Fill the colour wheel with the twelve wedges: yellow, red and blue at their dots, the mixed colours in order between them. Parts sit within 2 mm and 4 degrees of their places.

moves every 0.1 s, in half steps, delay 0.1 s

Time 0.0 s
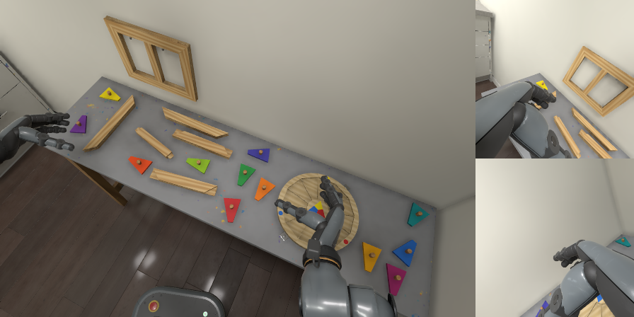C562 R544629298459542581590506543096t517487622i529606624m506607625r482607621e559653174 L399635340577556529549477416096t517513622i529394624m506393625r482393621e325646243

hold
Lm500502500
Lm500519499r501511502
Lm500544486r504542495
Li500501500m500556464r505563468
Lm500543457r504553450
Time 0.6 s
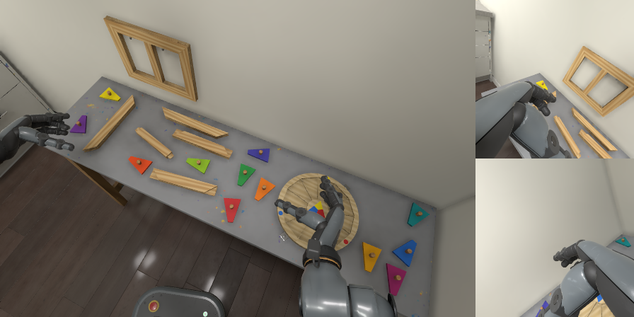C562 R544629298459542581590506543096t517487622i529606624m506607625r482607621e559653174 L399635340577556529549477416086t517513622i529394624m506425618r484420621e325646243

Lm500520468r501526455
hold
Lm500502493
Lm500500495r500499495
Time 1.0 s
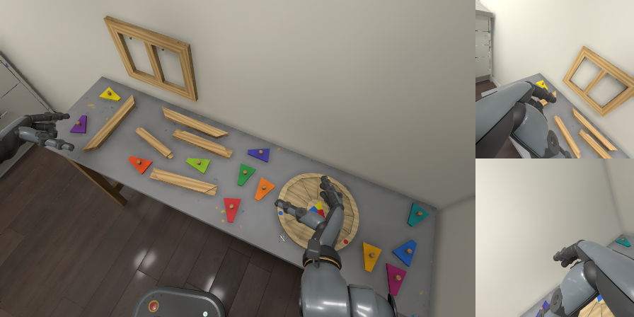C562 R544629298459542581590506543096t517487622i529606624m506607625r482607621e559653174 L399635340577556529549477416071t517513622i529395624m506456579r487461571e325646243

Rm500498500
Rm500481499r501490501
Rm500456486r504458495
Ri500499500m500444464r505437468
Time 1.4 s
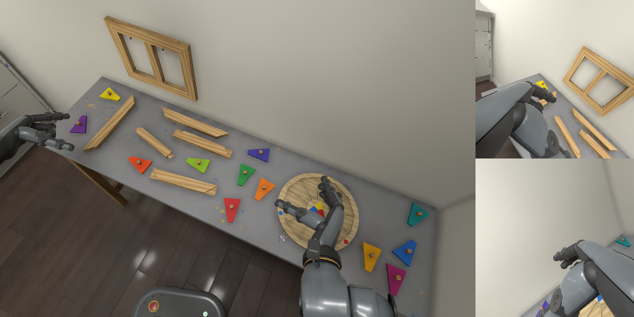C562 R544629298459542581590506543096t517487622i529606624m506596624r483601622e559653174 L399635340577556529549477416071t517513622i529395624m506456575r487460567e325646243

Rm500457457r504447448
Rm500480468r501475453
hold
Rm500498493r500500492
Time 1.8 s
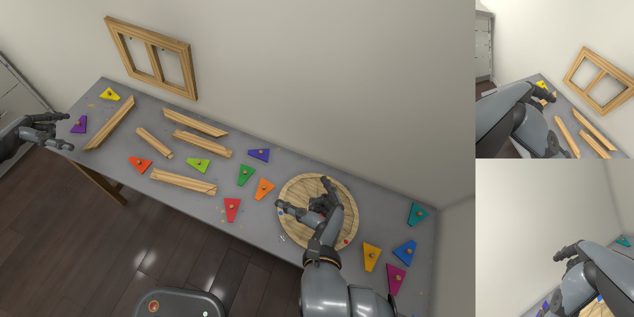C562 R544629298459542581590506543071t517487622i529605624m506544581r487540572e559653174 L399635340577556529549477416071t517513622i529395624m506456575r487460567e325646243

Rm500500495r500500497 Li500501501
L508500495t500494502i499511502
L519500486t500489502i498517502
L536500475t500488501i499514500
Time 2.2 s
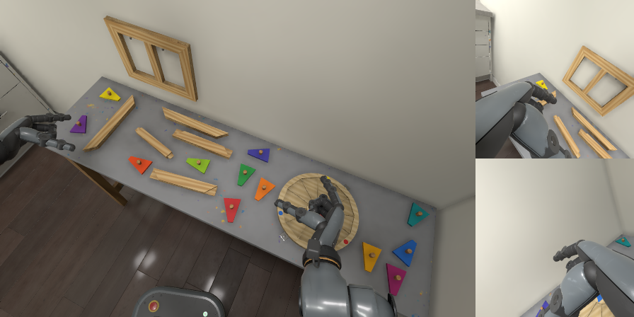C562 R544629298459542581590506543071t517487622i529605624m506544575r487540567e559653174 L400636339577556529549477416065t517510623i528401625m506456575r487460567e325646243

L550498464t500488500i499509499
L564498455t500490500i499509500
L574500449t500488500i499512500
L571500451t500487500i499512500
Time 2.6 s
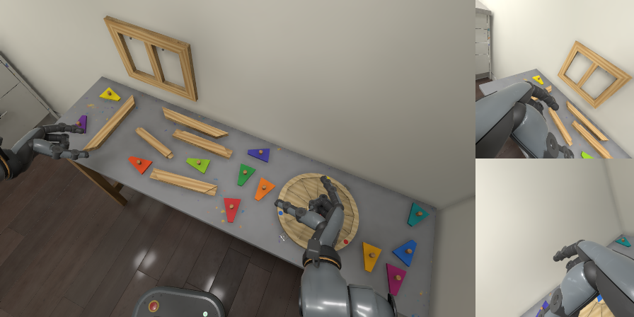C562 R544629298459542581590506543071t517487622i529605624m506544575r487540567e559653174 L412636330577556530549477416043t517496624i527416625m506456575r487460567e324644245

L559498458t500489500i499512500e504484528
L542500469t500491500i500505500e506490525
L528500480t500493500i500505500e504494518
L515500490t500492500i500504500
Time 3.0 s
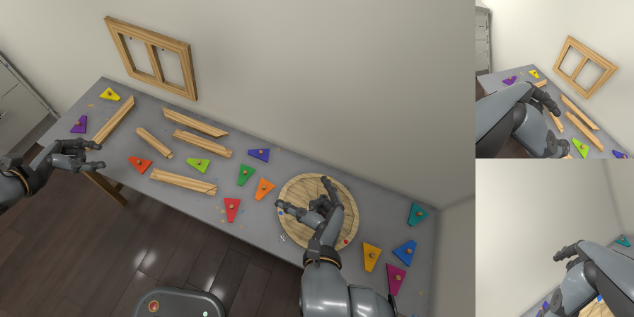C562 R544629298459542581590506543071t517487622i529605624m506544575r487540567e559653174 L423636322577556530549477416024t517483624i526428625m506456575r487460567e325640250

L507500496t500501499i500505499
Lt500496499i499509498m500500498r500500498
Lt500497500i500501500m500501500r500501500
Lt500496500i500501500m500501500r500500499
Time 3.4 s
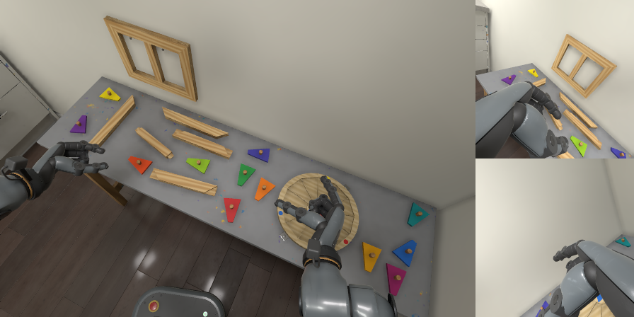C562 R544629298459542581590506543071t517487622i529605624m506544575r487540567e559653174 L425636321577556530549477416016t517478623i525436624m506456574r487460566e326639252

Lt500501500i501496501m500500501r500500501
Lt500499500i500499500 B503500496
Li500498500 B512500485
Li500499500 B524499470
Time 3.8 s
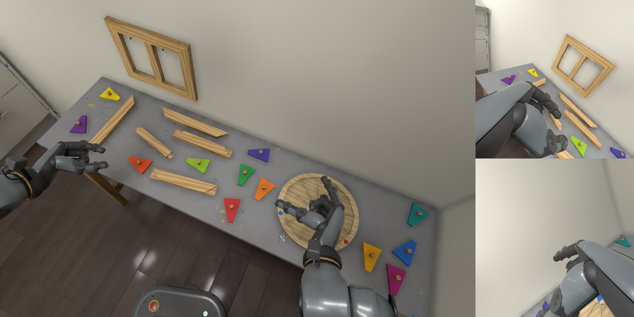C562 R545629298459541581590506542071t517487622i529605624m506544575r487540567e559653174 L425635322578556529548477415015t517476623i525433625m506456575r487460567e326639252

R503504505 B535499454
L505504508 B544498443
R504502502 B551497435
L503500501 B556496429
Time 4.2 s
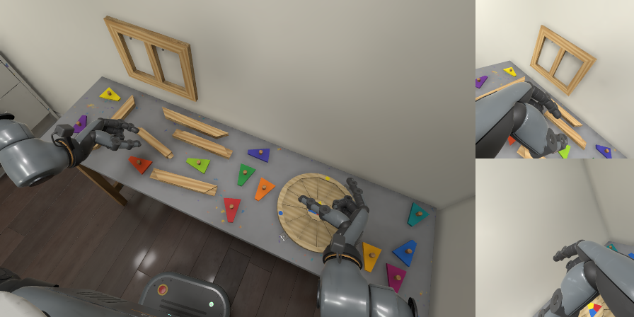C562 R561629299471542586596506529071t517487622i529605624m506544575r487540567e558653174 L446636339581556518536477409014t517475623i525433625m506456575r487460567e336639280

L503500501 B559496427
B558496428
B555496432
B550497438
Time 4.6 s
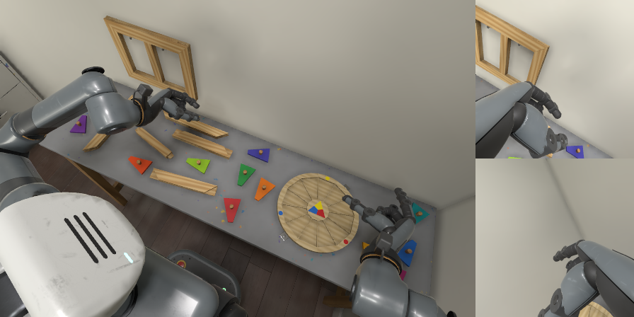C562 R586629296491542590600506507071t517487622i529605624m506544575r487540567e555653174 L483636360583556500515477404014t517475623i525433625m506456575r487460567e362639326

B543498449
B533498460
R497498499 L496498498 B522499473
B510499488
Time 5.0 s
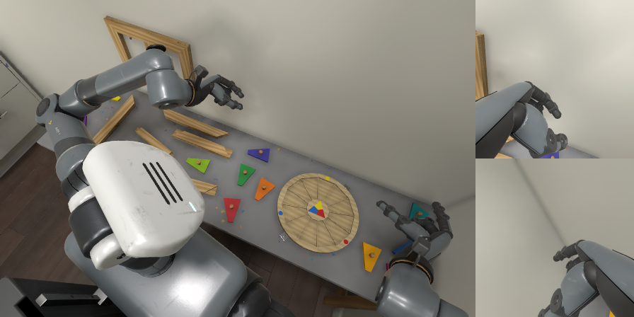C562 R602629290504542591600506492071t517487622i529605624m506544575r487540567e553653175 L510636370582556487501477403014t517475623i525433625m506456575r487460567e388639356

L492496495
R494496499
R497498499
hold
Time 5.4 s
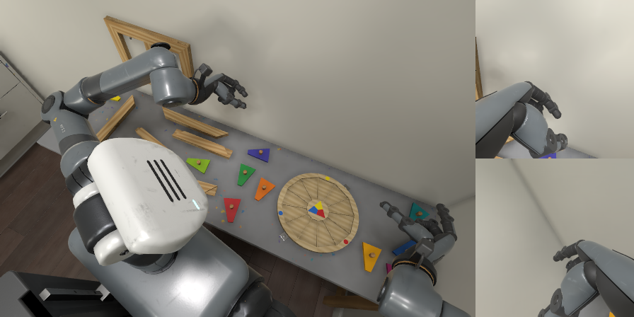C562 R602629290505541591599506492071t517487622i529605624m506544575r487540567e554653175 L510635370582556487500477403014t517475623i525433625m506456575r487460567e391639359

hold
hold
hold
hold
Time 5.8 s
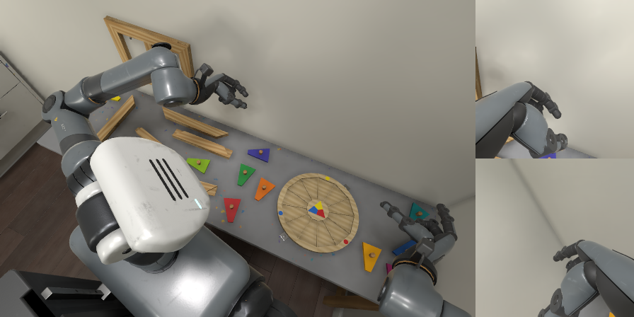C562 R603629290505542591599506492071t517487622i529605624m506544575r487540567e554653175 L511636370582556487500477403014t517475623i525433625m506456575r487460567e391639360

hold
L487506506501498502500 B500500500
L472510513500496504500
L455516519500496504500
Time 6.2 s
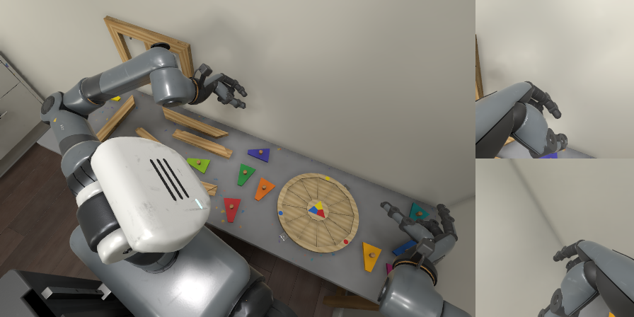C562 R603629290505542591599506492071t517487622i529605624m506544575r487540567e554653175 L509636371581557488501478403014t517475623i525433625m506456575r487460567e390640359

L442522524501494506500
L428530531501492509500
L415536537500490512500
L404540543500488512500
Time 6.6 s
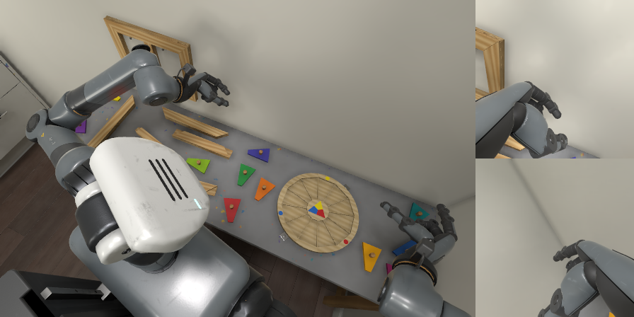C562 R603629290505542591599506492071t517487622i529605624m506544575r487540567e554653175 L496642377579561492507478403014t517475623i525433625m506456575r487460567e381645348

L397542546501488513500e465548411
L394544545500488514500e474542413
L395544547500488514500
L395544547500488514500
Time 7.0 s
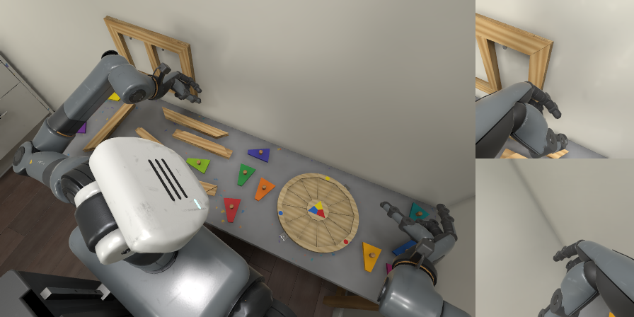C562 R603629290505542591599506492071t517487622i529605624m506544575r487540567e554653175 L474651387573568498517480404014t517475623i525433625m506456575r487460567e373655330

L395544547500488514500
L397544546499488513500
L397544546499486513500
L397542546500486514500
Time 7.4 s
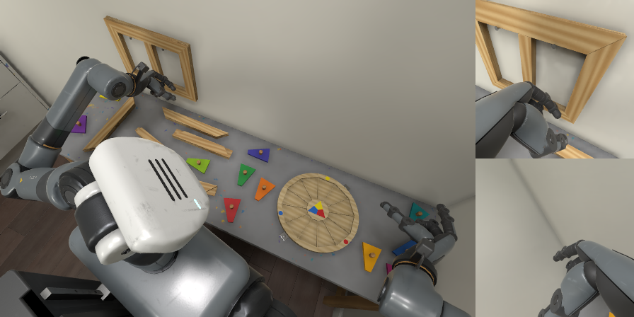C562 R603629290505542591599506492071t517487622i529605624m506544575r487540567e554653175 L451660398566575504527481406014t517475623i525433625m506456575r487460567e370657315

L397542546500488514500
L394542545499488513500
L397544546499488513500e498502485
L397544546499488513500e499502491
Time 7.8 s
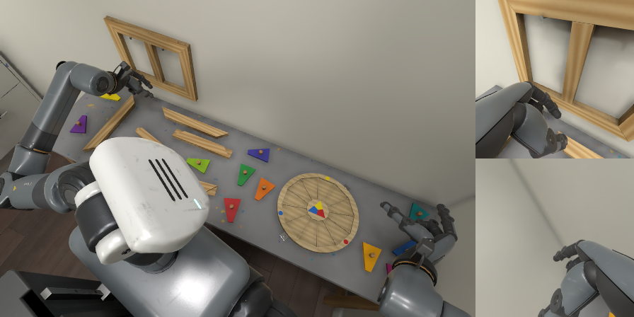C562 R603629290505542591599506492071t517487622i529605624m506544575r487540567e554653175 L429670409558581509537484409014t517475623i525433625m506456575r487460567e368657308

L397542546499488513500e499496503
L397542546497488514500e498494508
L397544546497488514500
L398542548499488513500
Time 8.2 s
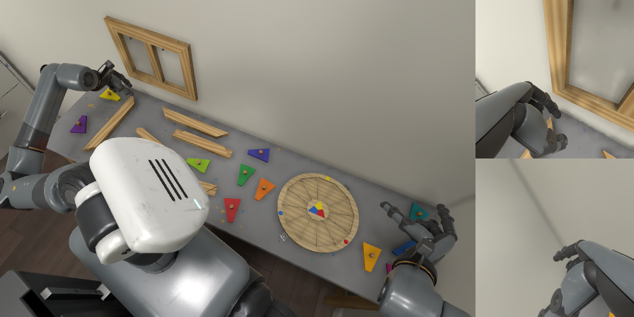C562 R603629290505542591599506492071t517487622i529605624m506544575r487540567e554653175 L406679419549586512546486412014t517475623i525433625m506456575r487460567e368656308

L399542547499488513500
L409534543499488513500
L420524538497490511500e502494529
L438520529498492508500e504498526
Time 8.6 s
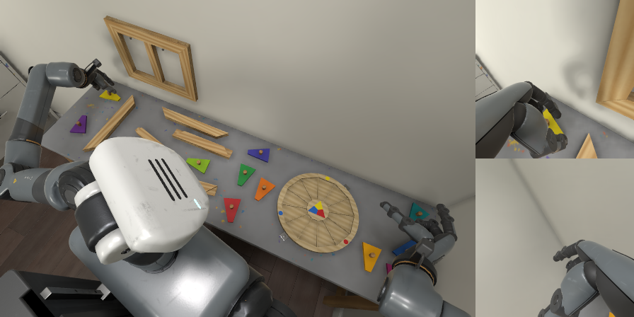C562 R603629290505542591599506492071t517487622i529605624m506544575r487540567e554653175 L385687429540590514554489417014t517475623i525433625m506456575r487460567e368654313

L454524521497494507500e506502517
L477524512
L493520504501498502500
L500512500
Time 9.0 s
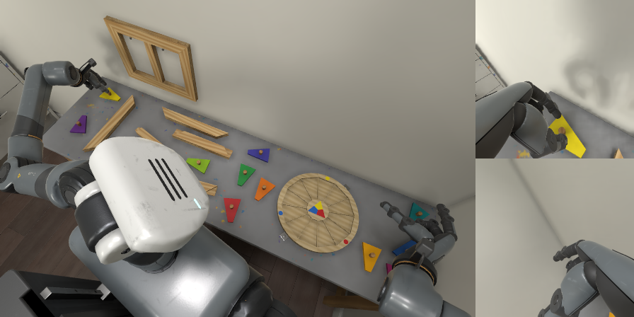C562 R603629290505542591599506492071t517487622i529605624m506544575r487540567e554653175 L376692434537592514557489419014t517475623i525433625m506456575r487460567e369655318

hold
hold
hold
L501508502
L501516502
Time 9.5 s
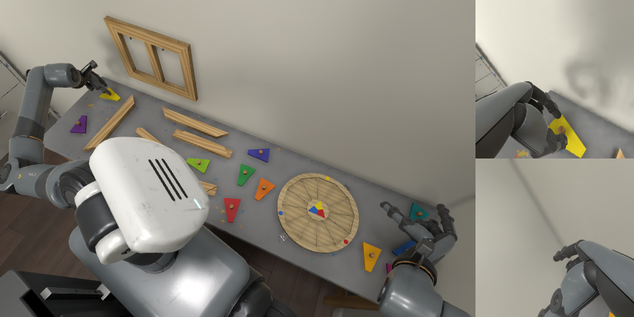C562 R603629290505542591599506492071t517487622i529605624m506544575r487540567e554653175 L376693434536592515558490419014t517475623i525433625m506456575r487460567e369655317

L499524503
L498528501t500498500i500501500
L500522500t500496500i500503500
L502512499t500496500
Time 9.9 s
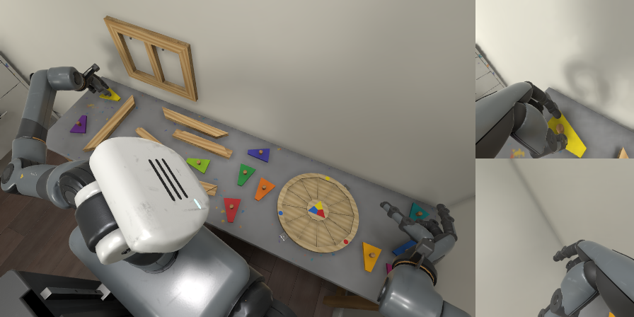C562 R603629290505542591599506492071t517487622i529605624m506544575r487540567e554653175 L376698434536592515558490419014t517475623i525433625m506456575r487460567e370657317

L500504500t500496500i500504500
Lt500497500i500504500
Lt500497500
Lt500497500i500504500
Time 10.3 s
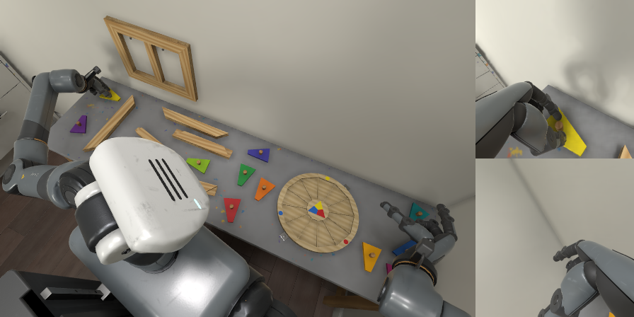C562 R603629290505542591599506492071t517487622i529605624m506544575r487540567e554653175 L376700434536592515558490419007t517470623i525437625m506456575r487460567e370657317

Lt500496500i500504500
Li500504500
Lt500499500i500502500
L500492500t500496499i500504499m500500499r500500499
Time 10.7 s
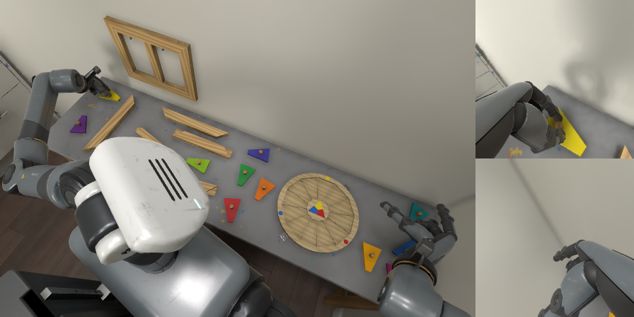C562 R603629290505542591599506492071t517487622i529605624m506544575r487540567e554653175 L376700434536592515558490419002t517467624i525440625m506456575r487460567e370657317

L502480499t500490497i499509496m500500497r500500497
L503464498t501485495i499514494
L510452494498502501500t502486495m500500497r500500497
L535452485501508502500t503486495i499513495m500500497r500500497e492488491
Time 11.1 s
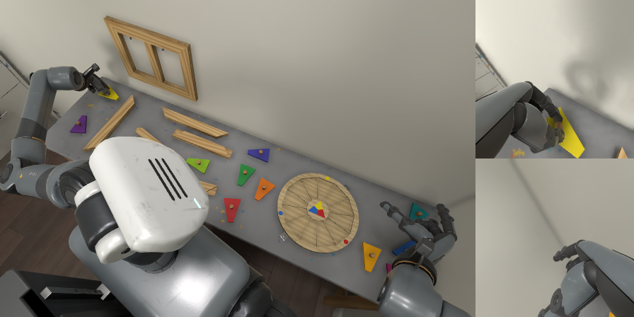C562 R603629290505542591599506492071t517487622i529605624m506544575r487540567e554653175 L377696434536592515558490419000t516466623i524442624m506456573r487460564e369656317

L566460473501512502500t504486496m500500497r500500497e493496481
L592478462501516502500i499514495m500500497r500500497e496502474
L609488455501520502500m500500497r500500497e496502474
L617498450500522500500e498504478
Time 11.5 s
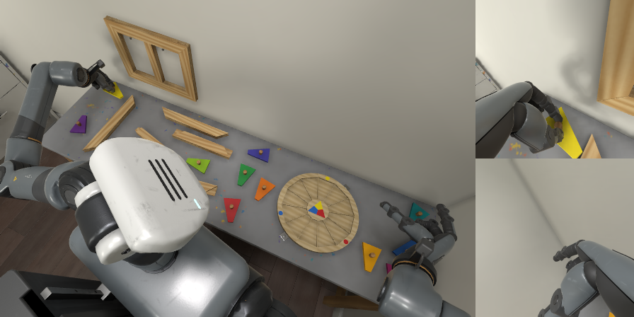C562 R603629290505542591599506492071t517487622i529605624m506544575r487540567e554653175 L389687428536592513551492414000t515465623i524442624m506456569r487460561e367654314

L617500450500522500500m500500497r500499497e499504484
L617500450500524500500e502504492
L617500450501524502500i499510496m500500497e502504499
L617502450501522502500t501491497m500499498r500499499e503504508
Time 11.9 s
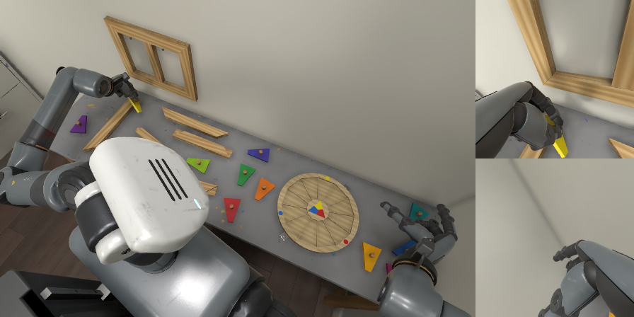C562 R603629290505542591599506492071t517487622i529605624m506544575r487540567e554653175 L414687416537593507536493407000t517459621i524449622m506456566r487459558e367655310

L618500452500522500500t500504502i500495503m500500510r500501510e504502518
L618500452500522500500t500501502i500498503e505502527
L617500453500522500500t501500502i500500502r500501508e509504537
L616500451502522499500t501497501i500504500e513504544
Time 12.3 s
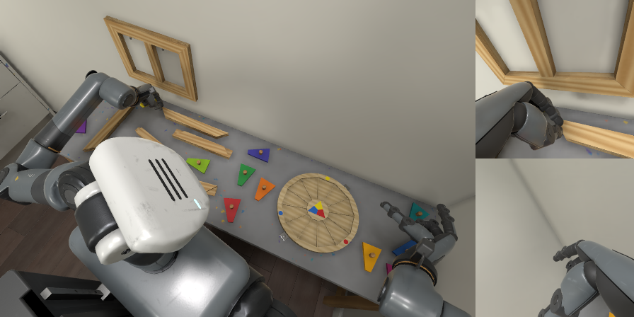C562 R603629290505542591599506492071t517487622i529605624m506544575r487540567e554653175 L440687405536593502521494402000t516461623i524446625m506457572r487460564e368655313

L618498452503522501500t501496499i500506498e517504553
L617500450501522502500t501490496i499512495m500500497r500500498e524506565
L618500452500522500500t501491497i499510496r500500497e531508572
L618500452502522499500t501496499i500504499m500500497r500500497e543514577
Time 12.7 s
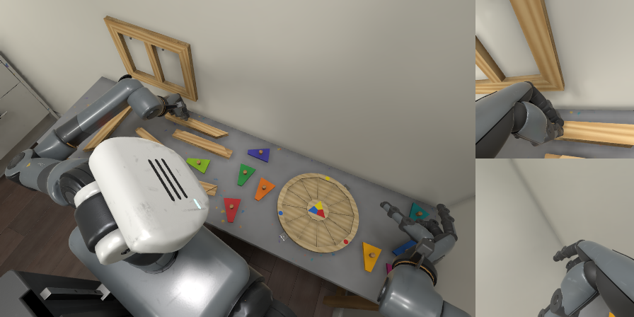C562 R603629290505542591599506492071t517487622i529605624m506544575r487540567e554653175 L465688393535594497505496400000t516459624i524449625m506456574r487460566e372656325

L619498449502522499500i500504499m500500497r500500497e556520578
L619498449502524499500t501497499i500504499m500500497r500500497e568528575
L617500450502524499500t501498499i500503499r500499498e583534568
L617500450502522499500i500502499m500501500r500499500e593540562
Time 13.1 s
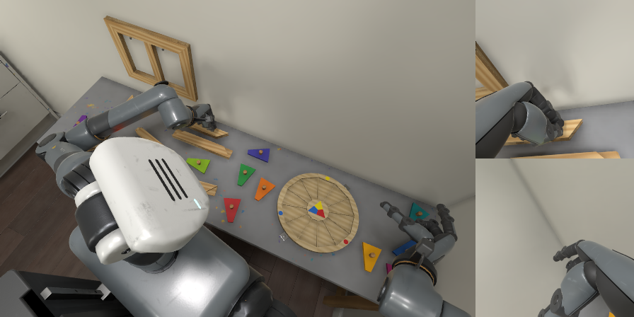C562 R603629290505542591599506492071t517487622i529605624m506544575r487540567e554653175 L490688382534594493488497401000t516460624i524449625m506456570r487460562e384660342

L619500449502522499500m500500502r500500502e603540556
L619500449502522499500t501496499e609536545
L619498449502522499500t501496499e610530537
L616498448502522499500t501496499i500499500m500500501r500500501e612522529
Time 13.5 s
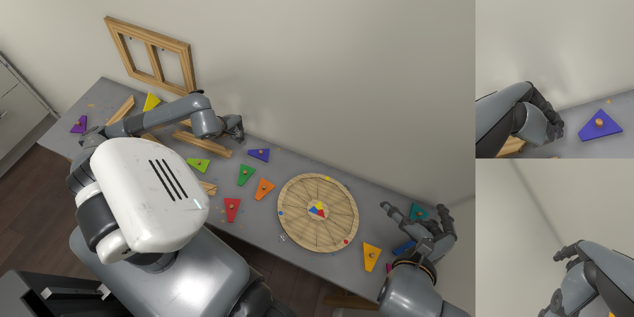C562 R603629290505542591599506492071t517487622i529605624m506544575r487540567e554653175 L515688371533594489473498404000t516461624i524451624m506456571r487459563e406669354

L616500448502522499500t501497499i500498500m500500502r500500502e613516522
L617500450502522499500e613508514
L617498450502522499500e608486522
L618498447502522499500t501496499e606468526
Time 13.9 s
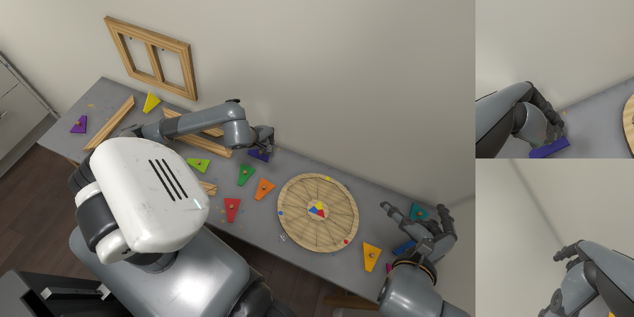C562 R603629290505542591599506492071t517487622i529605624m506544575r487540567e554653175 L540688359530594485457500410000t515462624i524451624m506456573r487460565e431672359

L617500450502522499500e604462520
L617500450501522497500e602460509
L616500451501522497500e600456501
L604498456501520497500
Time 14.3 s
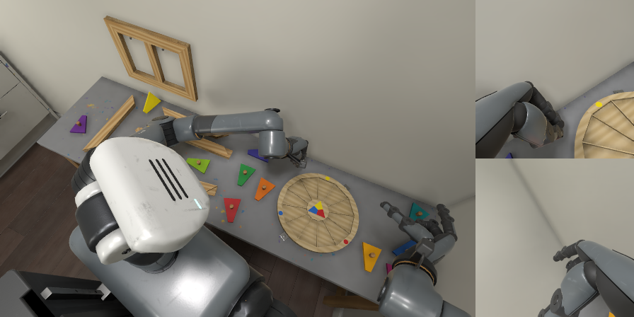C562 R603629290505542591599506492071t517487622i529605624m506544575r487540567e554653175 L565688348527595482443501418000t515462624i524451624m506456573r487459565e454664362

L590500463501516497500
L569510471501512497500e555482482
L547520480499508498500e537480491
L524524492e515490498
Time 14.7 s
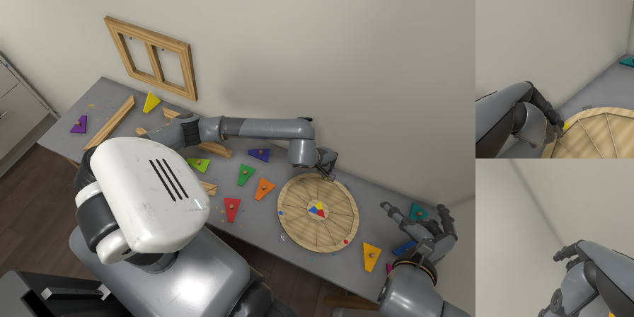C562 R603629290505542591599506492071t517487622i529605624m506544575r487540567e554653175 L585689339525595480433502426000t515462624i524451624m506456573r487459565e472658359

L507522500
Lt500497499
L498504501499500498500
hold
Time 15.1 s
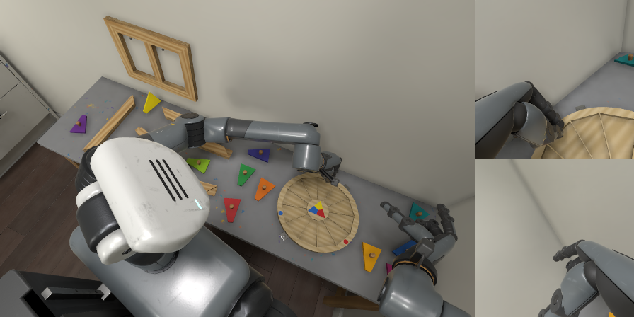C562 R603629290505542591599506492071t517487622i529605624m506544575r487540567e554653175 L588693338525595479432502427000t515462624i524451624m506456573r487459565e474657358

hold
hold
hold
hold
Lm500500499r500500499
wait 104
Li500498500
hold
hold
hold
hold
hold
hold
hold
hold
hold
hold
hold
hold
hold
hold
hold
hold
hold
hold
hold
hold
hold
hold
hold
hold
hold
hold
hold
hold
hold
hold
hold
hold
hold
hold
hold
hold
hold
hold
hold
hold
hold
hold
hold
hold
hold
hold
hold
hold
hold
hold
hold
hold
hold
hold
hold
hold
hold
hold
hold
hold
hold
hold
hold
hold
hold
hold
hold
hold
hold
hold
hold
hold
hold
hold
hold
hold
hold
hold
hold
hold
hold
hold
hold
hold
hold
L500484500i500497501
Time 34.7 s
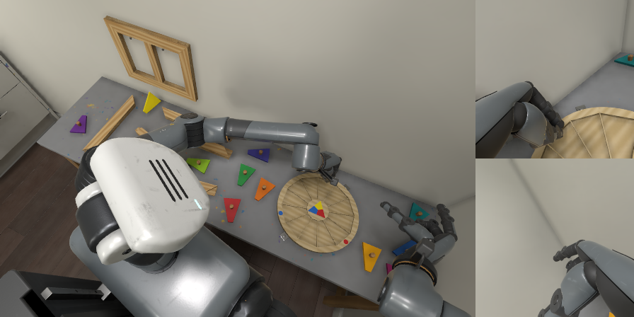C562 R603629290505542591599506492071t517487622i529605624m506544575r487540567e554653175 L588693338525594479432502427000t515462624i524451624m506456572r487459564e473657358

L497470502t501503500i501492502m500500501r500500501
L479464508498492501500t501514500i502481502m500500502r500500502
L456468520497484502500t500521500i502477502m500500503
L431478534492478503500t500518500i502478500m500500502r500500502e451506524
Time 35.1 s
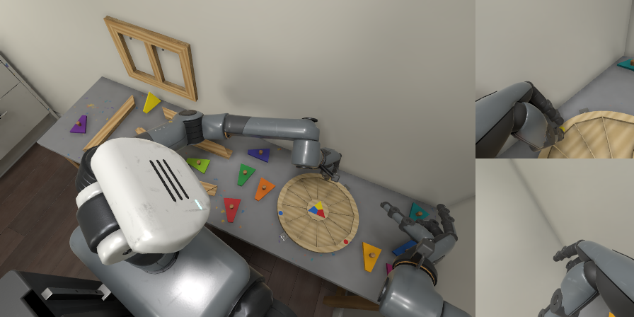C562 R603629290505542591599506492071t517487622i529605624m506544575r487540567e554653175 L585687339526594479435501424003t516468624i525441627m506456573r487460565e473655360

L411492542489470505500i501488499e434516523
L398500548487464506500t501503500i501496499e422516523
L390502550487464506500i500500499e415512523
L386502552487462506500i500501499e409512517
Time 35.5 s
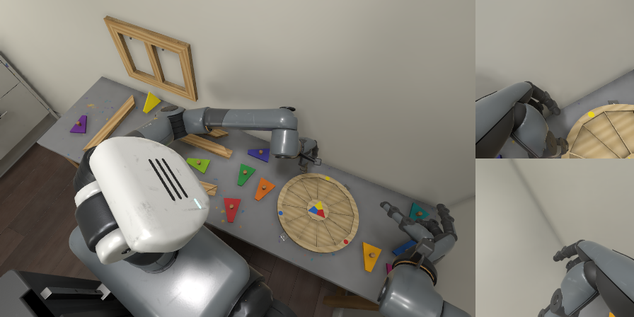C562 R603629290505542591599506492071t517487622i529605624m506544575r487540567e554653175 L566685348528593478454493412025t516482624i526425626m506456575r487460567e459657365

L386502552488462503500e406510512
L386502552487462501500t500499500e403506507
L386502552487462501500t501499500i500501500e401502501
L386502552487462501500e397496494
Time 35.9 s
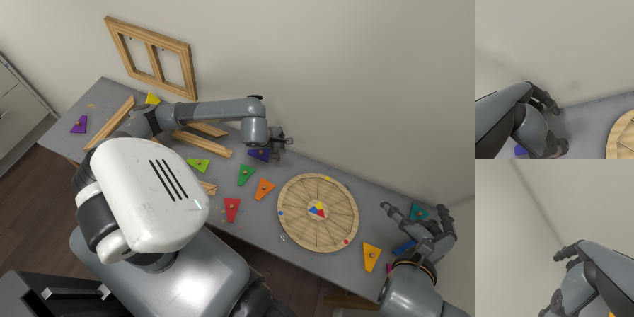C562 R603629290505542591599506492071t517487622i529605624m506544575r487540567e554653175 L542686360534592478480484403024t516482624i526426625m506456575r487460567e439659368

L386504552486462500500e394492486
L385504553486462497500t500499500e392486478
L385502553488462496500e390480472
L385502551488462496500e393472465
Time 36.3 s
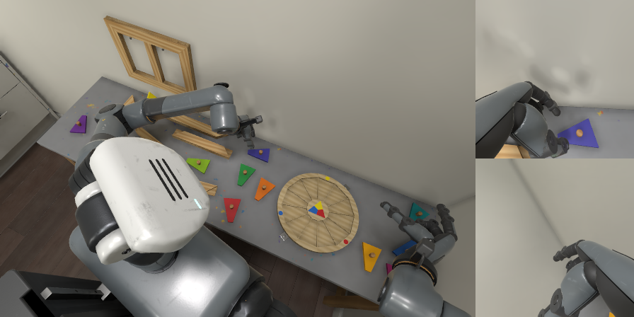C562 R603629290505542591599506492071t517487622i529605624m506544575r487540567e554653175 L518686371541589479507474404023t517481624i526427625m506456575r487460567e416658366

L385502551488462496500e395466457
L385502551490462495500e400460449
L387502550490464492500e403456440
L387502550490464492500e415458435
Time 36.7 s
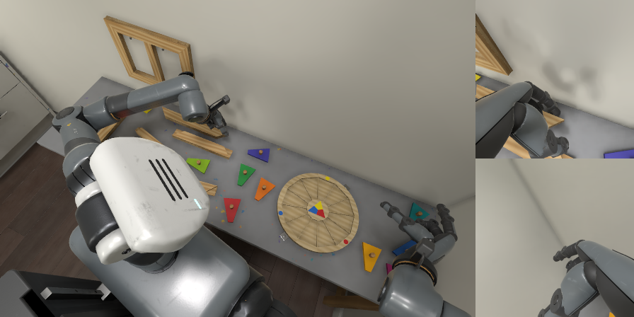C562 R603629290505541591599506492071t517487622i529605624m506544575r487540567e554653175 L494686382550585485532465412022t517481624i526427625m506456575r487460567e393651357

L387502550490462492500e426468431
L387502550492462491500e439486425
L387502550495464492500e448500421
L387504550496464490500e461512423
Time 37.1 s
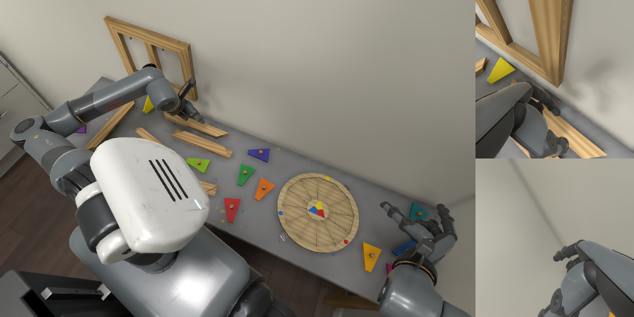C562 R603629290505541591599506492071t517487622i529605624m506544575r487540567e554653175 L467686395560580496553456428022t517481624i526427625m506456575r487460567e373645337

L387504550495462489500e472518428
L387504550495462489500e479520436
L389502548498464489500e487520445
L390502547500464488500
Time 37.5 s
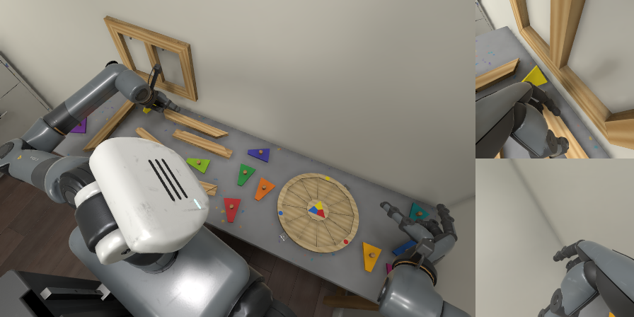C562 R603629290505542591599506492071t517487622i529605624m506544575r487540567e554653175 L447686406566575509565449443022t517481624i526427625m506456575r487460567e369648326

L392504546500464488500
L403504542499468491500
L417506538500472493500
L438512529501478494500
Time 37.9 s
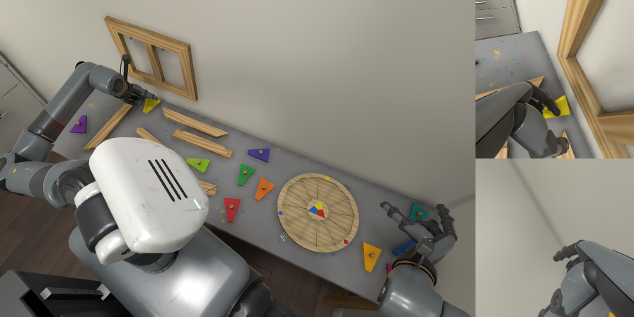C562 R603629290505542591599506492071t517487622i529605624m506544575r487540567e554653175 L425687416568569525572443461022t517481624i526427625m506456575r487460567e367651317

L455520519502484496500
L474520511
L489516505502496499500
L498510501
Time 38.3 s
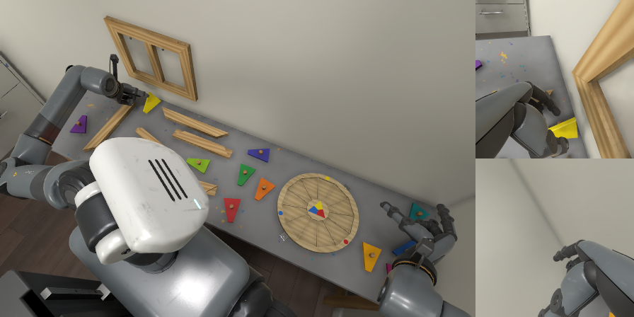C562 R603629290505542591599506492071t517487622i529605624m506544575r487540567e554653175 L416691421567567532574441467022t517481624i526427625m506456575r487460567e367653315

hold
hold
hold
L505504504
L511510507
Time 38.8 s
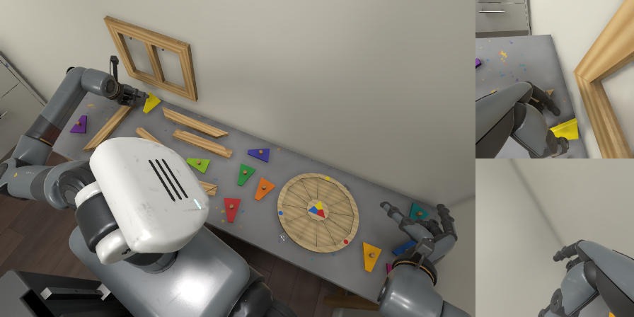C562 R603629290505542591599506492071t517487622i529605624m506544575r487540567e554653175 L416691420567567533574441468022t517481624i526427625m506456575r487460567e367653315

L518516510497500499500
L520518513
L519518512
L518516510
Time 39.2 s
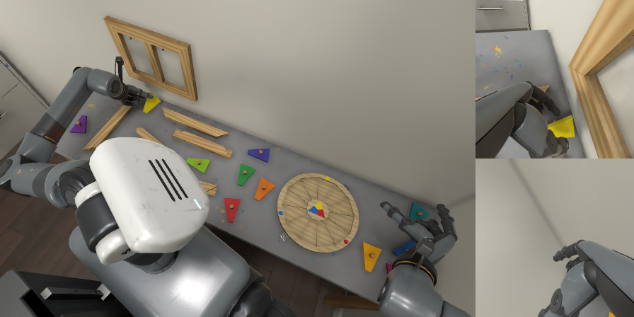C562 R603629290505542591599506492071t517487622i529605624m506544575r487540567e554653175 L420694422567567532574441468022t517481624i526427625m506456575r487460567e369654318

L511512507
L508506505
hold
hold
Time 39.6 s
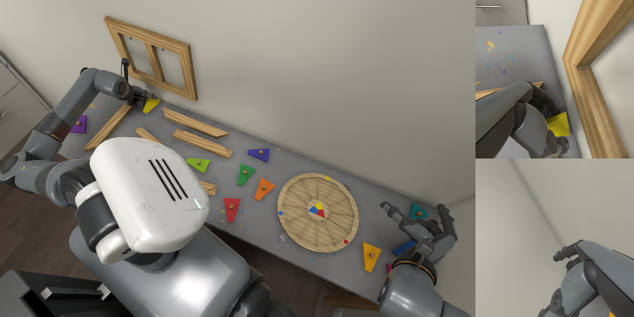C562 R603629290505542591599506492071t517487622i529605624m506544575r487540567e554653175 L422697424567567532574441468022t517481624i526427625m506456575r487460567e370655321

Lt500497500i500503500
Lt500495500i500505500
L500502500i500505500
Lt500495500i500505500e503508498
Lt500496500i500505500
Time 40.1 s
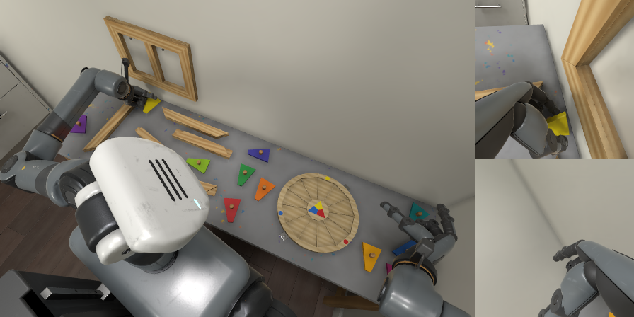C562 R603629290505542591599506492071t517487622i529605624m506544575r487540567e554653175 L423697424567567532574441468016t517477624i525431625m506456575r487460567e370655321

Lt500496500i500505500
Lt500496500i500505500
Lt500496500i500506500
Lt500495500i500506500
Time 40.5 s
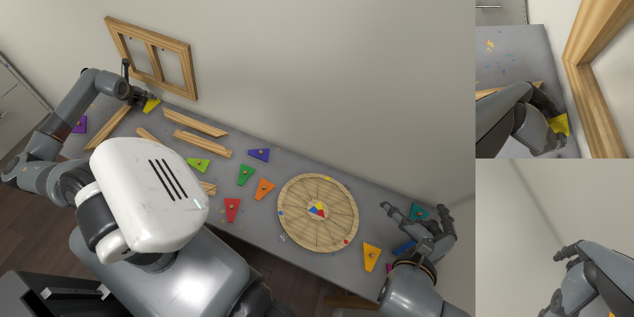C562 R603629290505542591599506492071t517487622i529605624m506544575r487540567e554653175 L422697424567567532574441468009t517472624i525437625m506456575r487460567e370656320

Lt500495500i500506500
Lt500495500i500506500
Lt500495500i500506500
Lt500495500i500506500
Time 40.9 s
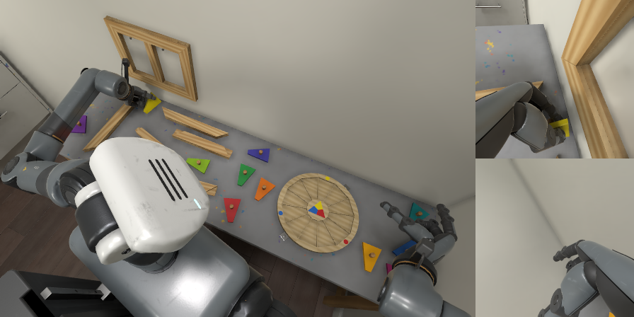C562 R603629290505542591599506492071t517487622i529605624m506544575r487540567e554653175 L422697424567567532574441468000t517467624i524444625m506456575r487460567e370656320

Lt500496499i499505498r500500499
Lt501491497i499510495m500500497r500500497
Lt502487495i499512494
Lt502485495m500500497r500500497
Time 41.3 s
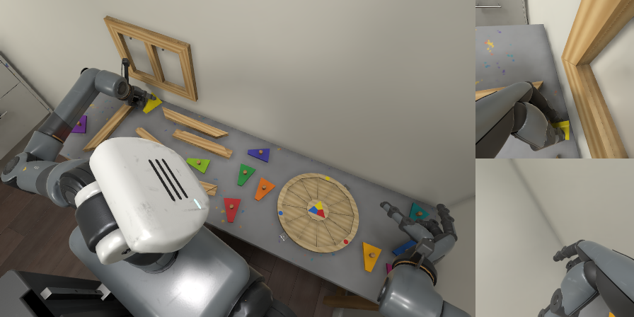C562 R603629290505542591599506492071t517487622i529605624m506544575r487540567e554653175 L423697424567567532574441468000t516467624i524447626m506456574r487459566e370656320

Lt503484495i499514494m500500497r500500497
Lm500500497r500500497
Lt503486496m500500497r500500497
L500500500
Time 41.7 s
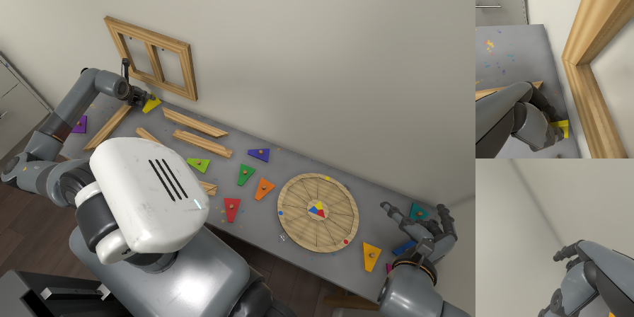C562 R603629290505542591599506492071t517487622i529605624m506544575r487540567e554653175 L423697424567567532574441468000t516464623i524446625m506456570r487459562e370656320

Lm500500497r500500497
hold
hold
L493494497m500500497r500499498
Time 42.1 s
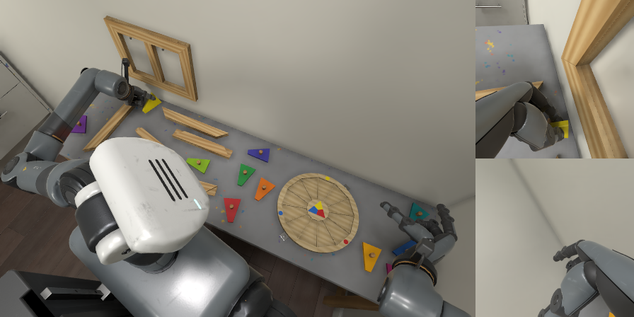C562 R603629290505542591599506492071t517487622i529605624m506544575r487540567e554653175 L423697424567567532574441468000t516465624i524446625m506456567r487459559e370656320

L487488494
L479478489
L476470484t505486496m500499499r500498499
L483456480
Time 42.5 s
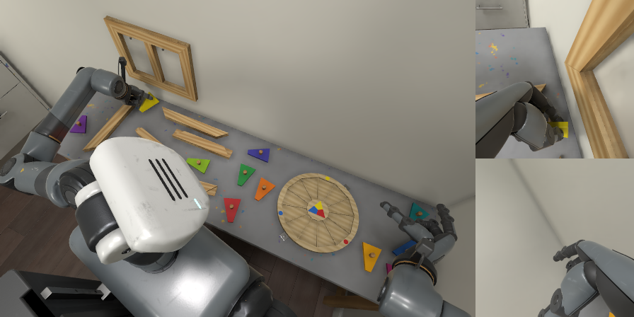C562 R603629290505542591599506492071t517487622i529605624m506544575r487540567e554653175 L420694423567567532574441468000t515464623i524447625m506456564r487458557e369655319

L497446473
L528448466
L557458459502502499500
L578474458
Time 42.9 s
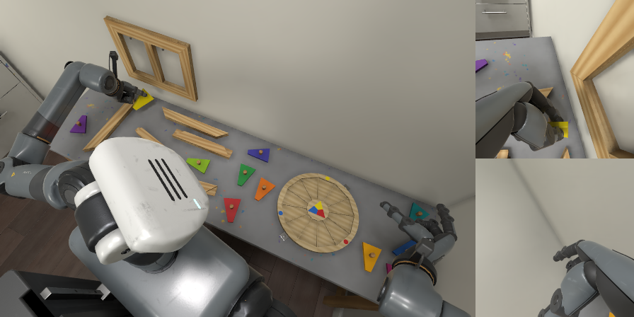C562 R603629290505542591599506492071t517487622i529605624m506544575r487540567e554653175 L420684417567567532574441468000t515464624i524446625m506455564r486457556e367651315

L588490459503504501500e506506513
L593498460503504501500e508506524
L593500463503504501500
L593500463503506501500
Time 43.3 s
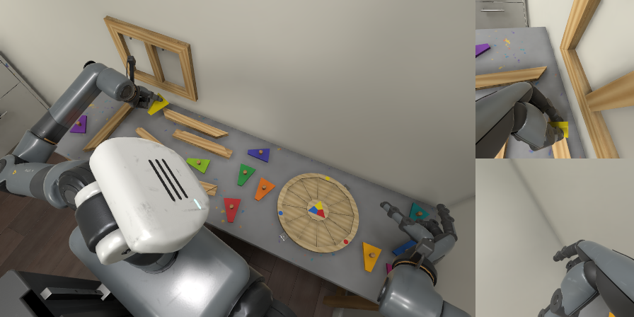C562 R603629290505542591599506492071t517487622i529605624m506544575r487540567e554653175 L438681408568567532574442466000t515464624i524446625m506455564r486457556e367651317

L592500462501506502500
L593500460502506503500
L593500463503506505500e526494568
L593498463505506504500e540498574
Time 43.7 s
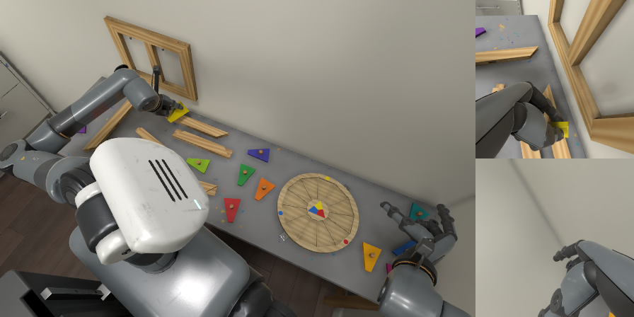C562 R603629290505542591599506492071t517487622i529605624m506544575r487540567e554653175 L458681399567567531573444462000t515464624i524446625m506455564r486457556e370649328

L593498460506506506500t506486496i499515494e548498581
L592498462505506508500e560506585
L588498464505504508500e574518581
L585500466505504508500e580520575
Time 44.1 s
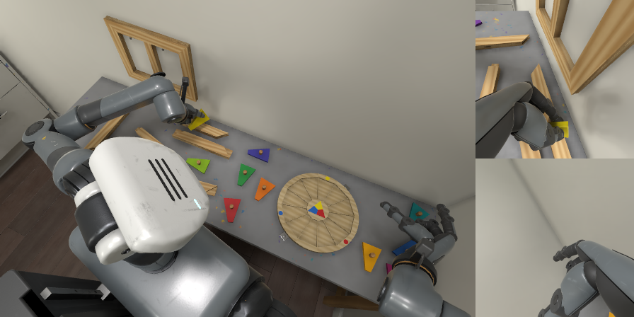C562 R603629290505542591599506492071t517487622i529605624m506544575r487540567e554653175 L477681390565569531575449457000t516464624i524446625m506455564r486457556e381650345

L579500467505504508500e582508571
L563498472504504507500e569496558
L550498478504504507500e559490546
L544498480504502507500e558490539
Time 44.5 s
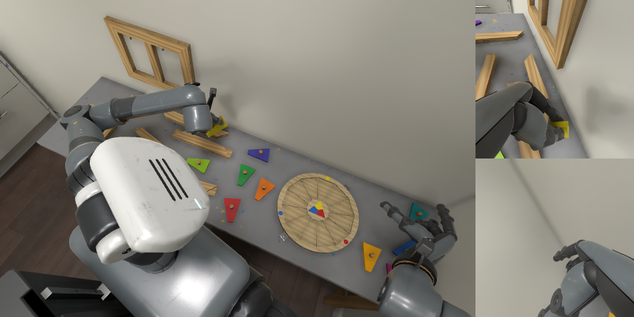C562 R603629290505542591599506492071t517487622i529605624m506544575r487540567e554653175 L493681384561571533577456453000t516464624i524446625m506455564r486457556e398652360

L542498481503502505500e559490534
L542500483503502505500e557490530
L542500483504502507500e560490528
L545500481505502508500e569490527
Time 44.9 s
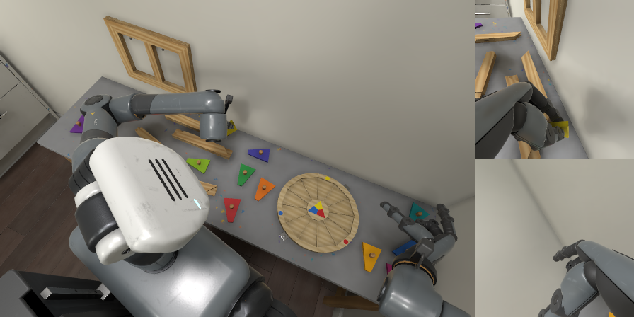C562 R603629290505542591599506492071t517487622i529605624m506544575r487540567e554653175 L502681380559573535578461451000t516464624i524446625m506455564r486457556e410650368

L550500478505500508500e578488527
L557500474509500511500e595468530
L566498470510500512500e613436533
L574498468513500513500e632408526
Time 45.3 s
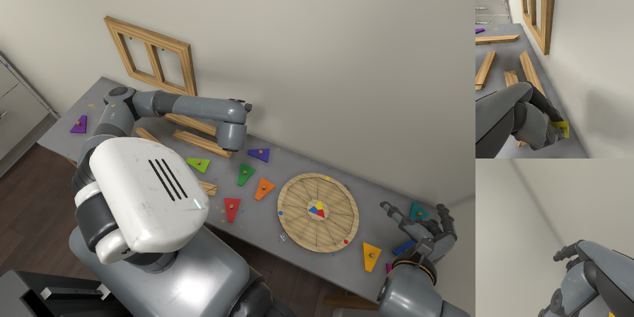C562 R603629290505542591599506492071t517487622i529605624m506544575r487540567e554653175 L512681375553575539580470449000t516464624i524446625m506455564r486457556e428646374

L578498466515500517500e645400509
L575498465518498517500e644410488
L571498467518496517500e633428471
L566500470517496515500e623444456
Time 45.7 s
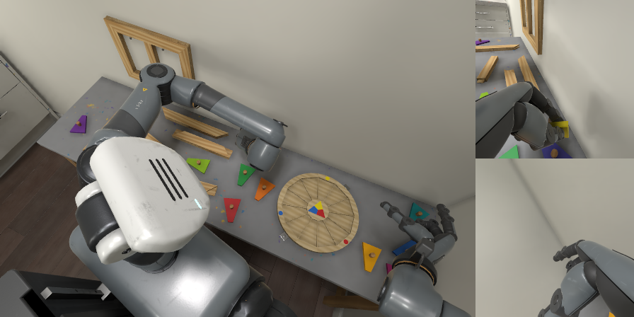C562 R603629290505542591599506491071t517487622i529605624m506544575r487540567e554653175 L528681368544575549583485447000t516464624i524446625m506455564r486457556e458626375

L562502471517496515500e613456443
L559506470518496514500e602464434
Re500500500 L556512472520496513500e594478427
L547518477517496513500e579494430
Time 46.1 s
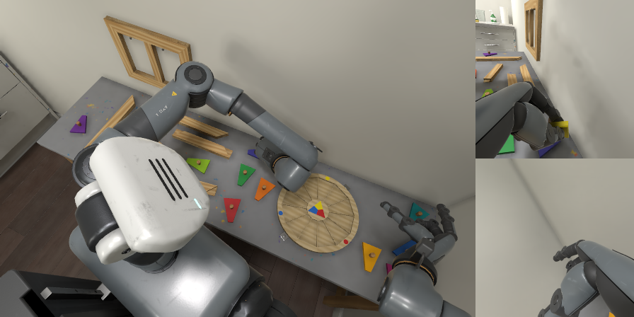C562 R603629290505542591599506492071t517487622i529605624m506544575r487540567e554654175 L541682363534572561586502450000t516464624i524446625m506455564r486457556e482616363

L536524482514496510500t507485495e559504440
L522532486511496507500e547514447
L515530490510498505500e536514456
L508528495e524512471
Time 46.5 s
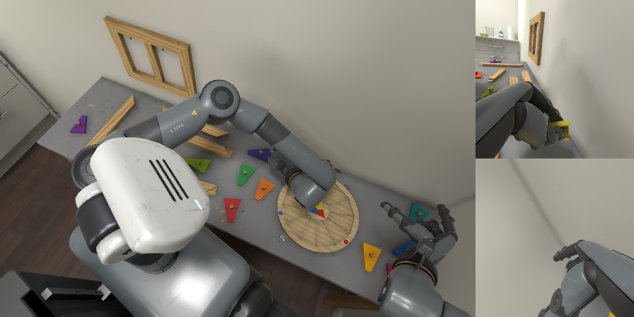C562 R603629290505542591599506492071t517487622i529605624m506544575r487540567e554653175 L549687359526566570587515454000t517465624i524446626m506455564r486457556e496617349

L505522497t504485495e514508484
L500514500e507504493
hold
L500500500
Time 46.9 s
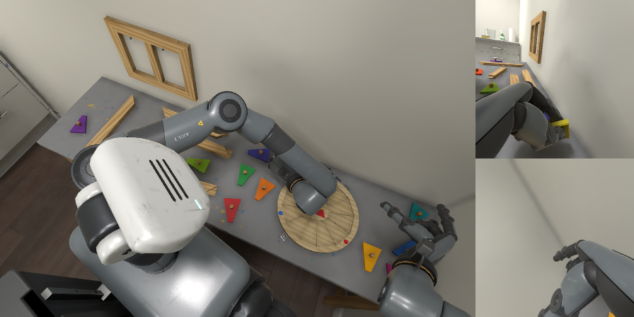C562 R603629290505542591599506492071t517487622i529605624m506544575r487540567e554653175 L551691358525565572587517454000t518465624i524446626m506455564r486457556e500618344

L500498500500500500500
L500498500
hold
L502504499501500502500
L502514496504500507500
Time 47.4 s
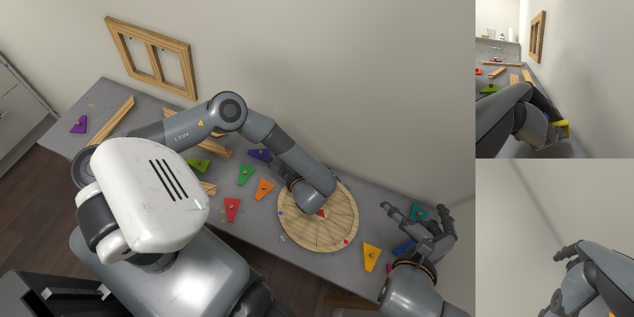C562 R603629290505542591599506492071t517487622i529605624m506544575r487540567e554653175 L551691358525565572587517454000t518465624i524446626m506455564r486457556e500618344

L502520496505500511500
L503522498506500510500
L502520499505500508500
L501512497503500505500
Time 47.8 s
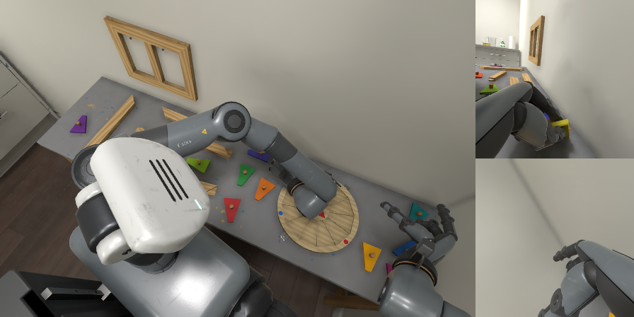C562 R603629290505542591599506492071t517487622i529605624m506544575r487540567e554653175 L551696358520563575586525455000t518465624i524446626m506455564r486457556e502622341

L501506497502500503500t501493498i499508497e499514498
Lt500499500i500501500e496516505
Lt500501500i500499500
Lt501501500i500498500
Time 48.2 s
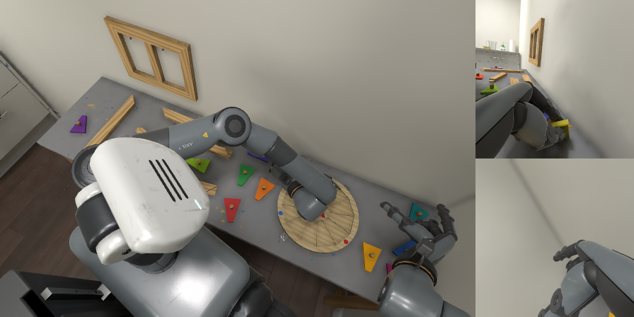C562 R603629290505542591599506492071t517487622i529605624m506544575r487540567e554653175 L552697358519563575585528456000t517466624i524445626m506455564r486457556e502626339

Lt501502500i500498500
Lt501503500i500497500
Lt500508499i501491499m500501504r500502504
Lt499512499i501487499m500500506r500501505
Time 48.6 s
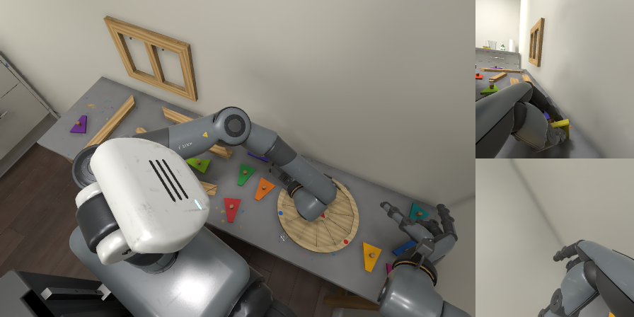C562 R603629290505542591599506492071t517487622i529605624m506544575r487540567e554653175 L551697357519563575585528456003t518468624i524442626m506455564r486457556e502626340

Lt499513499i501486499m500500506r500501505
Lt500507500m500500506r500501506
Lt500503500m500500505
Lm500501504r500501504
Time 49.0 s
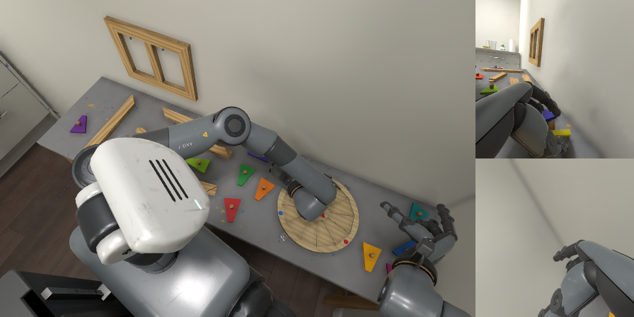C562 R603629290505542591599506492071t517487622i529605624m506544575r487540567e554653175 L551697358519563575585528456022t517481623i526428625m506456571r487459563e502626340

hold
L502500499r500500502
L503502498m500500501
L504502495
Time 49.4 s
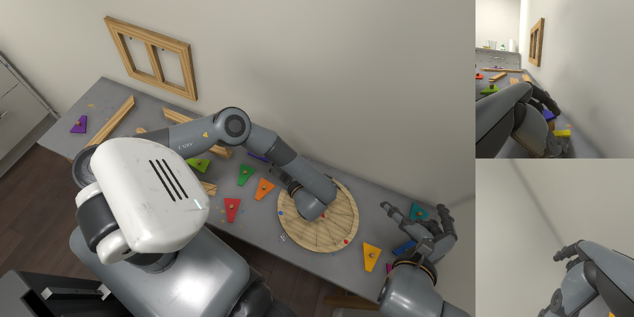C562 R603629290505542591599506492071t517487622i529605624m506544575r487540567e554653175 L552697357519563575585528456023t517481623i526427625m506456574r487459566e502626339

L507502493
L509502492
L508502490
L510502489
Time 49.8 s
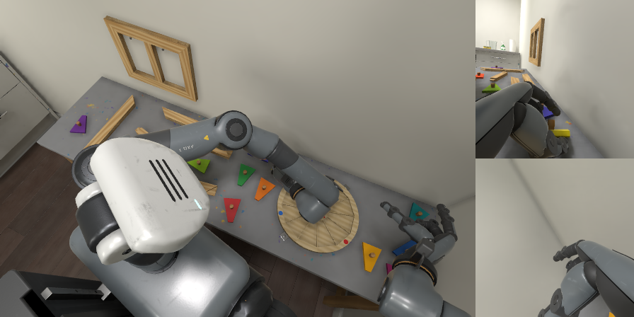C562 R603629290505542591599506492071t517487622i529605624m506544575r487540567e554653175 L553697356519563576585528456023t517481623i526427625m506456575r487459567e503627338

L511502491
L511504491
L509500492
L507492493
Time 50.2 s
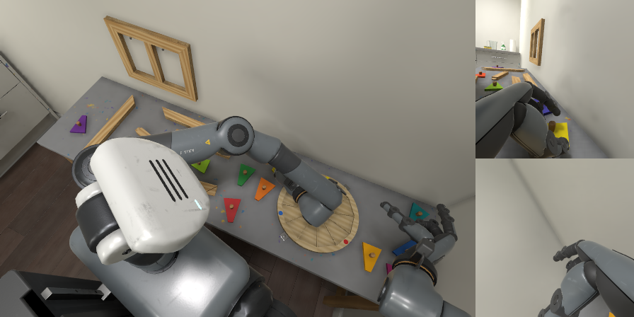C562 R603629290505542591599506492071t517487622i529605624m506544575r487540567e554653175 L556698354519563575585528456023t517481623i526427625m506456575r487459567e504628335

L506482494
L502474496e505476497
L500472500496506500500
L497474502493516500500
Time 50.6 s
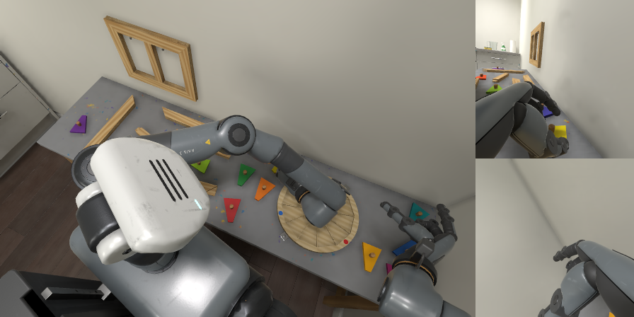C562 R603629290505542591599506492071t517487622i529605624m506544575r487540567e554653175 L557694353519563575585528455023t517481623i526427625m506456575r487459567e505626334

L492480505488526500500t500495500i500504500
L488488507482536502500
L486494508478544502500i500504500
L485496510476550503500
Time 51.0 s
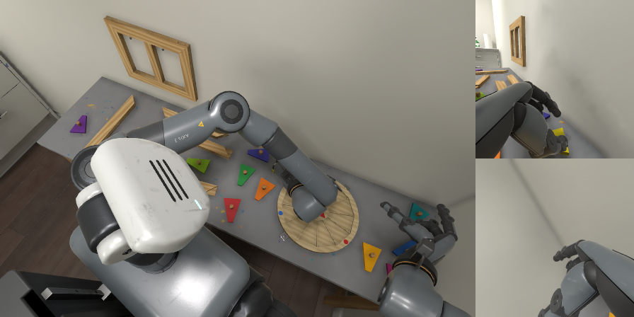C562 R603629290505541591599506492071t517487622i529605624m506544575r487540567e554653175 L555691353534571562572522435017t517477623i526430625m506456575r487459567e501615342

L485496510475552506500t500494499i499506499m500500498r500500498
L486496511475552509500t500501500i500501500m500499500r500501500
L488496510473552510500t500496499i499504499m500500499r500500499
L489496512474552511500t500502501i500498501m500500501r500500501
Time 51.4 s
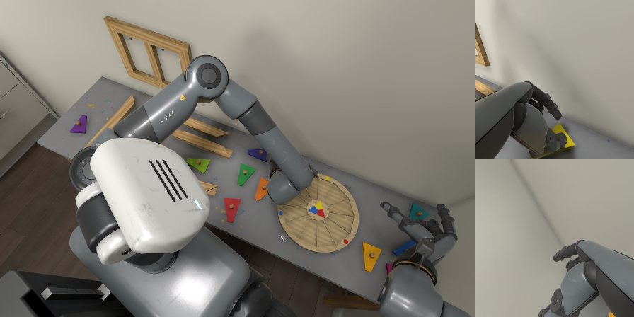C562 R603629290505541591599506492071t517487622i529605624m506544575r487540567e554654175 L553691354548582531541510409013t517474623i525434624m506456574r487460566e489603355

L490496511477548512500
L492498510480542513500
L495498508481536512500
L497500507485530510500
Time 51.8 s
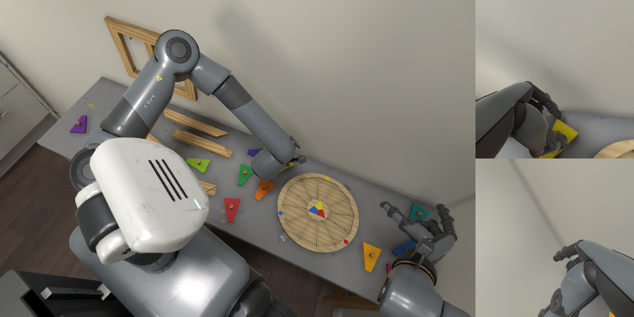C562 R603629290505541591599506492071t517487622i529605624m506544575r487540567e554654175 L551690355546589500508496400014t517475624i525433625m506456575r487459567e473596365

L497504507490522506500e473492510
L498510504493512504500
L499510503497506502500
hold
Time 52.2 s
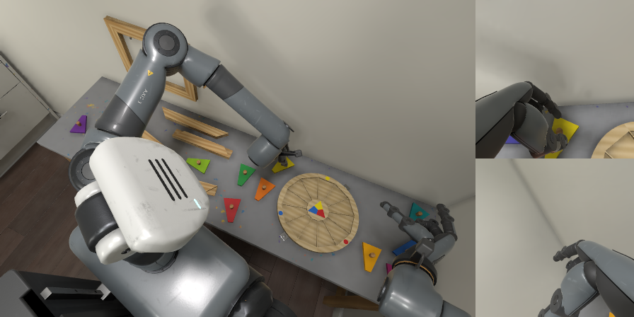C562 R603629290505542591599506492071t517487622i529605624m506544575r487540567e554653175 L550692356541590487493489401015t517475624i525432625m506456575r487459567e466594368

hold
hold
L498512501
L499524503
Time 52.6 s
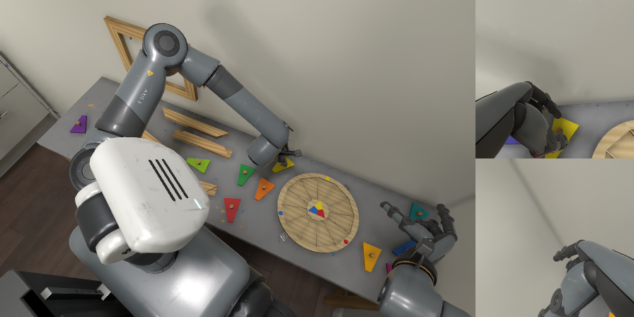C562 R603629290505542591599506492071t517487622i529605624m506544575r487540567e554653175 L550692356541590487493489401015t517475624i525432625m506456575r487459567e466594368

L498534504499500498500
L496536505t500496500i500504500
L496528505t500493500i499506500
L498516501i500506500
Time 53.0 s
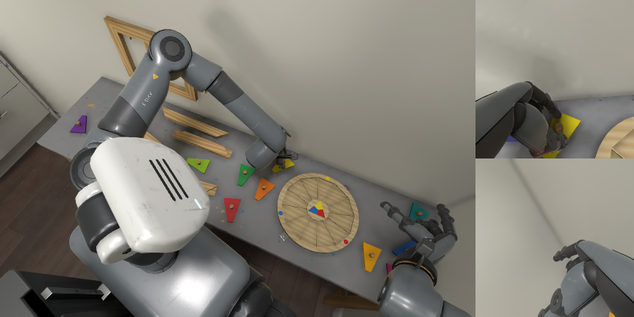C562 R603629290505542591599506492071t517487622i529605624m506544575r487540567e554653175 L549700357541590487493489401012t517474624i525434625m506456575r487459567e467598369

L500508500t500494500i499507500
Lt500495500i499506500
Lt500495500i499507500
Lt500498499i500503499
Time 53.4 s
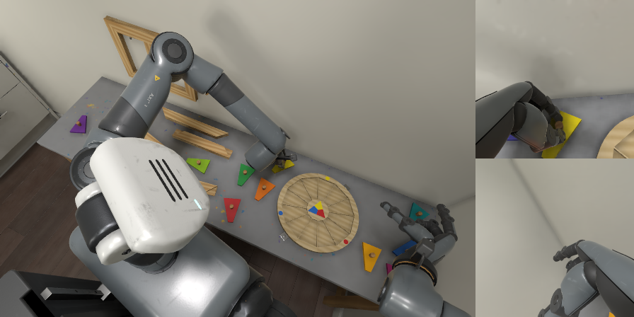C562 R603629290505542591599506492071t517487622i529605624m506544575r487540567e554653175 L550701357541590487493489401002t517468624i525441626m506456575r487459567e468600369

Lt501494498i500507497m500500499r500500499
Lt501489496i499511495m500500497r500500497
Lt501488496i499512495
Li499511496m500500497r500500497
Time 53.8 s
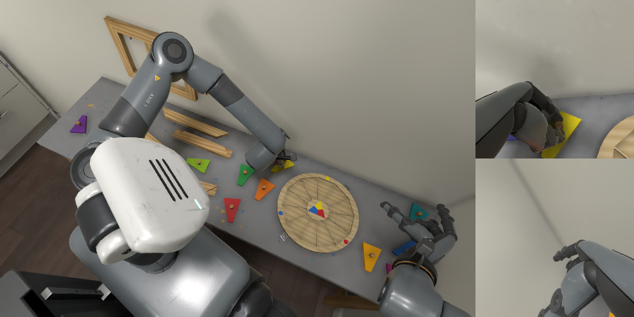C562 R603629290505542591599506492071t517487622i529605624m506544575r487540567e554653175 L550701357541590487493489401001t517466624i524442625m506456573r487459565e468600369

L498498501t501492498i499508497m500500497r500500497
L498492501t502493498i500507497m500500497r500500497
L500484500m500500497r500500497
L502468499m500500497r500500497
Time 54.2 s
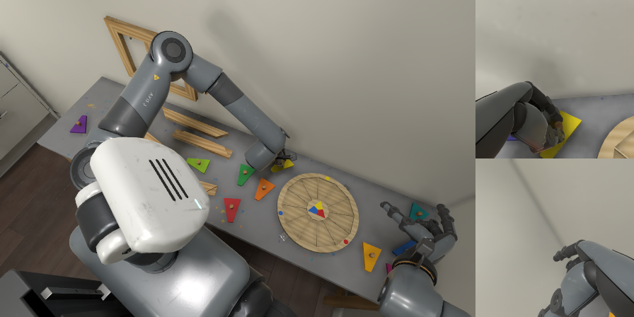C562 R603629290505542591599506492071t517487622i529605624m506544575r487540567e554653175 L549700357541590487493489401001t516466623i524442625m506456569r487459561e468599369

L505456497501498497500i499508498m500500497
L522452486501490497500
L544458472502478496500m500500497r500499498
L572470460504468495500
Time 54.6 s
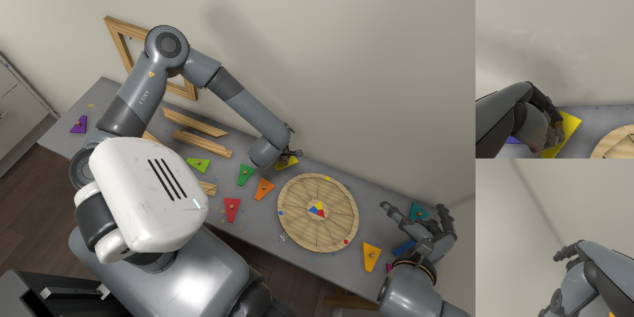C562 R603629290505542591599506492071t517487622i529605624m506544575r487540567e554653175 L552691355543590490498489401001t516467623i524442625m506456566r487459559e467596368

L589484449506460494500t502492498m500499498r500499499
L595494445507456493500t502490497i499510496r500499499
L594500446507458493500t502489497i499512495
L584502450507462493500t503487497i499513495r500499499
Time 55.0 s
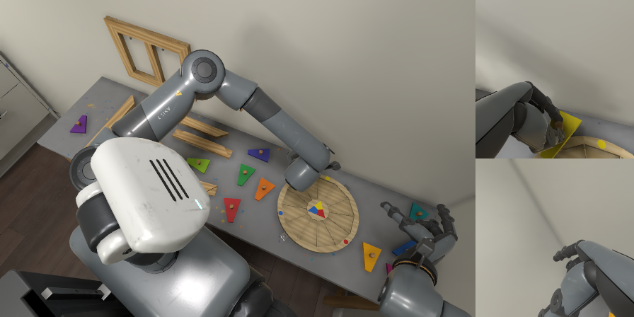C562 R603629290505542591599506492071t517487622i529605624m506544575r487540567e554653175 L572688345548588508527493404001t516467623i524443625m506455564r487458557e487601356

L572504457507466496500t503485495i499514494
L552516470505476497500t504484495i499515494
L533526482504486495500
L515526493502492496500e512534478
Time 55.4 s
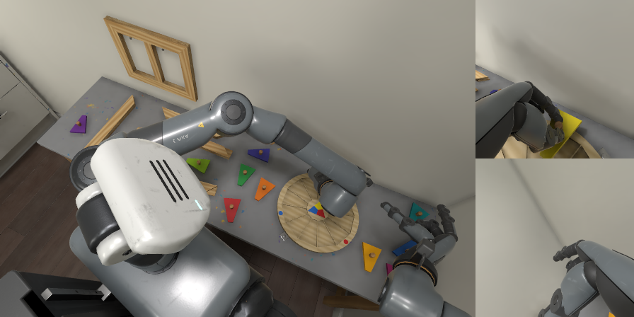C562 R603629290505542591599506492071t517487622i529605624m506544575r487540567e554653175 L585690337547586522547497412000t516466623i524443625m506455564r486457556e503611338

L504520500t504487496i499513495e504528495
Lt503492498i499509497m500500499e499514503
L500502500500502500500t503493498i499507497
Lm500500501
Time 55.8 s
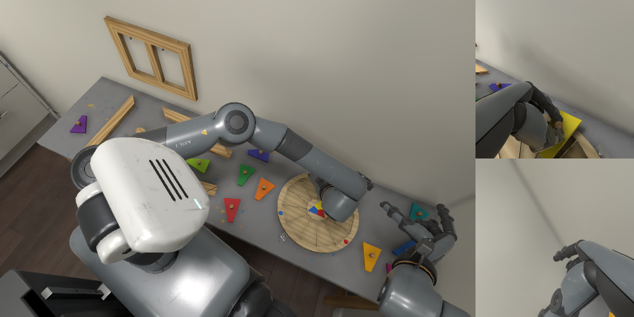C562 R603629290505542591599506492071t517487622i529605624m506544575r487540567e554653175 L587694337547585523549497413001t516466623i524443625m506455563r486457556e505617335

Lm500500501
L498502501500502500500r500500501
L498510504501512502500e495506515
L499516506504520502500e489512524
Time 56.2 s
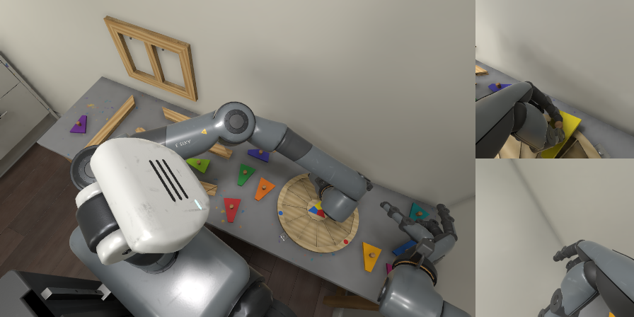C562 R603629290505542591599506492071t517487622i529605624m506544575r487540567e554653175 L587694337547585523548497412001t516466623i524442625m506455564r486457557e504617335

L499516506503514501500e493514519
L498514501500506500500
L500508496498500501500
L497504492498498501500
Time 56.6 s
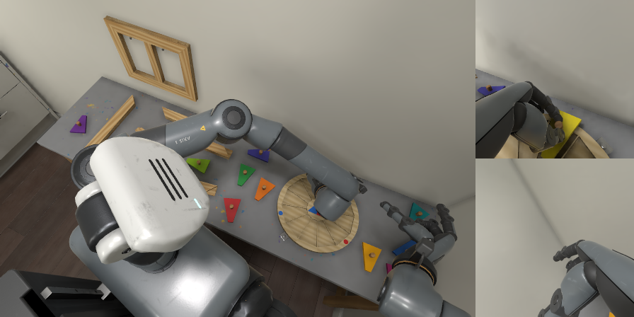C562 R603629290505542591599506492071t517487622i529605624m506544575r487540567e554653175 L586697337548586519540498408001t517466623i524442625m506455564r486457557e503619339

L494502487498498501500
L492500484497498502500
L493500481496498500500
L494502483496498500500
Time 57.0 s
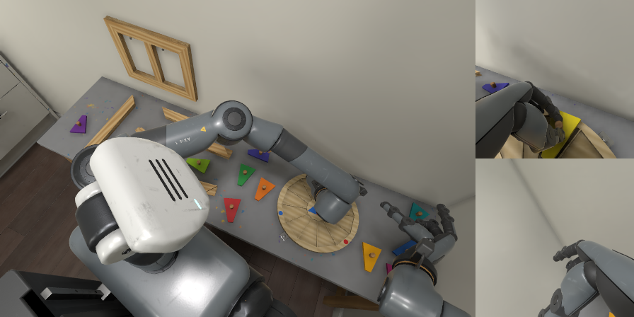C562 R603629290505542591599506492071t517487622i529605624m506544575r487540567e554653175 L585698335547586518541497409001t517466623i524442625m506455564r486457557e503620338

L494502487492500503500
L496504493489500505500
L500506500487500506500
L502506503489500505500t501495499i499506498
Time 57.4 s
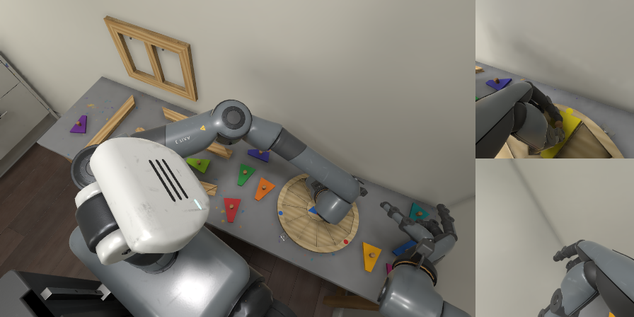C562 R603629290505542591599506492071t517487622i529605624m506544575r487540567e554653175 L584698332545588513542492410001t517466623i524442625m506455564r486457557e503620339

L499502503493500504500t501498500i500502500
Lt500501500i500499500
L500500500t500501500
Lt500502500i500498500
Lt500503500i500497500
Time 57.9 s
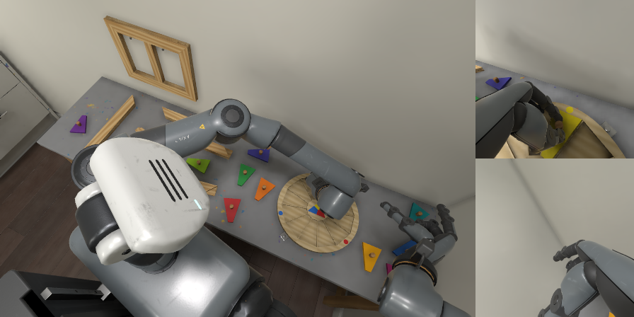C562 R603629290505542591599506492071t517487622i529605624m506544575r487540567e554653175 L584699332543590509542489410003t517468624i525441625m506455564r486457557e502621340

Lt500505500i500494500m500500502r500501501
Li500494500m500501505r500501505
Li500494500m500500506r500501505
L501498502i500495500m500500506r500501505
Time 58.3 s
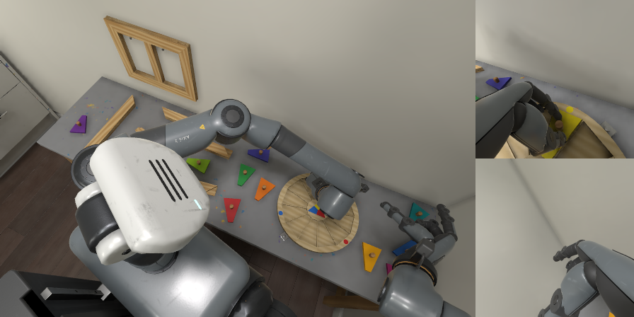C562 R603629290505542591599506492071t517487622i529605624m506544575r487540567e554653175 L584699332543590509542489410009t516472624i525436625m506456567r487458560e502621340

L501486502m500500505r500501505
L497470499t500503500i500497500m500501504r500501504
L486456497500494500500i500499500m500501503
L469452491500486500500m500500502
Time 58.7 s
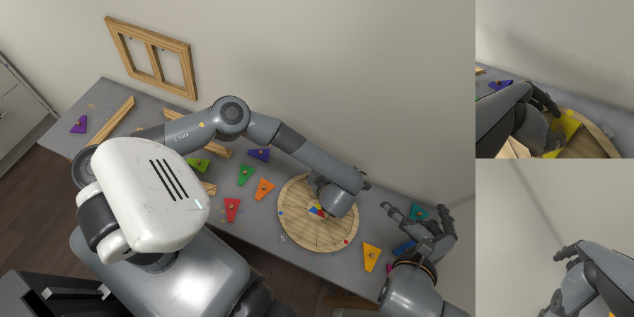C562 R603629290505542591599506492071t517487622i529605624m506544575r487540567e554653175 L584695332543590509543489410013t516474624i525432625m506456574r487459566e502619340

L442462482500474500500i500501500
L416478475500462500500
L397492470499454503500
L387498470499448503500e491490513
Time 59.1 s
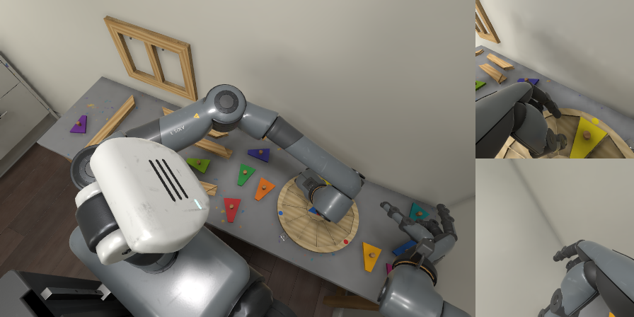C562 R603629290505542591599506492071t517487622i529605624m506544575r487540567e554653175 L570688329540590518561489422014t516475624i525432625m506456575r487460566e500614344

L384502466499446503500e492466505
L383502467499446503500e493452500
L383502467499446503500e490460504
L383502467498446504500e483480518
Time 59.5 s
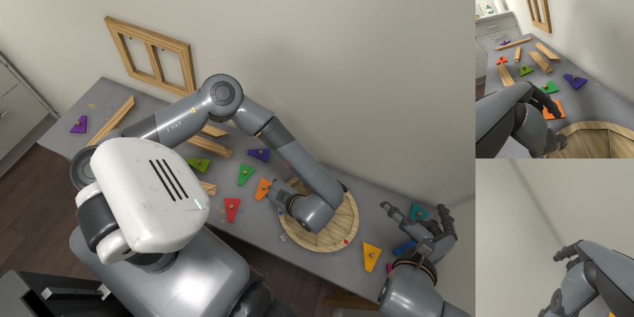C562 R603629290505541591599506492071t517487622i529605624m506544575r487540567e554653175 L544688322530590532586489451014t516475624i525432625m506456575r487460566e497608346

L384502469497446502500e481482519
L385502471497446502500e478482521
L396502473499450503500
L410506476499456503500
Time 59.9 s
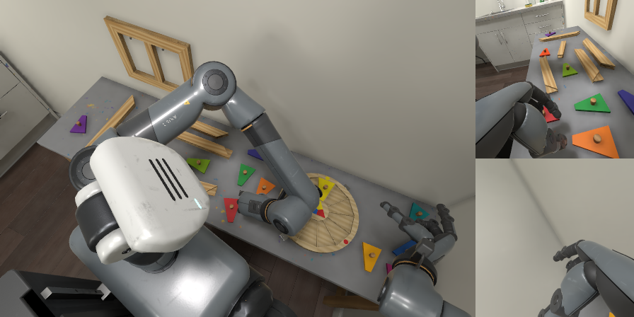C562 R603629290505542591599506492071t517487622i529605624m506544575r487540567e554653175 L519688316516591539599489487014t516475624i525432625m506456575r487460566e493602350

L430514482497466502500
L449524487497476502500
L472526494498486501500
L491522496
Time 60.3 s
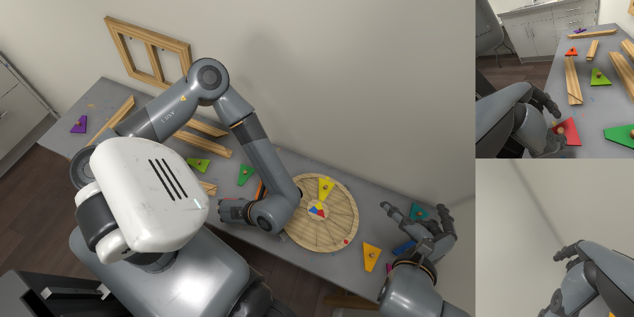C562 R603629290505542591599506492071t517487622i529605624m506544575r487540567e554653175 L505691313506591541599490509014t516475624i525432625m506456575r487460566e489605355

L499512498
hold
hold
L498510501
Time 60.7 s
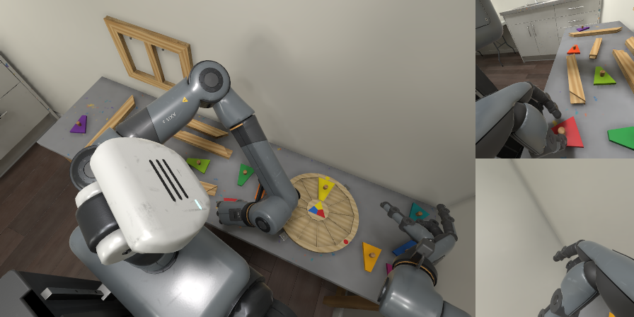C562 R603629290505542591599506492071t517487622i529605624m506544575r487540567e554653175 L505693313505591541599489510014t516475624i525432625m506456575r487460566e489607356

L498522501501500502500
L498530501
L500532500t501497500i500502500
L500524500t500495500i499504500
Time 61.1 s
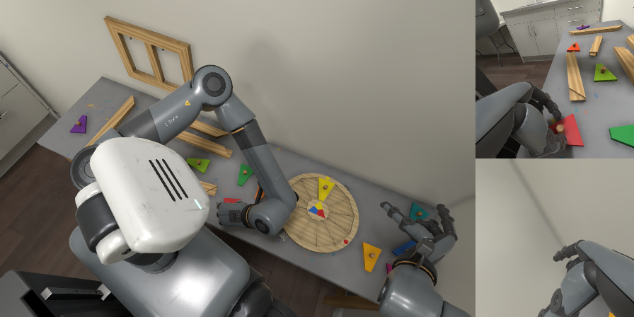C562 R603629290505542591599506492071t517487622i529605624m506544575r487540567e554653175 L504698313505591541599490510014t516475624i525432625m506456575r487460566e491609355

L498514501
L498506501t500496500i500504500
Lt500496500i499504500
Lt500496500i499504500
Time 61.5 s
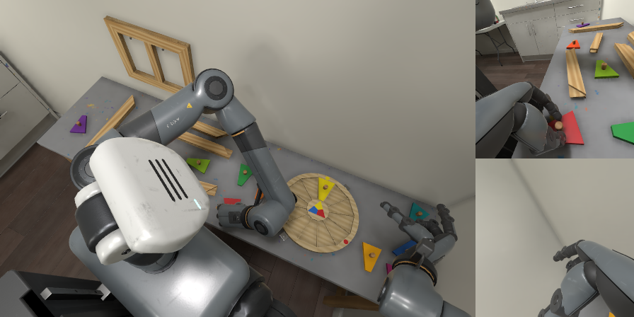C562 R603629290505542591599506492071t517487622i529605624m506544575r487540567e554653175 L504701313505591541599490510007t517470624i525437625m506456575r487460566e491611354

Lt500496500i500505500
Lt500501500i500505500
L500502500i500505500
Lt500499500i500502500
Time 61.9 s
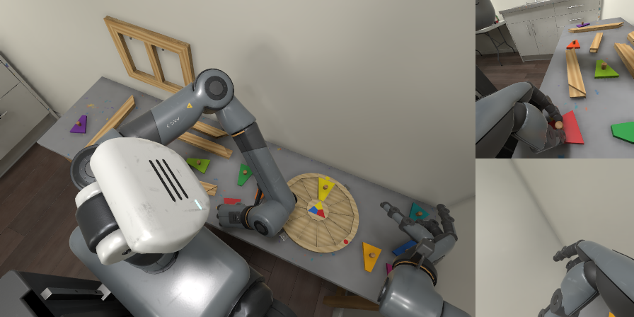C562 R603629290505542591599506492071t517487622i529605624m506544575r487540567e554653175 L504701313505591541599490510003t517469624i525441625m506456575r487460566e491611354

Lt500493498i499504498m500500499
R503502501t500503501i499492502 L503500501t501488497i499509496m500500497r500500497
R508512497496504500500t500508502i499487502 L501494502t501483495i499514494
R514524496492508498500t500512502i499485501 L500482500i499515494m500500497r500500497
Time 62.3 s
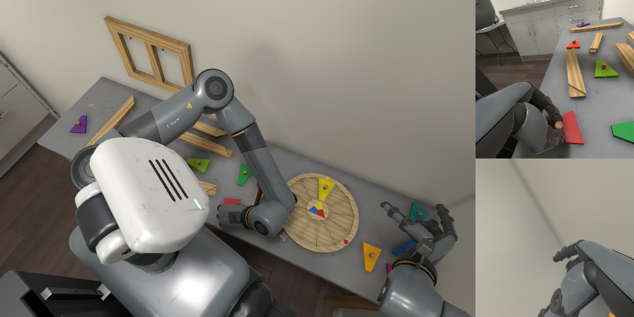C562 R603629290505542591599506491068t517488622i529601625m506544575r487540567e554653175 L504701313505591541599490510001t517467623i524443625m506456573r487459565e491611354

R522540493487512499500t500510501i499489500 L500464500t502490497i499510496m500500497r500500497
R529554494483516499500t500511500i499490500 L506452499500504500500t503495499i499506498m500500497r500500497
R539570490478522502500t500510500i499489500 L522452493500518500500m500500497
R549582488474526504500t500510500i499489500 L540458489503534501500m500500497r500500497
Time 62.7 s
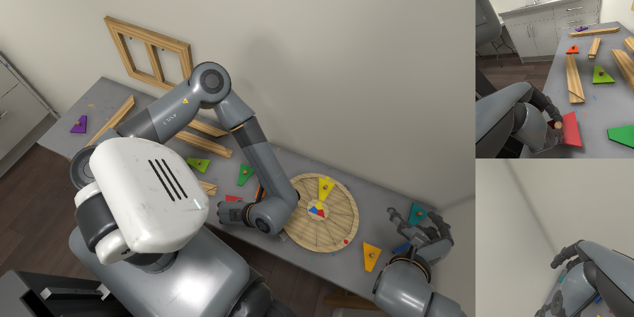C562 R609639288514551585598504481046t517502624i527585625m506544575r487540567e554651174 L506693313506591541599490508001t516467623i524443625m506456570r487459561e490607355

R555592487471530506500t500510500i499489500 L555474487504546500500m500500497
R558598487469532510500t500509500i499488500 L566488485503554498500
R560600486469534515500t500508500i500494500 L569496485503558498500m500500497r500499498
R561600488470534516500t500508500i500495500 L569500485503558498500t502492498i499508497
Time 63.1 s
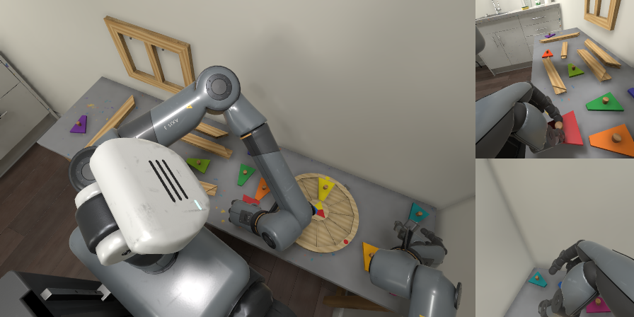C562 R621661285527569567591504459027t517514624i526571625m506544575r487540567e562645177 L519688310521590538595490472001t516467624i524443625m506456566r487459559e496603347

R561600488472536520500t500509500e567474557 L569502485502558496500t502490497i499510496m500499498
R561596488474536523500t500500499i500496499e560496566 L570500487502558496500t503488497i499511496r500499499
R558580487477534524500t500505499i499492498m500500498r500500499e549516566 L570500487502558496500t503487496i499512495
R549560488482530523500t500504500i500500499m500499500r500499500 L570500487501558497500t504486495i499514494m500500499r500499499
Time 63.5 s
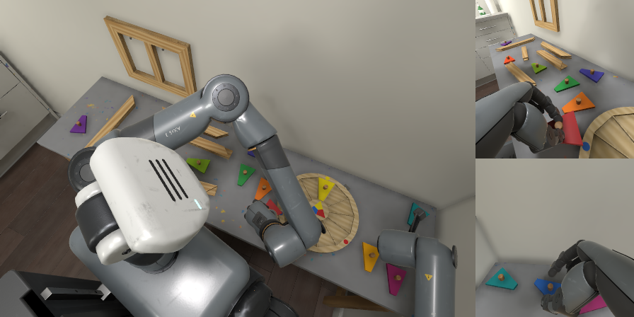C562 R635682281530585544576507436019t517520624i525567625m506544575r487540567e576640188 L534688306537589527575489434001t516467623i524443625m506455564r487458557e500600338

R539542490487524520500t500506499i500497499m500500499r500500499 L572500488500558496500t504485495i499515494
R529530494491518515500t500510498i499494498m500500498r500500498 L572500488501558494500
R515524498495510508500t500501500i500502501m500500501r500501500 L571500489501558494500
R504520500t500504500i500499500m500499500r500501500 L572500490500560496500
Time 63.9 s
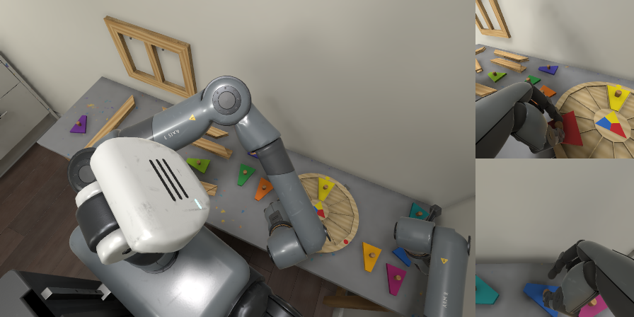C562 R643691279524592532563510423008t517528622i525561623m506544573r487540565e583644199 L550688303547588509540489409001t516466623i524443625m506455563r486457556e501596334

R500512500t500496501i501507502m500500502r500500502 L574498489497560495500
R500504500500500500500 L574498489497558495500
L575500491497558495500
L577502492498558497500
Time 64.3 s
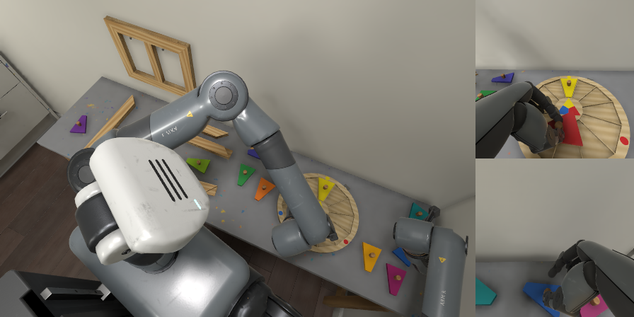C562 R643694279524592531563510423013t517526623i525567625m506544575r487540567e583646200 L567688299548587487497487401001t516466623i524443625m506455563r486457556e500595336

L579500491498558497500
L577500492497556495500
L570500491495552496500
L561502492495544496500
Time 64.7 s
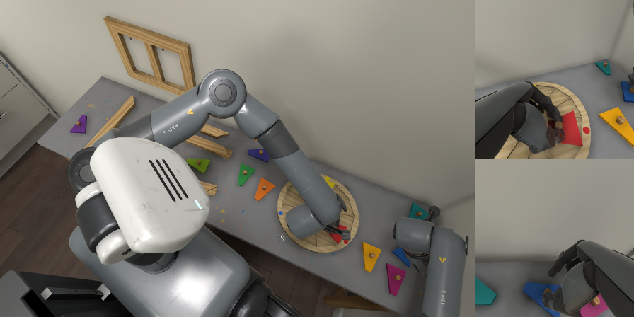C562 R643694279524592531563510423014t517525623i525568625m506544575r487540567e583646200 L583688296540585467456486411001t516466623i524443625m506455563r486457556e499597340

L546512495496534498500
L531526497496524498500
L516528499499512498500
L504524500
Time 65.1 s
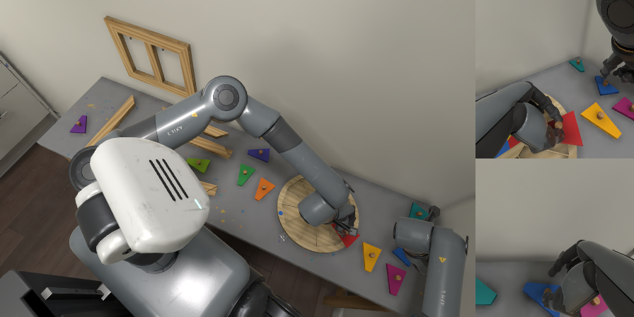C562 R643694279524592531563510423014t517525623i525568625m506544575r487540567e583646200 L592692294532584457436485424001t516466623i524443625m506455563r486457556e499604342

Lt504488496i499512495
L499504498497500499500t503493498i499508497
Lt503494499i499506498
Lm500500501
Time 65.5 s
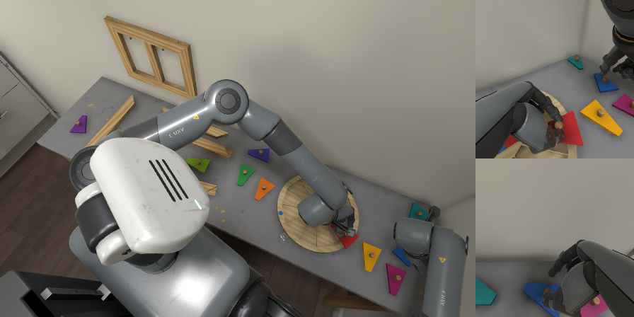C562 R643694279524592531563510423014t517525623i525568625m506544575r487540567e583646200 L592694294532584456436485425001t517467623i524443625m506455563r486457556e500606341

R498500501 Lr500500501
R498510501 L499506498500506500500
R497520499 L499512498501514502500
R497528502 L500516500
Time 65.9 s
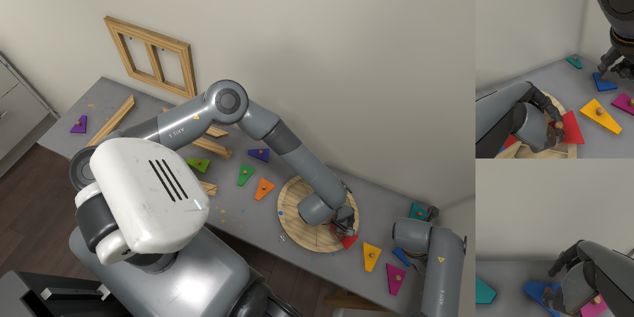C562 R643695279524592531563510423014t517525623i525568625m506544575r487540567e583646200 L592695294530584455433485427002t517467624i524443625m506455564r486457557e500607342

R497532502t500502500i500497500 L500514500500504500500
R498524501t500504500i500495500 L497510502
R499514498t500504500i500495500 L493504507503498501500
R498506501t500504500i500494500 L490500511
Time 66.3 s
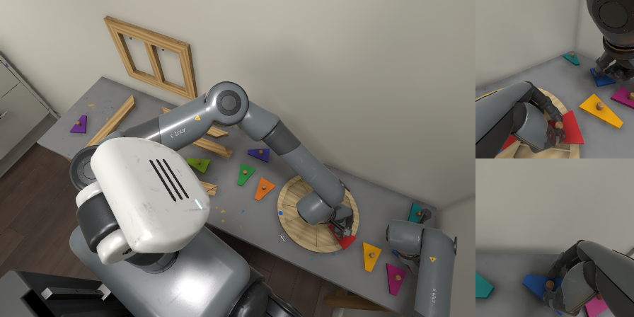C562 R642701279524592531563510423010t517528623i525564625m506544575r487540567e582648201 L592698294529584455431485429002t517467624i524443625m506455564r486457557e500609342

R498502501t500503500i500494500 L488498515502498503500
Rt500503501i500494500 L489500516502498503500
Rt500503501i500494500 L490500514505498504500
Rt500504500i500494500 L492502510508498505500
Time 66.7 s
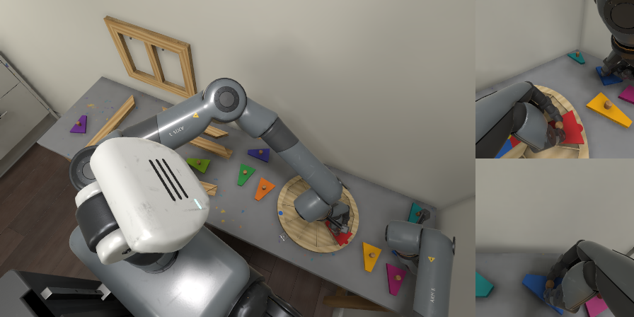C562 R642701279524592531563510423004t517531624i524558625m506544575r487540567e582648201 L589698297528586457433485428002t517467624i524443625m506455564r486457557e499607343

Rt500504498i500495498r500500499 L494502506509500506500
Rt501510496i499490495m500500497r500500497 L498506501510500508500
Rt502516495i499485493 L501506497510500508500t501495498i499505498
Rm500500497r500500497 L502502499t501498499i500502499
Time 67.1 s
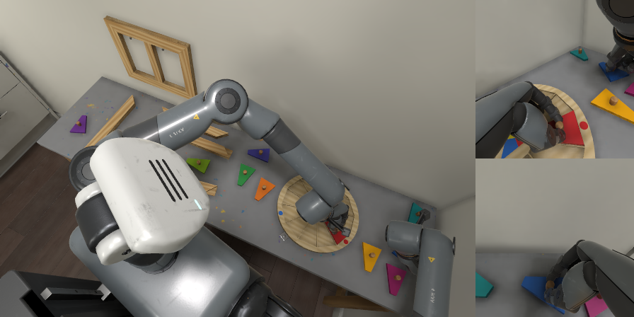C562 R642701279524592531563510423001t516532623i524556625m506544574r487540565e582648201 L589699298523590463434487426002t517467624i524443625m506455564r486457557e500606342

Rt503515495m500500497r500500497 L500498500t500501500i500499500
Ri499485494m500500497r500500497 Li500498500
Rm500500497r500500497 Lt500502500i500498500
Rt504514496m500500497r500500497 Lt500502500i500498500
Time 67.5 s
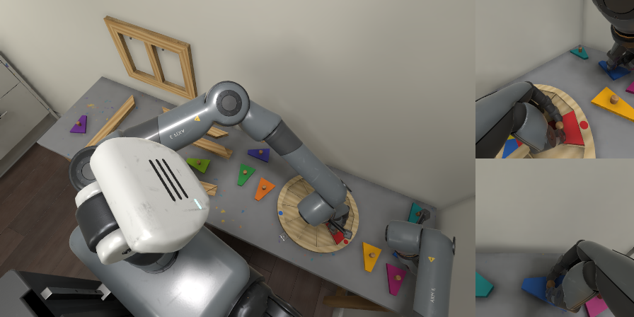C562 R642701279524592531563510423000t515534623i524556625m506544570r487540562e582648201 L589699298522591464434487426004t517469624i525441625m506455564r486457557e501606341

Lt500505500i500495500m500500502r500501501
Rm500500497r500501497 Lt500503500m500501505r500501505
L500498500501500502500i500496500m500500506r500501505
Ri499485493m500500497 L500496500m500500506r500501505
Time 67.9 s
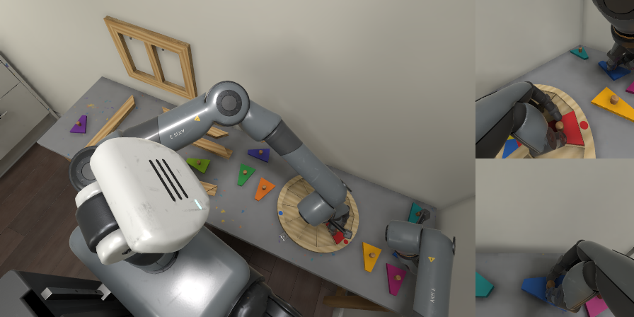C562 R642701279524592531563510423000t515533623i524556625m506544566r487541558e582648201 L589699298522591465434487426010t517473624i525437625m506456567r487458560e500606341

Rt505514495r500501499 L500486500m500500505r500501505
R500498500 L498472501t500502500i500497500m500501504r500501504
R500492500m500501499r500501499 L489458505m500501503
R500482500 L477454512t500502500m500500502e479458515
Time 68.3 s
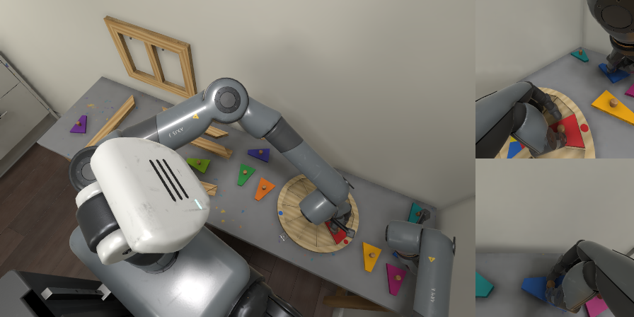C562 R642701279524592531563510423000t515533623i524556625m506544564r487542557e582648201 L588695298522591465434487426012t517473624i525434625m506456573r487460566e500604341

R496466500e502494499 L455462530r500500501
R490452504500502500500e504488500 L432476545502498499500
R467452511498508501500e514472508 L413490557
R440456521498514501500e522458517 L406496561500498500500
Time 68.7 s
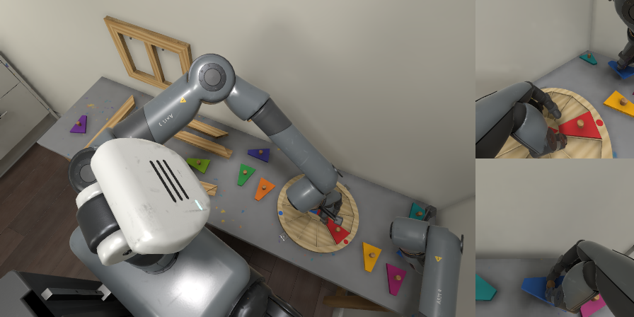C562 R641693280524592531562510422001t515533623i524556625m506545564r486542556e583646200 L577688306523591466434489425014t517475624i525433625m506456575r487460567e493595347

R415470530498520504500e527458532 L403500563
R396484534496524505500e530470547 L404500562
R389496537496526505500t506515496e531480561 L404500562501498502500
R387500538496526505500e532478570 L404502562
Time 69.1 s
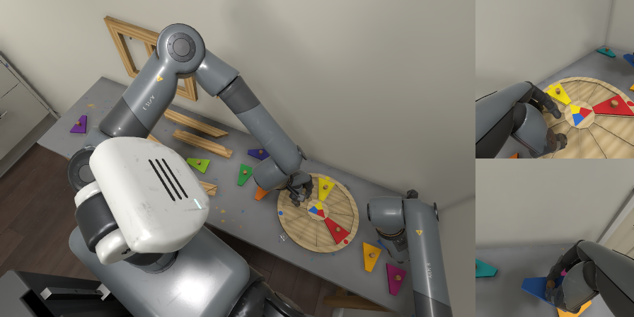C562 R622688286527593525549509414001t515533623i524556625m506545564r486542556e588638207 L557687319523591466435488425014t517475624i525433625m506456575r487460567e477587358

R393500536497524507500e532452581 L410500559501498502500
R396500534497522507500e529440584 L413500557
R396500534497524507500e522444595 L414500559502498499500
R390500536497526507500e516454601 L411500561
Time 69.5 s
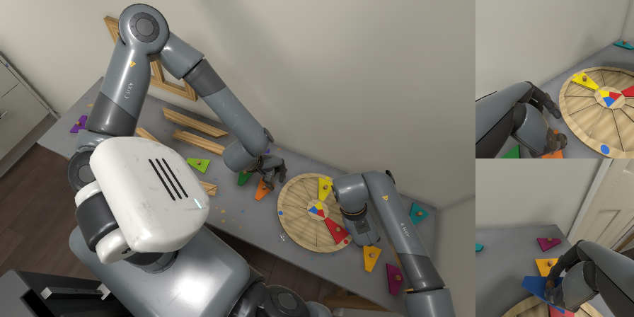C562 R599688294528594519533509406001t517533623i524556625m506545564r486542556e595630223 L537687332524591466436489424014t517475624i525433625m506456575r487460567e459583365

R389500537497528507500e506470605 L413502557501498502500e393498510
R387498538497526507500e496486604 L420502550501498502500e401500503
R385500539497526507500e491490602 L437508539
R387500538500526507500e483480605 L454518529
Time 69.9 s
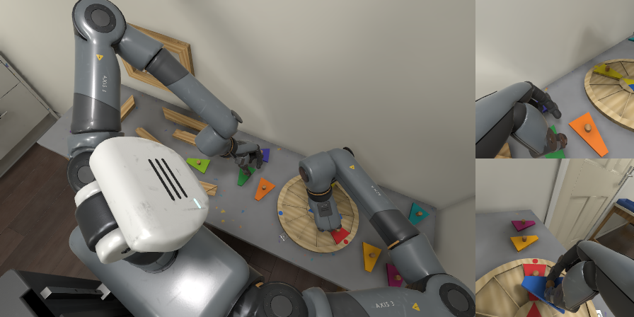C562 R576687301528595512515508401001t517533623i524556625m506545564r486542556e597623245 L520688344525591467437489423014t517475624i525433625m506456575r487460567e436582368

R395502535500524507500e473470597 L473524517
R407502532499522506500e472466584 L491522508
R426512525499518506500e473474566 L499514503
R450524517500512504500e475482551
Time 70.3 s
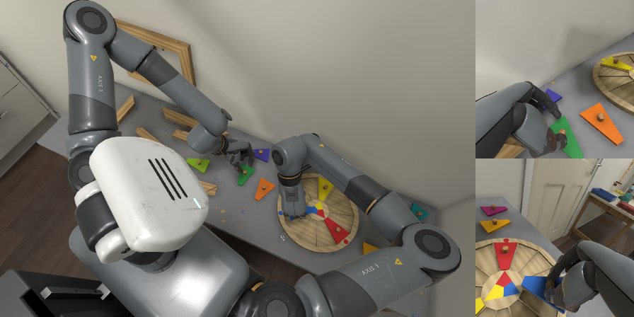C562 R555688308527596506497507400001t517533623i524556625m506545564r486542556e592618265 L515692347525591467437489423014t517475624i525433625m506456575r487460567e430584369

R473528510e482494532
R488524503501502502500e492496514
R497514499e498498504
R500504500e500498500
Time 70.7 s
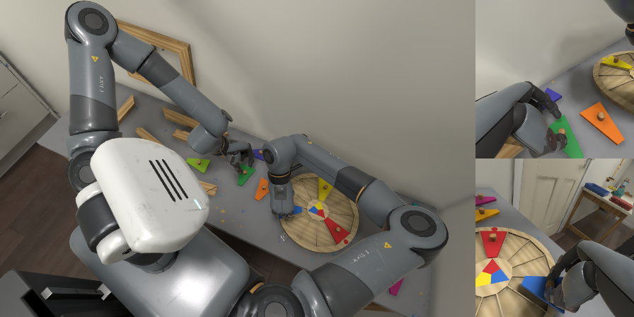C562 R550693310526596505493507400001t517533623i524556625m506545564r486542556e588616273 L515692347525591467437489423014t517475624i525433625m506456575r487460567e430585369

hold
hold
R501510497501492502500 L500510500
R500518493501486502500 L500522500
R500520496500488500500 L500532500
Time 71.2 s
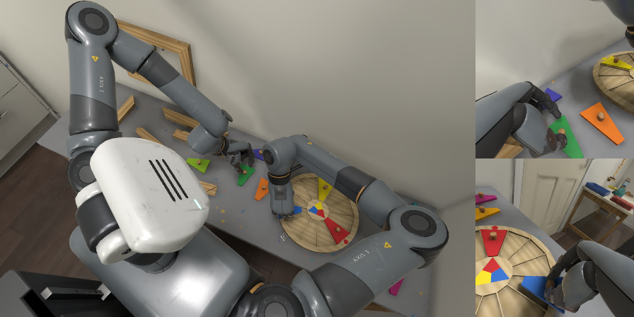C562 R550694310525597506495508400001t517533623i524556625m506545564r486542556e588616273 L515693347524591467437489423014t517475624i525433625m506456575r487460567e430585369

R500516500 L500534500499500498500t500497500i500502500
R504510502500500500500 L500526500t500495500i500504500
R508504502501502497500 L500516500t500495500i500504500
R514500500501504497500 Lt500495500i500505500
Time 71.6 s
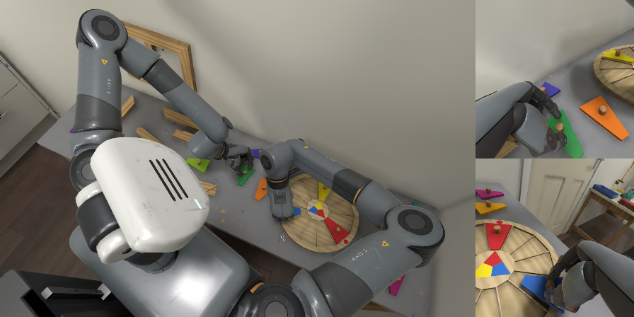C562 R550698309525597507500507400001t517533623i524556625m506545564r486542556e588617274 L515700347525591467437489423011t517472624i525434625m506456575r487460567e432591372

R517500501501504497500 Lt500496500i500505500e495510503
R517502501500504496500 L500500500t500496500i500505500
R517502501501502494500 Lt500496500i500505500e488512503
R513504501502500492500 Lt500496500i500501500
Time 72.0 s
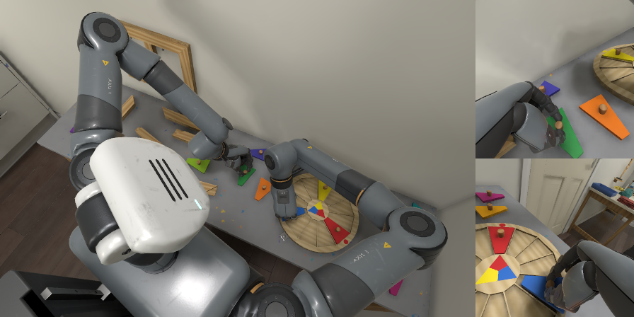C562 R553698309527596507498508400001t517533623i524556625m506545564r486542556e589616273 L515700347525591467437489423003t517467624i525440625m506456575r487460567e432593373

R508504502501500487500 Lt501495498i500505498m500500499r500500499
R500508500501500487500 Lt501490496i499511495m500500497r500500497
R496508500501500487500t503512497i499489496 Lt502486494i499516493
Rt501504499i500496499 Lt502486495i499514494m500500497r500500497
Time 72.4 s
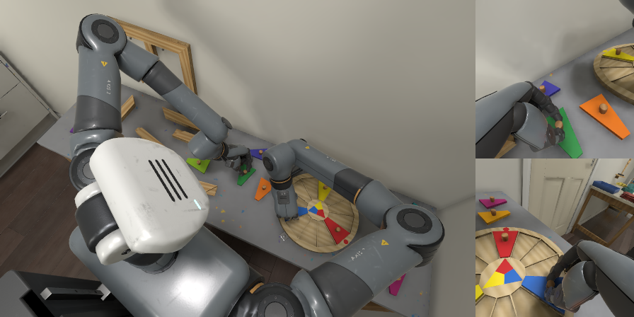C562 R555699310535593508498509400001t517533623i524556624m506545564r486542556e588617274 L515701347525591467437489423001t517466623i525441625m506456574r487460566e430594373

R500500500t500499500i500501500 Lm500500497r500500497
Rt500498500 Lm500500497r500500497
Rt500498500i500501500 Lt504487496m500500497r500500497
Rt500498500i500502500
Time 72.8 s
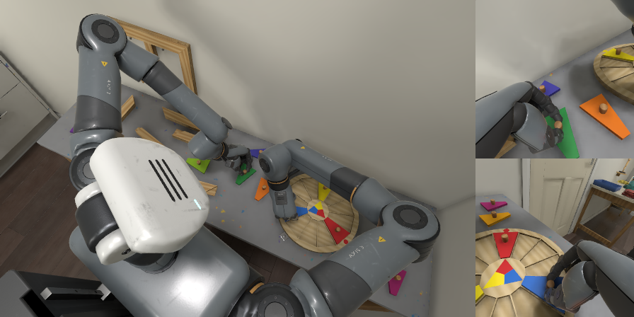C562 R555699310538592508499509400004t516531623i524558625m506545564r486542556e587617276 L515701347525591467437489423000t515465623i524442624m506456570r487460562e430594373

Rt501495500i501507500m500500502r500499502 Lm500500497r500500497
Rt501496500i501508500m500499505r500499505
Rt500499500i501509500m500498507r500499505
R500498500i501507500m500499507r500499506 Lm500500497r500499498
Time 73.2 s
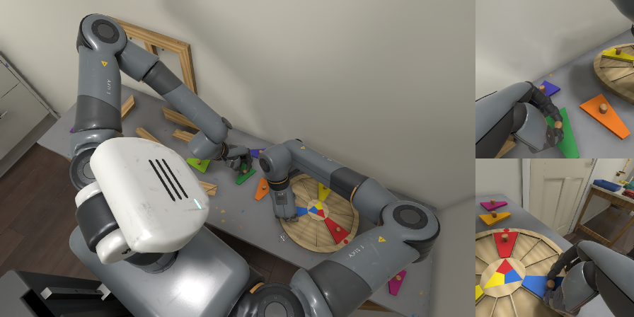C562 R555699310538592508499509400011t517527623i525563624m506544567r487541559e587617276 L515701347525591467437489423000t515465623i524442624m506456566r487460558e430594373

R500488500m500500506r500499505
R502472499t500498500i500504500r500499505 L500498500
R508458495500496500500i500500501m500500503e503464489 L500492500t505486496m500499499r500498499
R520452487500488500500e505442478 L499482498
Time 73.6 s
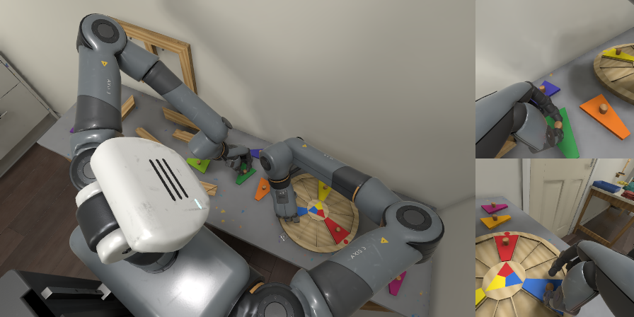C562 R555695310538592508499509400013t517527623i526569625m506544574r487540566e587615275 L515700347525591467437489423000t515465623i524442624m506456564r487459557e430594373

R542462473500474500500i500498500m500500501e513442457 L501468497500498500500
R563476458499462498500e521454435 L505456497500496500500
R580490450501454497500 L521452492503486501500
R588498448502450499500 L539458487503472501500
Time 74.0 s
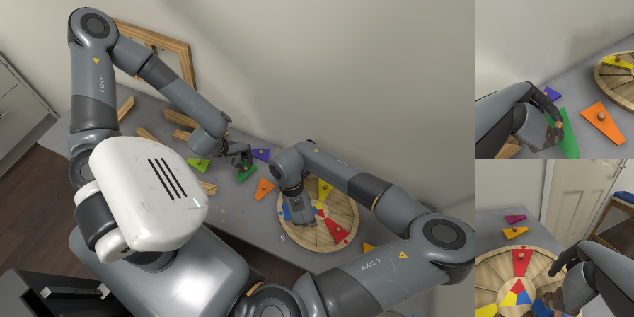C562 R566688303535592516521509403014t517525623i525568625m506543575r487540567e590604266 L516693347526591468439489421000t516465623i524442624m506455563r486457556e429590371

R591500445500448500500 L556472484504460500500
R592500447499446498500 L567486479507452500500
R590500448501448497500 L572494476507448500500
R591500445501448497500 L572498476507448500500e637520481
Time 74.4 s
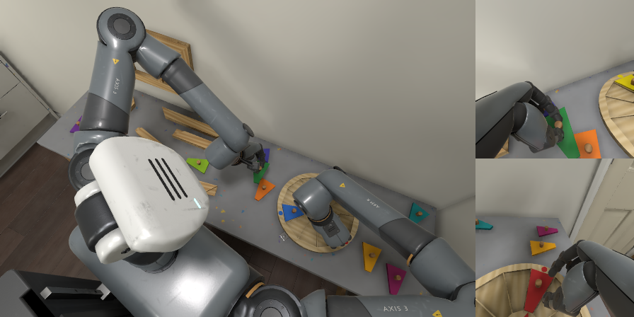C562 R585688292526592529557510418014t517525623i525568625m506543575r487540567e593598239 L528688343533592481466493406000t516465623i524442624m506455563r486457556e444589371

R591498445501448497500 L572500476506450501500e629522469
R589498449501448497500 L571500474506450501500
R582500453499454498500 L572500476506448501500
R573504459499460498500 L573500478506450501500
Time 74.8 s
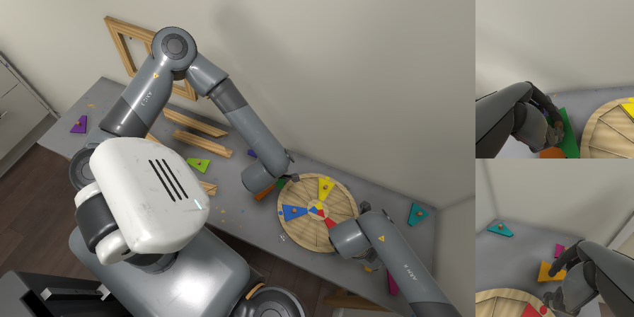C562 R603688281513592537583510445014t517525623i525568625m506543575r487540567e584599205 L544688339536593499504497400000t516465623i524442624m506455563r486457556e472594365

R558514468502468499500 L567502479506456501500
R540522477502476499500 L557504481506462501500
R520522487 L542514488504470502500
R507518496500496500500 L526526493501480502500
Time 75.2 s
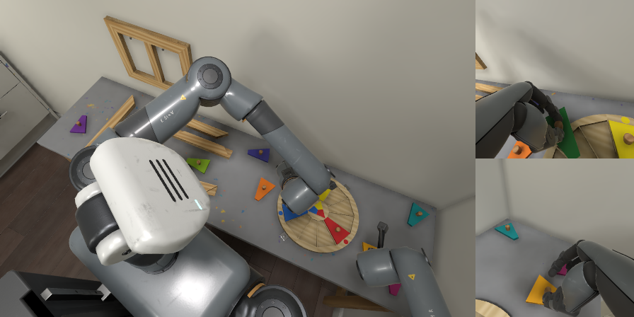C562 R613692275505592539593510464014t517525623i525568625m506543575r487540567e574602189 L558688335533593514536502407000t516465623i524442624m506455563r486457556e491603353

R501512502 L513528499
L503522501
hold
L500502500
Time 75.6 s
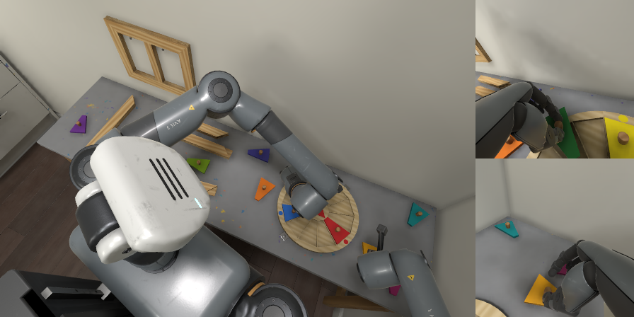C562 R614694275505592539593510465014t517525623i525568625m506543575r487540567e574602190 L560694335531594516541502409000t516465623i524442624m506455563r486457556e495608349

hold
hold
R498508501 L498508501501496497500
R497518499 L497516499500494496500
R500528500 L499518498
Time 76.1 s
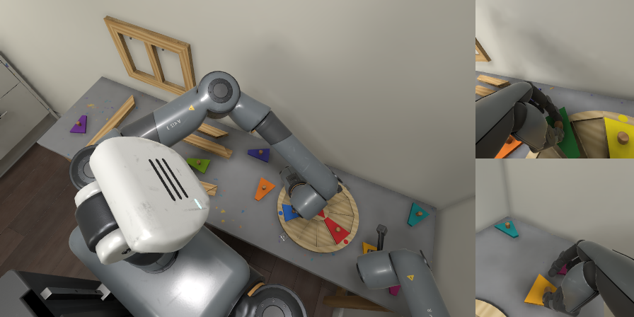C562 R613694275505592539593510465014t517525623i525568625m506543575r487540567e575602190 L560694335532593517542502409000t516465623i524442624m506455563r486457556e496609349

R500530500t500502500i500498500 L500514500
R498524501t500504500i500496500 L502508496499498498500t506486496
R499514498t500504500 L505504492
R500506500t500504500i500496500 L507502489499498498500
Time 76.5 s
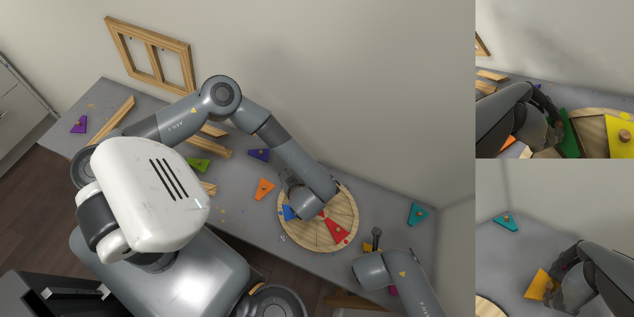C562 R613700275505592539593510465011t517527623i525566625m506543575r487540567e578602194 L560697334533593517544501410000t516465623i524442624m506455563r486457556e496611348

Rt500504500i500496500 L509500485498496497500
Rt500504500i500496500 L511500484496496498500
Rt500504500i500495500 L510502486495496496500
Rt500504500i500495500 L508504490494498494500
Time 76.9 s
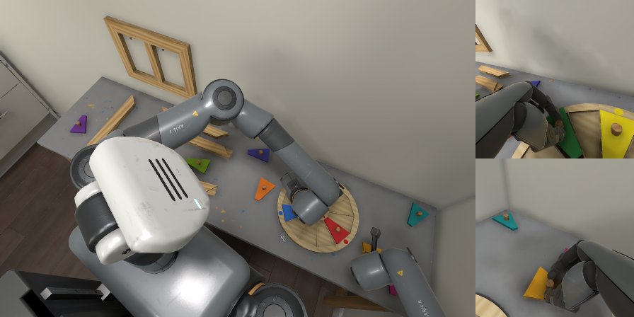C562 R613701275505592539593510465004t517532623i525561625m506543575r487540567e579602195 L562698331534593516546498411000t517465623i525442624m506455563r486457556e498612347

Rt500502500i500499500 L506504494491500494500
Rt501505498i500495498m500500499r500500499 L502506499490500492500
Rt501510496i499489495m500500497r500500497 L498508504490500492500t503490497i499511496
Rt502515495i499485494 L498504504492500495500t501497499i500504499
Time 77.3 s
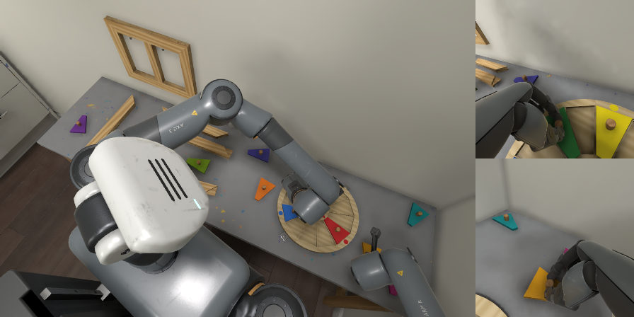C562 R613701275505592539593510465001t517533624i525559625m506543575r487540567e578602195 L564699330538592511547491412000t517464623i525441624m506455563r486457556e497613348

Rm500500497r500500497 L499500503t500501500i500499500
Rm500500497r500500497 L500500500t500501500
Rm500500497r500500497 Lt501502500i500498500
Rm500500497r500500497 Lt501502500i500498500
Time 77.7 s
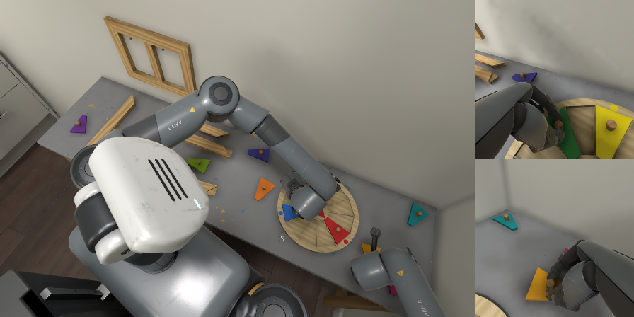C562 R613701275505592539593510465000t515535623i524558624m506544571r487540563e578602195 L563699330540591508547487412002t516466623i525440624m506455563r486457556e495613350

Lt501504500i500496500
Rt504513496m500500497r500501497 Lt500503500
Lt500502500i500498500
L500498500
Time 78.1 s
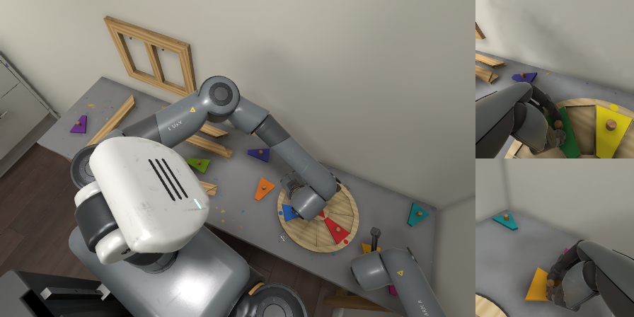C562 R613701275505592539593510465000t515535623i524558624m506544568r487540560e578602195 L563699330540591508547487412007t517470623i525437624m506455563r486457556e495613350

Rm500500497r500501498 L500488500
R500498500 L498476501t500504500i500497500m500501503r500501503
R499492498 L494462501t500505500m500501507r500501505
R498484501m500501499r500501499 L484454501502502499500m500502507r500501506
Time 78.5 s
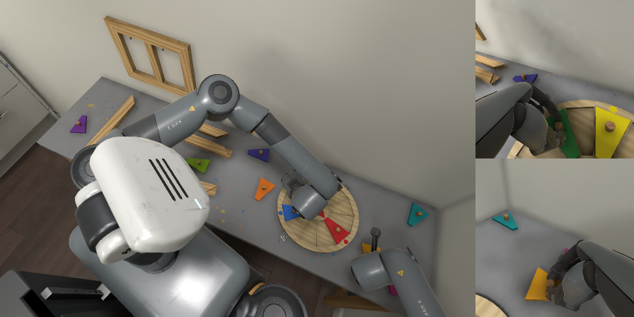C562 R613701275505592539593510465000t516535623i524558624m506544565r487542557e578602195 L563696330540591508547487412009t517471623i525436624m506455564r486457557e495612350

R498468501 L459460502502504499500i500498500m500500507r500501505
R496458505500502500500 L431474503502508499500m500500505r500501505
R490454525502510499500 L412486506502510499500r500501504
R481458552504520500500 L404496506503510501500m500500502r500501503
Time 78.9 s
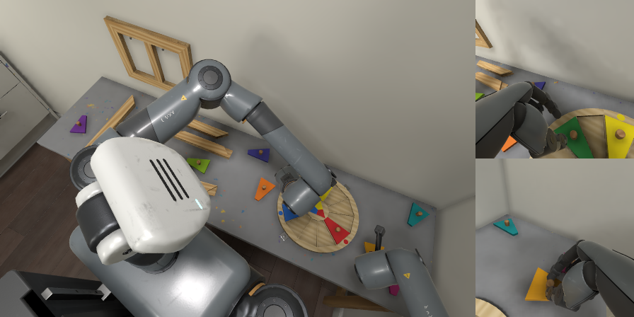C562 R613695276505592539593510464000t516535623i524558624m506545563r486543556e575601191 L555688330541591508543488411014t517475623i525433624m506456573r487459563e489604355

R473472581506528499500 L413502508503508501500
R469486597507534500500 L424508507503508501500
R466496604509536499500e563480657 L444516505502506499500
R463500603508538497500 L461522501
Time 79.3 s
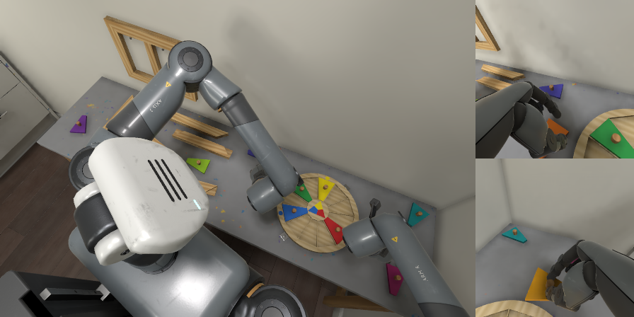C562 R609688291514590541584511448000t516535623i524558624m506545563r486543556e586599208 L536688332542590506537489408014t517475623i525432624m506456575r487460566e479600362

R463500603507538496500 L479522501
R462504602508536497500 L493518500501500502500
R467504594508532497500 L500512500
R471506582505528497500
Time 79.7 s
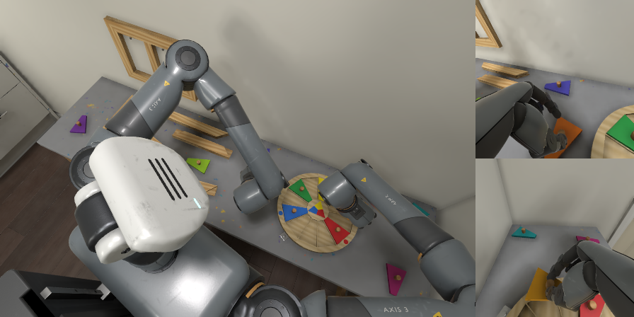C562 R602688313528587540567512427000t516535623i524558624m506545563r486543556e594599242 L531693332543590506536489407014t517475623i525432624m506456575r487460566e478601364

R478516559505520497500
R485524536503512498500t505513495i499486494
R493526516
R499520506
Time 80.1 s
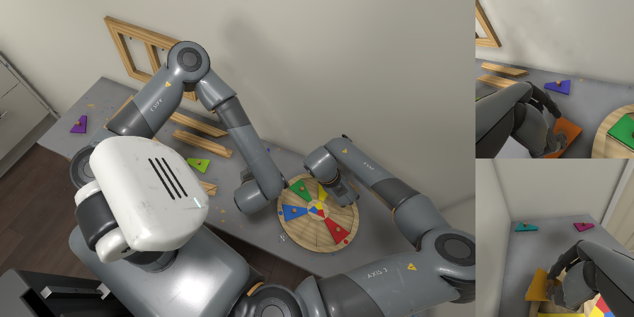C562 R598691327537585538555513417000t516535623i524558624m506545563r486543556e592604261 L531693332542590506536490407014t517475623i525432624m506456575r487460566e478602363

R502512499
hold
hold
hold
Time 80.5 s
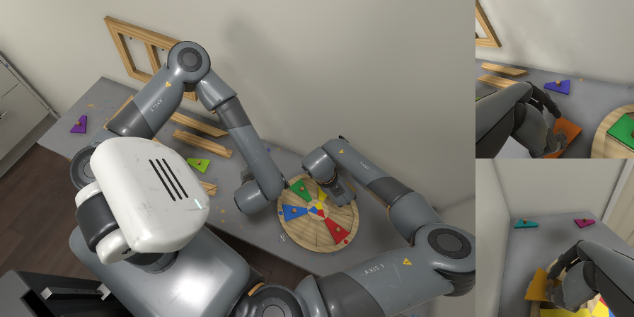C562 R598694327537585538554514417000t516535623i524558624m506545563r486543556e592606262 L531693332542590506536490407014t517475623i525432624m506456575r487460566e478601363

L494488499
L487478501
R497498499500502500500 L470474505
R497500499500500500500 L451478505
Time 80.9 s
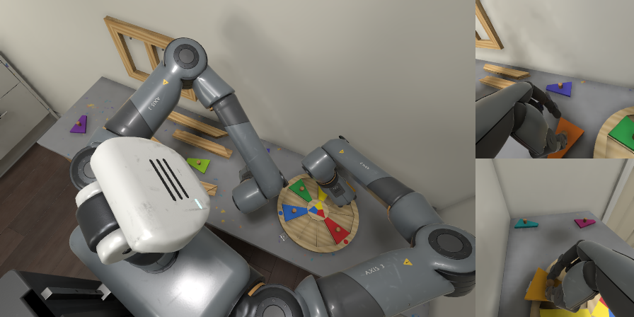C562 R598694327537585538554514417000t516535623i524558624m506545563r486543556e592606262 L529690332542590506536490407014t517475623i525432624m506456575r487460566e477600364

R499506498499496498500 L436480507
R501512497498492497500 L428482510
R499514498 L436482507498502501500
R500512500 L449484506
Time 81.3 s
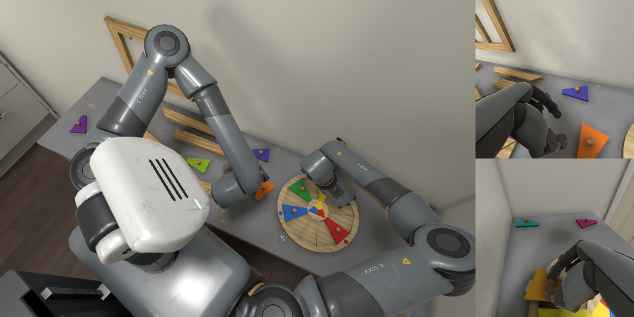C562 R598696327537585539557512419000t517535623i524558624m506545563r486543556e592606262 L515686334543590506535489407014t517475623i525432624m506456575r487460566e467595368

R496508498498502501500 L465488505500500500500
R492504495 L480492503
R489502490498502501500 L491496501
R485500488498502504500
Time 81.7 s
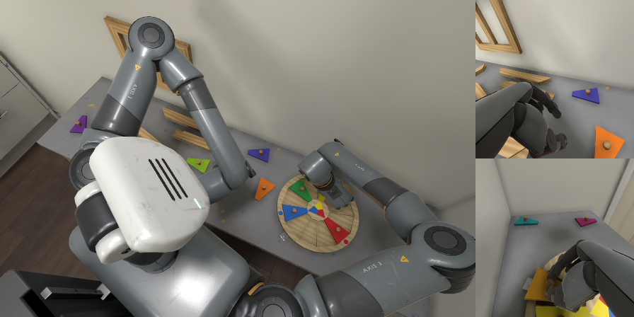C562 R596697326536585538557512418000t517535623i524558624m506545563r486543556e592607263 L509683335543590505535489407014t517475623i525432624m506456575r487460566e460592369

R484500489498504504500
R485500491498504504500
R489502493495502508500
R495502496492500510500
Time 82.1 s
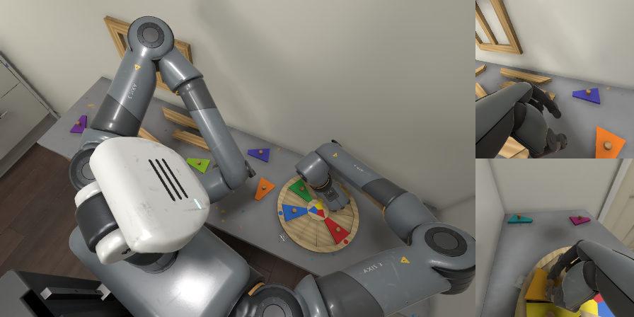C562 R593698324535587535554512417000t517535623i524558624m506545563r486543556e592607263 L508683335543590505535489407014t517475623i525432624m506456575r487460566e460592370

R500504500493500511500
R501506502493500511500t503510497i499490496
Rt501503499i500496499
R500500500t500499500i500501500
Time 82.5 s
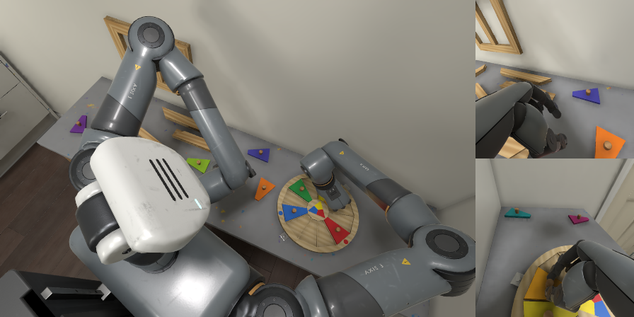C562 R593699324528591530553512416000t517535623i525558624m506545563r486543556e592608262 L509683335543590505535489407014t517475623i525432624m506456575r487460566e460592370

R499498498t500499500i500501500
Rt500498500i500502500
R500498500t500498500i500502500
Rt500497500i500503500
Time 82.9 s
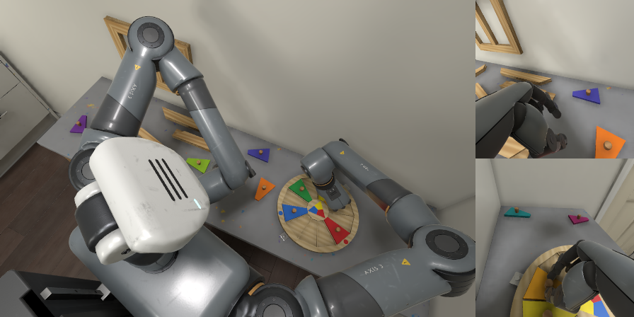C562 R593699323528591530553512416004t517532623i525560625m506545563r486543556e592608262 L508683335543590505535489407014t517475623i525432624m506456575r487460566e460592370

Rm500499503r500499503
Rt500497500i500503500m500500506r500498506
R500492500m500500506r500498508 L506502499
R500478500t500498501m500500506 L517506497
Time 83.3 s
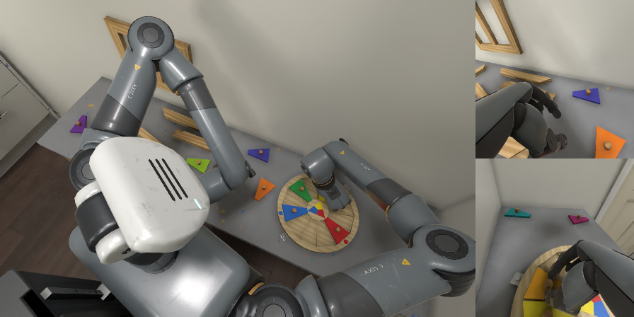C562 R593698324528591530553512416008t516529623i525563625m506544568r487541560e592608262 L509683335543590505535489407014t517475623i525432624m506456575r487460566e460592370

R508464497500498500500t500496501i500504500m500500505r500500505 L533510496
R521454496500496500500m500500505r500500503 L548516494
R546458490500492500500m500500503e503470463 L560518491
R579474483499488498500 L571516489
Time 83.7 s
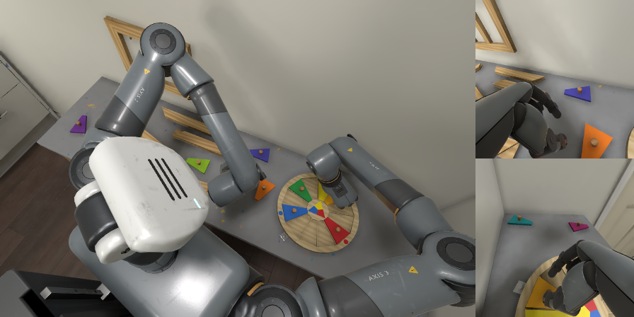C562 R596690323527591531555512417013t516526624i525567625m506544574r487540566e592604259 L517686334543590505535489407014t517475623i525432624m506456575r487460566e466595368

R604488477499484498500 L567516491
R616496474499482498500 L555520494500498500500
R620498472499482498500 L535522495
R620500472499480498500 L513522499
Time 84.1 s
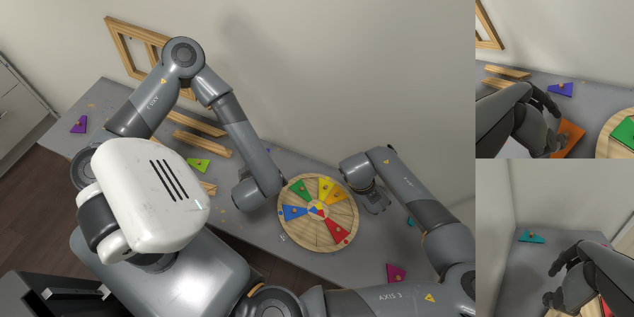C562 R618688318524591533565511424014t516525624i525568625m506544575r487540566e594601246 L530690332542591506536489407014t517475623i525432624m506456575r487460566e476600365

R621498474499480498500 L500516500
R619498475502480499500
R614500476502482499500e501506476
R604502477501484497500
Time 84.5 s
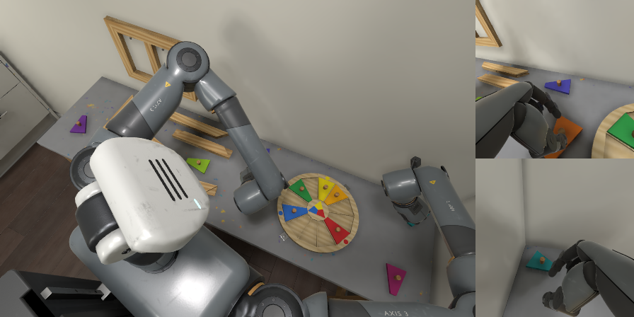C562 R644688312518592536575510435014t516525624i525568625m506544575r487540566e595602236 L531693332542590506536489407014t517475623i525432624m506456575r487460566e478602364

R584508483501486497500
R561518488501490497500
R538522493502494499500
R517522497
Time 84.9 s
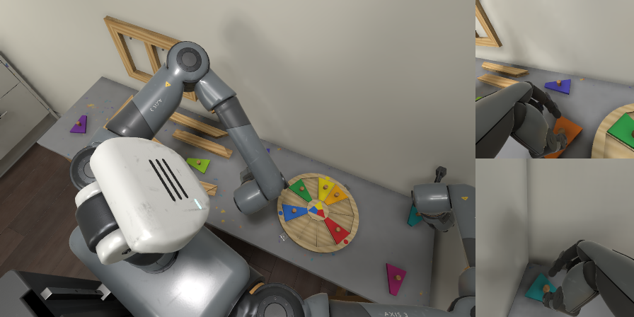C562 R660691309516592537581509442014t516525624i525568625m506544575r487540566e595605235 L531693332542590506536489407014t517475623i525432624m506456575r487460566e478602364

R503518501
hold
hold
hold
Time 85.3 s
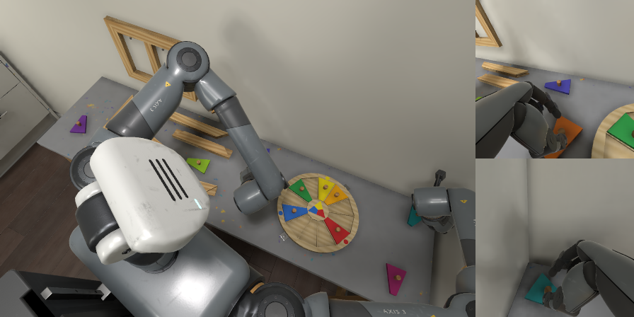C562 R661694309516591538581510442014t516525624i525568625m506544575r487540566e595607236 L531693332542590506536489407014t517475623i525432624m506456575r487460566e478602364

L500510500
L501520502
R500500500 L501528502
L500530500t500498500i500501500
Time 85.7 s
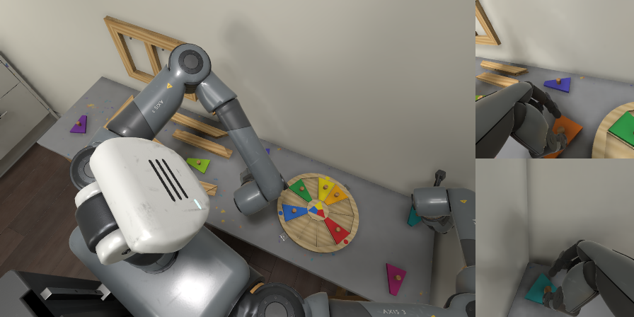C562 R661694309516591538581510442014t516525624i525568625m506544575r487540566e595607236 L531696332542590506536489407014t517475623i525432624m506456575r487460566e479603364

L499524498t500496500i500503500
L500514500
L500506500t500496500i500503500
Lt500497500i500503500
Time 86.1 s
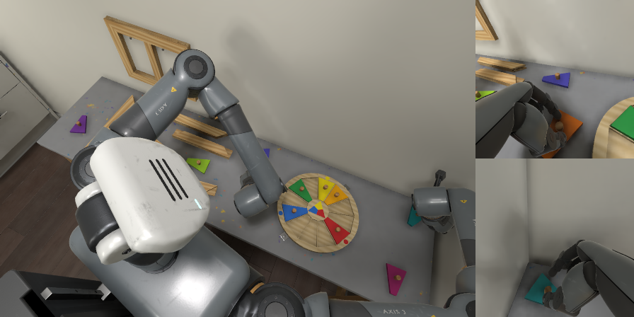C562 R661694309516591538581510442014t516525624i525568625m506544575r487540566e595607236 L531700332542590506536489407009t517471623i525435624m506456575r487460566e480606363

Lt500497500i500503500
Lt500497500i500503500
Lt500497500i500503500
Lt500497500i500503500
Lt500497500i500503500
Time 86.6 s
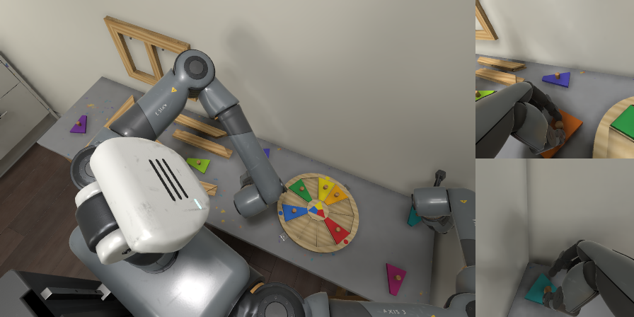C562 R661694309516591538581510442014t516525624i525568625m506544575r487540566e595607236 L531700332542590506536489407003t517467623i525439624m506456575r487460566e480607363

Lt500501500i500500501
Lt500496499i500503499
L500492500t501491497i499509496m500500497r500500497
L500482500t502485495i499514494
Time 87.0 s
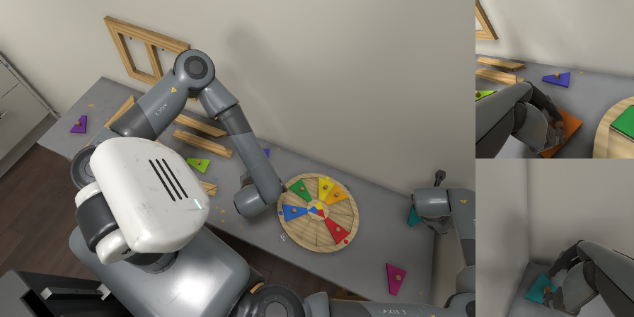C562 R661694309516591538581510442014t516525624i525568625m506544575r487540566e595607236 L531700332542590506536489407002t517467623i525440625m506456575r487460566e480607363

L502466499m500500497r500500497
L506456499502504499500m500500497r500500497
L532454494502512499500m500500497r500500497
L561460488502520499500m500500497
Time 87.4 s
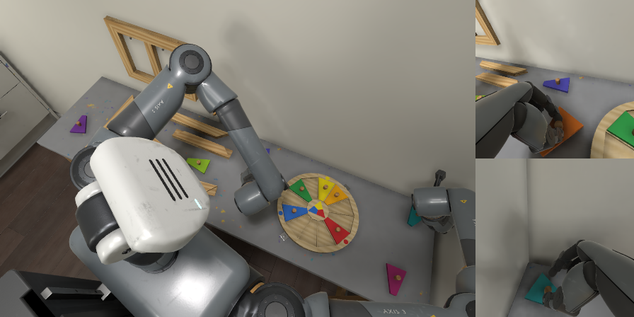C562 R661694309516591538581510442014t516525624i525568625m506544575r487540566e595607236 L531694332543590506535490407000t516464623i525441624m506456571r487460563e479602364

L586474484502528496500m500500497r500500497
L606488481504534495500
L614496478506536494500m500500497r500499497
L616498477505538492500
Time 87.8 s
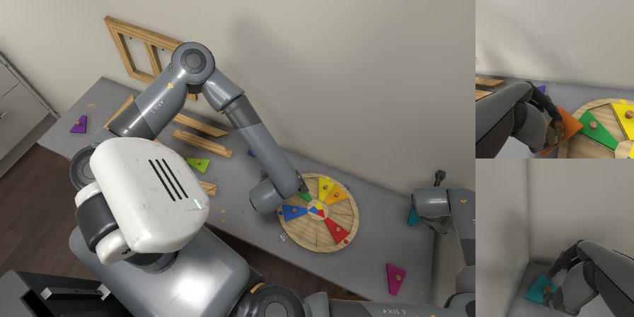C562 R661694309516591538581510442014t516525624i525568625m506544575r487540566e595607236 L549688328545589499516491402000t516464622i525441624m506456567r487460559e483600360

L614498478503538493500
L615500480503538493500m500499498r500499499
L615502480502538492500
L612502479502538492500
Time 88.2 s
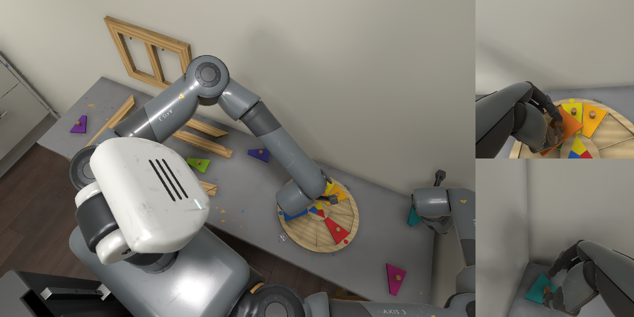C562 R661694309516591538581510442014t516525624i525568625m506544575r487540566e595607236 L574688323547588489488494401000t516464622i525441624m506456565r487459557e491603353

L602500481500534493500
L589502484500528493500
L566512489500522493500
L544524491500516496500
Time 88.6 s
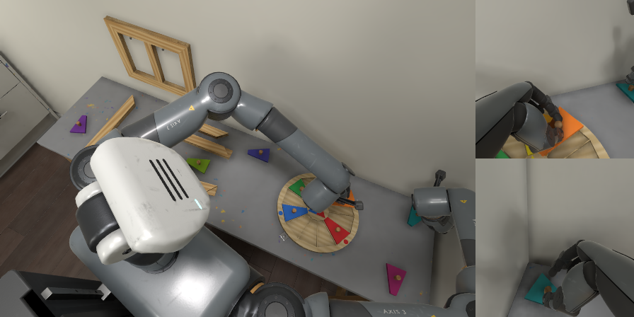C562 R661694309516591538581510442014t516525624i525568625m506544575r487540566e595607236 L596688318546586478464496407000t516464622i525441624m506455564r487458557e497609347

L521526496
L506522499
L500512500t505487496r500499499
hold
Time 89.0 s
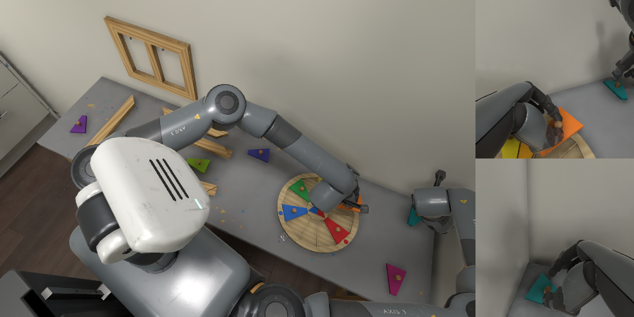C562 R661694309516591538581510442014t516525624i525568625m506544575r487540566e595607236 L602693317546585475457496410000t516464622i525441624m506455564r487458557e499614345

hold
hold
R500510500 L501508502497498502500
R500520500 L501516502493498504500
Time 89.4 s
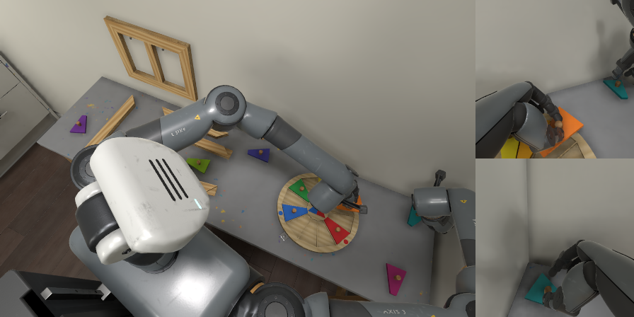C562 R661694309516591538581510442014t516525624i525568625m506544575r487540566e595607236 L602693317546585475458496410000t516464623i525441624m506455564r486457556e499615345

R502528499 L500520500493498504500
R502530499t501504500i500499500 L500516500
R499524498t501506500i500496500 L496508500
R497514499t500506500 L490502499499498503500
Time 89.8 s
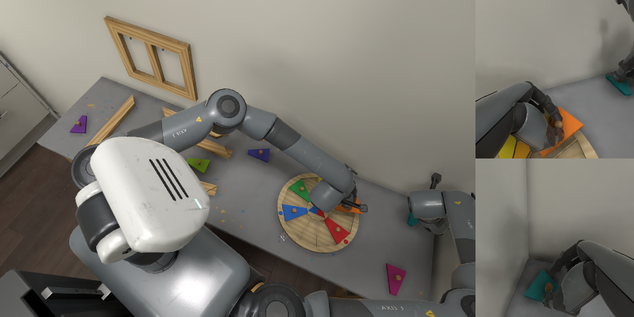C562 R662699308516591538581510442014t516526624i525568625m506544575r487540566e596609237 L602697317544585472459492409000t516464623i525441624m506455564r486457556e500618344

Rt500505500i500496500 L485500498499496503500
R500500500t500504500i500496500 L482500497499496503500
Rt500504500i500496500 L480500498500496504500
R500500500t500505500i500496500 L482502497499496506500
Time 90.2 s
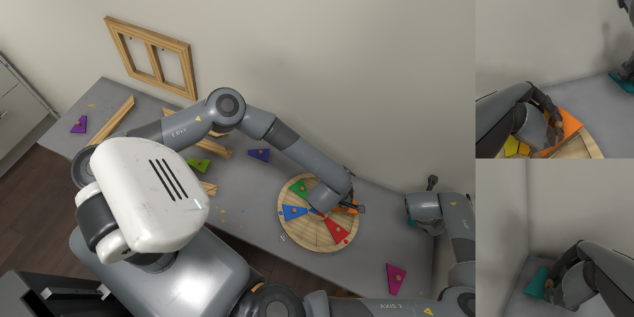C562 R661701308516591538581510442005t517532624i525563625m506544575r487540566e596610238 L599698316544586473461491408000t517464623i525441624m506455564r486457556e499617345

Rt500505500i500496500 L486502497498498508500
Rt500503499i500498499 L492502498499500513500
Rt501508497i500492497m500500498r500500498 L500504500499500513500
Rt501513495i499487495m500500497r500500497 L504508500499500513500t503490497i499510497
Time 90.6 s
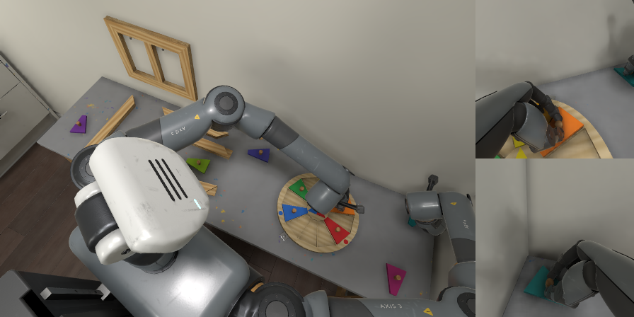C562 R661701308516591538581510442001t517535624i525561625m506544575r487540566e596610238 L596698316539588473463488408000t517464623i525441624m506455564r486457556e499616346

Rt501508497i500492497 Lt501497499i500504499
Rm500500497r500500497 L498498501499500503500t500501500i500499500
Rt502505498i500494498m500500497r500500497 Lt500502500
Rm500500497 Lt500502500i500499500
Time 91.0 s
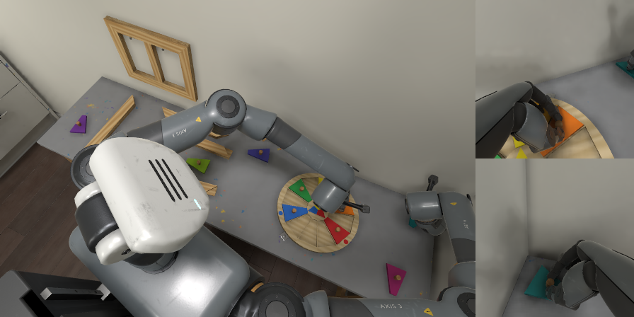C562 R661701308516591538581510442000t516536623i525560624m506544572r487540563e596610238 L597699316534590472464485408001t517465623i525440625m506455564r486457556e500618344

Rm500500497r500500497 L500500500t500502500i500498500
Rt502506499m500500497 Lt500502500
R500498500 L500498500
R500492500m500500497r500501498 L500486500t500503500i500499500m500501504r500502504
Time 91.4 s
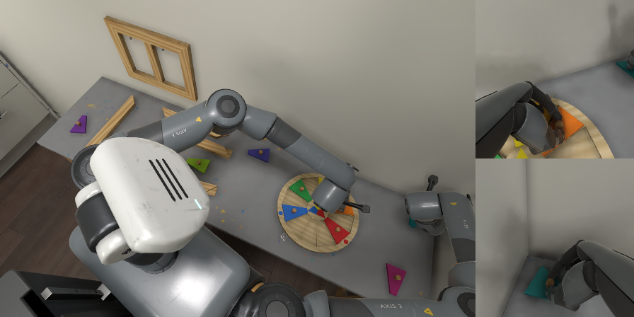C562 R661701308516591538581510442000t516535623i525560624m506544568r487541560e596610238 L597699316533590472464485408004t516468623i525438624m506455564r486457556e499618344

R500482500 L498470501t500504500i500497500m500500506r500501505
R498464501500498500500 L488456507500494500500t500506500i500496500m500500506r500501505
R489452502500496500500 L476450515500486500500t500505501m500500506r500501506
R464450503500484500500 L454462529502472499500i500497501m500500505r500501505
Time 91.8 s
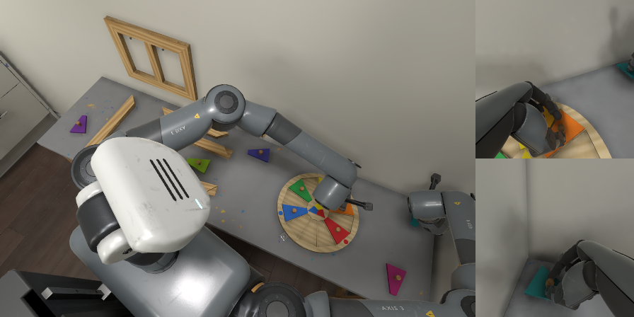C562 R662697308516591538581510443000t516535623i525560624m506544565r487541558e596608236 L596693317534590473466485407010t516472623i525435624m506456569r487458560e498614346

R439458505502470499500 L432480542503458501500m500500504r500501505
R415472508503456498500 L420494553501450502500i500499500
R399486512504448500500 L415498556501446502500
R391496514504444500500t502508498i499492498m500501499r500501499e482484441 L412502560501444502500
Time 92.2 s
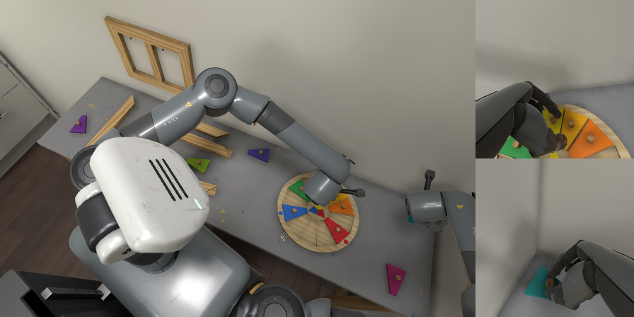C562 R649689310508591541591510461000t516535623i525560624m506544565r487541558e593603226 L583688326540590484493486401014t516475624i525432625m506456574r487460566e493607351

R390500512506442501500t502510497i499491497e482488448 L412502560501444502500
R390502512506442501500t502511496i499489496e483494454 L414502559502444503500
R391500514506444501500t503512496i499488496 L414502559502442503500
R391502514504444502500t503514495i499487495 L416502558502442503500
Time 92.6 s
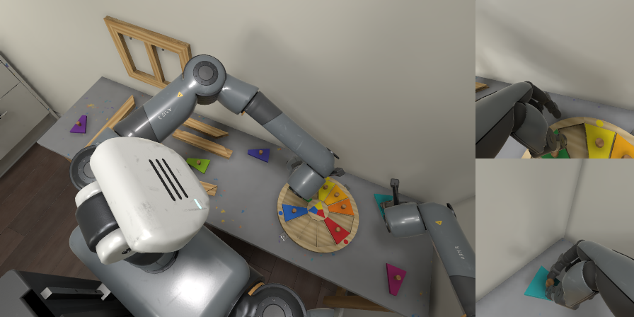C562 R625688313490589544599510502000t516536623i525560624m506545564r486542557e590601214 L565688339543590502533487407014t516475624i525432625m506456574r487460567e487604357

R391502514504444502500t504514495i499486494 L417502559501444502500
R390502517505444504500 L417502559501444502500
R390502517505444504500 L417502559500444504500e465498524
R390502517503442505500 L425502554500448504500
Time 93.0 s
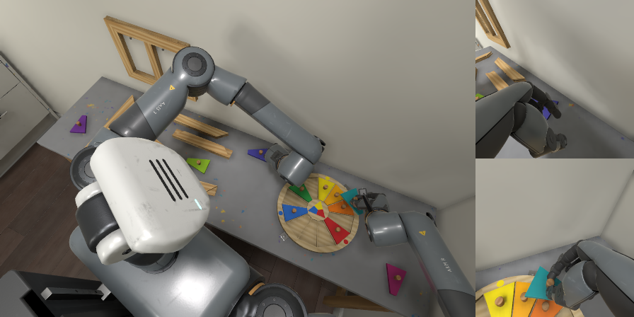C562 R601688316471588539590511542000t516537623i525559624m506545564r486542557e587601209 L547687352538590520568488428014t516475624i525432625m506456574r487460567e480604363

R390502517503442505500 L437506546501456502500
R390502520503444505500 L451516538501466502500
R390502520503446505500 L463522528499474503500
R398502519501450506500 L479522515499486503500
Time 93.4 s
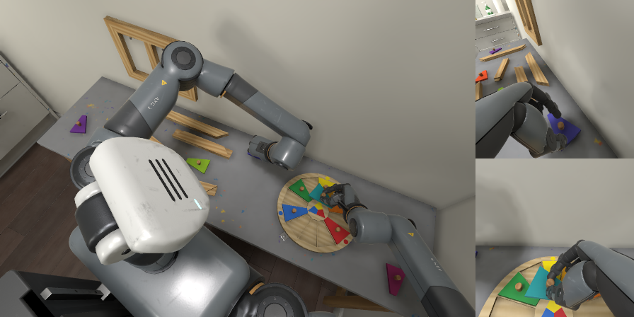C562 R576688319455586525564512576000t516537623i525559624m506545564r486542557e589602211 L533689363528591531588489454014t516475624i525432625m506456574r487460567e473605367

R414506516501456506500 L494520506
R435516513503466505500e515520535 L500512500
R456526509502478503500
R477526505501490502500t505512497i499488496
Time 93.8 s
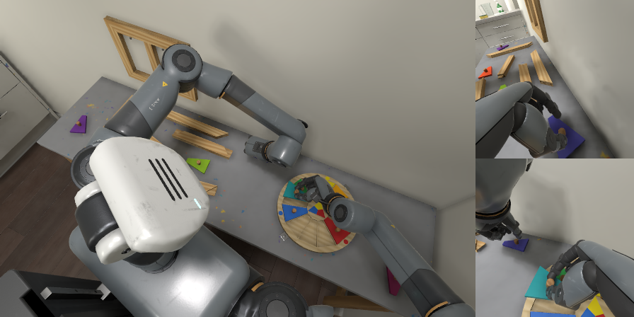C562 R557690322447584510536512592000t516537623i525559624m506545564r486542557e592606219 L530693365525591533591490459014t516475624i525432625m506456574r487460567e473607368

R493522500t504507498i499493498m500500499r500501499
R499514498t504505499i499494499 L500500500
Ri499494498m500500501r500500501
R500500500m500500501r500499501
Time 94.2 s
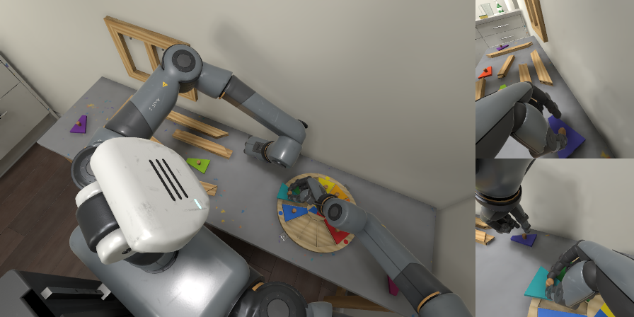C562 R554694323446584508532512594000t517536623i525560625m506545563r486543556e594608222 L530693365525591533591490459014t516475624i525432625m506456574r487460567e473607368

hold
L500502500
R502502499502498499500 L500510500
R503504501503496501500e501522490 L498520501
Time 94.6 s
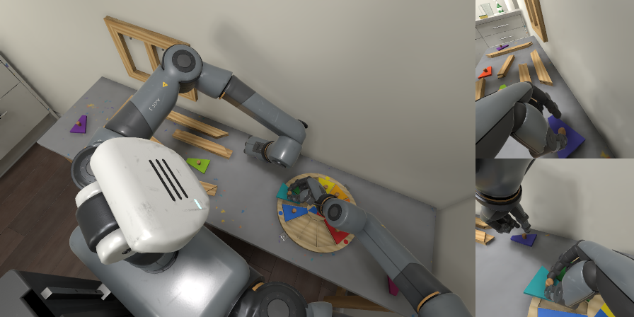C562 R554694323446584508532512594001t518535624i525560625m506545564r487542557e594609222 L530693365525591533591490459014t516475624i525432625m506456574r487460567e473608368

R501506502503494501500e502534485 L498528501
R502506499503494501500e500540481 L499530503t501496500i500502500
R500506500504494502500e499540479 L498524501t501494500i500504500
R502506499506496501500e497546476 L500516500t500494500
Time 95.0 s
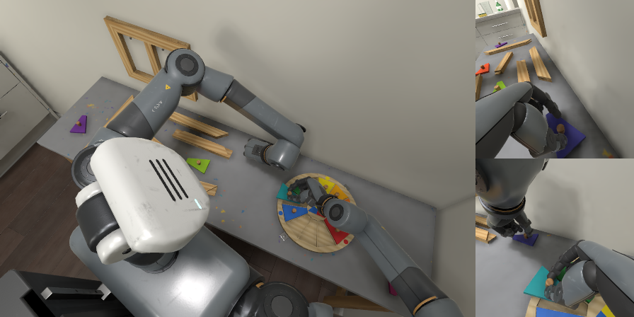C562 R554695323445583507528510595001t518535624i525560625m506545564r487542557e594615219 L530699366525591533591490459014t516474624i525433625m506456574r487460567e474611368

R502508499 L500506500t500495500i500504500
R503512498e499522491 Lt500495500i500504500
R504508500500502500500 Lt500495500i500504500
R507504496499502498500 Lt500495500i500505500
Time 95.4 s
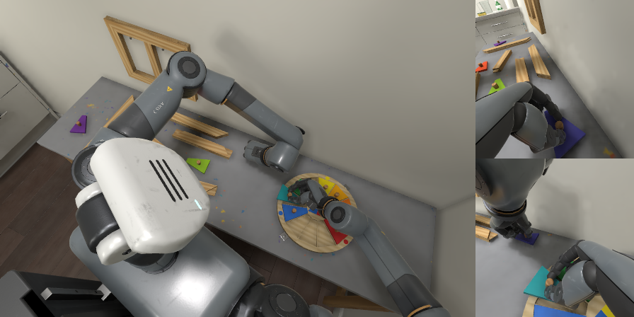C562 R555697323444583508526508596001t518535624i525560625m506545564r487542557e593622216 L530701366525591533591490459004t517468624i525437625m506456574r487460567e475612368

R513500494498502497500 L500500500i500505500
R515500493498502497500 Lt501494498i500505498r500500499
R516500492498502497500 Lt501489496i499510496m500500497r500500497
R516500492497502495500t501506498 Lt502484494i499514494
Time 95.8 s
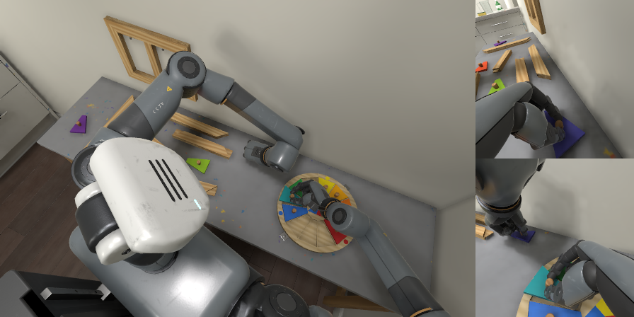C562 R557698322446584508528509596001t518535624i525560625m506545564r487542557e593621215 L530701366525591533591490459001t517465624i525440625m506456574r487460567e475612368

R511500495497502495500 Lm500500497r500500497
R503500498497502495500 Lt503485495i499515494m500500497r500500497
R502502499499500494500 Lm500500497r500500497
R502502499499500494500 Lm500500497r500500497
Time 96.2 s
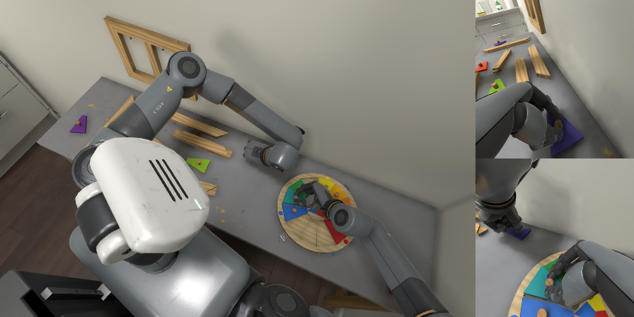C562 R560698320449586507530510595001t517535623i525560625m506545564r487542557e593619214 L530701366525591533591490459000t515463623i525440625m506456571r487460563e475612368

R502502499497500495500
R500502500497500495500 Lm500500497r500500497
Rt500507498i499493498
R500502500500500496500i499494498
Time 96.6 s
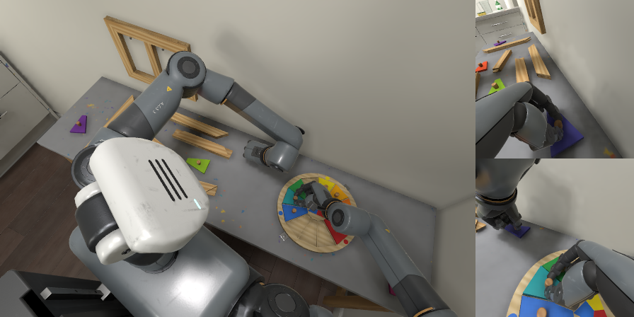C562 R560699320453588506530510595001t518535623i525560625m506545564r487542557e593618215 L530701366525591533591490459000t515463623i525441625m506456568r487460560e474612368

R498502501497500495500 Lt505486495i499515494m500500497r500499499
R498502501t501504499i500496499
R498500501499500498500t501501500i500499500
R500496500t501499500i500501500 Lm500499499r500499499
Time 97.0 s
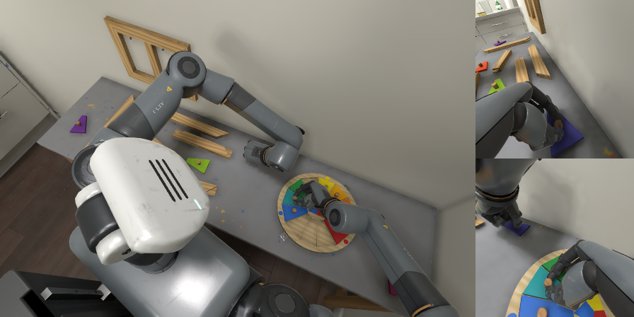C562 R560699320455589504530511595000t517536623i525560625m506545564r487542557e593618216 L530701366525591533591490459000t516463623i525441625m506456564r487459558e475612368

Rt500498500i500501500
Rt500497500i500502500
Rt500497500i500503500
Rt500494500i500504500m500500502r500499501
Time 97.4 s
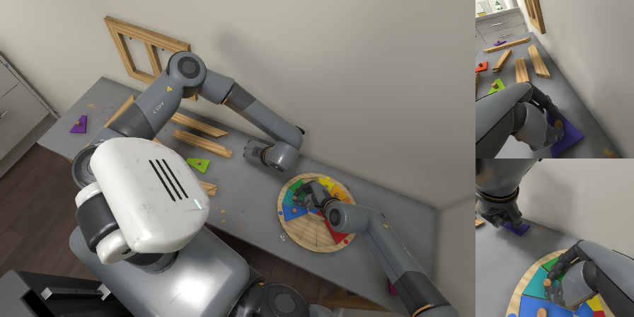C562 R560699320455589504530511595002t517534623i525561625m506545564r487542557e593618216 L530701366525591533591490459000t516463623i525441625m506455563r487458557e475612368

Rm500499505r500499505
Rm500500506r500499505
R499498498m500500506r500499506 L500498500
R499486498m500500505r500499505 L500490500
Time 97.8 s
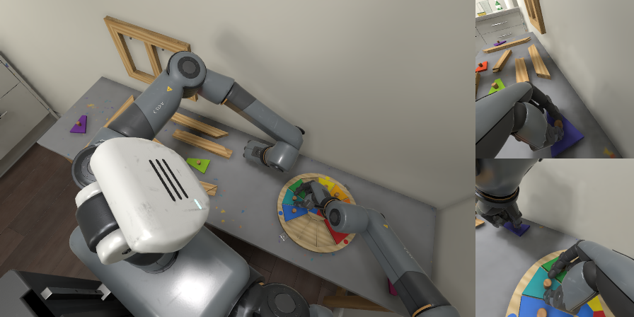C562 R560699320455589504530510595009t517529623i525565625m506544568r487541561e593618216 L530701366525591533591490459000t516463623i525441625m506455563r487458557e475612368

R500472500t500497500i500503500m500499504 L499480498
R507458493500504500500m500499503r500500502 L499464498501500497500
R521454480500512500500t500497500r500500501 L500452493501504497500
R544464458501522497500m500500501 L505450478500520500500
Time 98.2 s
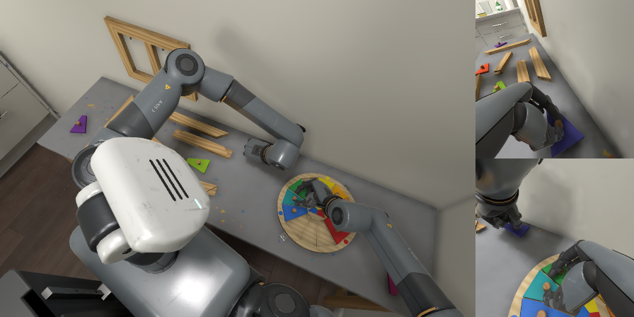C562 R561694320455589505532511594012t517527623i525567625m506544574r487540566e592615214 L530697366526591533591489459000t516463623i525441625m506455563r487458557e473609368

R566480440499534498500 L510458463500536500500
R580492428499542498500 L516474450499548498500
R584498424499544498500 L519490443498556497500
R587500420499546498500 L519498443498560497500
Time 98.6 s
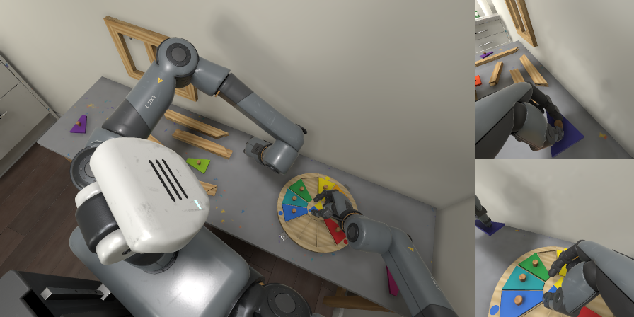C562 R574688309459590515553510584014t517525623i525568625m506544575r487540566e584604201 L532688358533591525578488439000t516463623i525441625m506455563r487458557e471602368

R588500421499546498500 L519500443498560497500
R588500421497546499500 L521500442496560498500
R588500421496548498500e457470473 L522500441496560498500
R588500421496548498500 L523500443496560498500
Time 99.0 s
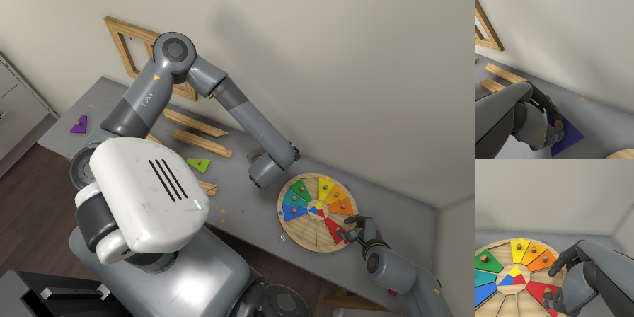C562 R595688289468591528581511557014t517525623i525568625m506544575r487540566e570593190 L537688343543590503538485409000t516463623i525441625m506455563r487458557e470598367

R586498423499546498500 L523500443497558499500t506486495i499516494r500499500
R586500423497546499500 L523500443497558499500
R587500424496546498500 L525498442496560498500
R579500430496542498500 L526498444494560499500
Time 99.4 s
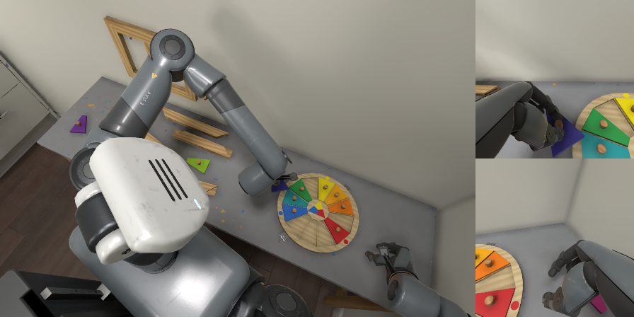C562 R614688273480591536596511526014t517525623i525568625m506544575r487540566e564588188 L542688330540590483495483402000t517464623i525441625m506455563r486457557e470597367

R566502440497538499500 L526500444496560500500e499492498
R552512455497530499500 L528500443496560500500
R539522468499520498500 L529500441496560500500
R520524483500510500500 L531500440497560502500
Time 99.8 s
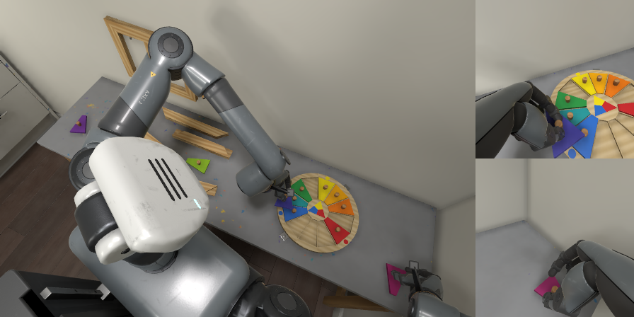C562 R626690262490592538599510502014t517525623i525568625m506544575r487540566e565588189 L547688318530589466458480411000t517464623i525441625m506455563r486457557e470596367

R507520493 L529500441497558502500
R500512500 L527498445496552500500
L524500452496546500500
L520512464497536502500
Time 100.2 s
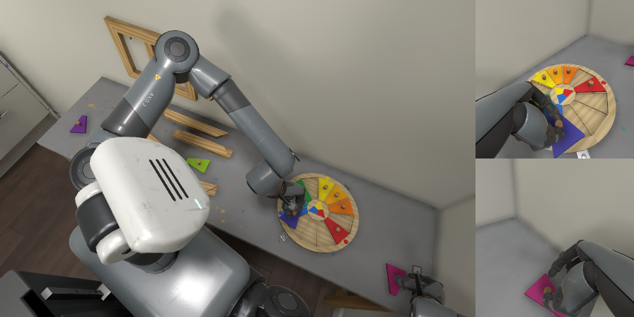C562 R629694260491592538599510498014t517525623i525568625m506544575r487540566e567589190 L552688305511589455425478437000t517464623i525441625m506455563r486457557e473597365

L513522475498524501500
L507526489498512501500
L502522496
L500514500
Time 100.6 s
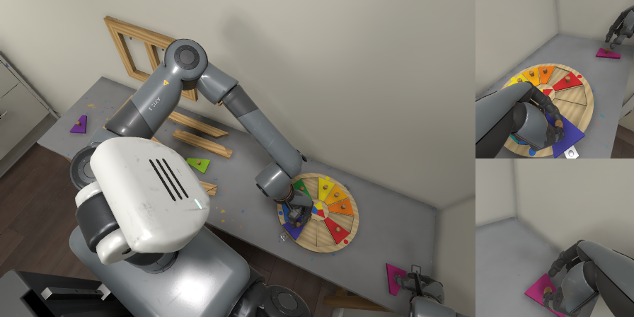C562 R629694260491592538599510498014t517525623i525568625m506544575r487540566e567589190 L555692299501588453415476454000t517464623i525441625m506455563r486457557e477601364

hold
hold
hold
R499510498 L498508501500508496500
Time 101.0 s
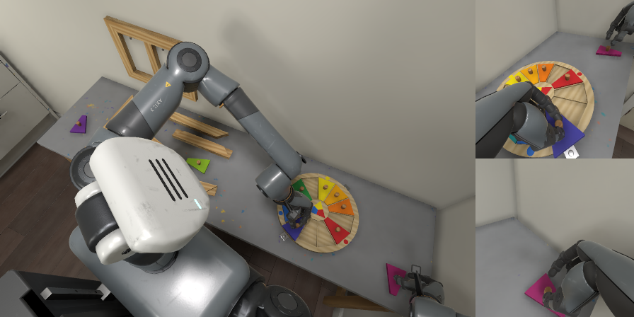C562 R629694260491592538599510498014t517525623i525568625m506544575r487540566e567589190 L555693299501588453415476454000t517464623i525441625m506455563r486457557e478602364

R499520498 L498516501499516494500
R499528498497500499500 L498520501498512497500
R502532499t500502500i500498500 L501516502
R502526499t500504500i499495500 L504510502
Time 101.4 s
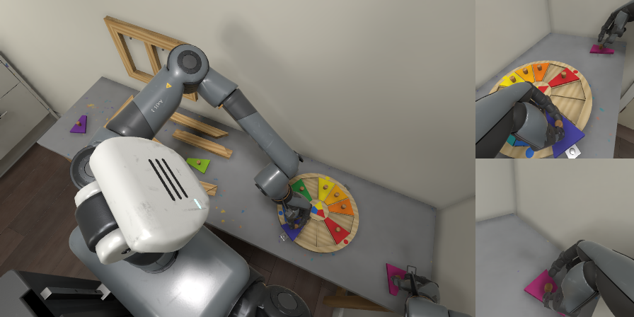C562 R629699260492592537599510498014t517525623i525568625m506544575r487540566e569591190 L555697299500587452411478461000t517464623i525441625m506455563r486457557e477605365

R499514498 L508504505502498499500
R497506499t500504500i500495500 L510500508503498498500
Rt500503500i500495500 L512500511503498498500t504485495
Rt500503500i500495500 L515500512502498496500
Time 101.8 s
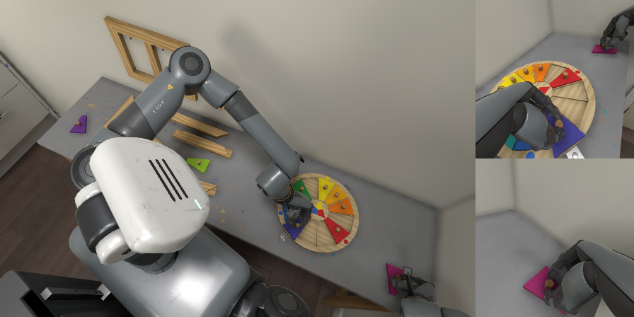C562 R629702259492592537599510498007t517530623i525562625m506544575r487540566e571593191 L556697300501588453411479459000t517464623i525441625m506455563r486457557e478606365

R500500500t500503500i500495500 L514500510502496496500
Rt500503500i500495500 L509500506504498495500
R500500500t500503500i500498500 L504502502504500495500e506494494
Ri500495498 L503502501504500495500
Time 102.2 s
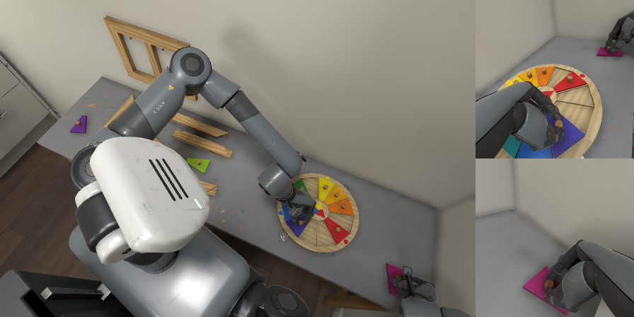C562 R629701259492592537599510498003t517532623i524558626m506544575r487540566e571593191 L559698302504589455411483458000t517464623i525441625m506455563r486457557e478606365

Rt501508498i499490496m500500497r500500498 L503502501504500495500
Rt502512496i499486494r500500497 L500502500504500495500
Rt501508497i499492497m500500497 L498504501504500495500
Rt501505498i499494498m500500497r500500497 L497504499506500494500
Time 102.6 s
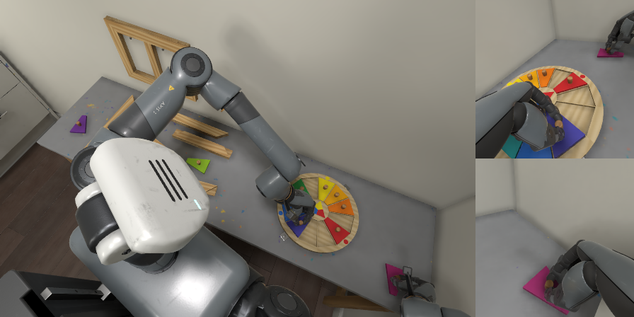C562 R629702259492592537599510498001t516533623i524556625m506544572r487540564e571593191 L559698302507590457410487457000t517464623i525441625m506455563r486457557e479606364

Rm500500497r500500497 L497504499504500495500t503488497i499511496
Ri500495498m500500497 Lt501496499i500504499
Rt502506499m500500497r500500497 L500498500t500501500i500499500
Lt500501500i500499500
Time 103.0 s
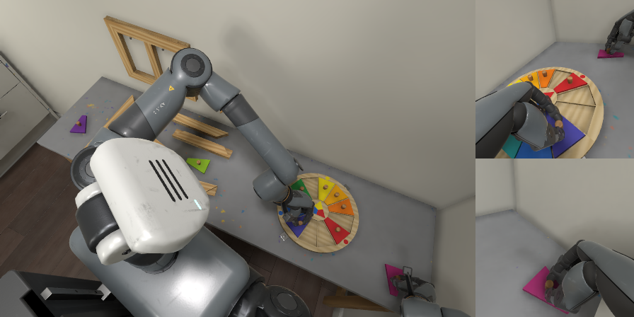C562 R629702259492592537599510498001t516532623i524557625m506544569r487540561e571593191 L559699302510591459410491457001t517465624i525440625m506455563r486457557e479606364

Rm500500497r500501498 Lt500502500i500498500
Lt500502500i500498500
Lt500506500i500495500m500501502r500501501
Rm500501498r500501499 Li500496500m500501505r500501505
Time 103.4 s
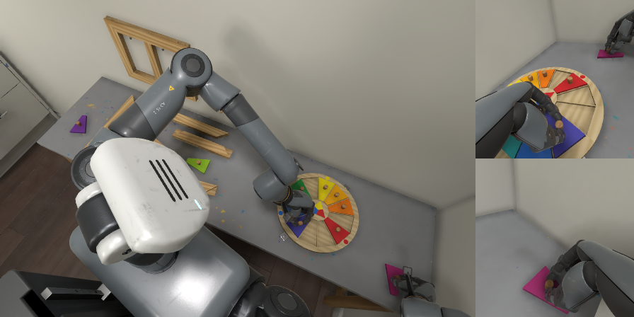C562 R629702259492592537599510498001t516533623i524557625m506544566r487541559e571593191 L559699302510591459410491457005t516468624i525438625m506455563r486457557e479606364

Li500498500m500500506r500503507
R500498500 L500498500m500500506r500502507
R500492500 L500484500m500500506r500501505
R500482500 L497470499502498499500t500502500i500498500m500501505r500500503
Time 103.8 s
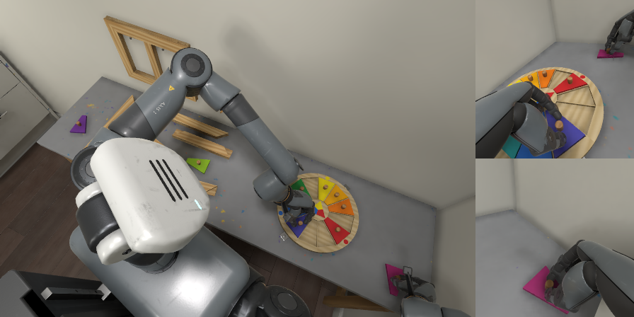C562 R629701259492592537599510498002t516533623i524557625m506545564r487542558e571593191 L559698302510591459410490457010t516472624i525435625m506456570r487460564e479606364

R498466501500502500500 L489456505502492499500t500503500i500497500
R494452501500504500500 L479452511500484500500m500500502r500500501
R484450505500518500500e471484483 L461464520500470500500
R473458510503532501500 L444482528500458500500
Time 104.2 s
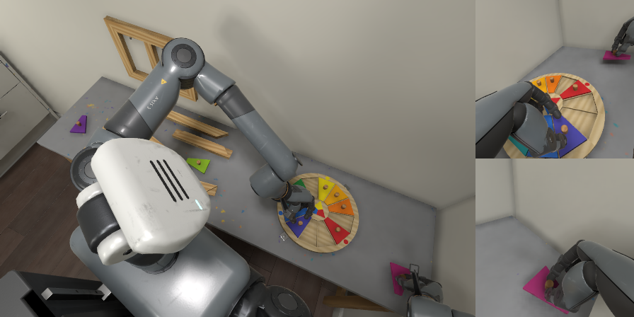C562 R628694259493593537599510495002t516533623i524557625m506545564r487542558e567590190 L556689304514591461414491449014t516475624i525432625m506456574r487460566e475601365

R465472515503546501500t502507498i499493498r500501499 L436494533500450500500
R461488517502554499500t502508498i499492497 L432500535501444502500
R461496520502556496500t502510497i499490496 L431502536501442502500
R459500521502556496500t502511497i499489496 L432502535501442502500e493498504
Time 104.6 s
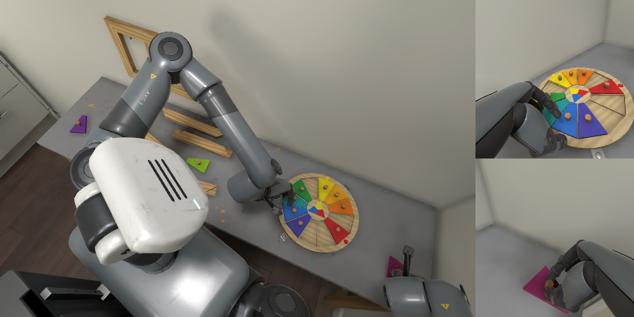C562 R621688263507592539592510461001t516533623i524557625m506545564r486543557e565589188 L543688312527591469440491421014t516475624i525432625m506456575r487460566e469600369

R457500522501558497500t503513496i499488495 L432502535501442502500
R457500522501558497500t503514495i499487494 L431502534501444502500
R457502522501556497500i499486494 L433502533499444503500
R457502525501556497500t504515495 L433502533499442503500
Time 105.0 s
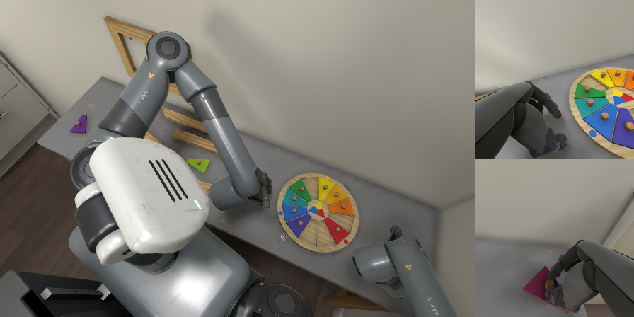C562 R613688267525591533568508427000t516534623i524556624m506545564r486543557e575596194 L529688320537591483477491403014t516475624i525432625m506456575r487460566e467601370

R459502525499558498500t504514496m500500499 L434502534499442503500
R458504524500558500500 L434502534499442503500
R459502525499556498500 L434502534500442504500
R459500525498556497500e538546575 L436504533500442504500e497502502
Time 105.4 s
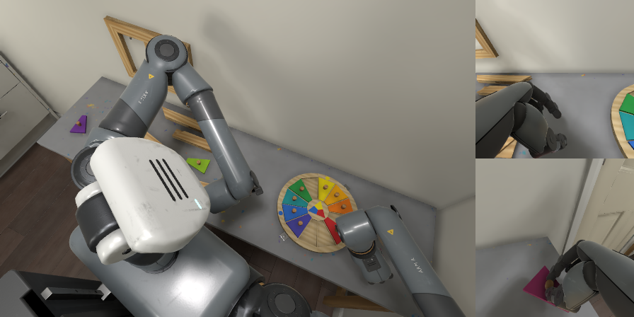C562 R605688271538590520532508406000t516534623i524556624m506545563r486543557e588607206 L515688328540592499519490402014t516475624i525432625m506456575r487460566e465604371

R461500524500556496500 L436504533499442503500e494484499
R463502523501556497500 L437502535499442503500e489472497
R463502523499558498500e516520568 L437500535499442503500e478482502
R464502525499558498500e511500571 L439500534498442501500
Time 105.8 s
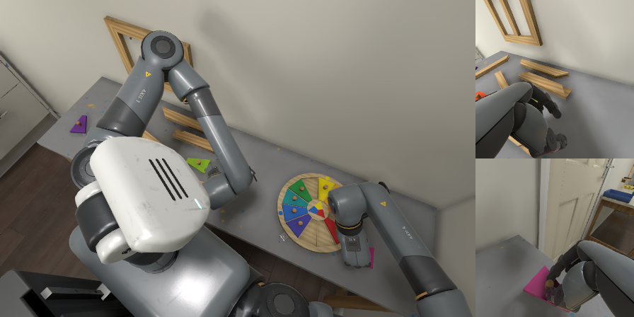C562 R597688276545589502491506401000t516534623i524556624m506545563r486543557e595616221 L501688336536592515558491419014t516475624i525432625m506456575r487460566e463602372

R465500527499556498500e507490564 L439502534498444501500e460494511
R465500527499556498500e503486557 L438502537499444503500e458486505
R467500526499556498500e501484551 L440500535499442503500e446490508
R467500523499556498500e499490543 L444500535498444501500
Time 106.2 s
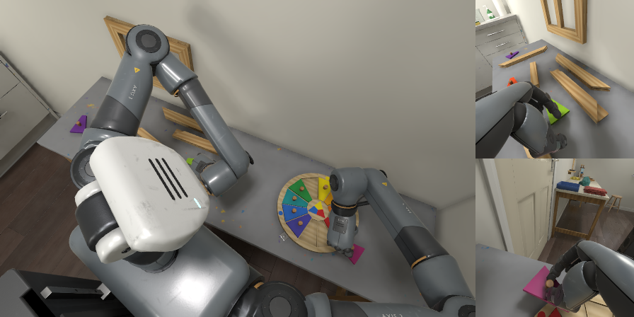C562 R590688281544588481451506413000t516534623i524556624m506545563r486543557e597615235 L487688344526593528586491451014t516475624i525432625m506456575r487460566e454600374

R467502523499556498500e499502529 L447502533498450501500
R468502525497556499500 L454504529498456501500
R473500521497550499500 L464512522498464501500
R477502517500544500500 L473520517500474500500
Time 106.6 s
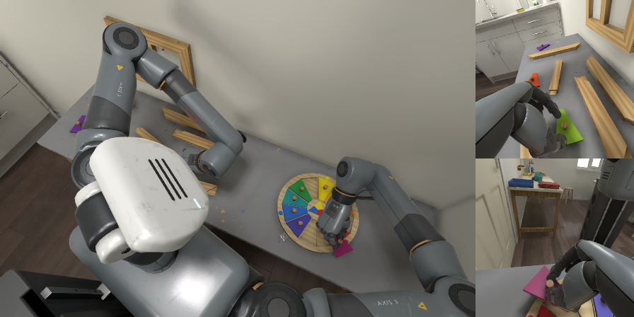C562 R582688286533587463420505441000t516534623i524556624m506545563r486543557e597615242 L476689351515593534598490485014t516475624i525432625m506456575r487460566e441600376

R483514511500534500500t505512497i499488496r500500499 L485524510500486500500
R488526507500522500500t504507498i499492498 L495520503
R495528503500510500500t504506498i499494498 L500512500
R498522501500504500500t503506498m500500501
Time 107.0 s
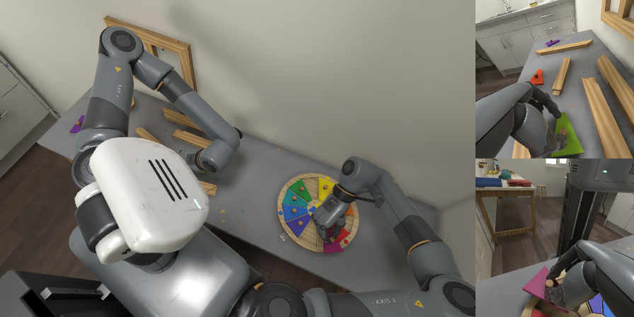C562 R579692288525586456409505460001t517533623i524557625m506545563r486543556e597618243 L474693352511593535599490494014t516475624i525432625m506456575r487460566e437603376

R500512500r500500501
R500504500
hold
hold
R498508501498488501500 L500508500
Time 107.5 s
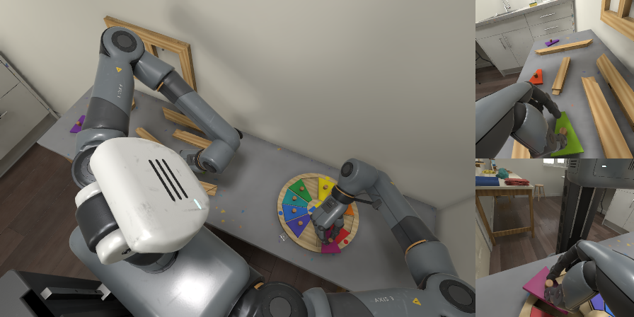C562 R579694288524586455408505460002t517533623i524557625m506545564r486543557e597620244 L474693352511593535599490493014t516475624i525432625m506456575r487460566e438603376

R497516499497480502500 L501518502501498502500
R498518501497486502500 L500528504
R500514500 L499530503t501496500i500503500
R499508503 L500522500t500493500i499505500
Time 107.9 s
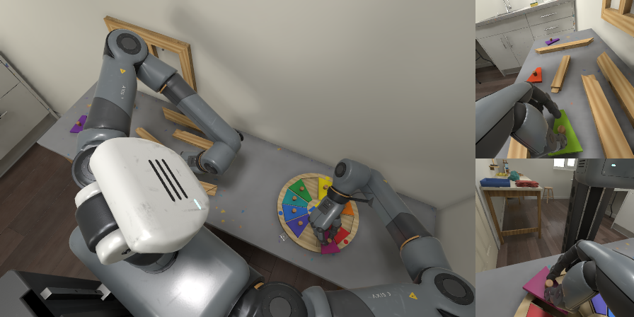C562 R578696288527586456412503452002t517533623i524557625m506545564r486543557e597621247 L474697353510593535599491494014t516475624i525432625m506456575r487460566e439606377

R498504508503500501500 L500512500
R498500515 L500506500t500494500i499505500
R497500518503502501500 Lt500495500i499505500
R497500518504502500500 Lt500495500i499506500
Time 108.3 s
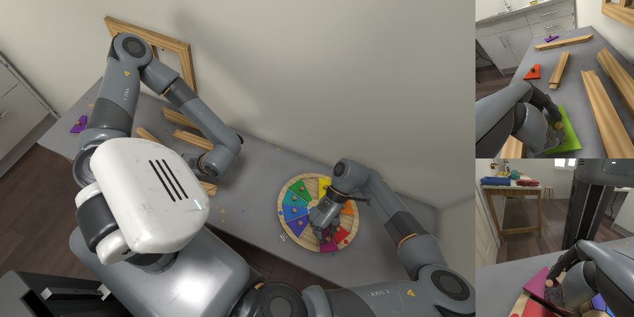C562 R578698290527586457412503452002t517533623i524557625m506545564r486543557e596622248 L474700353510593535599491494005t516468624i525437625m506456575r487460566e441608377

R499500517507502500500 Lt500495500i499506500
R499500513510500501500 Lt501496498i500504498
R498502508513500501500 Lt501490497i499510496m500500498r500500498
R500504500513500501500 Lt502485494i499515493m500500497r500500497
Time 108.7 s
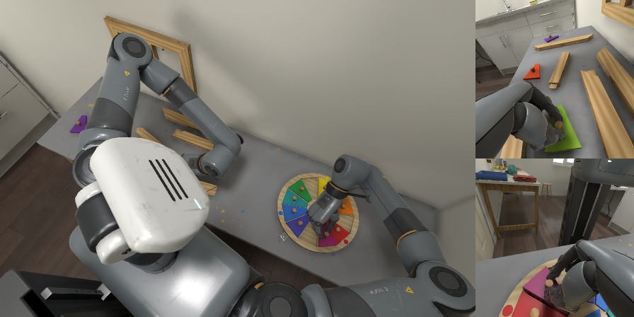C562 R578698294526589462412506453002t518533623i524557625m506545564r486543557e596622248 L474700353510593535599491494001t516466624i525441625m506456575r487460566e441608377

R501506497513500501500t500505499i499495498 Lt502484495
R501504497t500501500i500498500 Lt503484495i499516494m500500497r500500497
R499500498t500499500i500501500 Lt504485495m500500497r500500497
R500496500t500499500i500501500 Lt505485495m500500497
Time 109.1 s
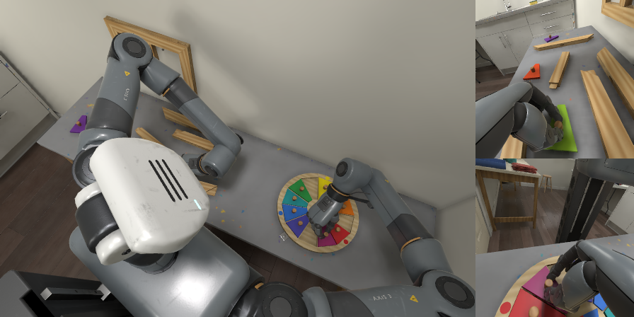C562 R578699293525591468412508454002t518533623i524558625m506545564r486543557e597622245 L474700353510593535599491494000t515464623i525442625m506456571r487460563e441608377

Rt500498500i500502500 Lm500500497r500500497
Rt500497500i500502500
Rt500496500i500504500 Lm500500497r500499497
Rt500498500i501505500m500499504r500498504
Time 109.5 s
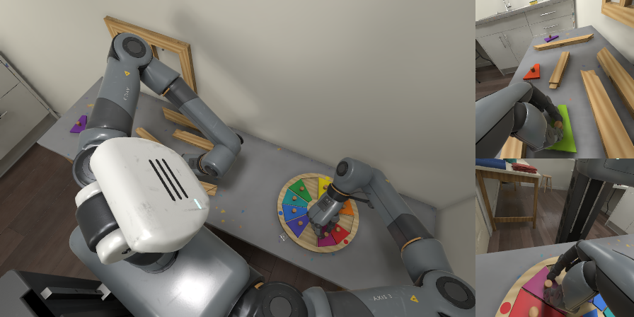C562 R578699293525591468412508454005t517530623i525560625m506545564r486543557e597621245 L474700353510593535599491494000t515464623i525442625m506456568r487460560e441608377

Rm500500506r500498506 Lm500500497r500499498
R500498500m500500506r500498507
R500488500m500500506r500499505 L499492498
R500474500t499498501i500502500m500499505r500500504 L499482498t506485495m500499499r500499499
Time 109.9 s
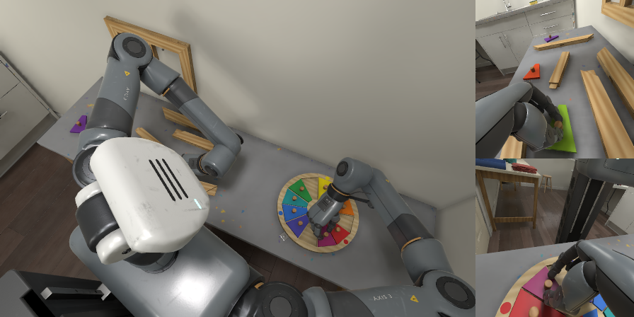C562 R578698293525591468412508454010t517528623i525565625m506544569r487541563e597621245 L474700353510593535599491494000t515464623i525442625m506456565r487459557e441608377

R505458497t499497501i500503500r500500502 L502468499
R514448492m500500502 L506456494500498500500
R531446481t500498500r500500501 L523452476500488500500
R543450475 L542458455500478500500e552492496
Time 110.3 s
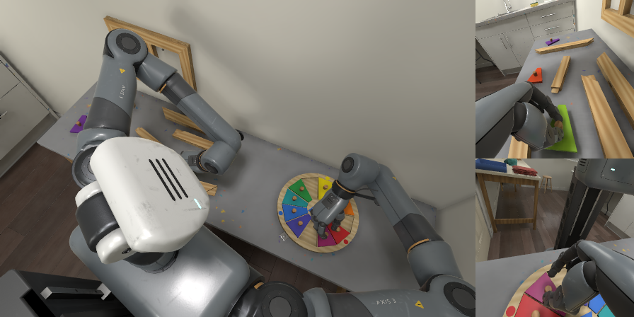C562 R579690293525591468412508454013t517526624i525567625m506543574r487540566e597618242 L474694353510593535599491495000t515464623i525442625m506455564r486458556e439604377

R541454479 L564474436500470500500e586506494
R529458486 L578488421499462498500
R516468492 L582496416499458498500
R508478495 L582502416501458497500
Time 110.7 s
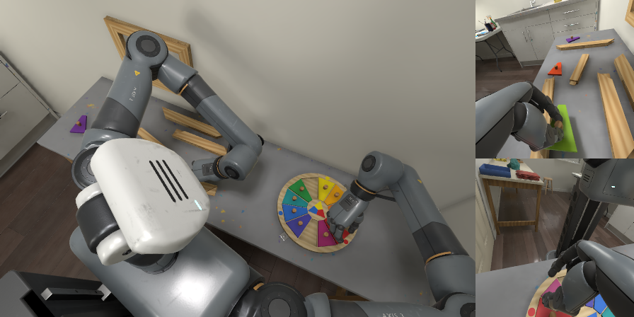C562 R587680288525592468412508454015t517525624i525568625m506544575r487540567e596613236 L486688340503593537598491516000t515464623i525442625m506455564r486458556e455606375

R505490497 L580508417501460497500
L576516422499462498500
L561530438499470498500
R498500501 L542544457501480497500
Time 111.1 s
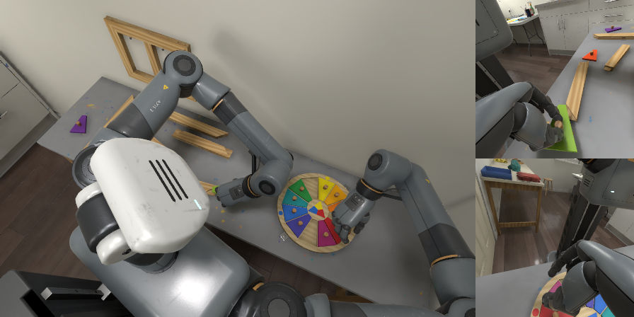C562 R588677288525591468412508454015t517525624i525568625m506544575r487541567e596612235 L503689322492593537589490544000t515464623i525442625m506455564r486458556e474614368

L519550478500488496500
L506546494
L500530500499500498500
L500516500t505489496i499512495
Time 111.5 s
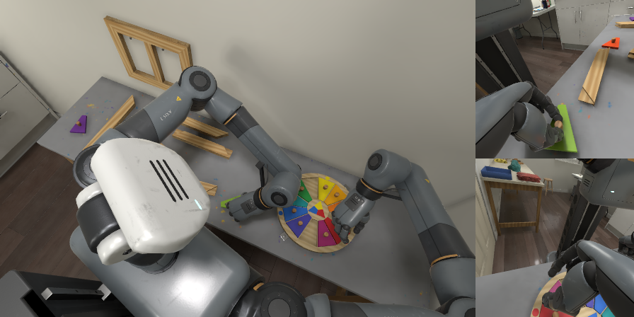C562 R588677288525591468412508454015t517525624i525568625m506544575r487541567e596612235 L508698316489593536584489553000t515464623i525442625m506455564r486458556e481620364

Lt502496499i500504499
Lt500501500i500499500
Lt500501500
Lt500501500i500498500
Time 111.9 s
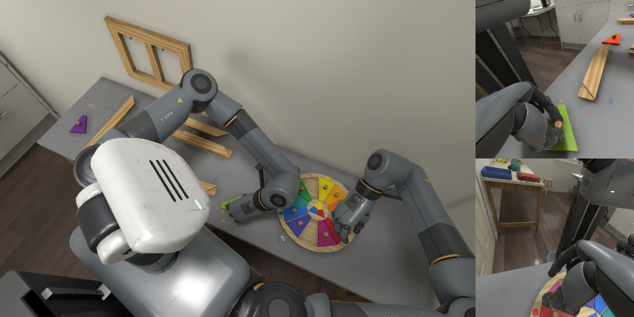C562 R588677288525591468412508454015t517525624i525568625m506544575r487541567e596612235 L508700316490593536584489553001t515465623i525441625m506455564r486458556e481622364

Lt500502500i500498500
Lt500506500i500494500m500500502r500501502
Lt501506500m500501505r500501505
Lt501504500i500497500m500502507r500501505
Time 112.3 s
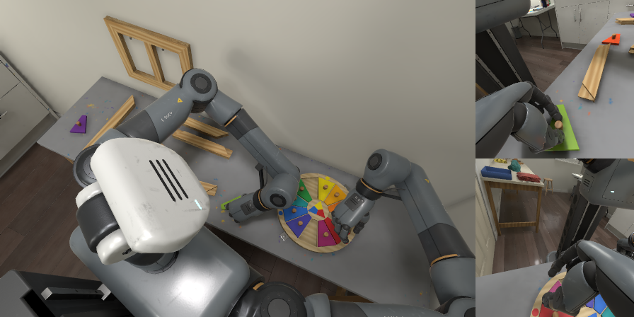C562 R588677288525591468412508454015t517525624i525568625m506544575r487541567e596612235 L508700316490593536584489553005t515468623i525438625m506455564r487458557e481622364

Lm500501508r500501506
Lt501500500r500501505
Lm500500504r500501504
Lm500500502r500500503
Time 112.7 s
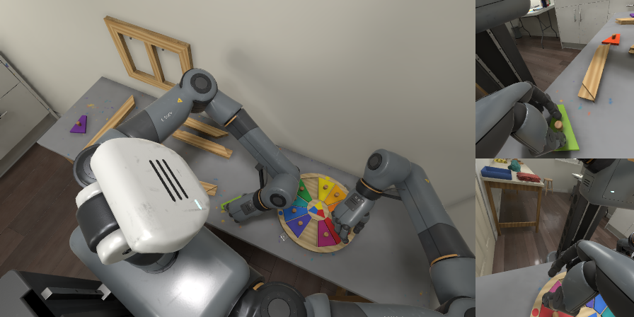C562 R588677288525591468412508454015t517525624i525568625m506544575r487541567e596612235 L508700316490593536584489553010t516472623i525434625m506456573r487460564e481622364

hold
hold
L500484500
L497468502t500503500i500498500
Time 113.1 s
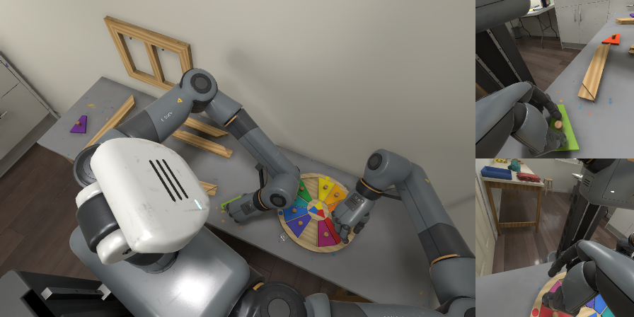C562 R588677288525591468412508454015t517525624i525568625m506544575r487541567e596612235 L508700316490593536584489553010t517472623i525435625m506456575r487460567e481622364

L487454506500498500500
R497500499 L472448513497496499500
R486502504500494500500 L444456531497490499500
R470502509500488500500 L417472545494486499500
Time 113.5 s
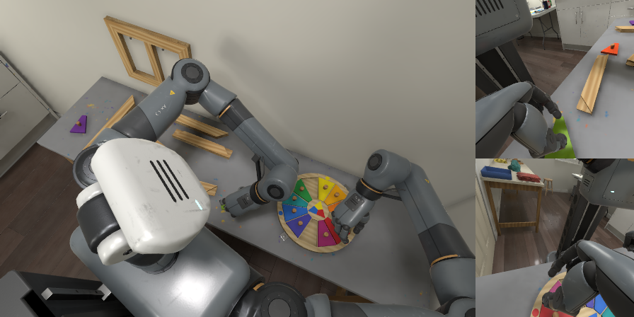C562 R588678288525591468412508454015t517525624i525568625m506544575r487541567e596612235 L504690318490593535583489555014t517475624i525433625m506456575r487460567e477616367

R453504515500480500500e500496526 L396486553492484498500
R437508520500474500500 L388496558492482498500
R422510526500468500500 L383500559492480498500e339476518
R408512527502462499500 L385500558492482498500
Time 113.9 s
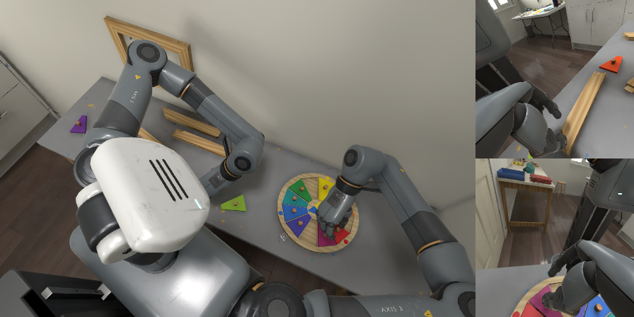C562 R577679292530591473421508440015t517525624i525568625m506544575r487541567e596612240 L482687330488595528575490566014t517475624i525433625m506456575r487460567e450612377

R397514531502456499500 L385500558493482497500
R389516534501452502500e481506597 L383500559494480499500
R387516535501452502500e466498611 L383500562494480499500
R389514534501452502500e453498614 L385500561493482497500
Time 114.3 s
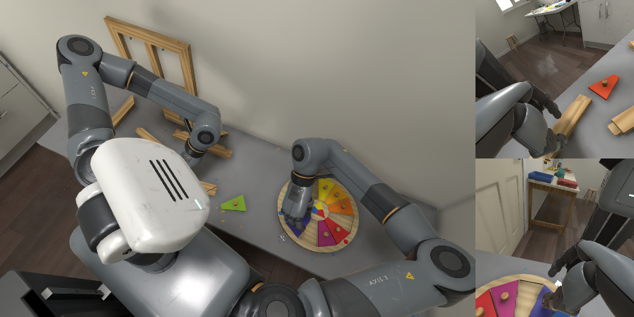C562 R555682299537591485445509417015t517525624i525568625m506544575r487541567e594614258 L458687342487597521564492576014t517475624i525433625m506456575r487459567e413606372

R388514532501452502500e440490615 L383500559493482497500
R388516532501452502500e430494610 L383500559493482497500
R389516534501452502500e417504604 L382500560493482497500
R390516536501452502500e405492597 L383500562495482496500e442484407
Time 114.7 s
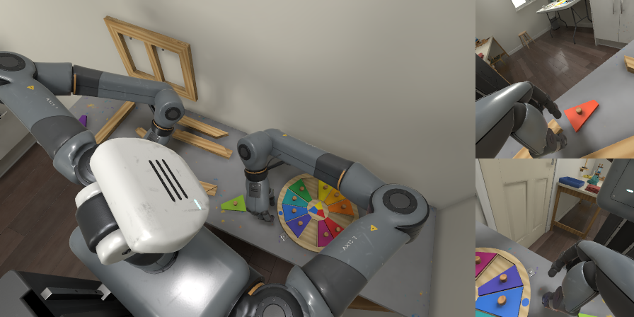C562 R532686307540591499478509403015t517525624i525568625m506544575r487541567e582613283 L434687354488598514553494585014t517475624i525433625m506456575r487459567e385602351

R401512531501456502500e404486581 L383500562495482496500e459482424
R414512525501462502500 L382500560495482496500e472490440
R435518520501470502500 L383500559495482496500
R455522514501478502500 L385498561495482496500
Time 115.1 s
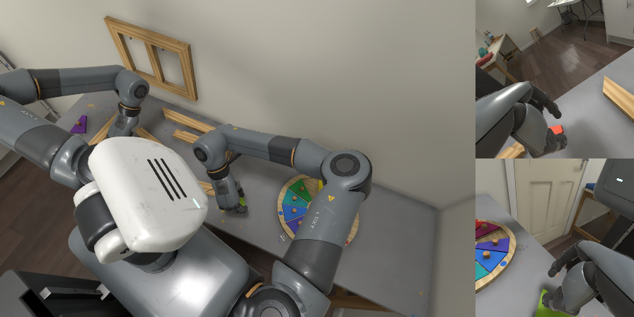C562 R511689314539592511509509401015t517525624i525568625m506544575r487541567e562612301 L409687367491599508541496591014t517475624i525433625m506456575r487459567e374599334

R476524508501488502500 L385498561495482496500
R492520503 L383500559497482495500
R500512500 L385500558496482493500e504506514
L387500557497482495500e508512528
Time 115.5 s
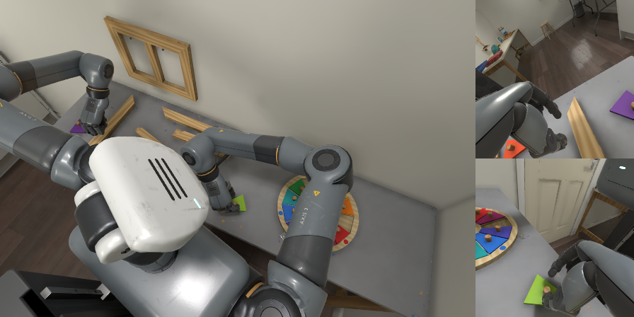C562 R507693316537592515517509402015t517525624i525568625m506544575r487541567e555615305 L384687380495600503528498596014t517475624i525433625m506456575r487459567e373598331

L396500553497484495500
L409502547498486497500
L430512539499490498500
L450520529501492497500
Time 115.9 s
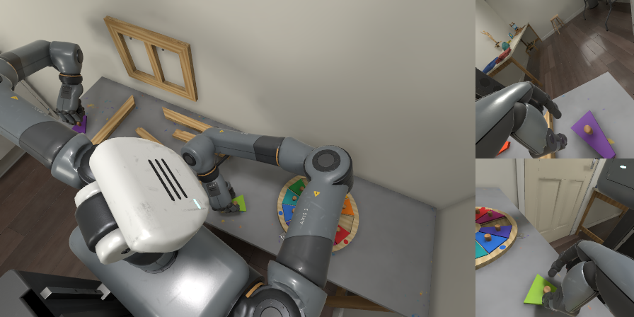C562 R507694316537592515517509402015t517525624i525568625m506544575r487541567e555615305 L363687391499600500516500599014t517475624i525433625m506456575r487459567e376600339

L472522515
L490520506
L499512503
hold
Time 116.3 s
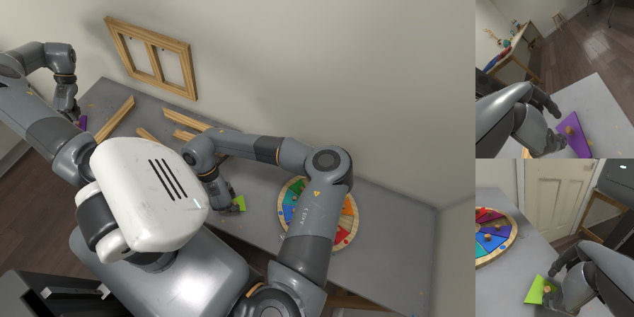C562 R507694316537592515517509402015t517525624i525568625m506544575r487541567e555615305 L358692394501600500513500599014t517475624i525433625m506456575r487459567e379603345

hold
R502510499
R502520499
R502528499
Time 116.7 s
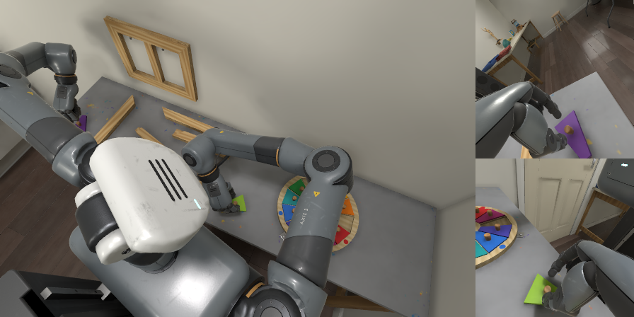C562 R507695316537592515517509402015t517525624i525568625m506544575r487541567e555616305 L358692394500600500514500599014t517475624i525433625m506456575r487459567e380603345

R502532499t500505500i500496500
R500526500t500507500i499494500
R500514500i499494500
R500506500t500506500i499494500
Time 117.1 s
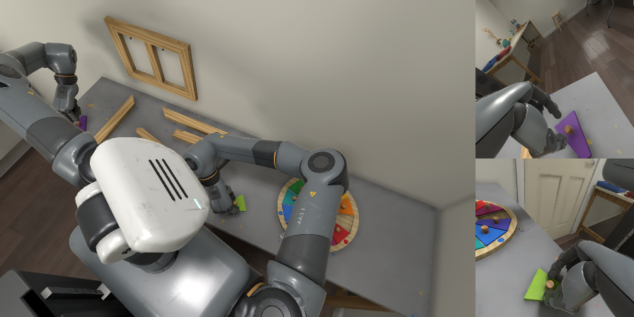C562 R507701316537592515517509402008t517529624i525563625m506544575r487541567e554619306 L358692394500600500514500599014t517475624i525433625m506456575r487459567e380603345

Rt500506500i499494500
Rt500503499i499493499
Rt500500499i499493499
Rt500506498i499495498
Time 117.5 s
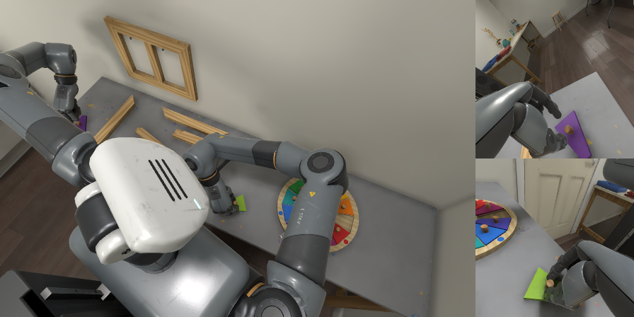C562 R507701316537592515517509402002t517532624i524558626m506544575r487541567e554619306 L358692394500600500514500599014t517475624i525433625m506456575r487459567e380603345

Rt501511497i499492497m500500498r500500498
Rt502517495i499489495m500500497r500500497
Ri499488495
Rt501512497i499490496m500500497r500500497
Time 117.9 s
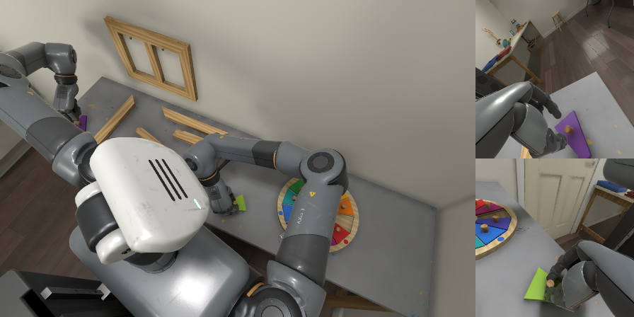C562 R507701316537592515517509402000t516534623i524557625m506544572r487541565e554619306 L358692394500600500514500599014t517475624i525433625m506456575r487459567e380603345

R501492497t501508498i499492497m500500497r500500497
R502482499t502510498i499491497m500500497
R503466501502498499500t503508498i499492497m500500497r500500497
R506454501502496499500m500500497
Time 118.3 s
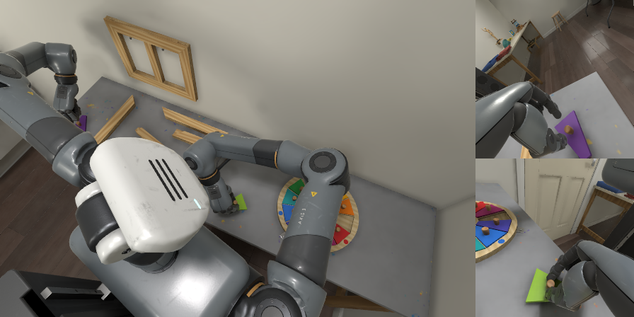C562 R507698316537592515517509402000t515534624i524558625m506544569r487541562e554618305 L358692394500600500514500599014t517475624i525433625m506456575r487459567e380603345

R526452507502484499500m500500497r500500497e517456489
R553458514501468497500m500500497r500501498e514428484
R577472520502456496500
R588486523501448494500
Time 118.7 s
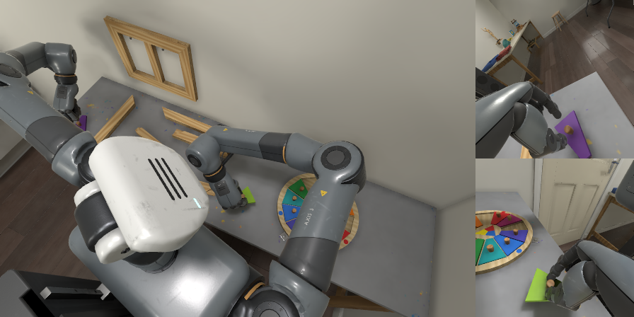C562 R515689318535591522533510406000t516534624i524558625m506544565r487541558e557608303 L358692394500600500514500599014t517475624i525433625m506456575r487459567e380602345

R594496526503446493500t503510497i499490496m500501499r500501499
R595500528504444495500t503512497i499488496
R595502528504444495500t504513496i499487495r500501499
R595500528504444495500t504515495i499485494r500501499
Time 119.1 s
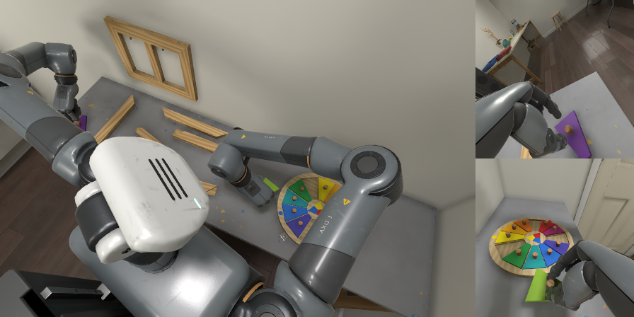C562 R535688324526590536568510427000t516534624i524558625m506545564r487542557e566598295 L358692394500600500514500599014t517475624i525433625m506456575r487459567e380603345

R595500528505444497500t504516495i499484493
R597500527506446499500i499483493
R598500528508446497500t504516495m500500499
R596500529508446497500
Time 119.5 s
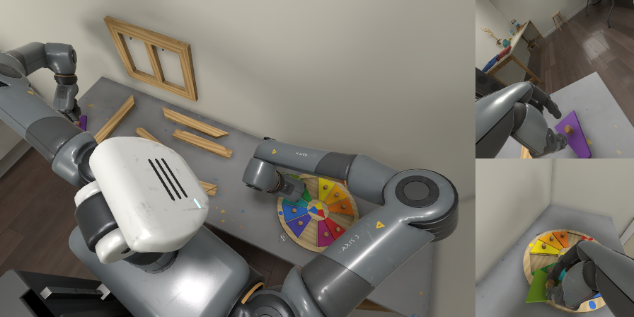C562 R555688331510588547591511461000t515535623i524557625m506545564r486543557e577590279 L358692394500600500513500599014t517475624i525433625m506456575r487459567e380603345

R588502527506450499500
R576504523504456500500
R558514518503468498500
R539524513502478499500
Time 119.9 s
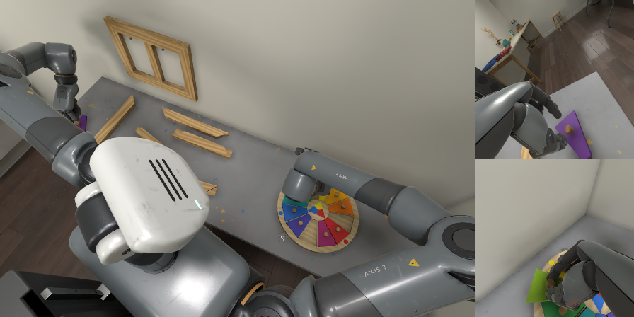C562 R572689336493586550599511495000t515535623i524557625m506545563r486543557e586588260 L358692394500600500514500599014t517475624i525433625m506456575r487459567e380603345

R519528507
R507522503t505512497i499488496
R500514500503500501500t505510497i499489496
Rt504508498i499491497 L499500498
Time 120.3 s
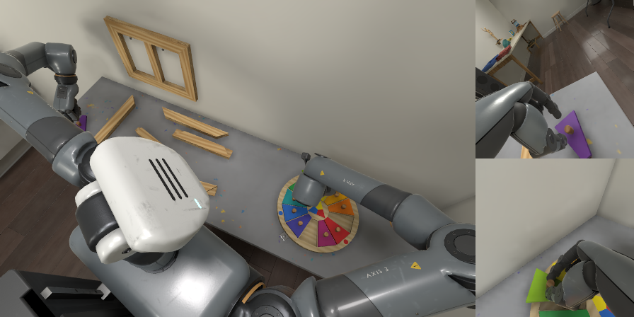C562 R575694337490586550599511502000t516535624i524558625m506545563r486543557e588590258 L358692394500600500514500599014t517475624i525433625m506456575r487459567e380603345

R500500500500500500500m500500501
hold
hold
R499506498499500498500
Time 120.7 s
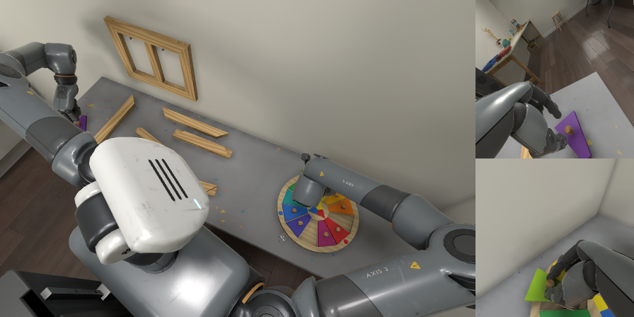C562 R575694337489586550599511503001t517534624i524558625m506545564r486543557e588591258 L358692394500600500514500599014t517475624i525433625m506456575r487459567e380603345

R498512497499498498500
R499516498499498498500
R502516499
R501510494
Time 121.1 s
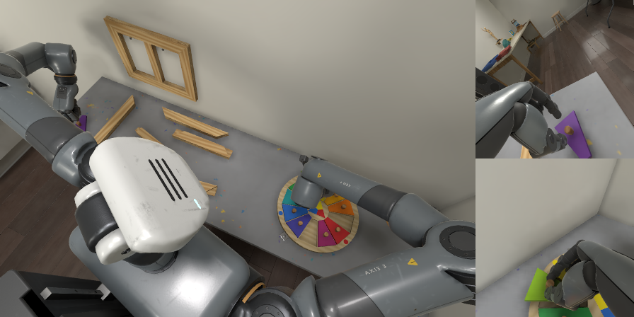C562 R575697337490586549599510504001t517534624i524558625m506545564r486543557e588592260 L358692394500600500514500599014t517475624i525433625m506456575r487459567e380603345

R501502490498502501500
R502500485496504500500
R503500482
R501500483497502499500
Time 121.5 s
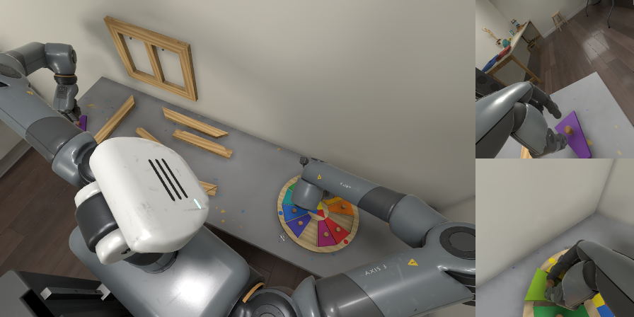C562 R576698334491587548600510502001t517534624i524558625m506545564r486543557e589593259 L358692394500600500514500599014t517475624i525433625m506456575r487459567e380603345

R501500483494502499500
R501500487490502499500
R500502493487502499500
R500504500487500499500
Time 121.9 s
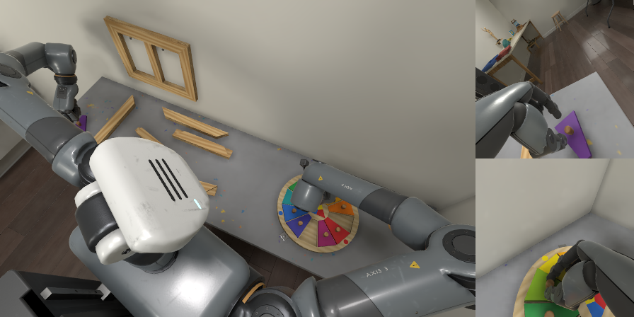C562 R576698331492590543600509500001t517534624i524558625m506545564r486543557e589592258 L358692394500600500514500599014t517475624i525433625m506456575r487459567e380603345

R499508503487500499500t502506499i499493498
R501504502t501502499i500498499
R500498500t500499500i500501500
Rt500499500
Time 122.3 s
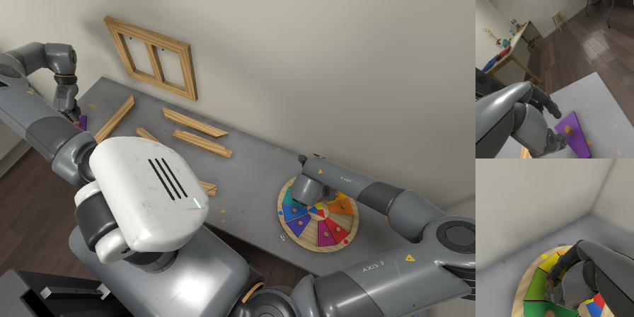C562 R576699331493593537600508499002t517533624i524558625m506545564r486543557e588591261 L358692394500600500514500599014t517475624i525433625m506456575r487459567e380603345

Rt500498500i500502500
Rt500498500i500502500
Rt500495500i500506500m500500502r500499501
Rm500499505r500499505
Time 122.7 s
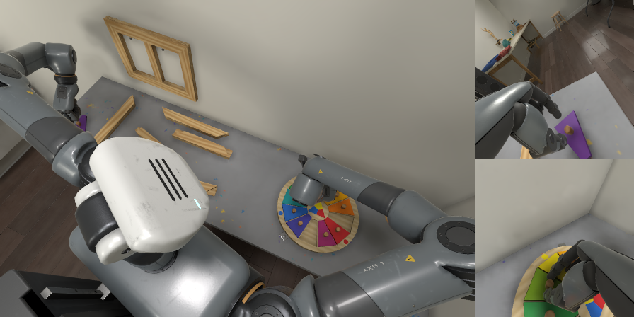C562 R576699331493593537600508499006t517531624i525561626m506545564r486543557e588591261 L358692394500600500514500599014t517475624i525433625m506456575r487459567e380603345

Rt500497500m500500506
Ri500501499m500500506r500499505
Rm500500505r500499505
R500492500m500499505
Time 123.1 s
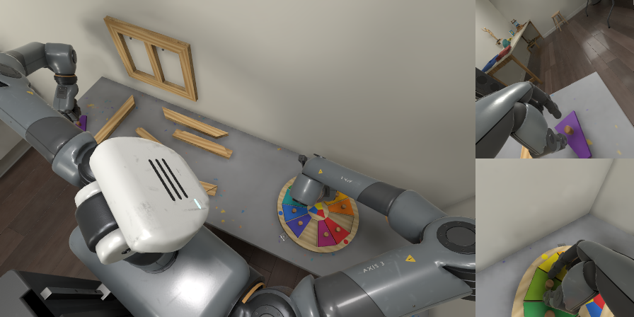C562 R576699331493592537600508499011t516527624i525565625m506544571r487542562e588591261 L358692394500600500514500599014t517475624i525433625m506456575r487459567e380603345

R500478500r500499503
R500474500r500499502
Re509504480
R502496499e514522482
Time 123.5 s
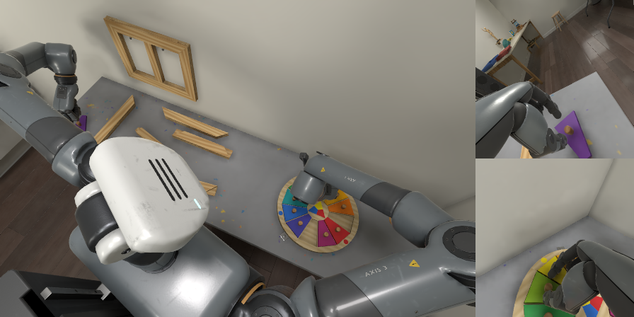C562 R576695332493592537600508499011t516527624i525565625m506543575r487540566e587590259 L358692394500600500514500599014t517475624i525433625m506456575r487459567e380603345

R497492499498502501500t500498499i500503500e512518485
R484470501497508499500e499496498
R461460506494520499500t500498500e486490530
R431470510490534499500e471494575
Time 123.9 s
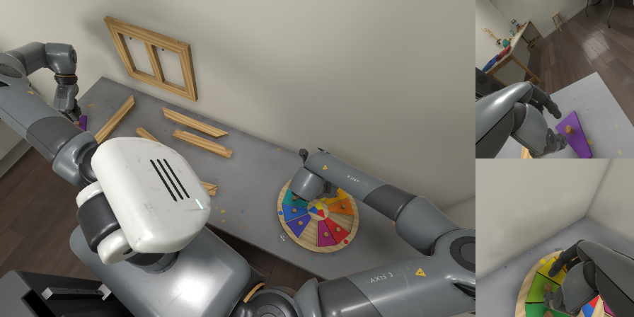C562 R574691332494593536600508494013t516526623i525567625m506543575r487540567e589592256 L359692394500600500514500599014t517475624i525433625m506456575r487459567e380603345

R407484513487544499500
R395494516486552500500
R390500517483554503500e427520617
R389500515484556505500
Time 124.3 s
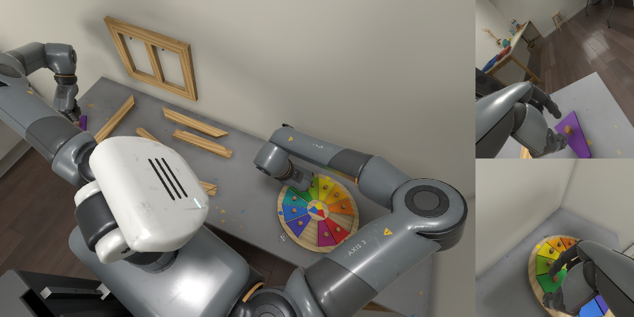C562 R554688335506596527592506460014t516525624i525568625m506543575r487540567e581593276 L358692394500600500514500599014t517475624i525433625m506456575r487459567e380602345

R389498515484556505500
R389500515485554507500
R391500519486554508500
R393500517488556510500
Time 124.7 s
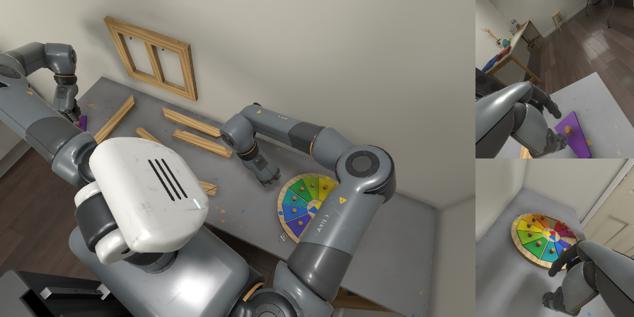C562 R530687338511599513568502426014t516525624i525568625m506543575r487540567e565600296 L358692394500600500514500599014t517475624i525433625m506456575r487459567e379603345

R395500516489556512500
R397500517491556513500
R397500517492556514500
R397502517493554516500
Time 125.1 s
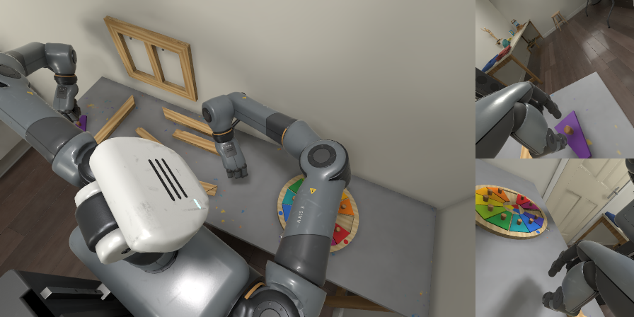C562 R507687341507600501531499405014t516525624i525568625m506543575r487540567e552612306 L358692394500600500514500599014t517475624i525433625m506456575r487459567e379603345

R397502517496556517500
R399500516498556515500
R399500516499556517500
R398502514502556518500
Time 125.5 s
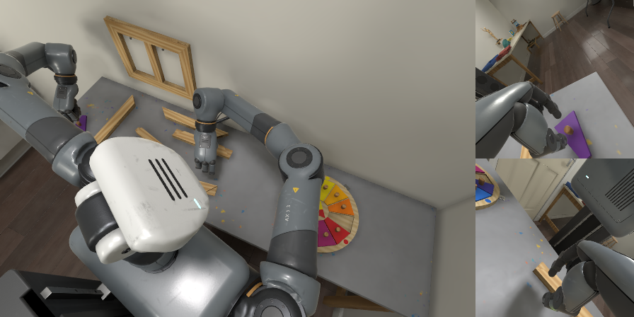C562 R484687344495600497491497400014t516525624i525568625m506543575r487540567e543621310 L358692394500600500514500599014t517475624i525433625m506456575r487459567e379603345

R398502514503556517500e488510500
R398500514505556516500e491494501
R398502514508558516500e498500501
R400502513508558516500
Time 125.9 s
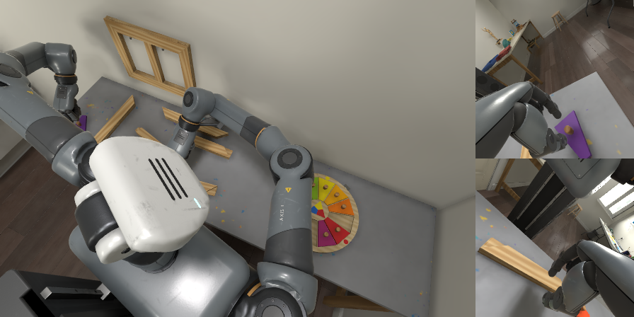C562 R461687348484599504452495413014t516525624i525568625m506543575r487540567e538624311 L358692394500600500514500599014t517475624i525433625m506456575r487459567e380602345

R400500513511556517500
R399500512512556516500
R400502510511556514500
R412502510512550511500
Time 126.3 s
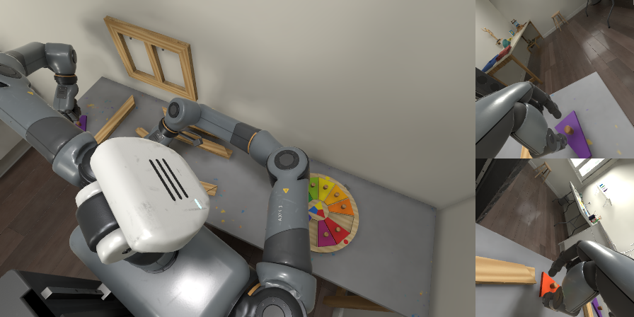C562 R438687350478596518421493439014t516525624i525568625m506543575r487540567e536626311 L358692394500600500514500599014t517475624i525433625m506456575r487459567e379603345

R425506509513542509500
R443516507511532507500
R460524504510522505500e479508501
R483524503507512503500e490522499
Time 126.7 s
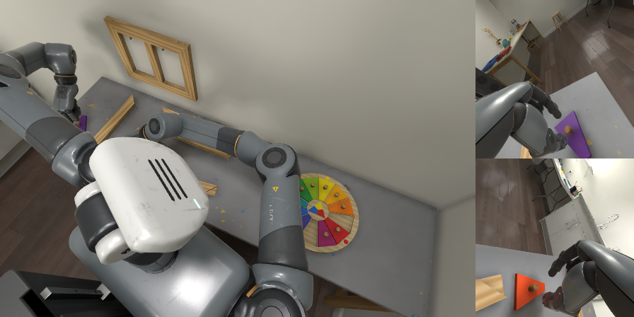C562 R423690352480593530407492463014t516525624i525568625m506543575r487540567e531625312 L358692394500600500514500599014t517475624i525433625m506456575r487459567e379603345

R497520502
hold
hold
hold
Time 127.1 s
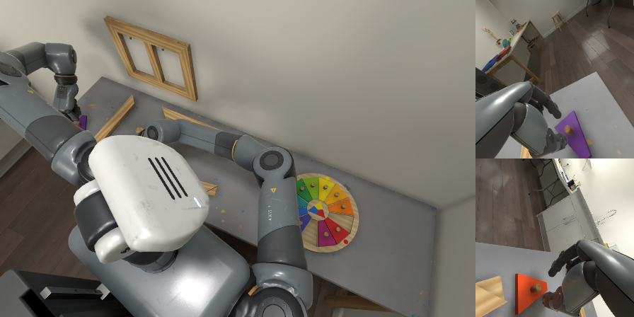C562 R422693353480592532406491466014t516525624i525568625m506543575r487540567e529628311 L358692394500600500514500599014t517475624i525433625m506456575r487459567e380602346

R501512502502504499500
R501522502503510501500
R501526502501512502500
R501526502500512500500t501504500i500498500
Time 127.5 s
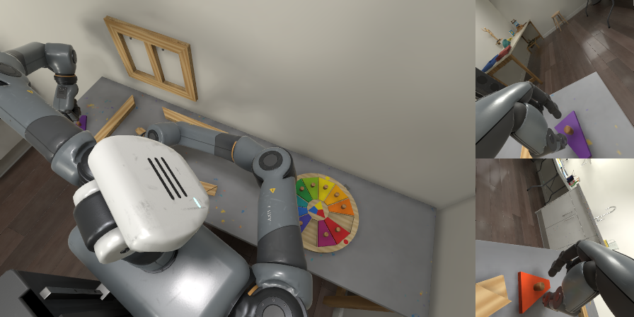C562 R422696353481592534405492470014t516525624i525568625m506543575r487540567e529629311 L358692394500600500514500599014t517475624i525433625m506456575r487459567e380602346

R500522500t501506500i500496500
R500516500t500506500
R500508500t500505500i500496500
Rt500505500i500496500
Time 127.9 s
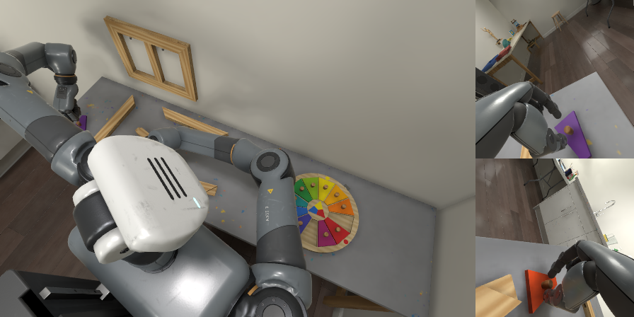C562 R422700353483592535404492474007t517531624i525564625m506543575r487540567e528630311 L358692394500600500514500599014t517475624i525433625m506456575r487459567e380602346

Rt500505500i500496500
Rt500505500i500496500
Rt500505500i500496500
Rt501503499i500497499
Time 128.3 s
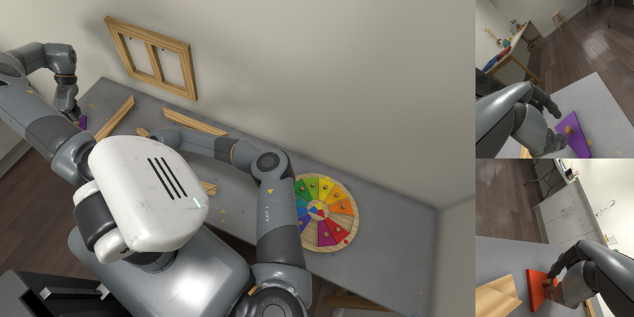C562 R422700353483592535404492474001t517535624i525561625m506543575r487540567e528630311 L358692394500600500514500599014t517475624i525433625m506456575r487459567e380602346

Rt501508497i499493497m500500498r500500498
Rt501512495i499489495m500500497r500500497
Rt502514495i499487495
R502492499i499487495m500500497r500500497
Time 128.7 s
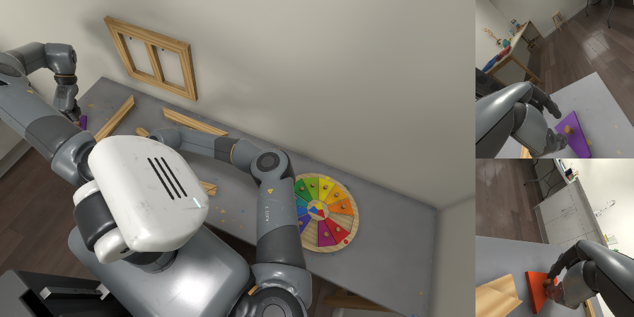C562 R422700353483592535404492474000t516537623i525560624m506544573r487540564e528630311 L358692394500600500514500599014t517475624i525433625m506456575r487459567e380602346

R501480497t504514495i499487495m500500497r500500497
R503464498m500500497
R510452496m500500497r500500497
R537452491i499486495m500500497
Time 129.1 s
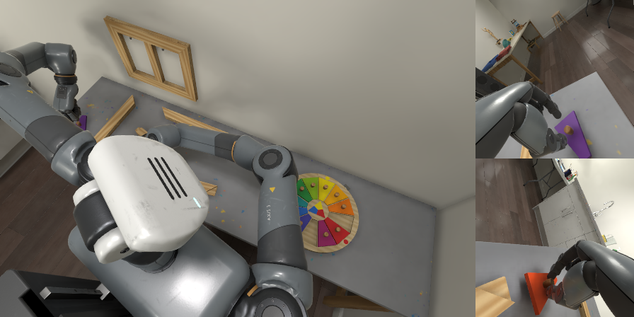C562 R422695353483592535404492474000t515537623i525560624m506544569r487540561e529627312 L358692394500600500514500599014t517475624i525433625m506456575r487459567e380602346

R567460482
R597476474499500498500m500500497r500501498
R615490468498500497500
R623498466
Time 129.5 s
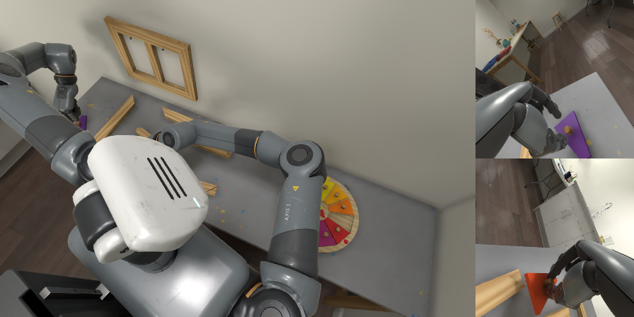C562 R438688349484592535404493474000t515537623i525560624m506544566r487541559e543618310 L358692394500600500513500599014t517475624i525433625m506456575r487459567e380602346

R623500466498500497500m500501498r500501498
R623502466498498497500
R623502466496498498500
R623504466496500498500
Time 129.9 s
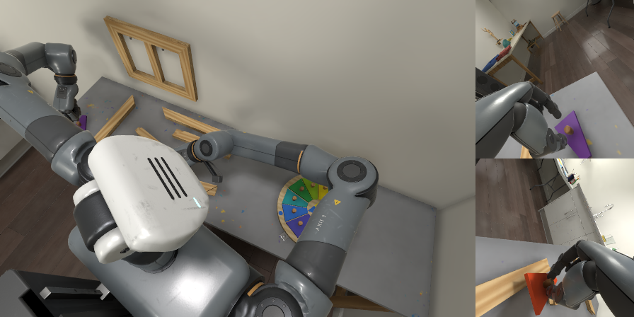C562 R464687341485593534404494474000t515537623i525560624m506545564r487542557e566615299 L358692394500600500513500599014t517475624i525433625m506456575r487459567e380602346

R623502466498500497500e589510412
R623502466498498497500e575514406
R623502466498498497500
R623502466498500497500
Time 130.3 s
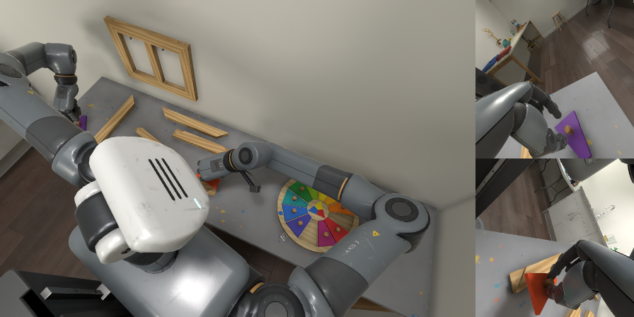C562 R490687334486593533404494474000t515537623i525560624m506545564r487542556e584618280 L358692394500600500513500599014t517475624i525433625m506456575r487459567e380603346

R624502467498500497500
R623504466497500495500t505513496r500501500
R623504466
R624502467498498497500
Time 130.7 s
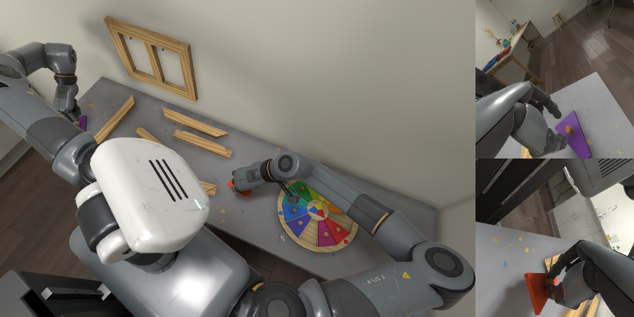C562 R516687326488594532404496474000t516537623i525560624m506545564r486542556e595618257 L358692394500600500513500599014t517475624i525433625m506456575r487459567e379603345

R624502467498498497500
R623502466
R623504466498500497500
R625504466
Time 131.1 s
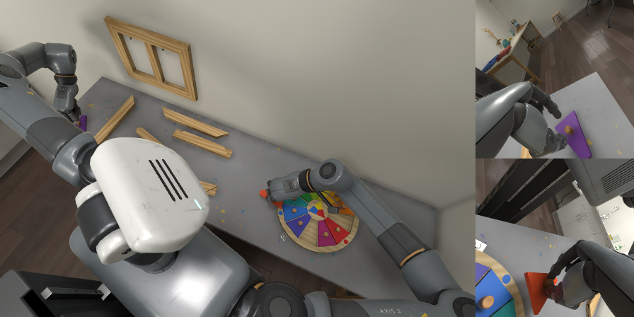C562 R542687319488594532404497473000t516537623i525559624m506545564r486543556e597616238 L358692394500600500514500599014t517475624i525433625m506456575r487459567e379603345

R624502467496500498500e495482454
R623502466496500498500
R624502467498498497500
R623502466498498497500
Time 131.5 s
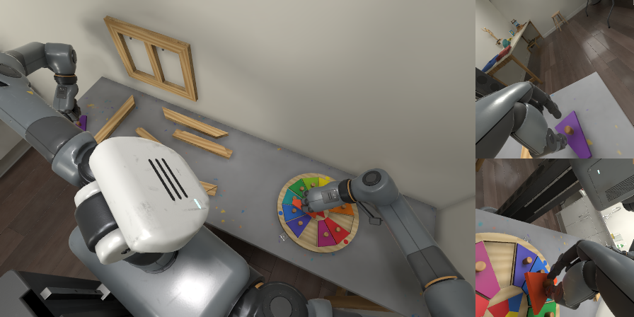C562 R568688312490595530404498473000t516537623i525559624m506545564r486543556e595613227 L358692394500600500514500599014t517475624i525433625m506456575r487459567e380602345

R621502467498500497500
R610502469498500497500
R595504474498500497500
R571514481
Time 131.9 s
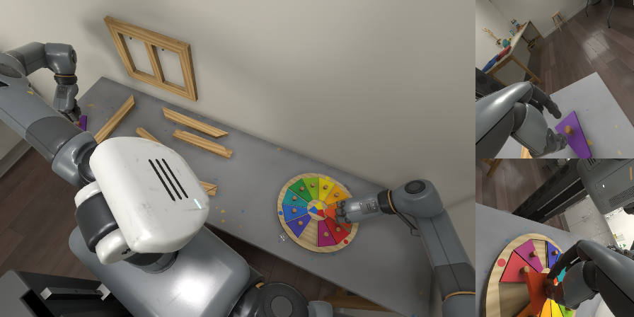C562 R592688305491595529404499473000t516537623i525559624m506545564r486543556e595613223 L358692394500600500514500599014t517475624i525433625m506456575r487459567e380603345

R548526486
R526528493
R508522497
R500514500501500497500
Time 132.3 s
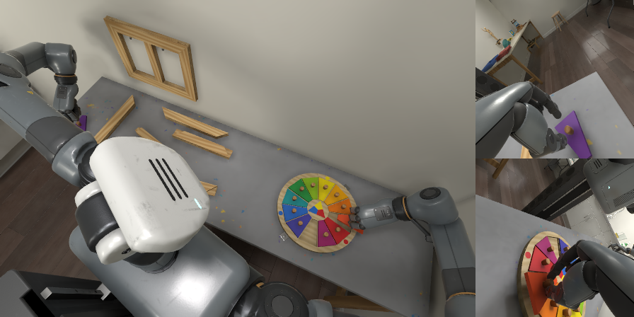C562 R601692302491595529404500473000t516537623i525559624m506545564r486543556e595616225 L358692394500600500514500599014t517475624i525433625m506456575r487459567e380603345

hold
hold
hold
R502504503493502504500 L500510500
R501510506488504507500 L499522498
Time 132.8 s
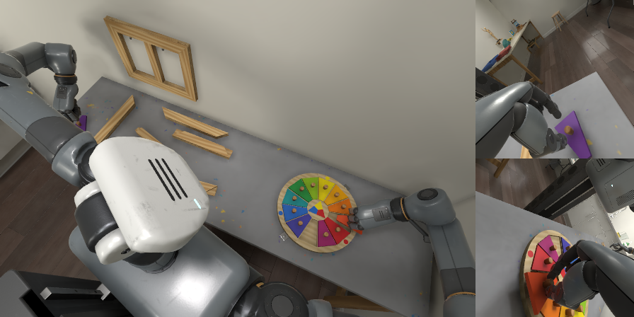C562 R601694302492595529404501473000t516537623i525559624m506545564r486543556e595616225 L358692394500600500514500599014t517475624i525433625m506456575r487459567e380602345

R500514504490504506500 L499530498498500501500
R499514503 L500532500t500496500i499504500
R496510500501502502500 L499526498t500494500i499506500
R492504503 L499516498i499506500
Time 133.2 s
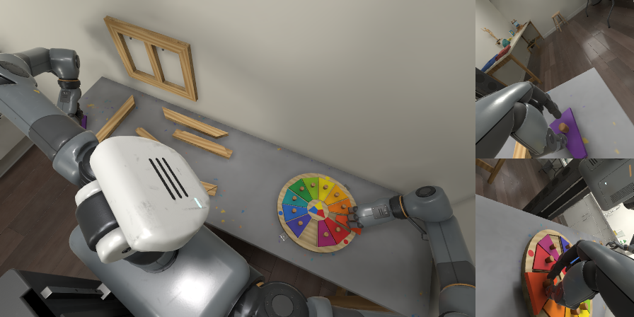C562 R601696303489597523403495475000t516537623i525559624m506545564r486543556e596619229 L358698394500600499513501599013t517474624i525433625m506456575r487459567e381604348

R487500506501504502500 Lt500495500i499507499
R484500508502504503500e499492498 Lt500496500i499507499
R483500506502504503500 Lt500496500i499506500
R484500505503504505500 Lt500499500i500501500
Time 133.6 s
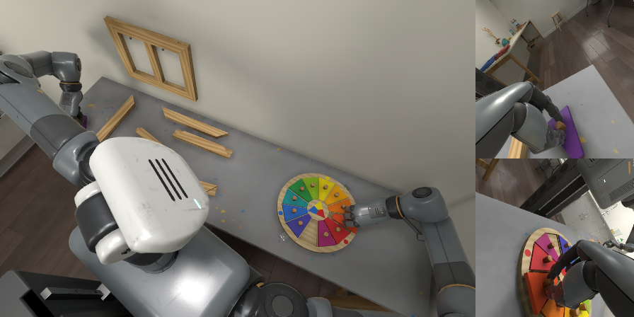C562 R599697304488596525403494477000t516537623i525559624m506545564r486543556e596619229 L358700393500600500513500599003t517468624i525441625m506456575r487459567e382605349

R489502505504502507500t506514495 Lt501494498i500506497m500500499r500500499
R494504501505500511500 Lt502488496i499511495m500500497r500500497
R500508500506500513500 Lt502485495i499514494
R503508498505500511500t503511497i499489496 Lm500500497r500500497
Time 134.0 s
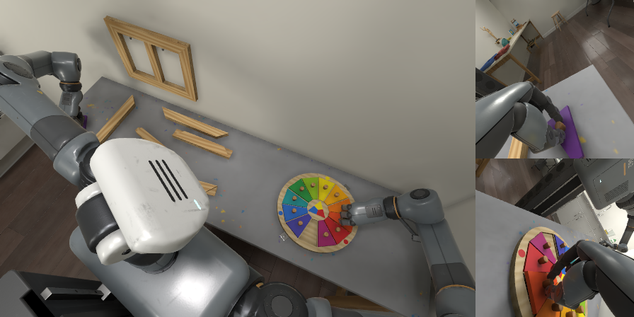C562 R596697305483595528403489479000t517537623i525559624m506545564r486543556e596619228 L358700393500600500513500599001t516467623i524443624m506456574r487459566e381605349

Rt501504499i500497499 Lt503486495i499515494m500500497r500500497
R501502497t500500499i500501500 Lm500500497r500500497
Rt500499500i500502500 L500500500t503491498i499510497m500500497r500500497
R500500500501500502500t501499500i500502500 Lt503495499i499506498m500500497r500500497
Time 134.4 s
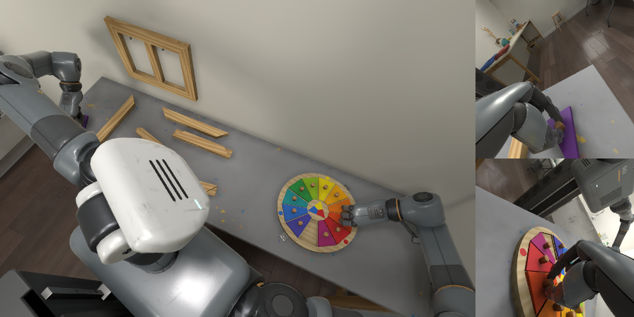C562 R596698305479593529404485478001t516535623i525560624m506545564r486543556e596621229 L358700393500600500513500599000t515466623i524443624m506456570r487459562e381605349

Rt501498500i500502500 Lm500500497
R500498500500500500500t501496500i501504500 Lm500500497r500499498
Ri500502500
R500498500t500496500m500499502r500499502 L500498500
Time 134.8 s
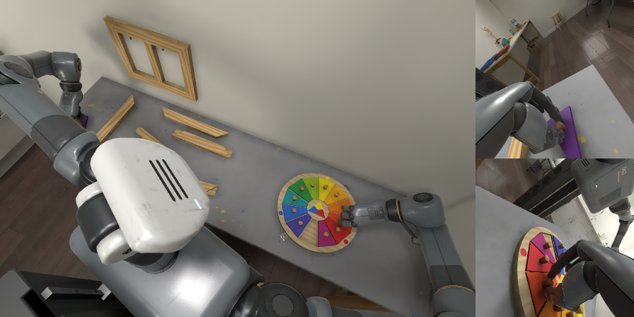C562 R596698305478593530404484478004t517533623i525563624m506545564r486543556e596621229 L358700393500600500513500599001t516467623i524443625m506456566r487459559e381605349

R500488500t500497500m500500506r500499505 L500490500
R499474498t499496500i500502500m500498507r500499505 L502480499
R495458492t500491500i501508500m500499507r500499505 L503464498
R487452480t500486500i501514500m500500506r500499505 L510452494
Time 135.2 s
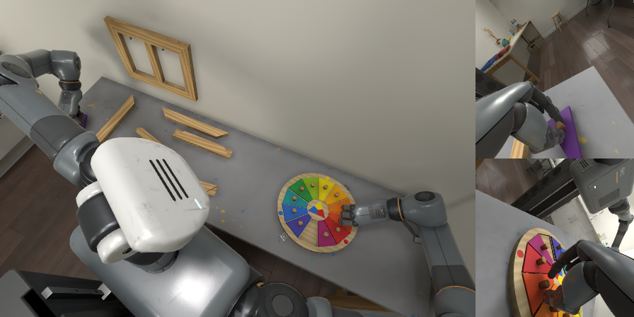C562 R596695305478593530404484478009t517528623i525564624m506544569r487542560e596620228 L358698393500600500513501599001t516467623i524443625m506456565r487458558e381604348

R471462457502500499500t500483500i502517500r500499505 L536452482500502500500
R456474433501502497500t500485500i501514500 L564460467498502501500
R449464423501502497500t500491500 L590476455498502501500t503493498i500507497m500499499r500499499
R451444425 L608488446497504499500t503491498i499509497
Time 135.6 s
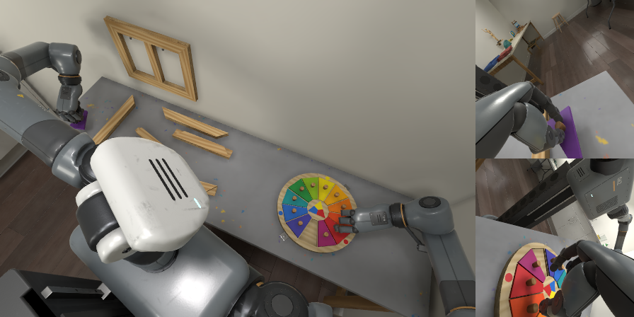C562 R590687296480593530403486479035t517512624i527582624m506544574r487540566e593613217 L366689390499600500515501599001t516467623i524443625m506456565r487458558e377600340

R450436428502500499500 L616498444497504499500t503490497i499510496
R450434428501500497500 L616502444496504500500t503488497i499512496
R450432428 L618502443494504499500t503487496i499513495r500500499
R451432429500500500500 L618500443496504498500t503485495i499515494e499504503
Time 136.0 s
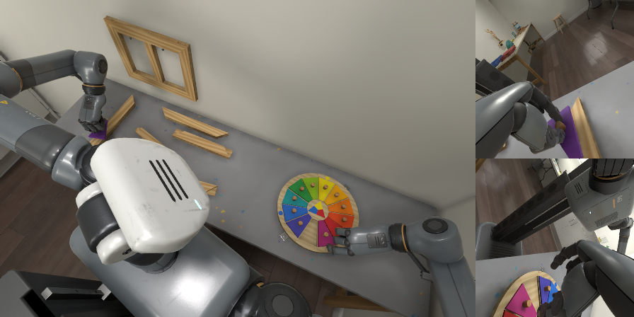C562 R579674281483593532403489480040t517507624i527585624m506544574r487540567e581602199 L389687378498600498518502598001t516467623i524443625m506455564r486457557e375598333

R455438436502502499500 L618502443496504498500m500500499e500508512
R461446444 L618502443496504498500e509506525
R470456455500500500500 L618502443497504499500e517508539
R478466464 L619502442496504500500e522512550
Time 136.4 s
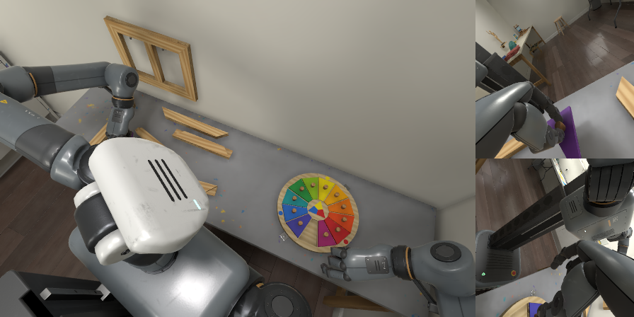C562 R569661267485593533402491481040t517507624i527585624m506544574r487540567e565593185 L414687365498600497521504598000t516466623i524443625m506455563r486458556e375599335

R485478476 L620500443
R490486485e482504486 L619502445496502498500
R496492493e492506491 L618502443496504498500
R499498498500500500500 L619502442496504498500
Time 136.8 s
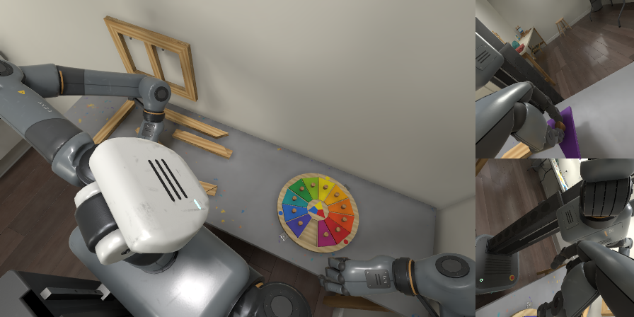C562 R566655261484593533402491481040t517507624i527585624m506544574r487540567e556592181 L439687353497600495524505597000t516466623i524443625m506455563r486458556e382601348

L619502442494504499500
L619502442496504500500
L619502442497504499500e612520576
L619500442496504498500
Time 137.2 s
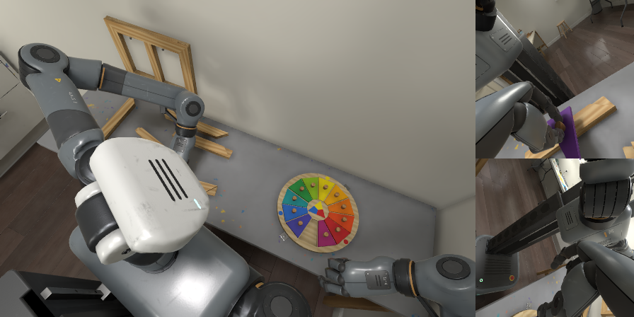C562 R565655261485593533402491481040t517507624i527585624m506544574r487540567e556592180 L464687340496600493528508596000t516466623i524443625m506455563r486458556e399606365

L619500442
L619502442497502499500
L619502442497504499500
L619502442496504498500e638520510
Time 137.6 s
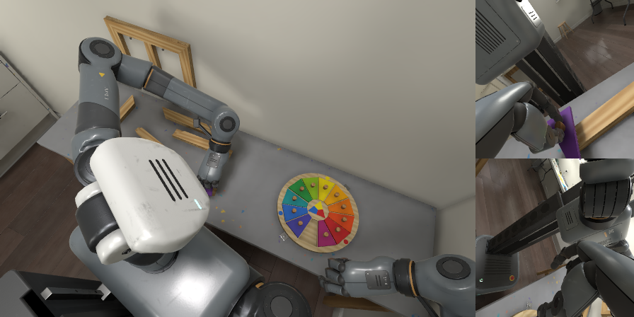C562 R565655261485593533402491481040t517507624i527585624m506544574r487540567e556592180 L488687328495600492530509595000t516466623i524443625m506455563r486458556e426611377

L621502441496504498500
L619502442497504499500
L619502442497502499500t505486496
L621502441497502499500
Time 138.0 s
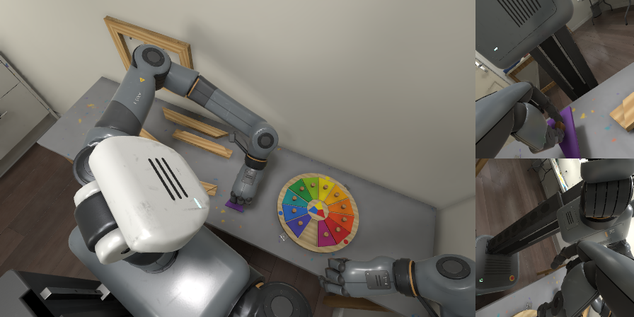C562 R565655261485593533402491481040t517507624i527585624m506544574r487540567e556591181 L513688315494599490534511593000t516466623i524443625m506455563r486458556e455616376

L619502442496504498500
L619502442496504498500
L621502441497504499500
L617502441499504498500
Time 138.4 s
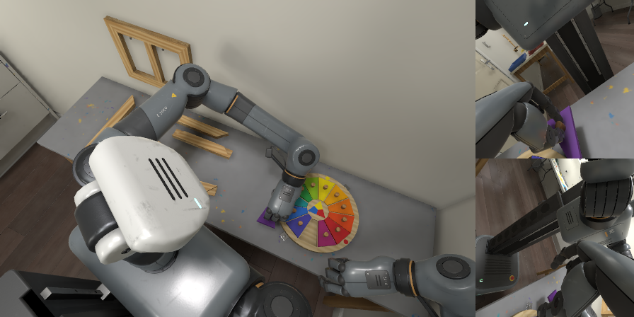C562 R565655261485593533402491481040t517507624i527585624m506544574r487540567e556591181 L538688303493599489537513592000t516466623i524443625m506455563r486458556e480621365

L607502445499504498500
L593504453
L570514465499500498500
L549526476499500498500
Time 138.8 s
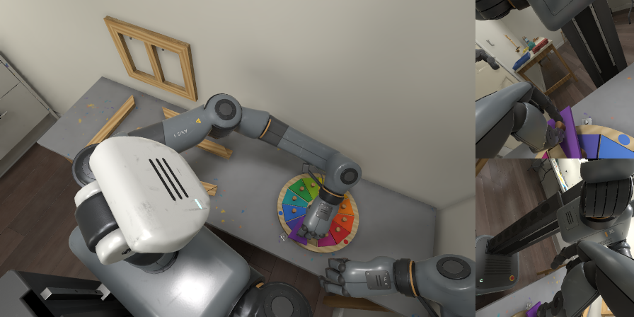C562 R566655261485593533402491481040t517507624i527585624m506544574r487540567e556591181 L561688292492599488539514591000t516466623i524443625m506455563r486458556e499626345

L526528489
L508524495
L502514499t504488497i499513495
Lt504493498i499508497
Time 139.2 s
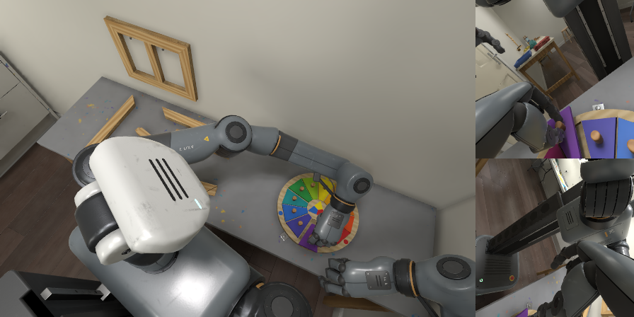C562 R566655261484593533402491481040t517507624i527585624m506544574r487540567e556591181 L567693288492599487540515591000t516466623i524443625m506455563r486458556e503631336

Lt503495498i499507497
Lm500500501
L500500500499502498500t502493498r500500501
L500504500499508498500i499506498
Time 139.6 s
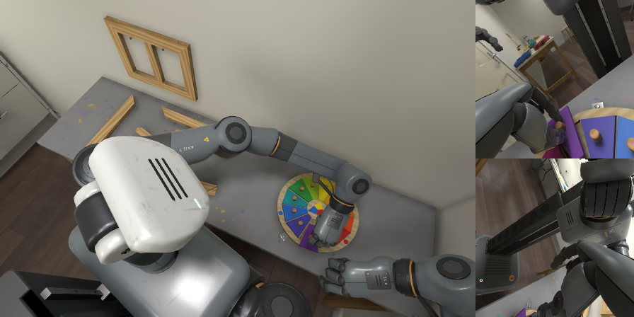C562 R565655261484593533402491481040t517507624i527585624m506544574r487540567e556591181 L567694288493599488540514591002t517468623i524443624m506455563r486458556e503631336

L498508501496512498500
L500512500497510499500
L501512502
L502508503502500499500
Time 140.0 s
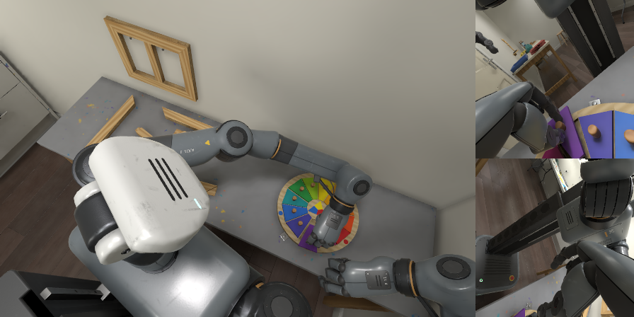C562 R565655261484593533402491481040t517507624i527585624m506544574r487540567e556591181 L567695288493599486546515588002t517467623i524443625m506455564r486458557e504633333

L503504508502498499500
L504502514502496499500
L506500517503496498500
L508500516506498499500
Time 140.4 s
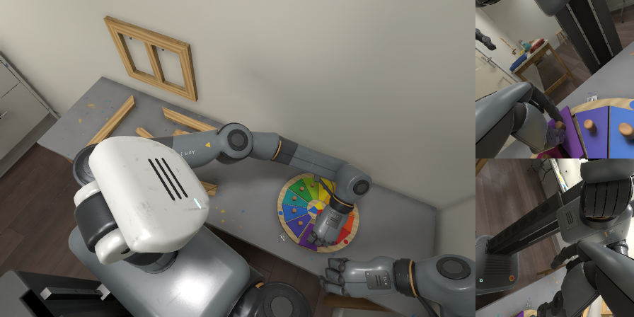C562 R565655261484593533402491481040t517507624i527585624m506544574r487540567e556591181 L568697290494599487545514588002t517467623i524443625m506455564r486458557e504633333

L507500515506498499500
L505502511508498497500
L503504508510500496500
L500506500510500494500
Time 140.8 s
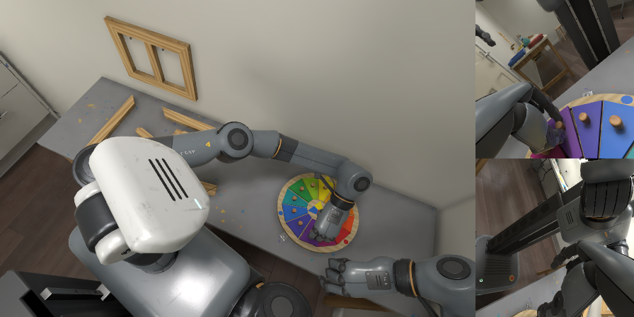C562 R566655261484593533402491481040t517507624i527585624m506544574r487540567e556591181 L570697293495600492543510590002t517467623i524443625m506455564r486458557e504632333

L498508497510500494500t501496499i499506498
R500500500 L499504498507500496500t500499500i500502499
L500500500t500501500i500500499
Lt500502500i500499500
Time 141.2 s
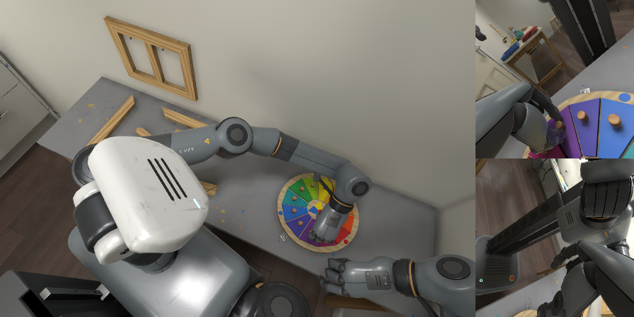C562 R565655261484593533402491481040t517507624i527585624m506544574r487540567e556591181 L570698293499600498544502590002t517467623i525442625m506455564r486458557e504630335

Lt500502500i500498500
Lt500503500i500498500
Lt500504500i500496500
Lt500502500i500497500
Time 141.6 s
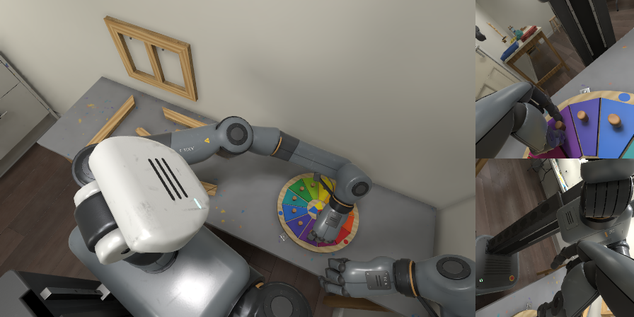C562 R565655261484593533402491481040t517507624i527585624m506544574r487540567e556591181 L570698293499600498544502590005t517469623i525440625m506455564r486458557e504630335

L500496500t500501500i500497500m500501505r500501504
L500484500i500498500m500500506r500501505
L497470499501500502500t500502500i500497500m500500506r500501505
L487458501504504502500t500508500i501492500m500500506r500501505
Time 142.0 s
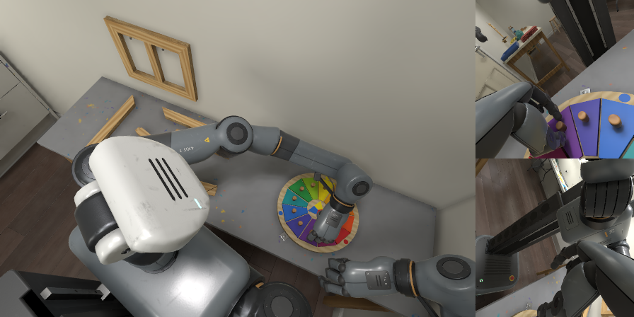C562 R566655261484593533402491481040t517507624i527585624m506544574r487540567e556591181 L570697293499600498544502590009t517472623i525436625m506456568r487458560e504629335

L471454502505510504500t500514500i501487500r500501505
L441462504507520507500t500517500i501483500m500500504
L414474506512530511500t500515500i501486500
L397474508516536514500t500509500
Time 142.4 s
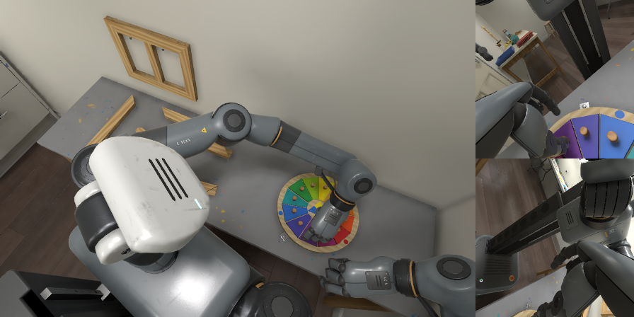C562 R566655261484593533402490481040t517507624i527585624m506544574r487540567e556591181 L563688294496600502551500586027t517484623i526423625m506456574r487460566e502621340

L389466508517540515500e478440528
L387462507517540513500e475436525
L385460508519540512500e473438521
L385460508521540511500e475438513
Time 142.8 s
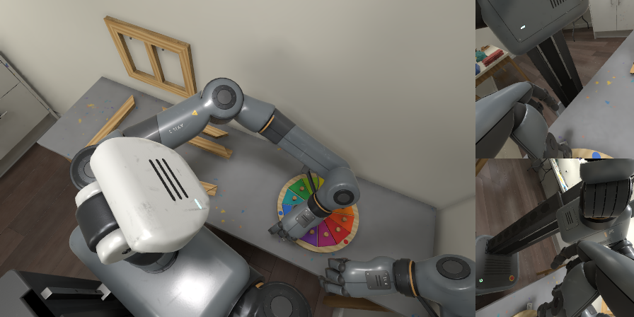C562 R566655261484593533402490481040t517507624i527585624m506544574r487540567e556592181 L540681297491598517573496568040t516493623i527415625m506456575r487460567e497609347

L387462507521538511500
L397466505519534507500
L410470507518530505500
L426476506515526505500
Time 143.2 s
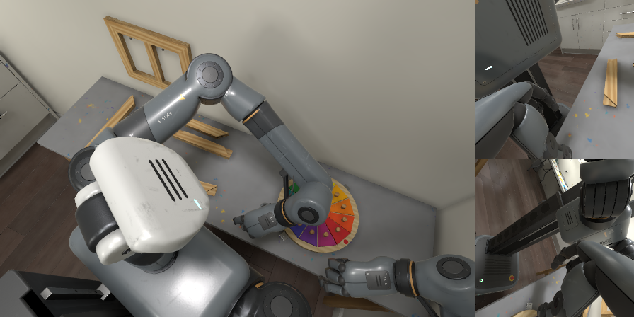C562 R565655261484593533402490481040t517507624i527585624m506544574r487540567e556592181 L516673299493594533589491545041t516493623i527415625m506456575r487460567e491596350

L441480504509520504500
L460486504507514503500
L473492503504508502500
L487496501503504501500
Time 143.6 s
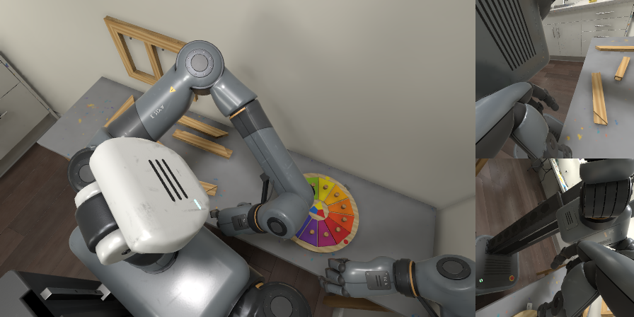C562 R565655261484593533402491481040t517507624i527585624m506544574r487540567e556592181 L503668300497591542595490529041t516493623i527415625m506456575r487460567e488590350

hold
hold
hold
hold
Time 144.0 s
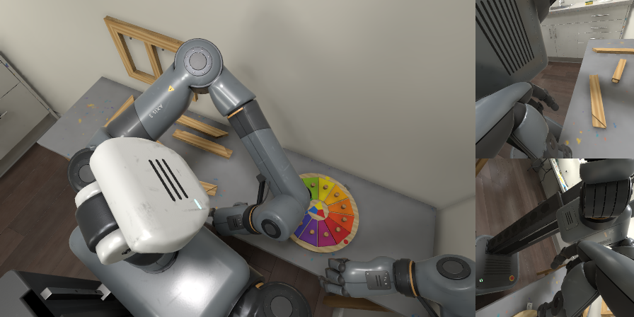C562 R565655261484593533402491481040t517507624i527585624m506544574r487540567e556592181 L502668301498590543596489527041t516493623i527415625m506456575r487460567e487589350

hold
hold
hold
hold
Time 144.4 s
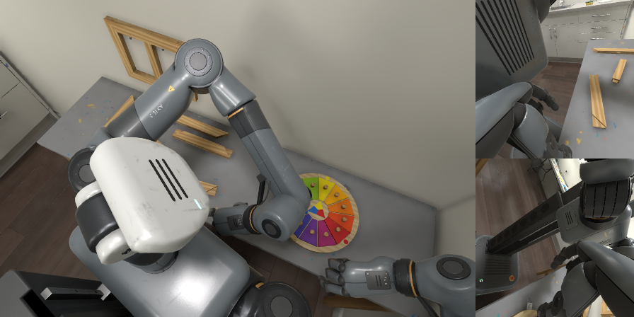C562 R565655261484593533402491481040t517507624i527585624m506544574r487540567e556592180 L502668301498590543596490527041t516493623i527415625m506456575r487460567e488590350

hold
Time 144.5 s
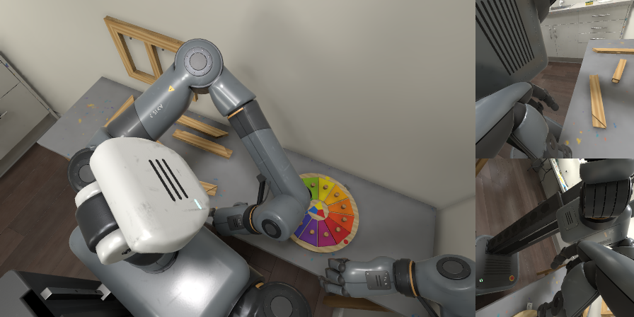C562 R565655261484593533402491481040t517507624i527585624m506544574r487540567e556592180 L502668301498590543596490527041t516493623i527415625m506456575r487460567e488590350

hold
L500500500
done
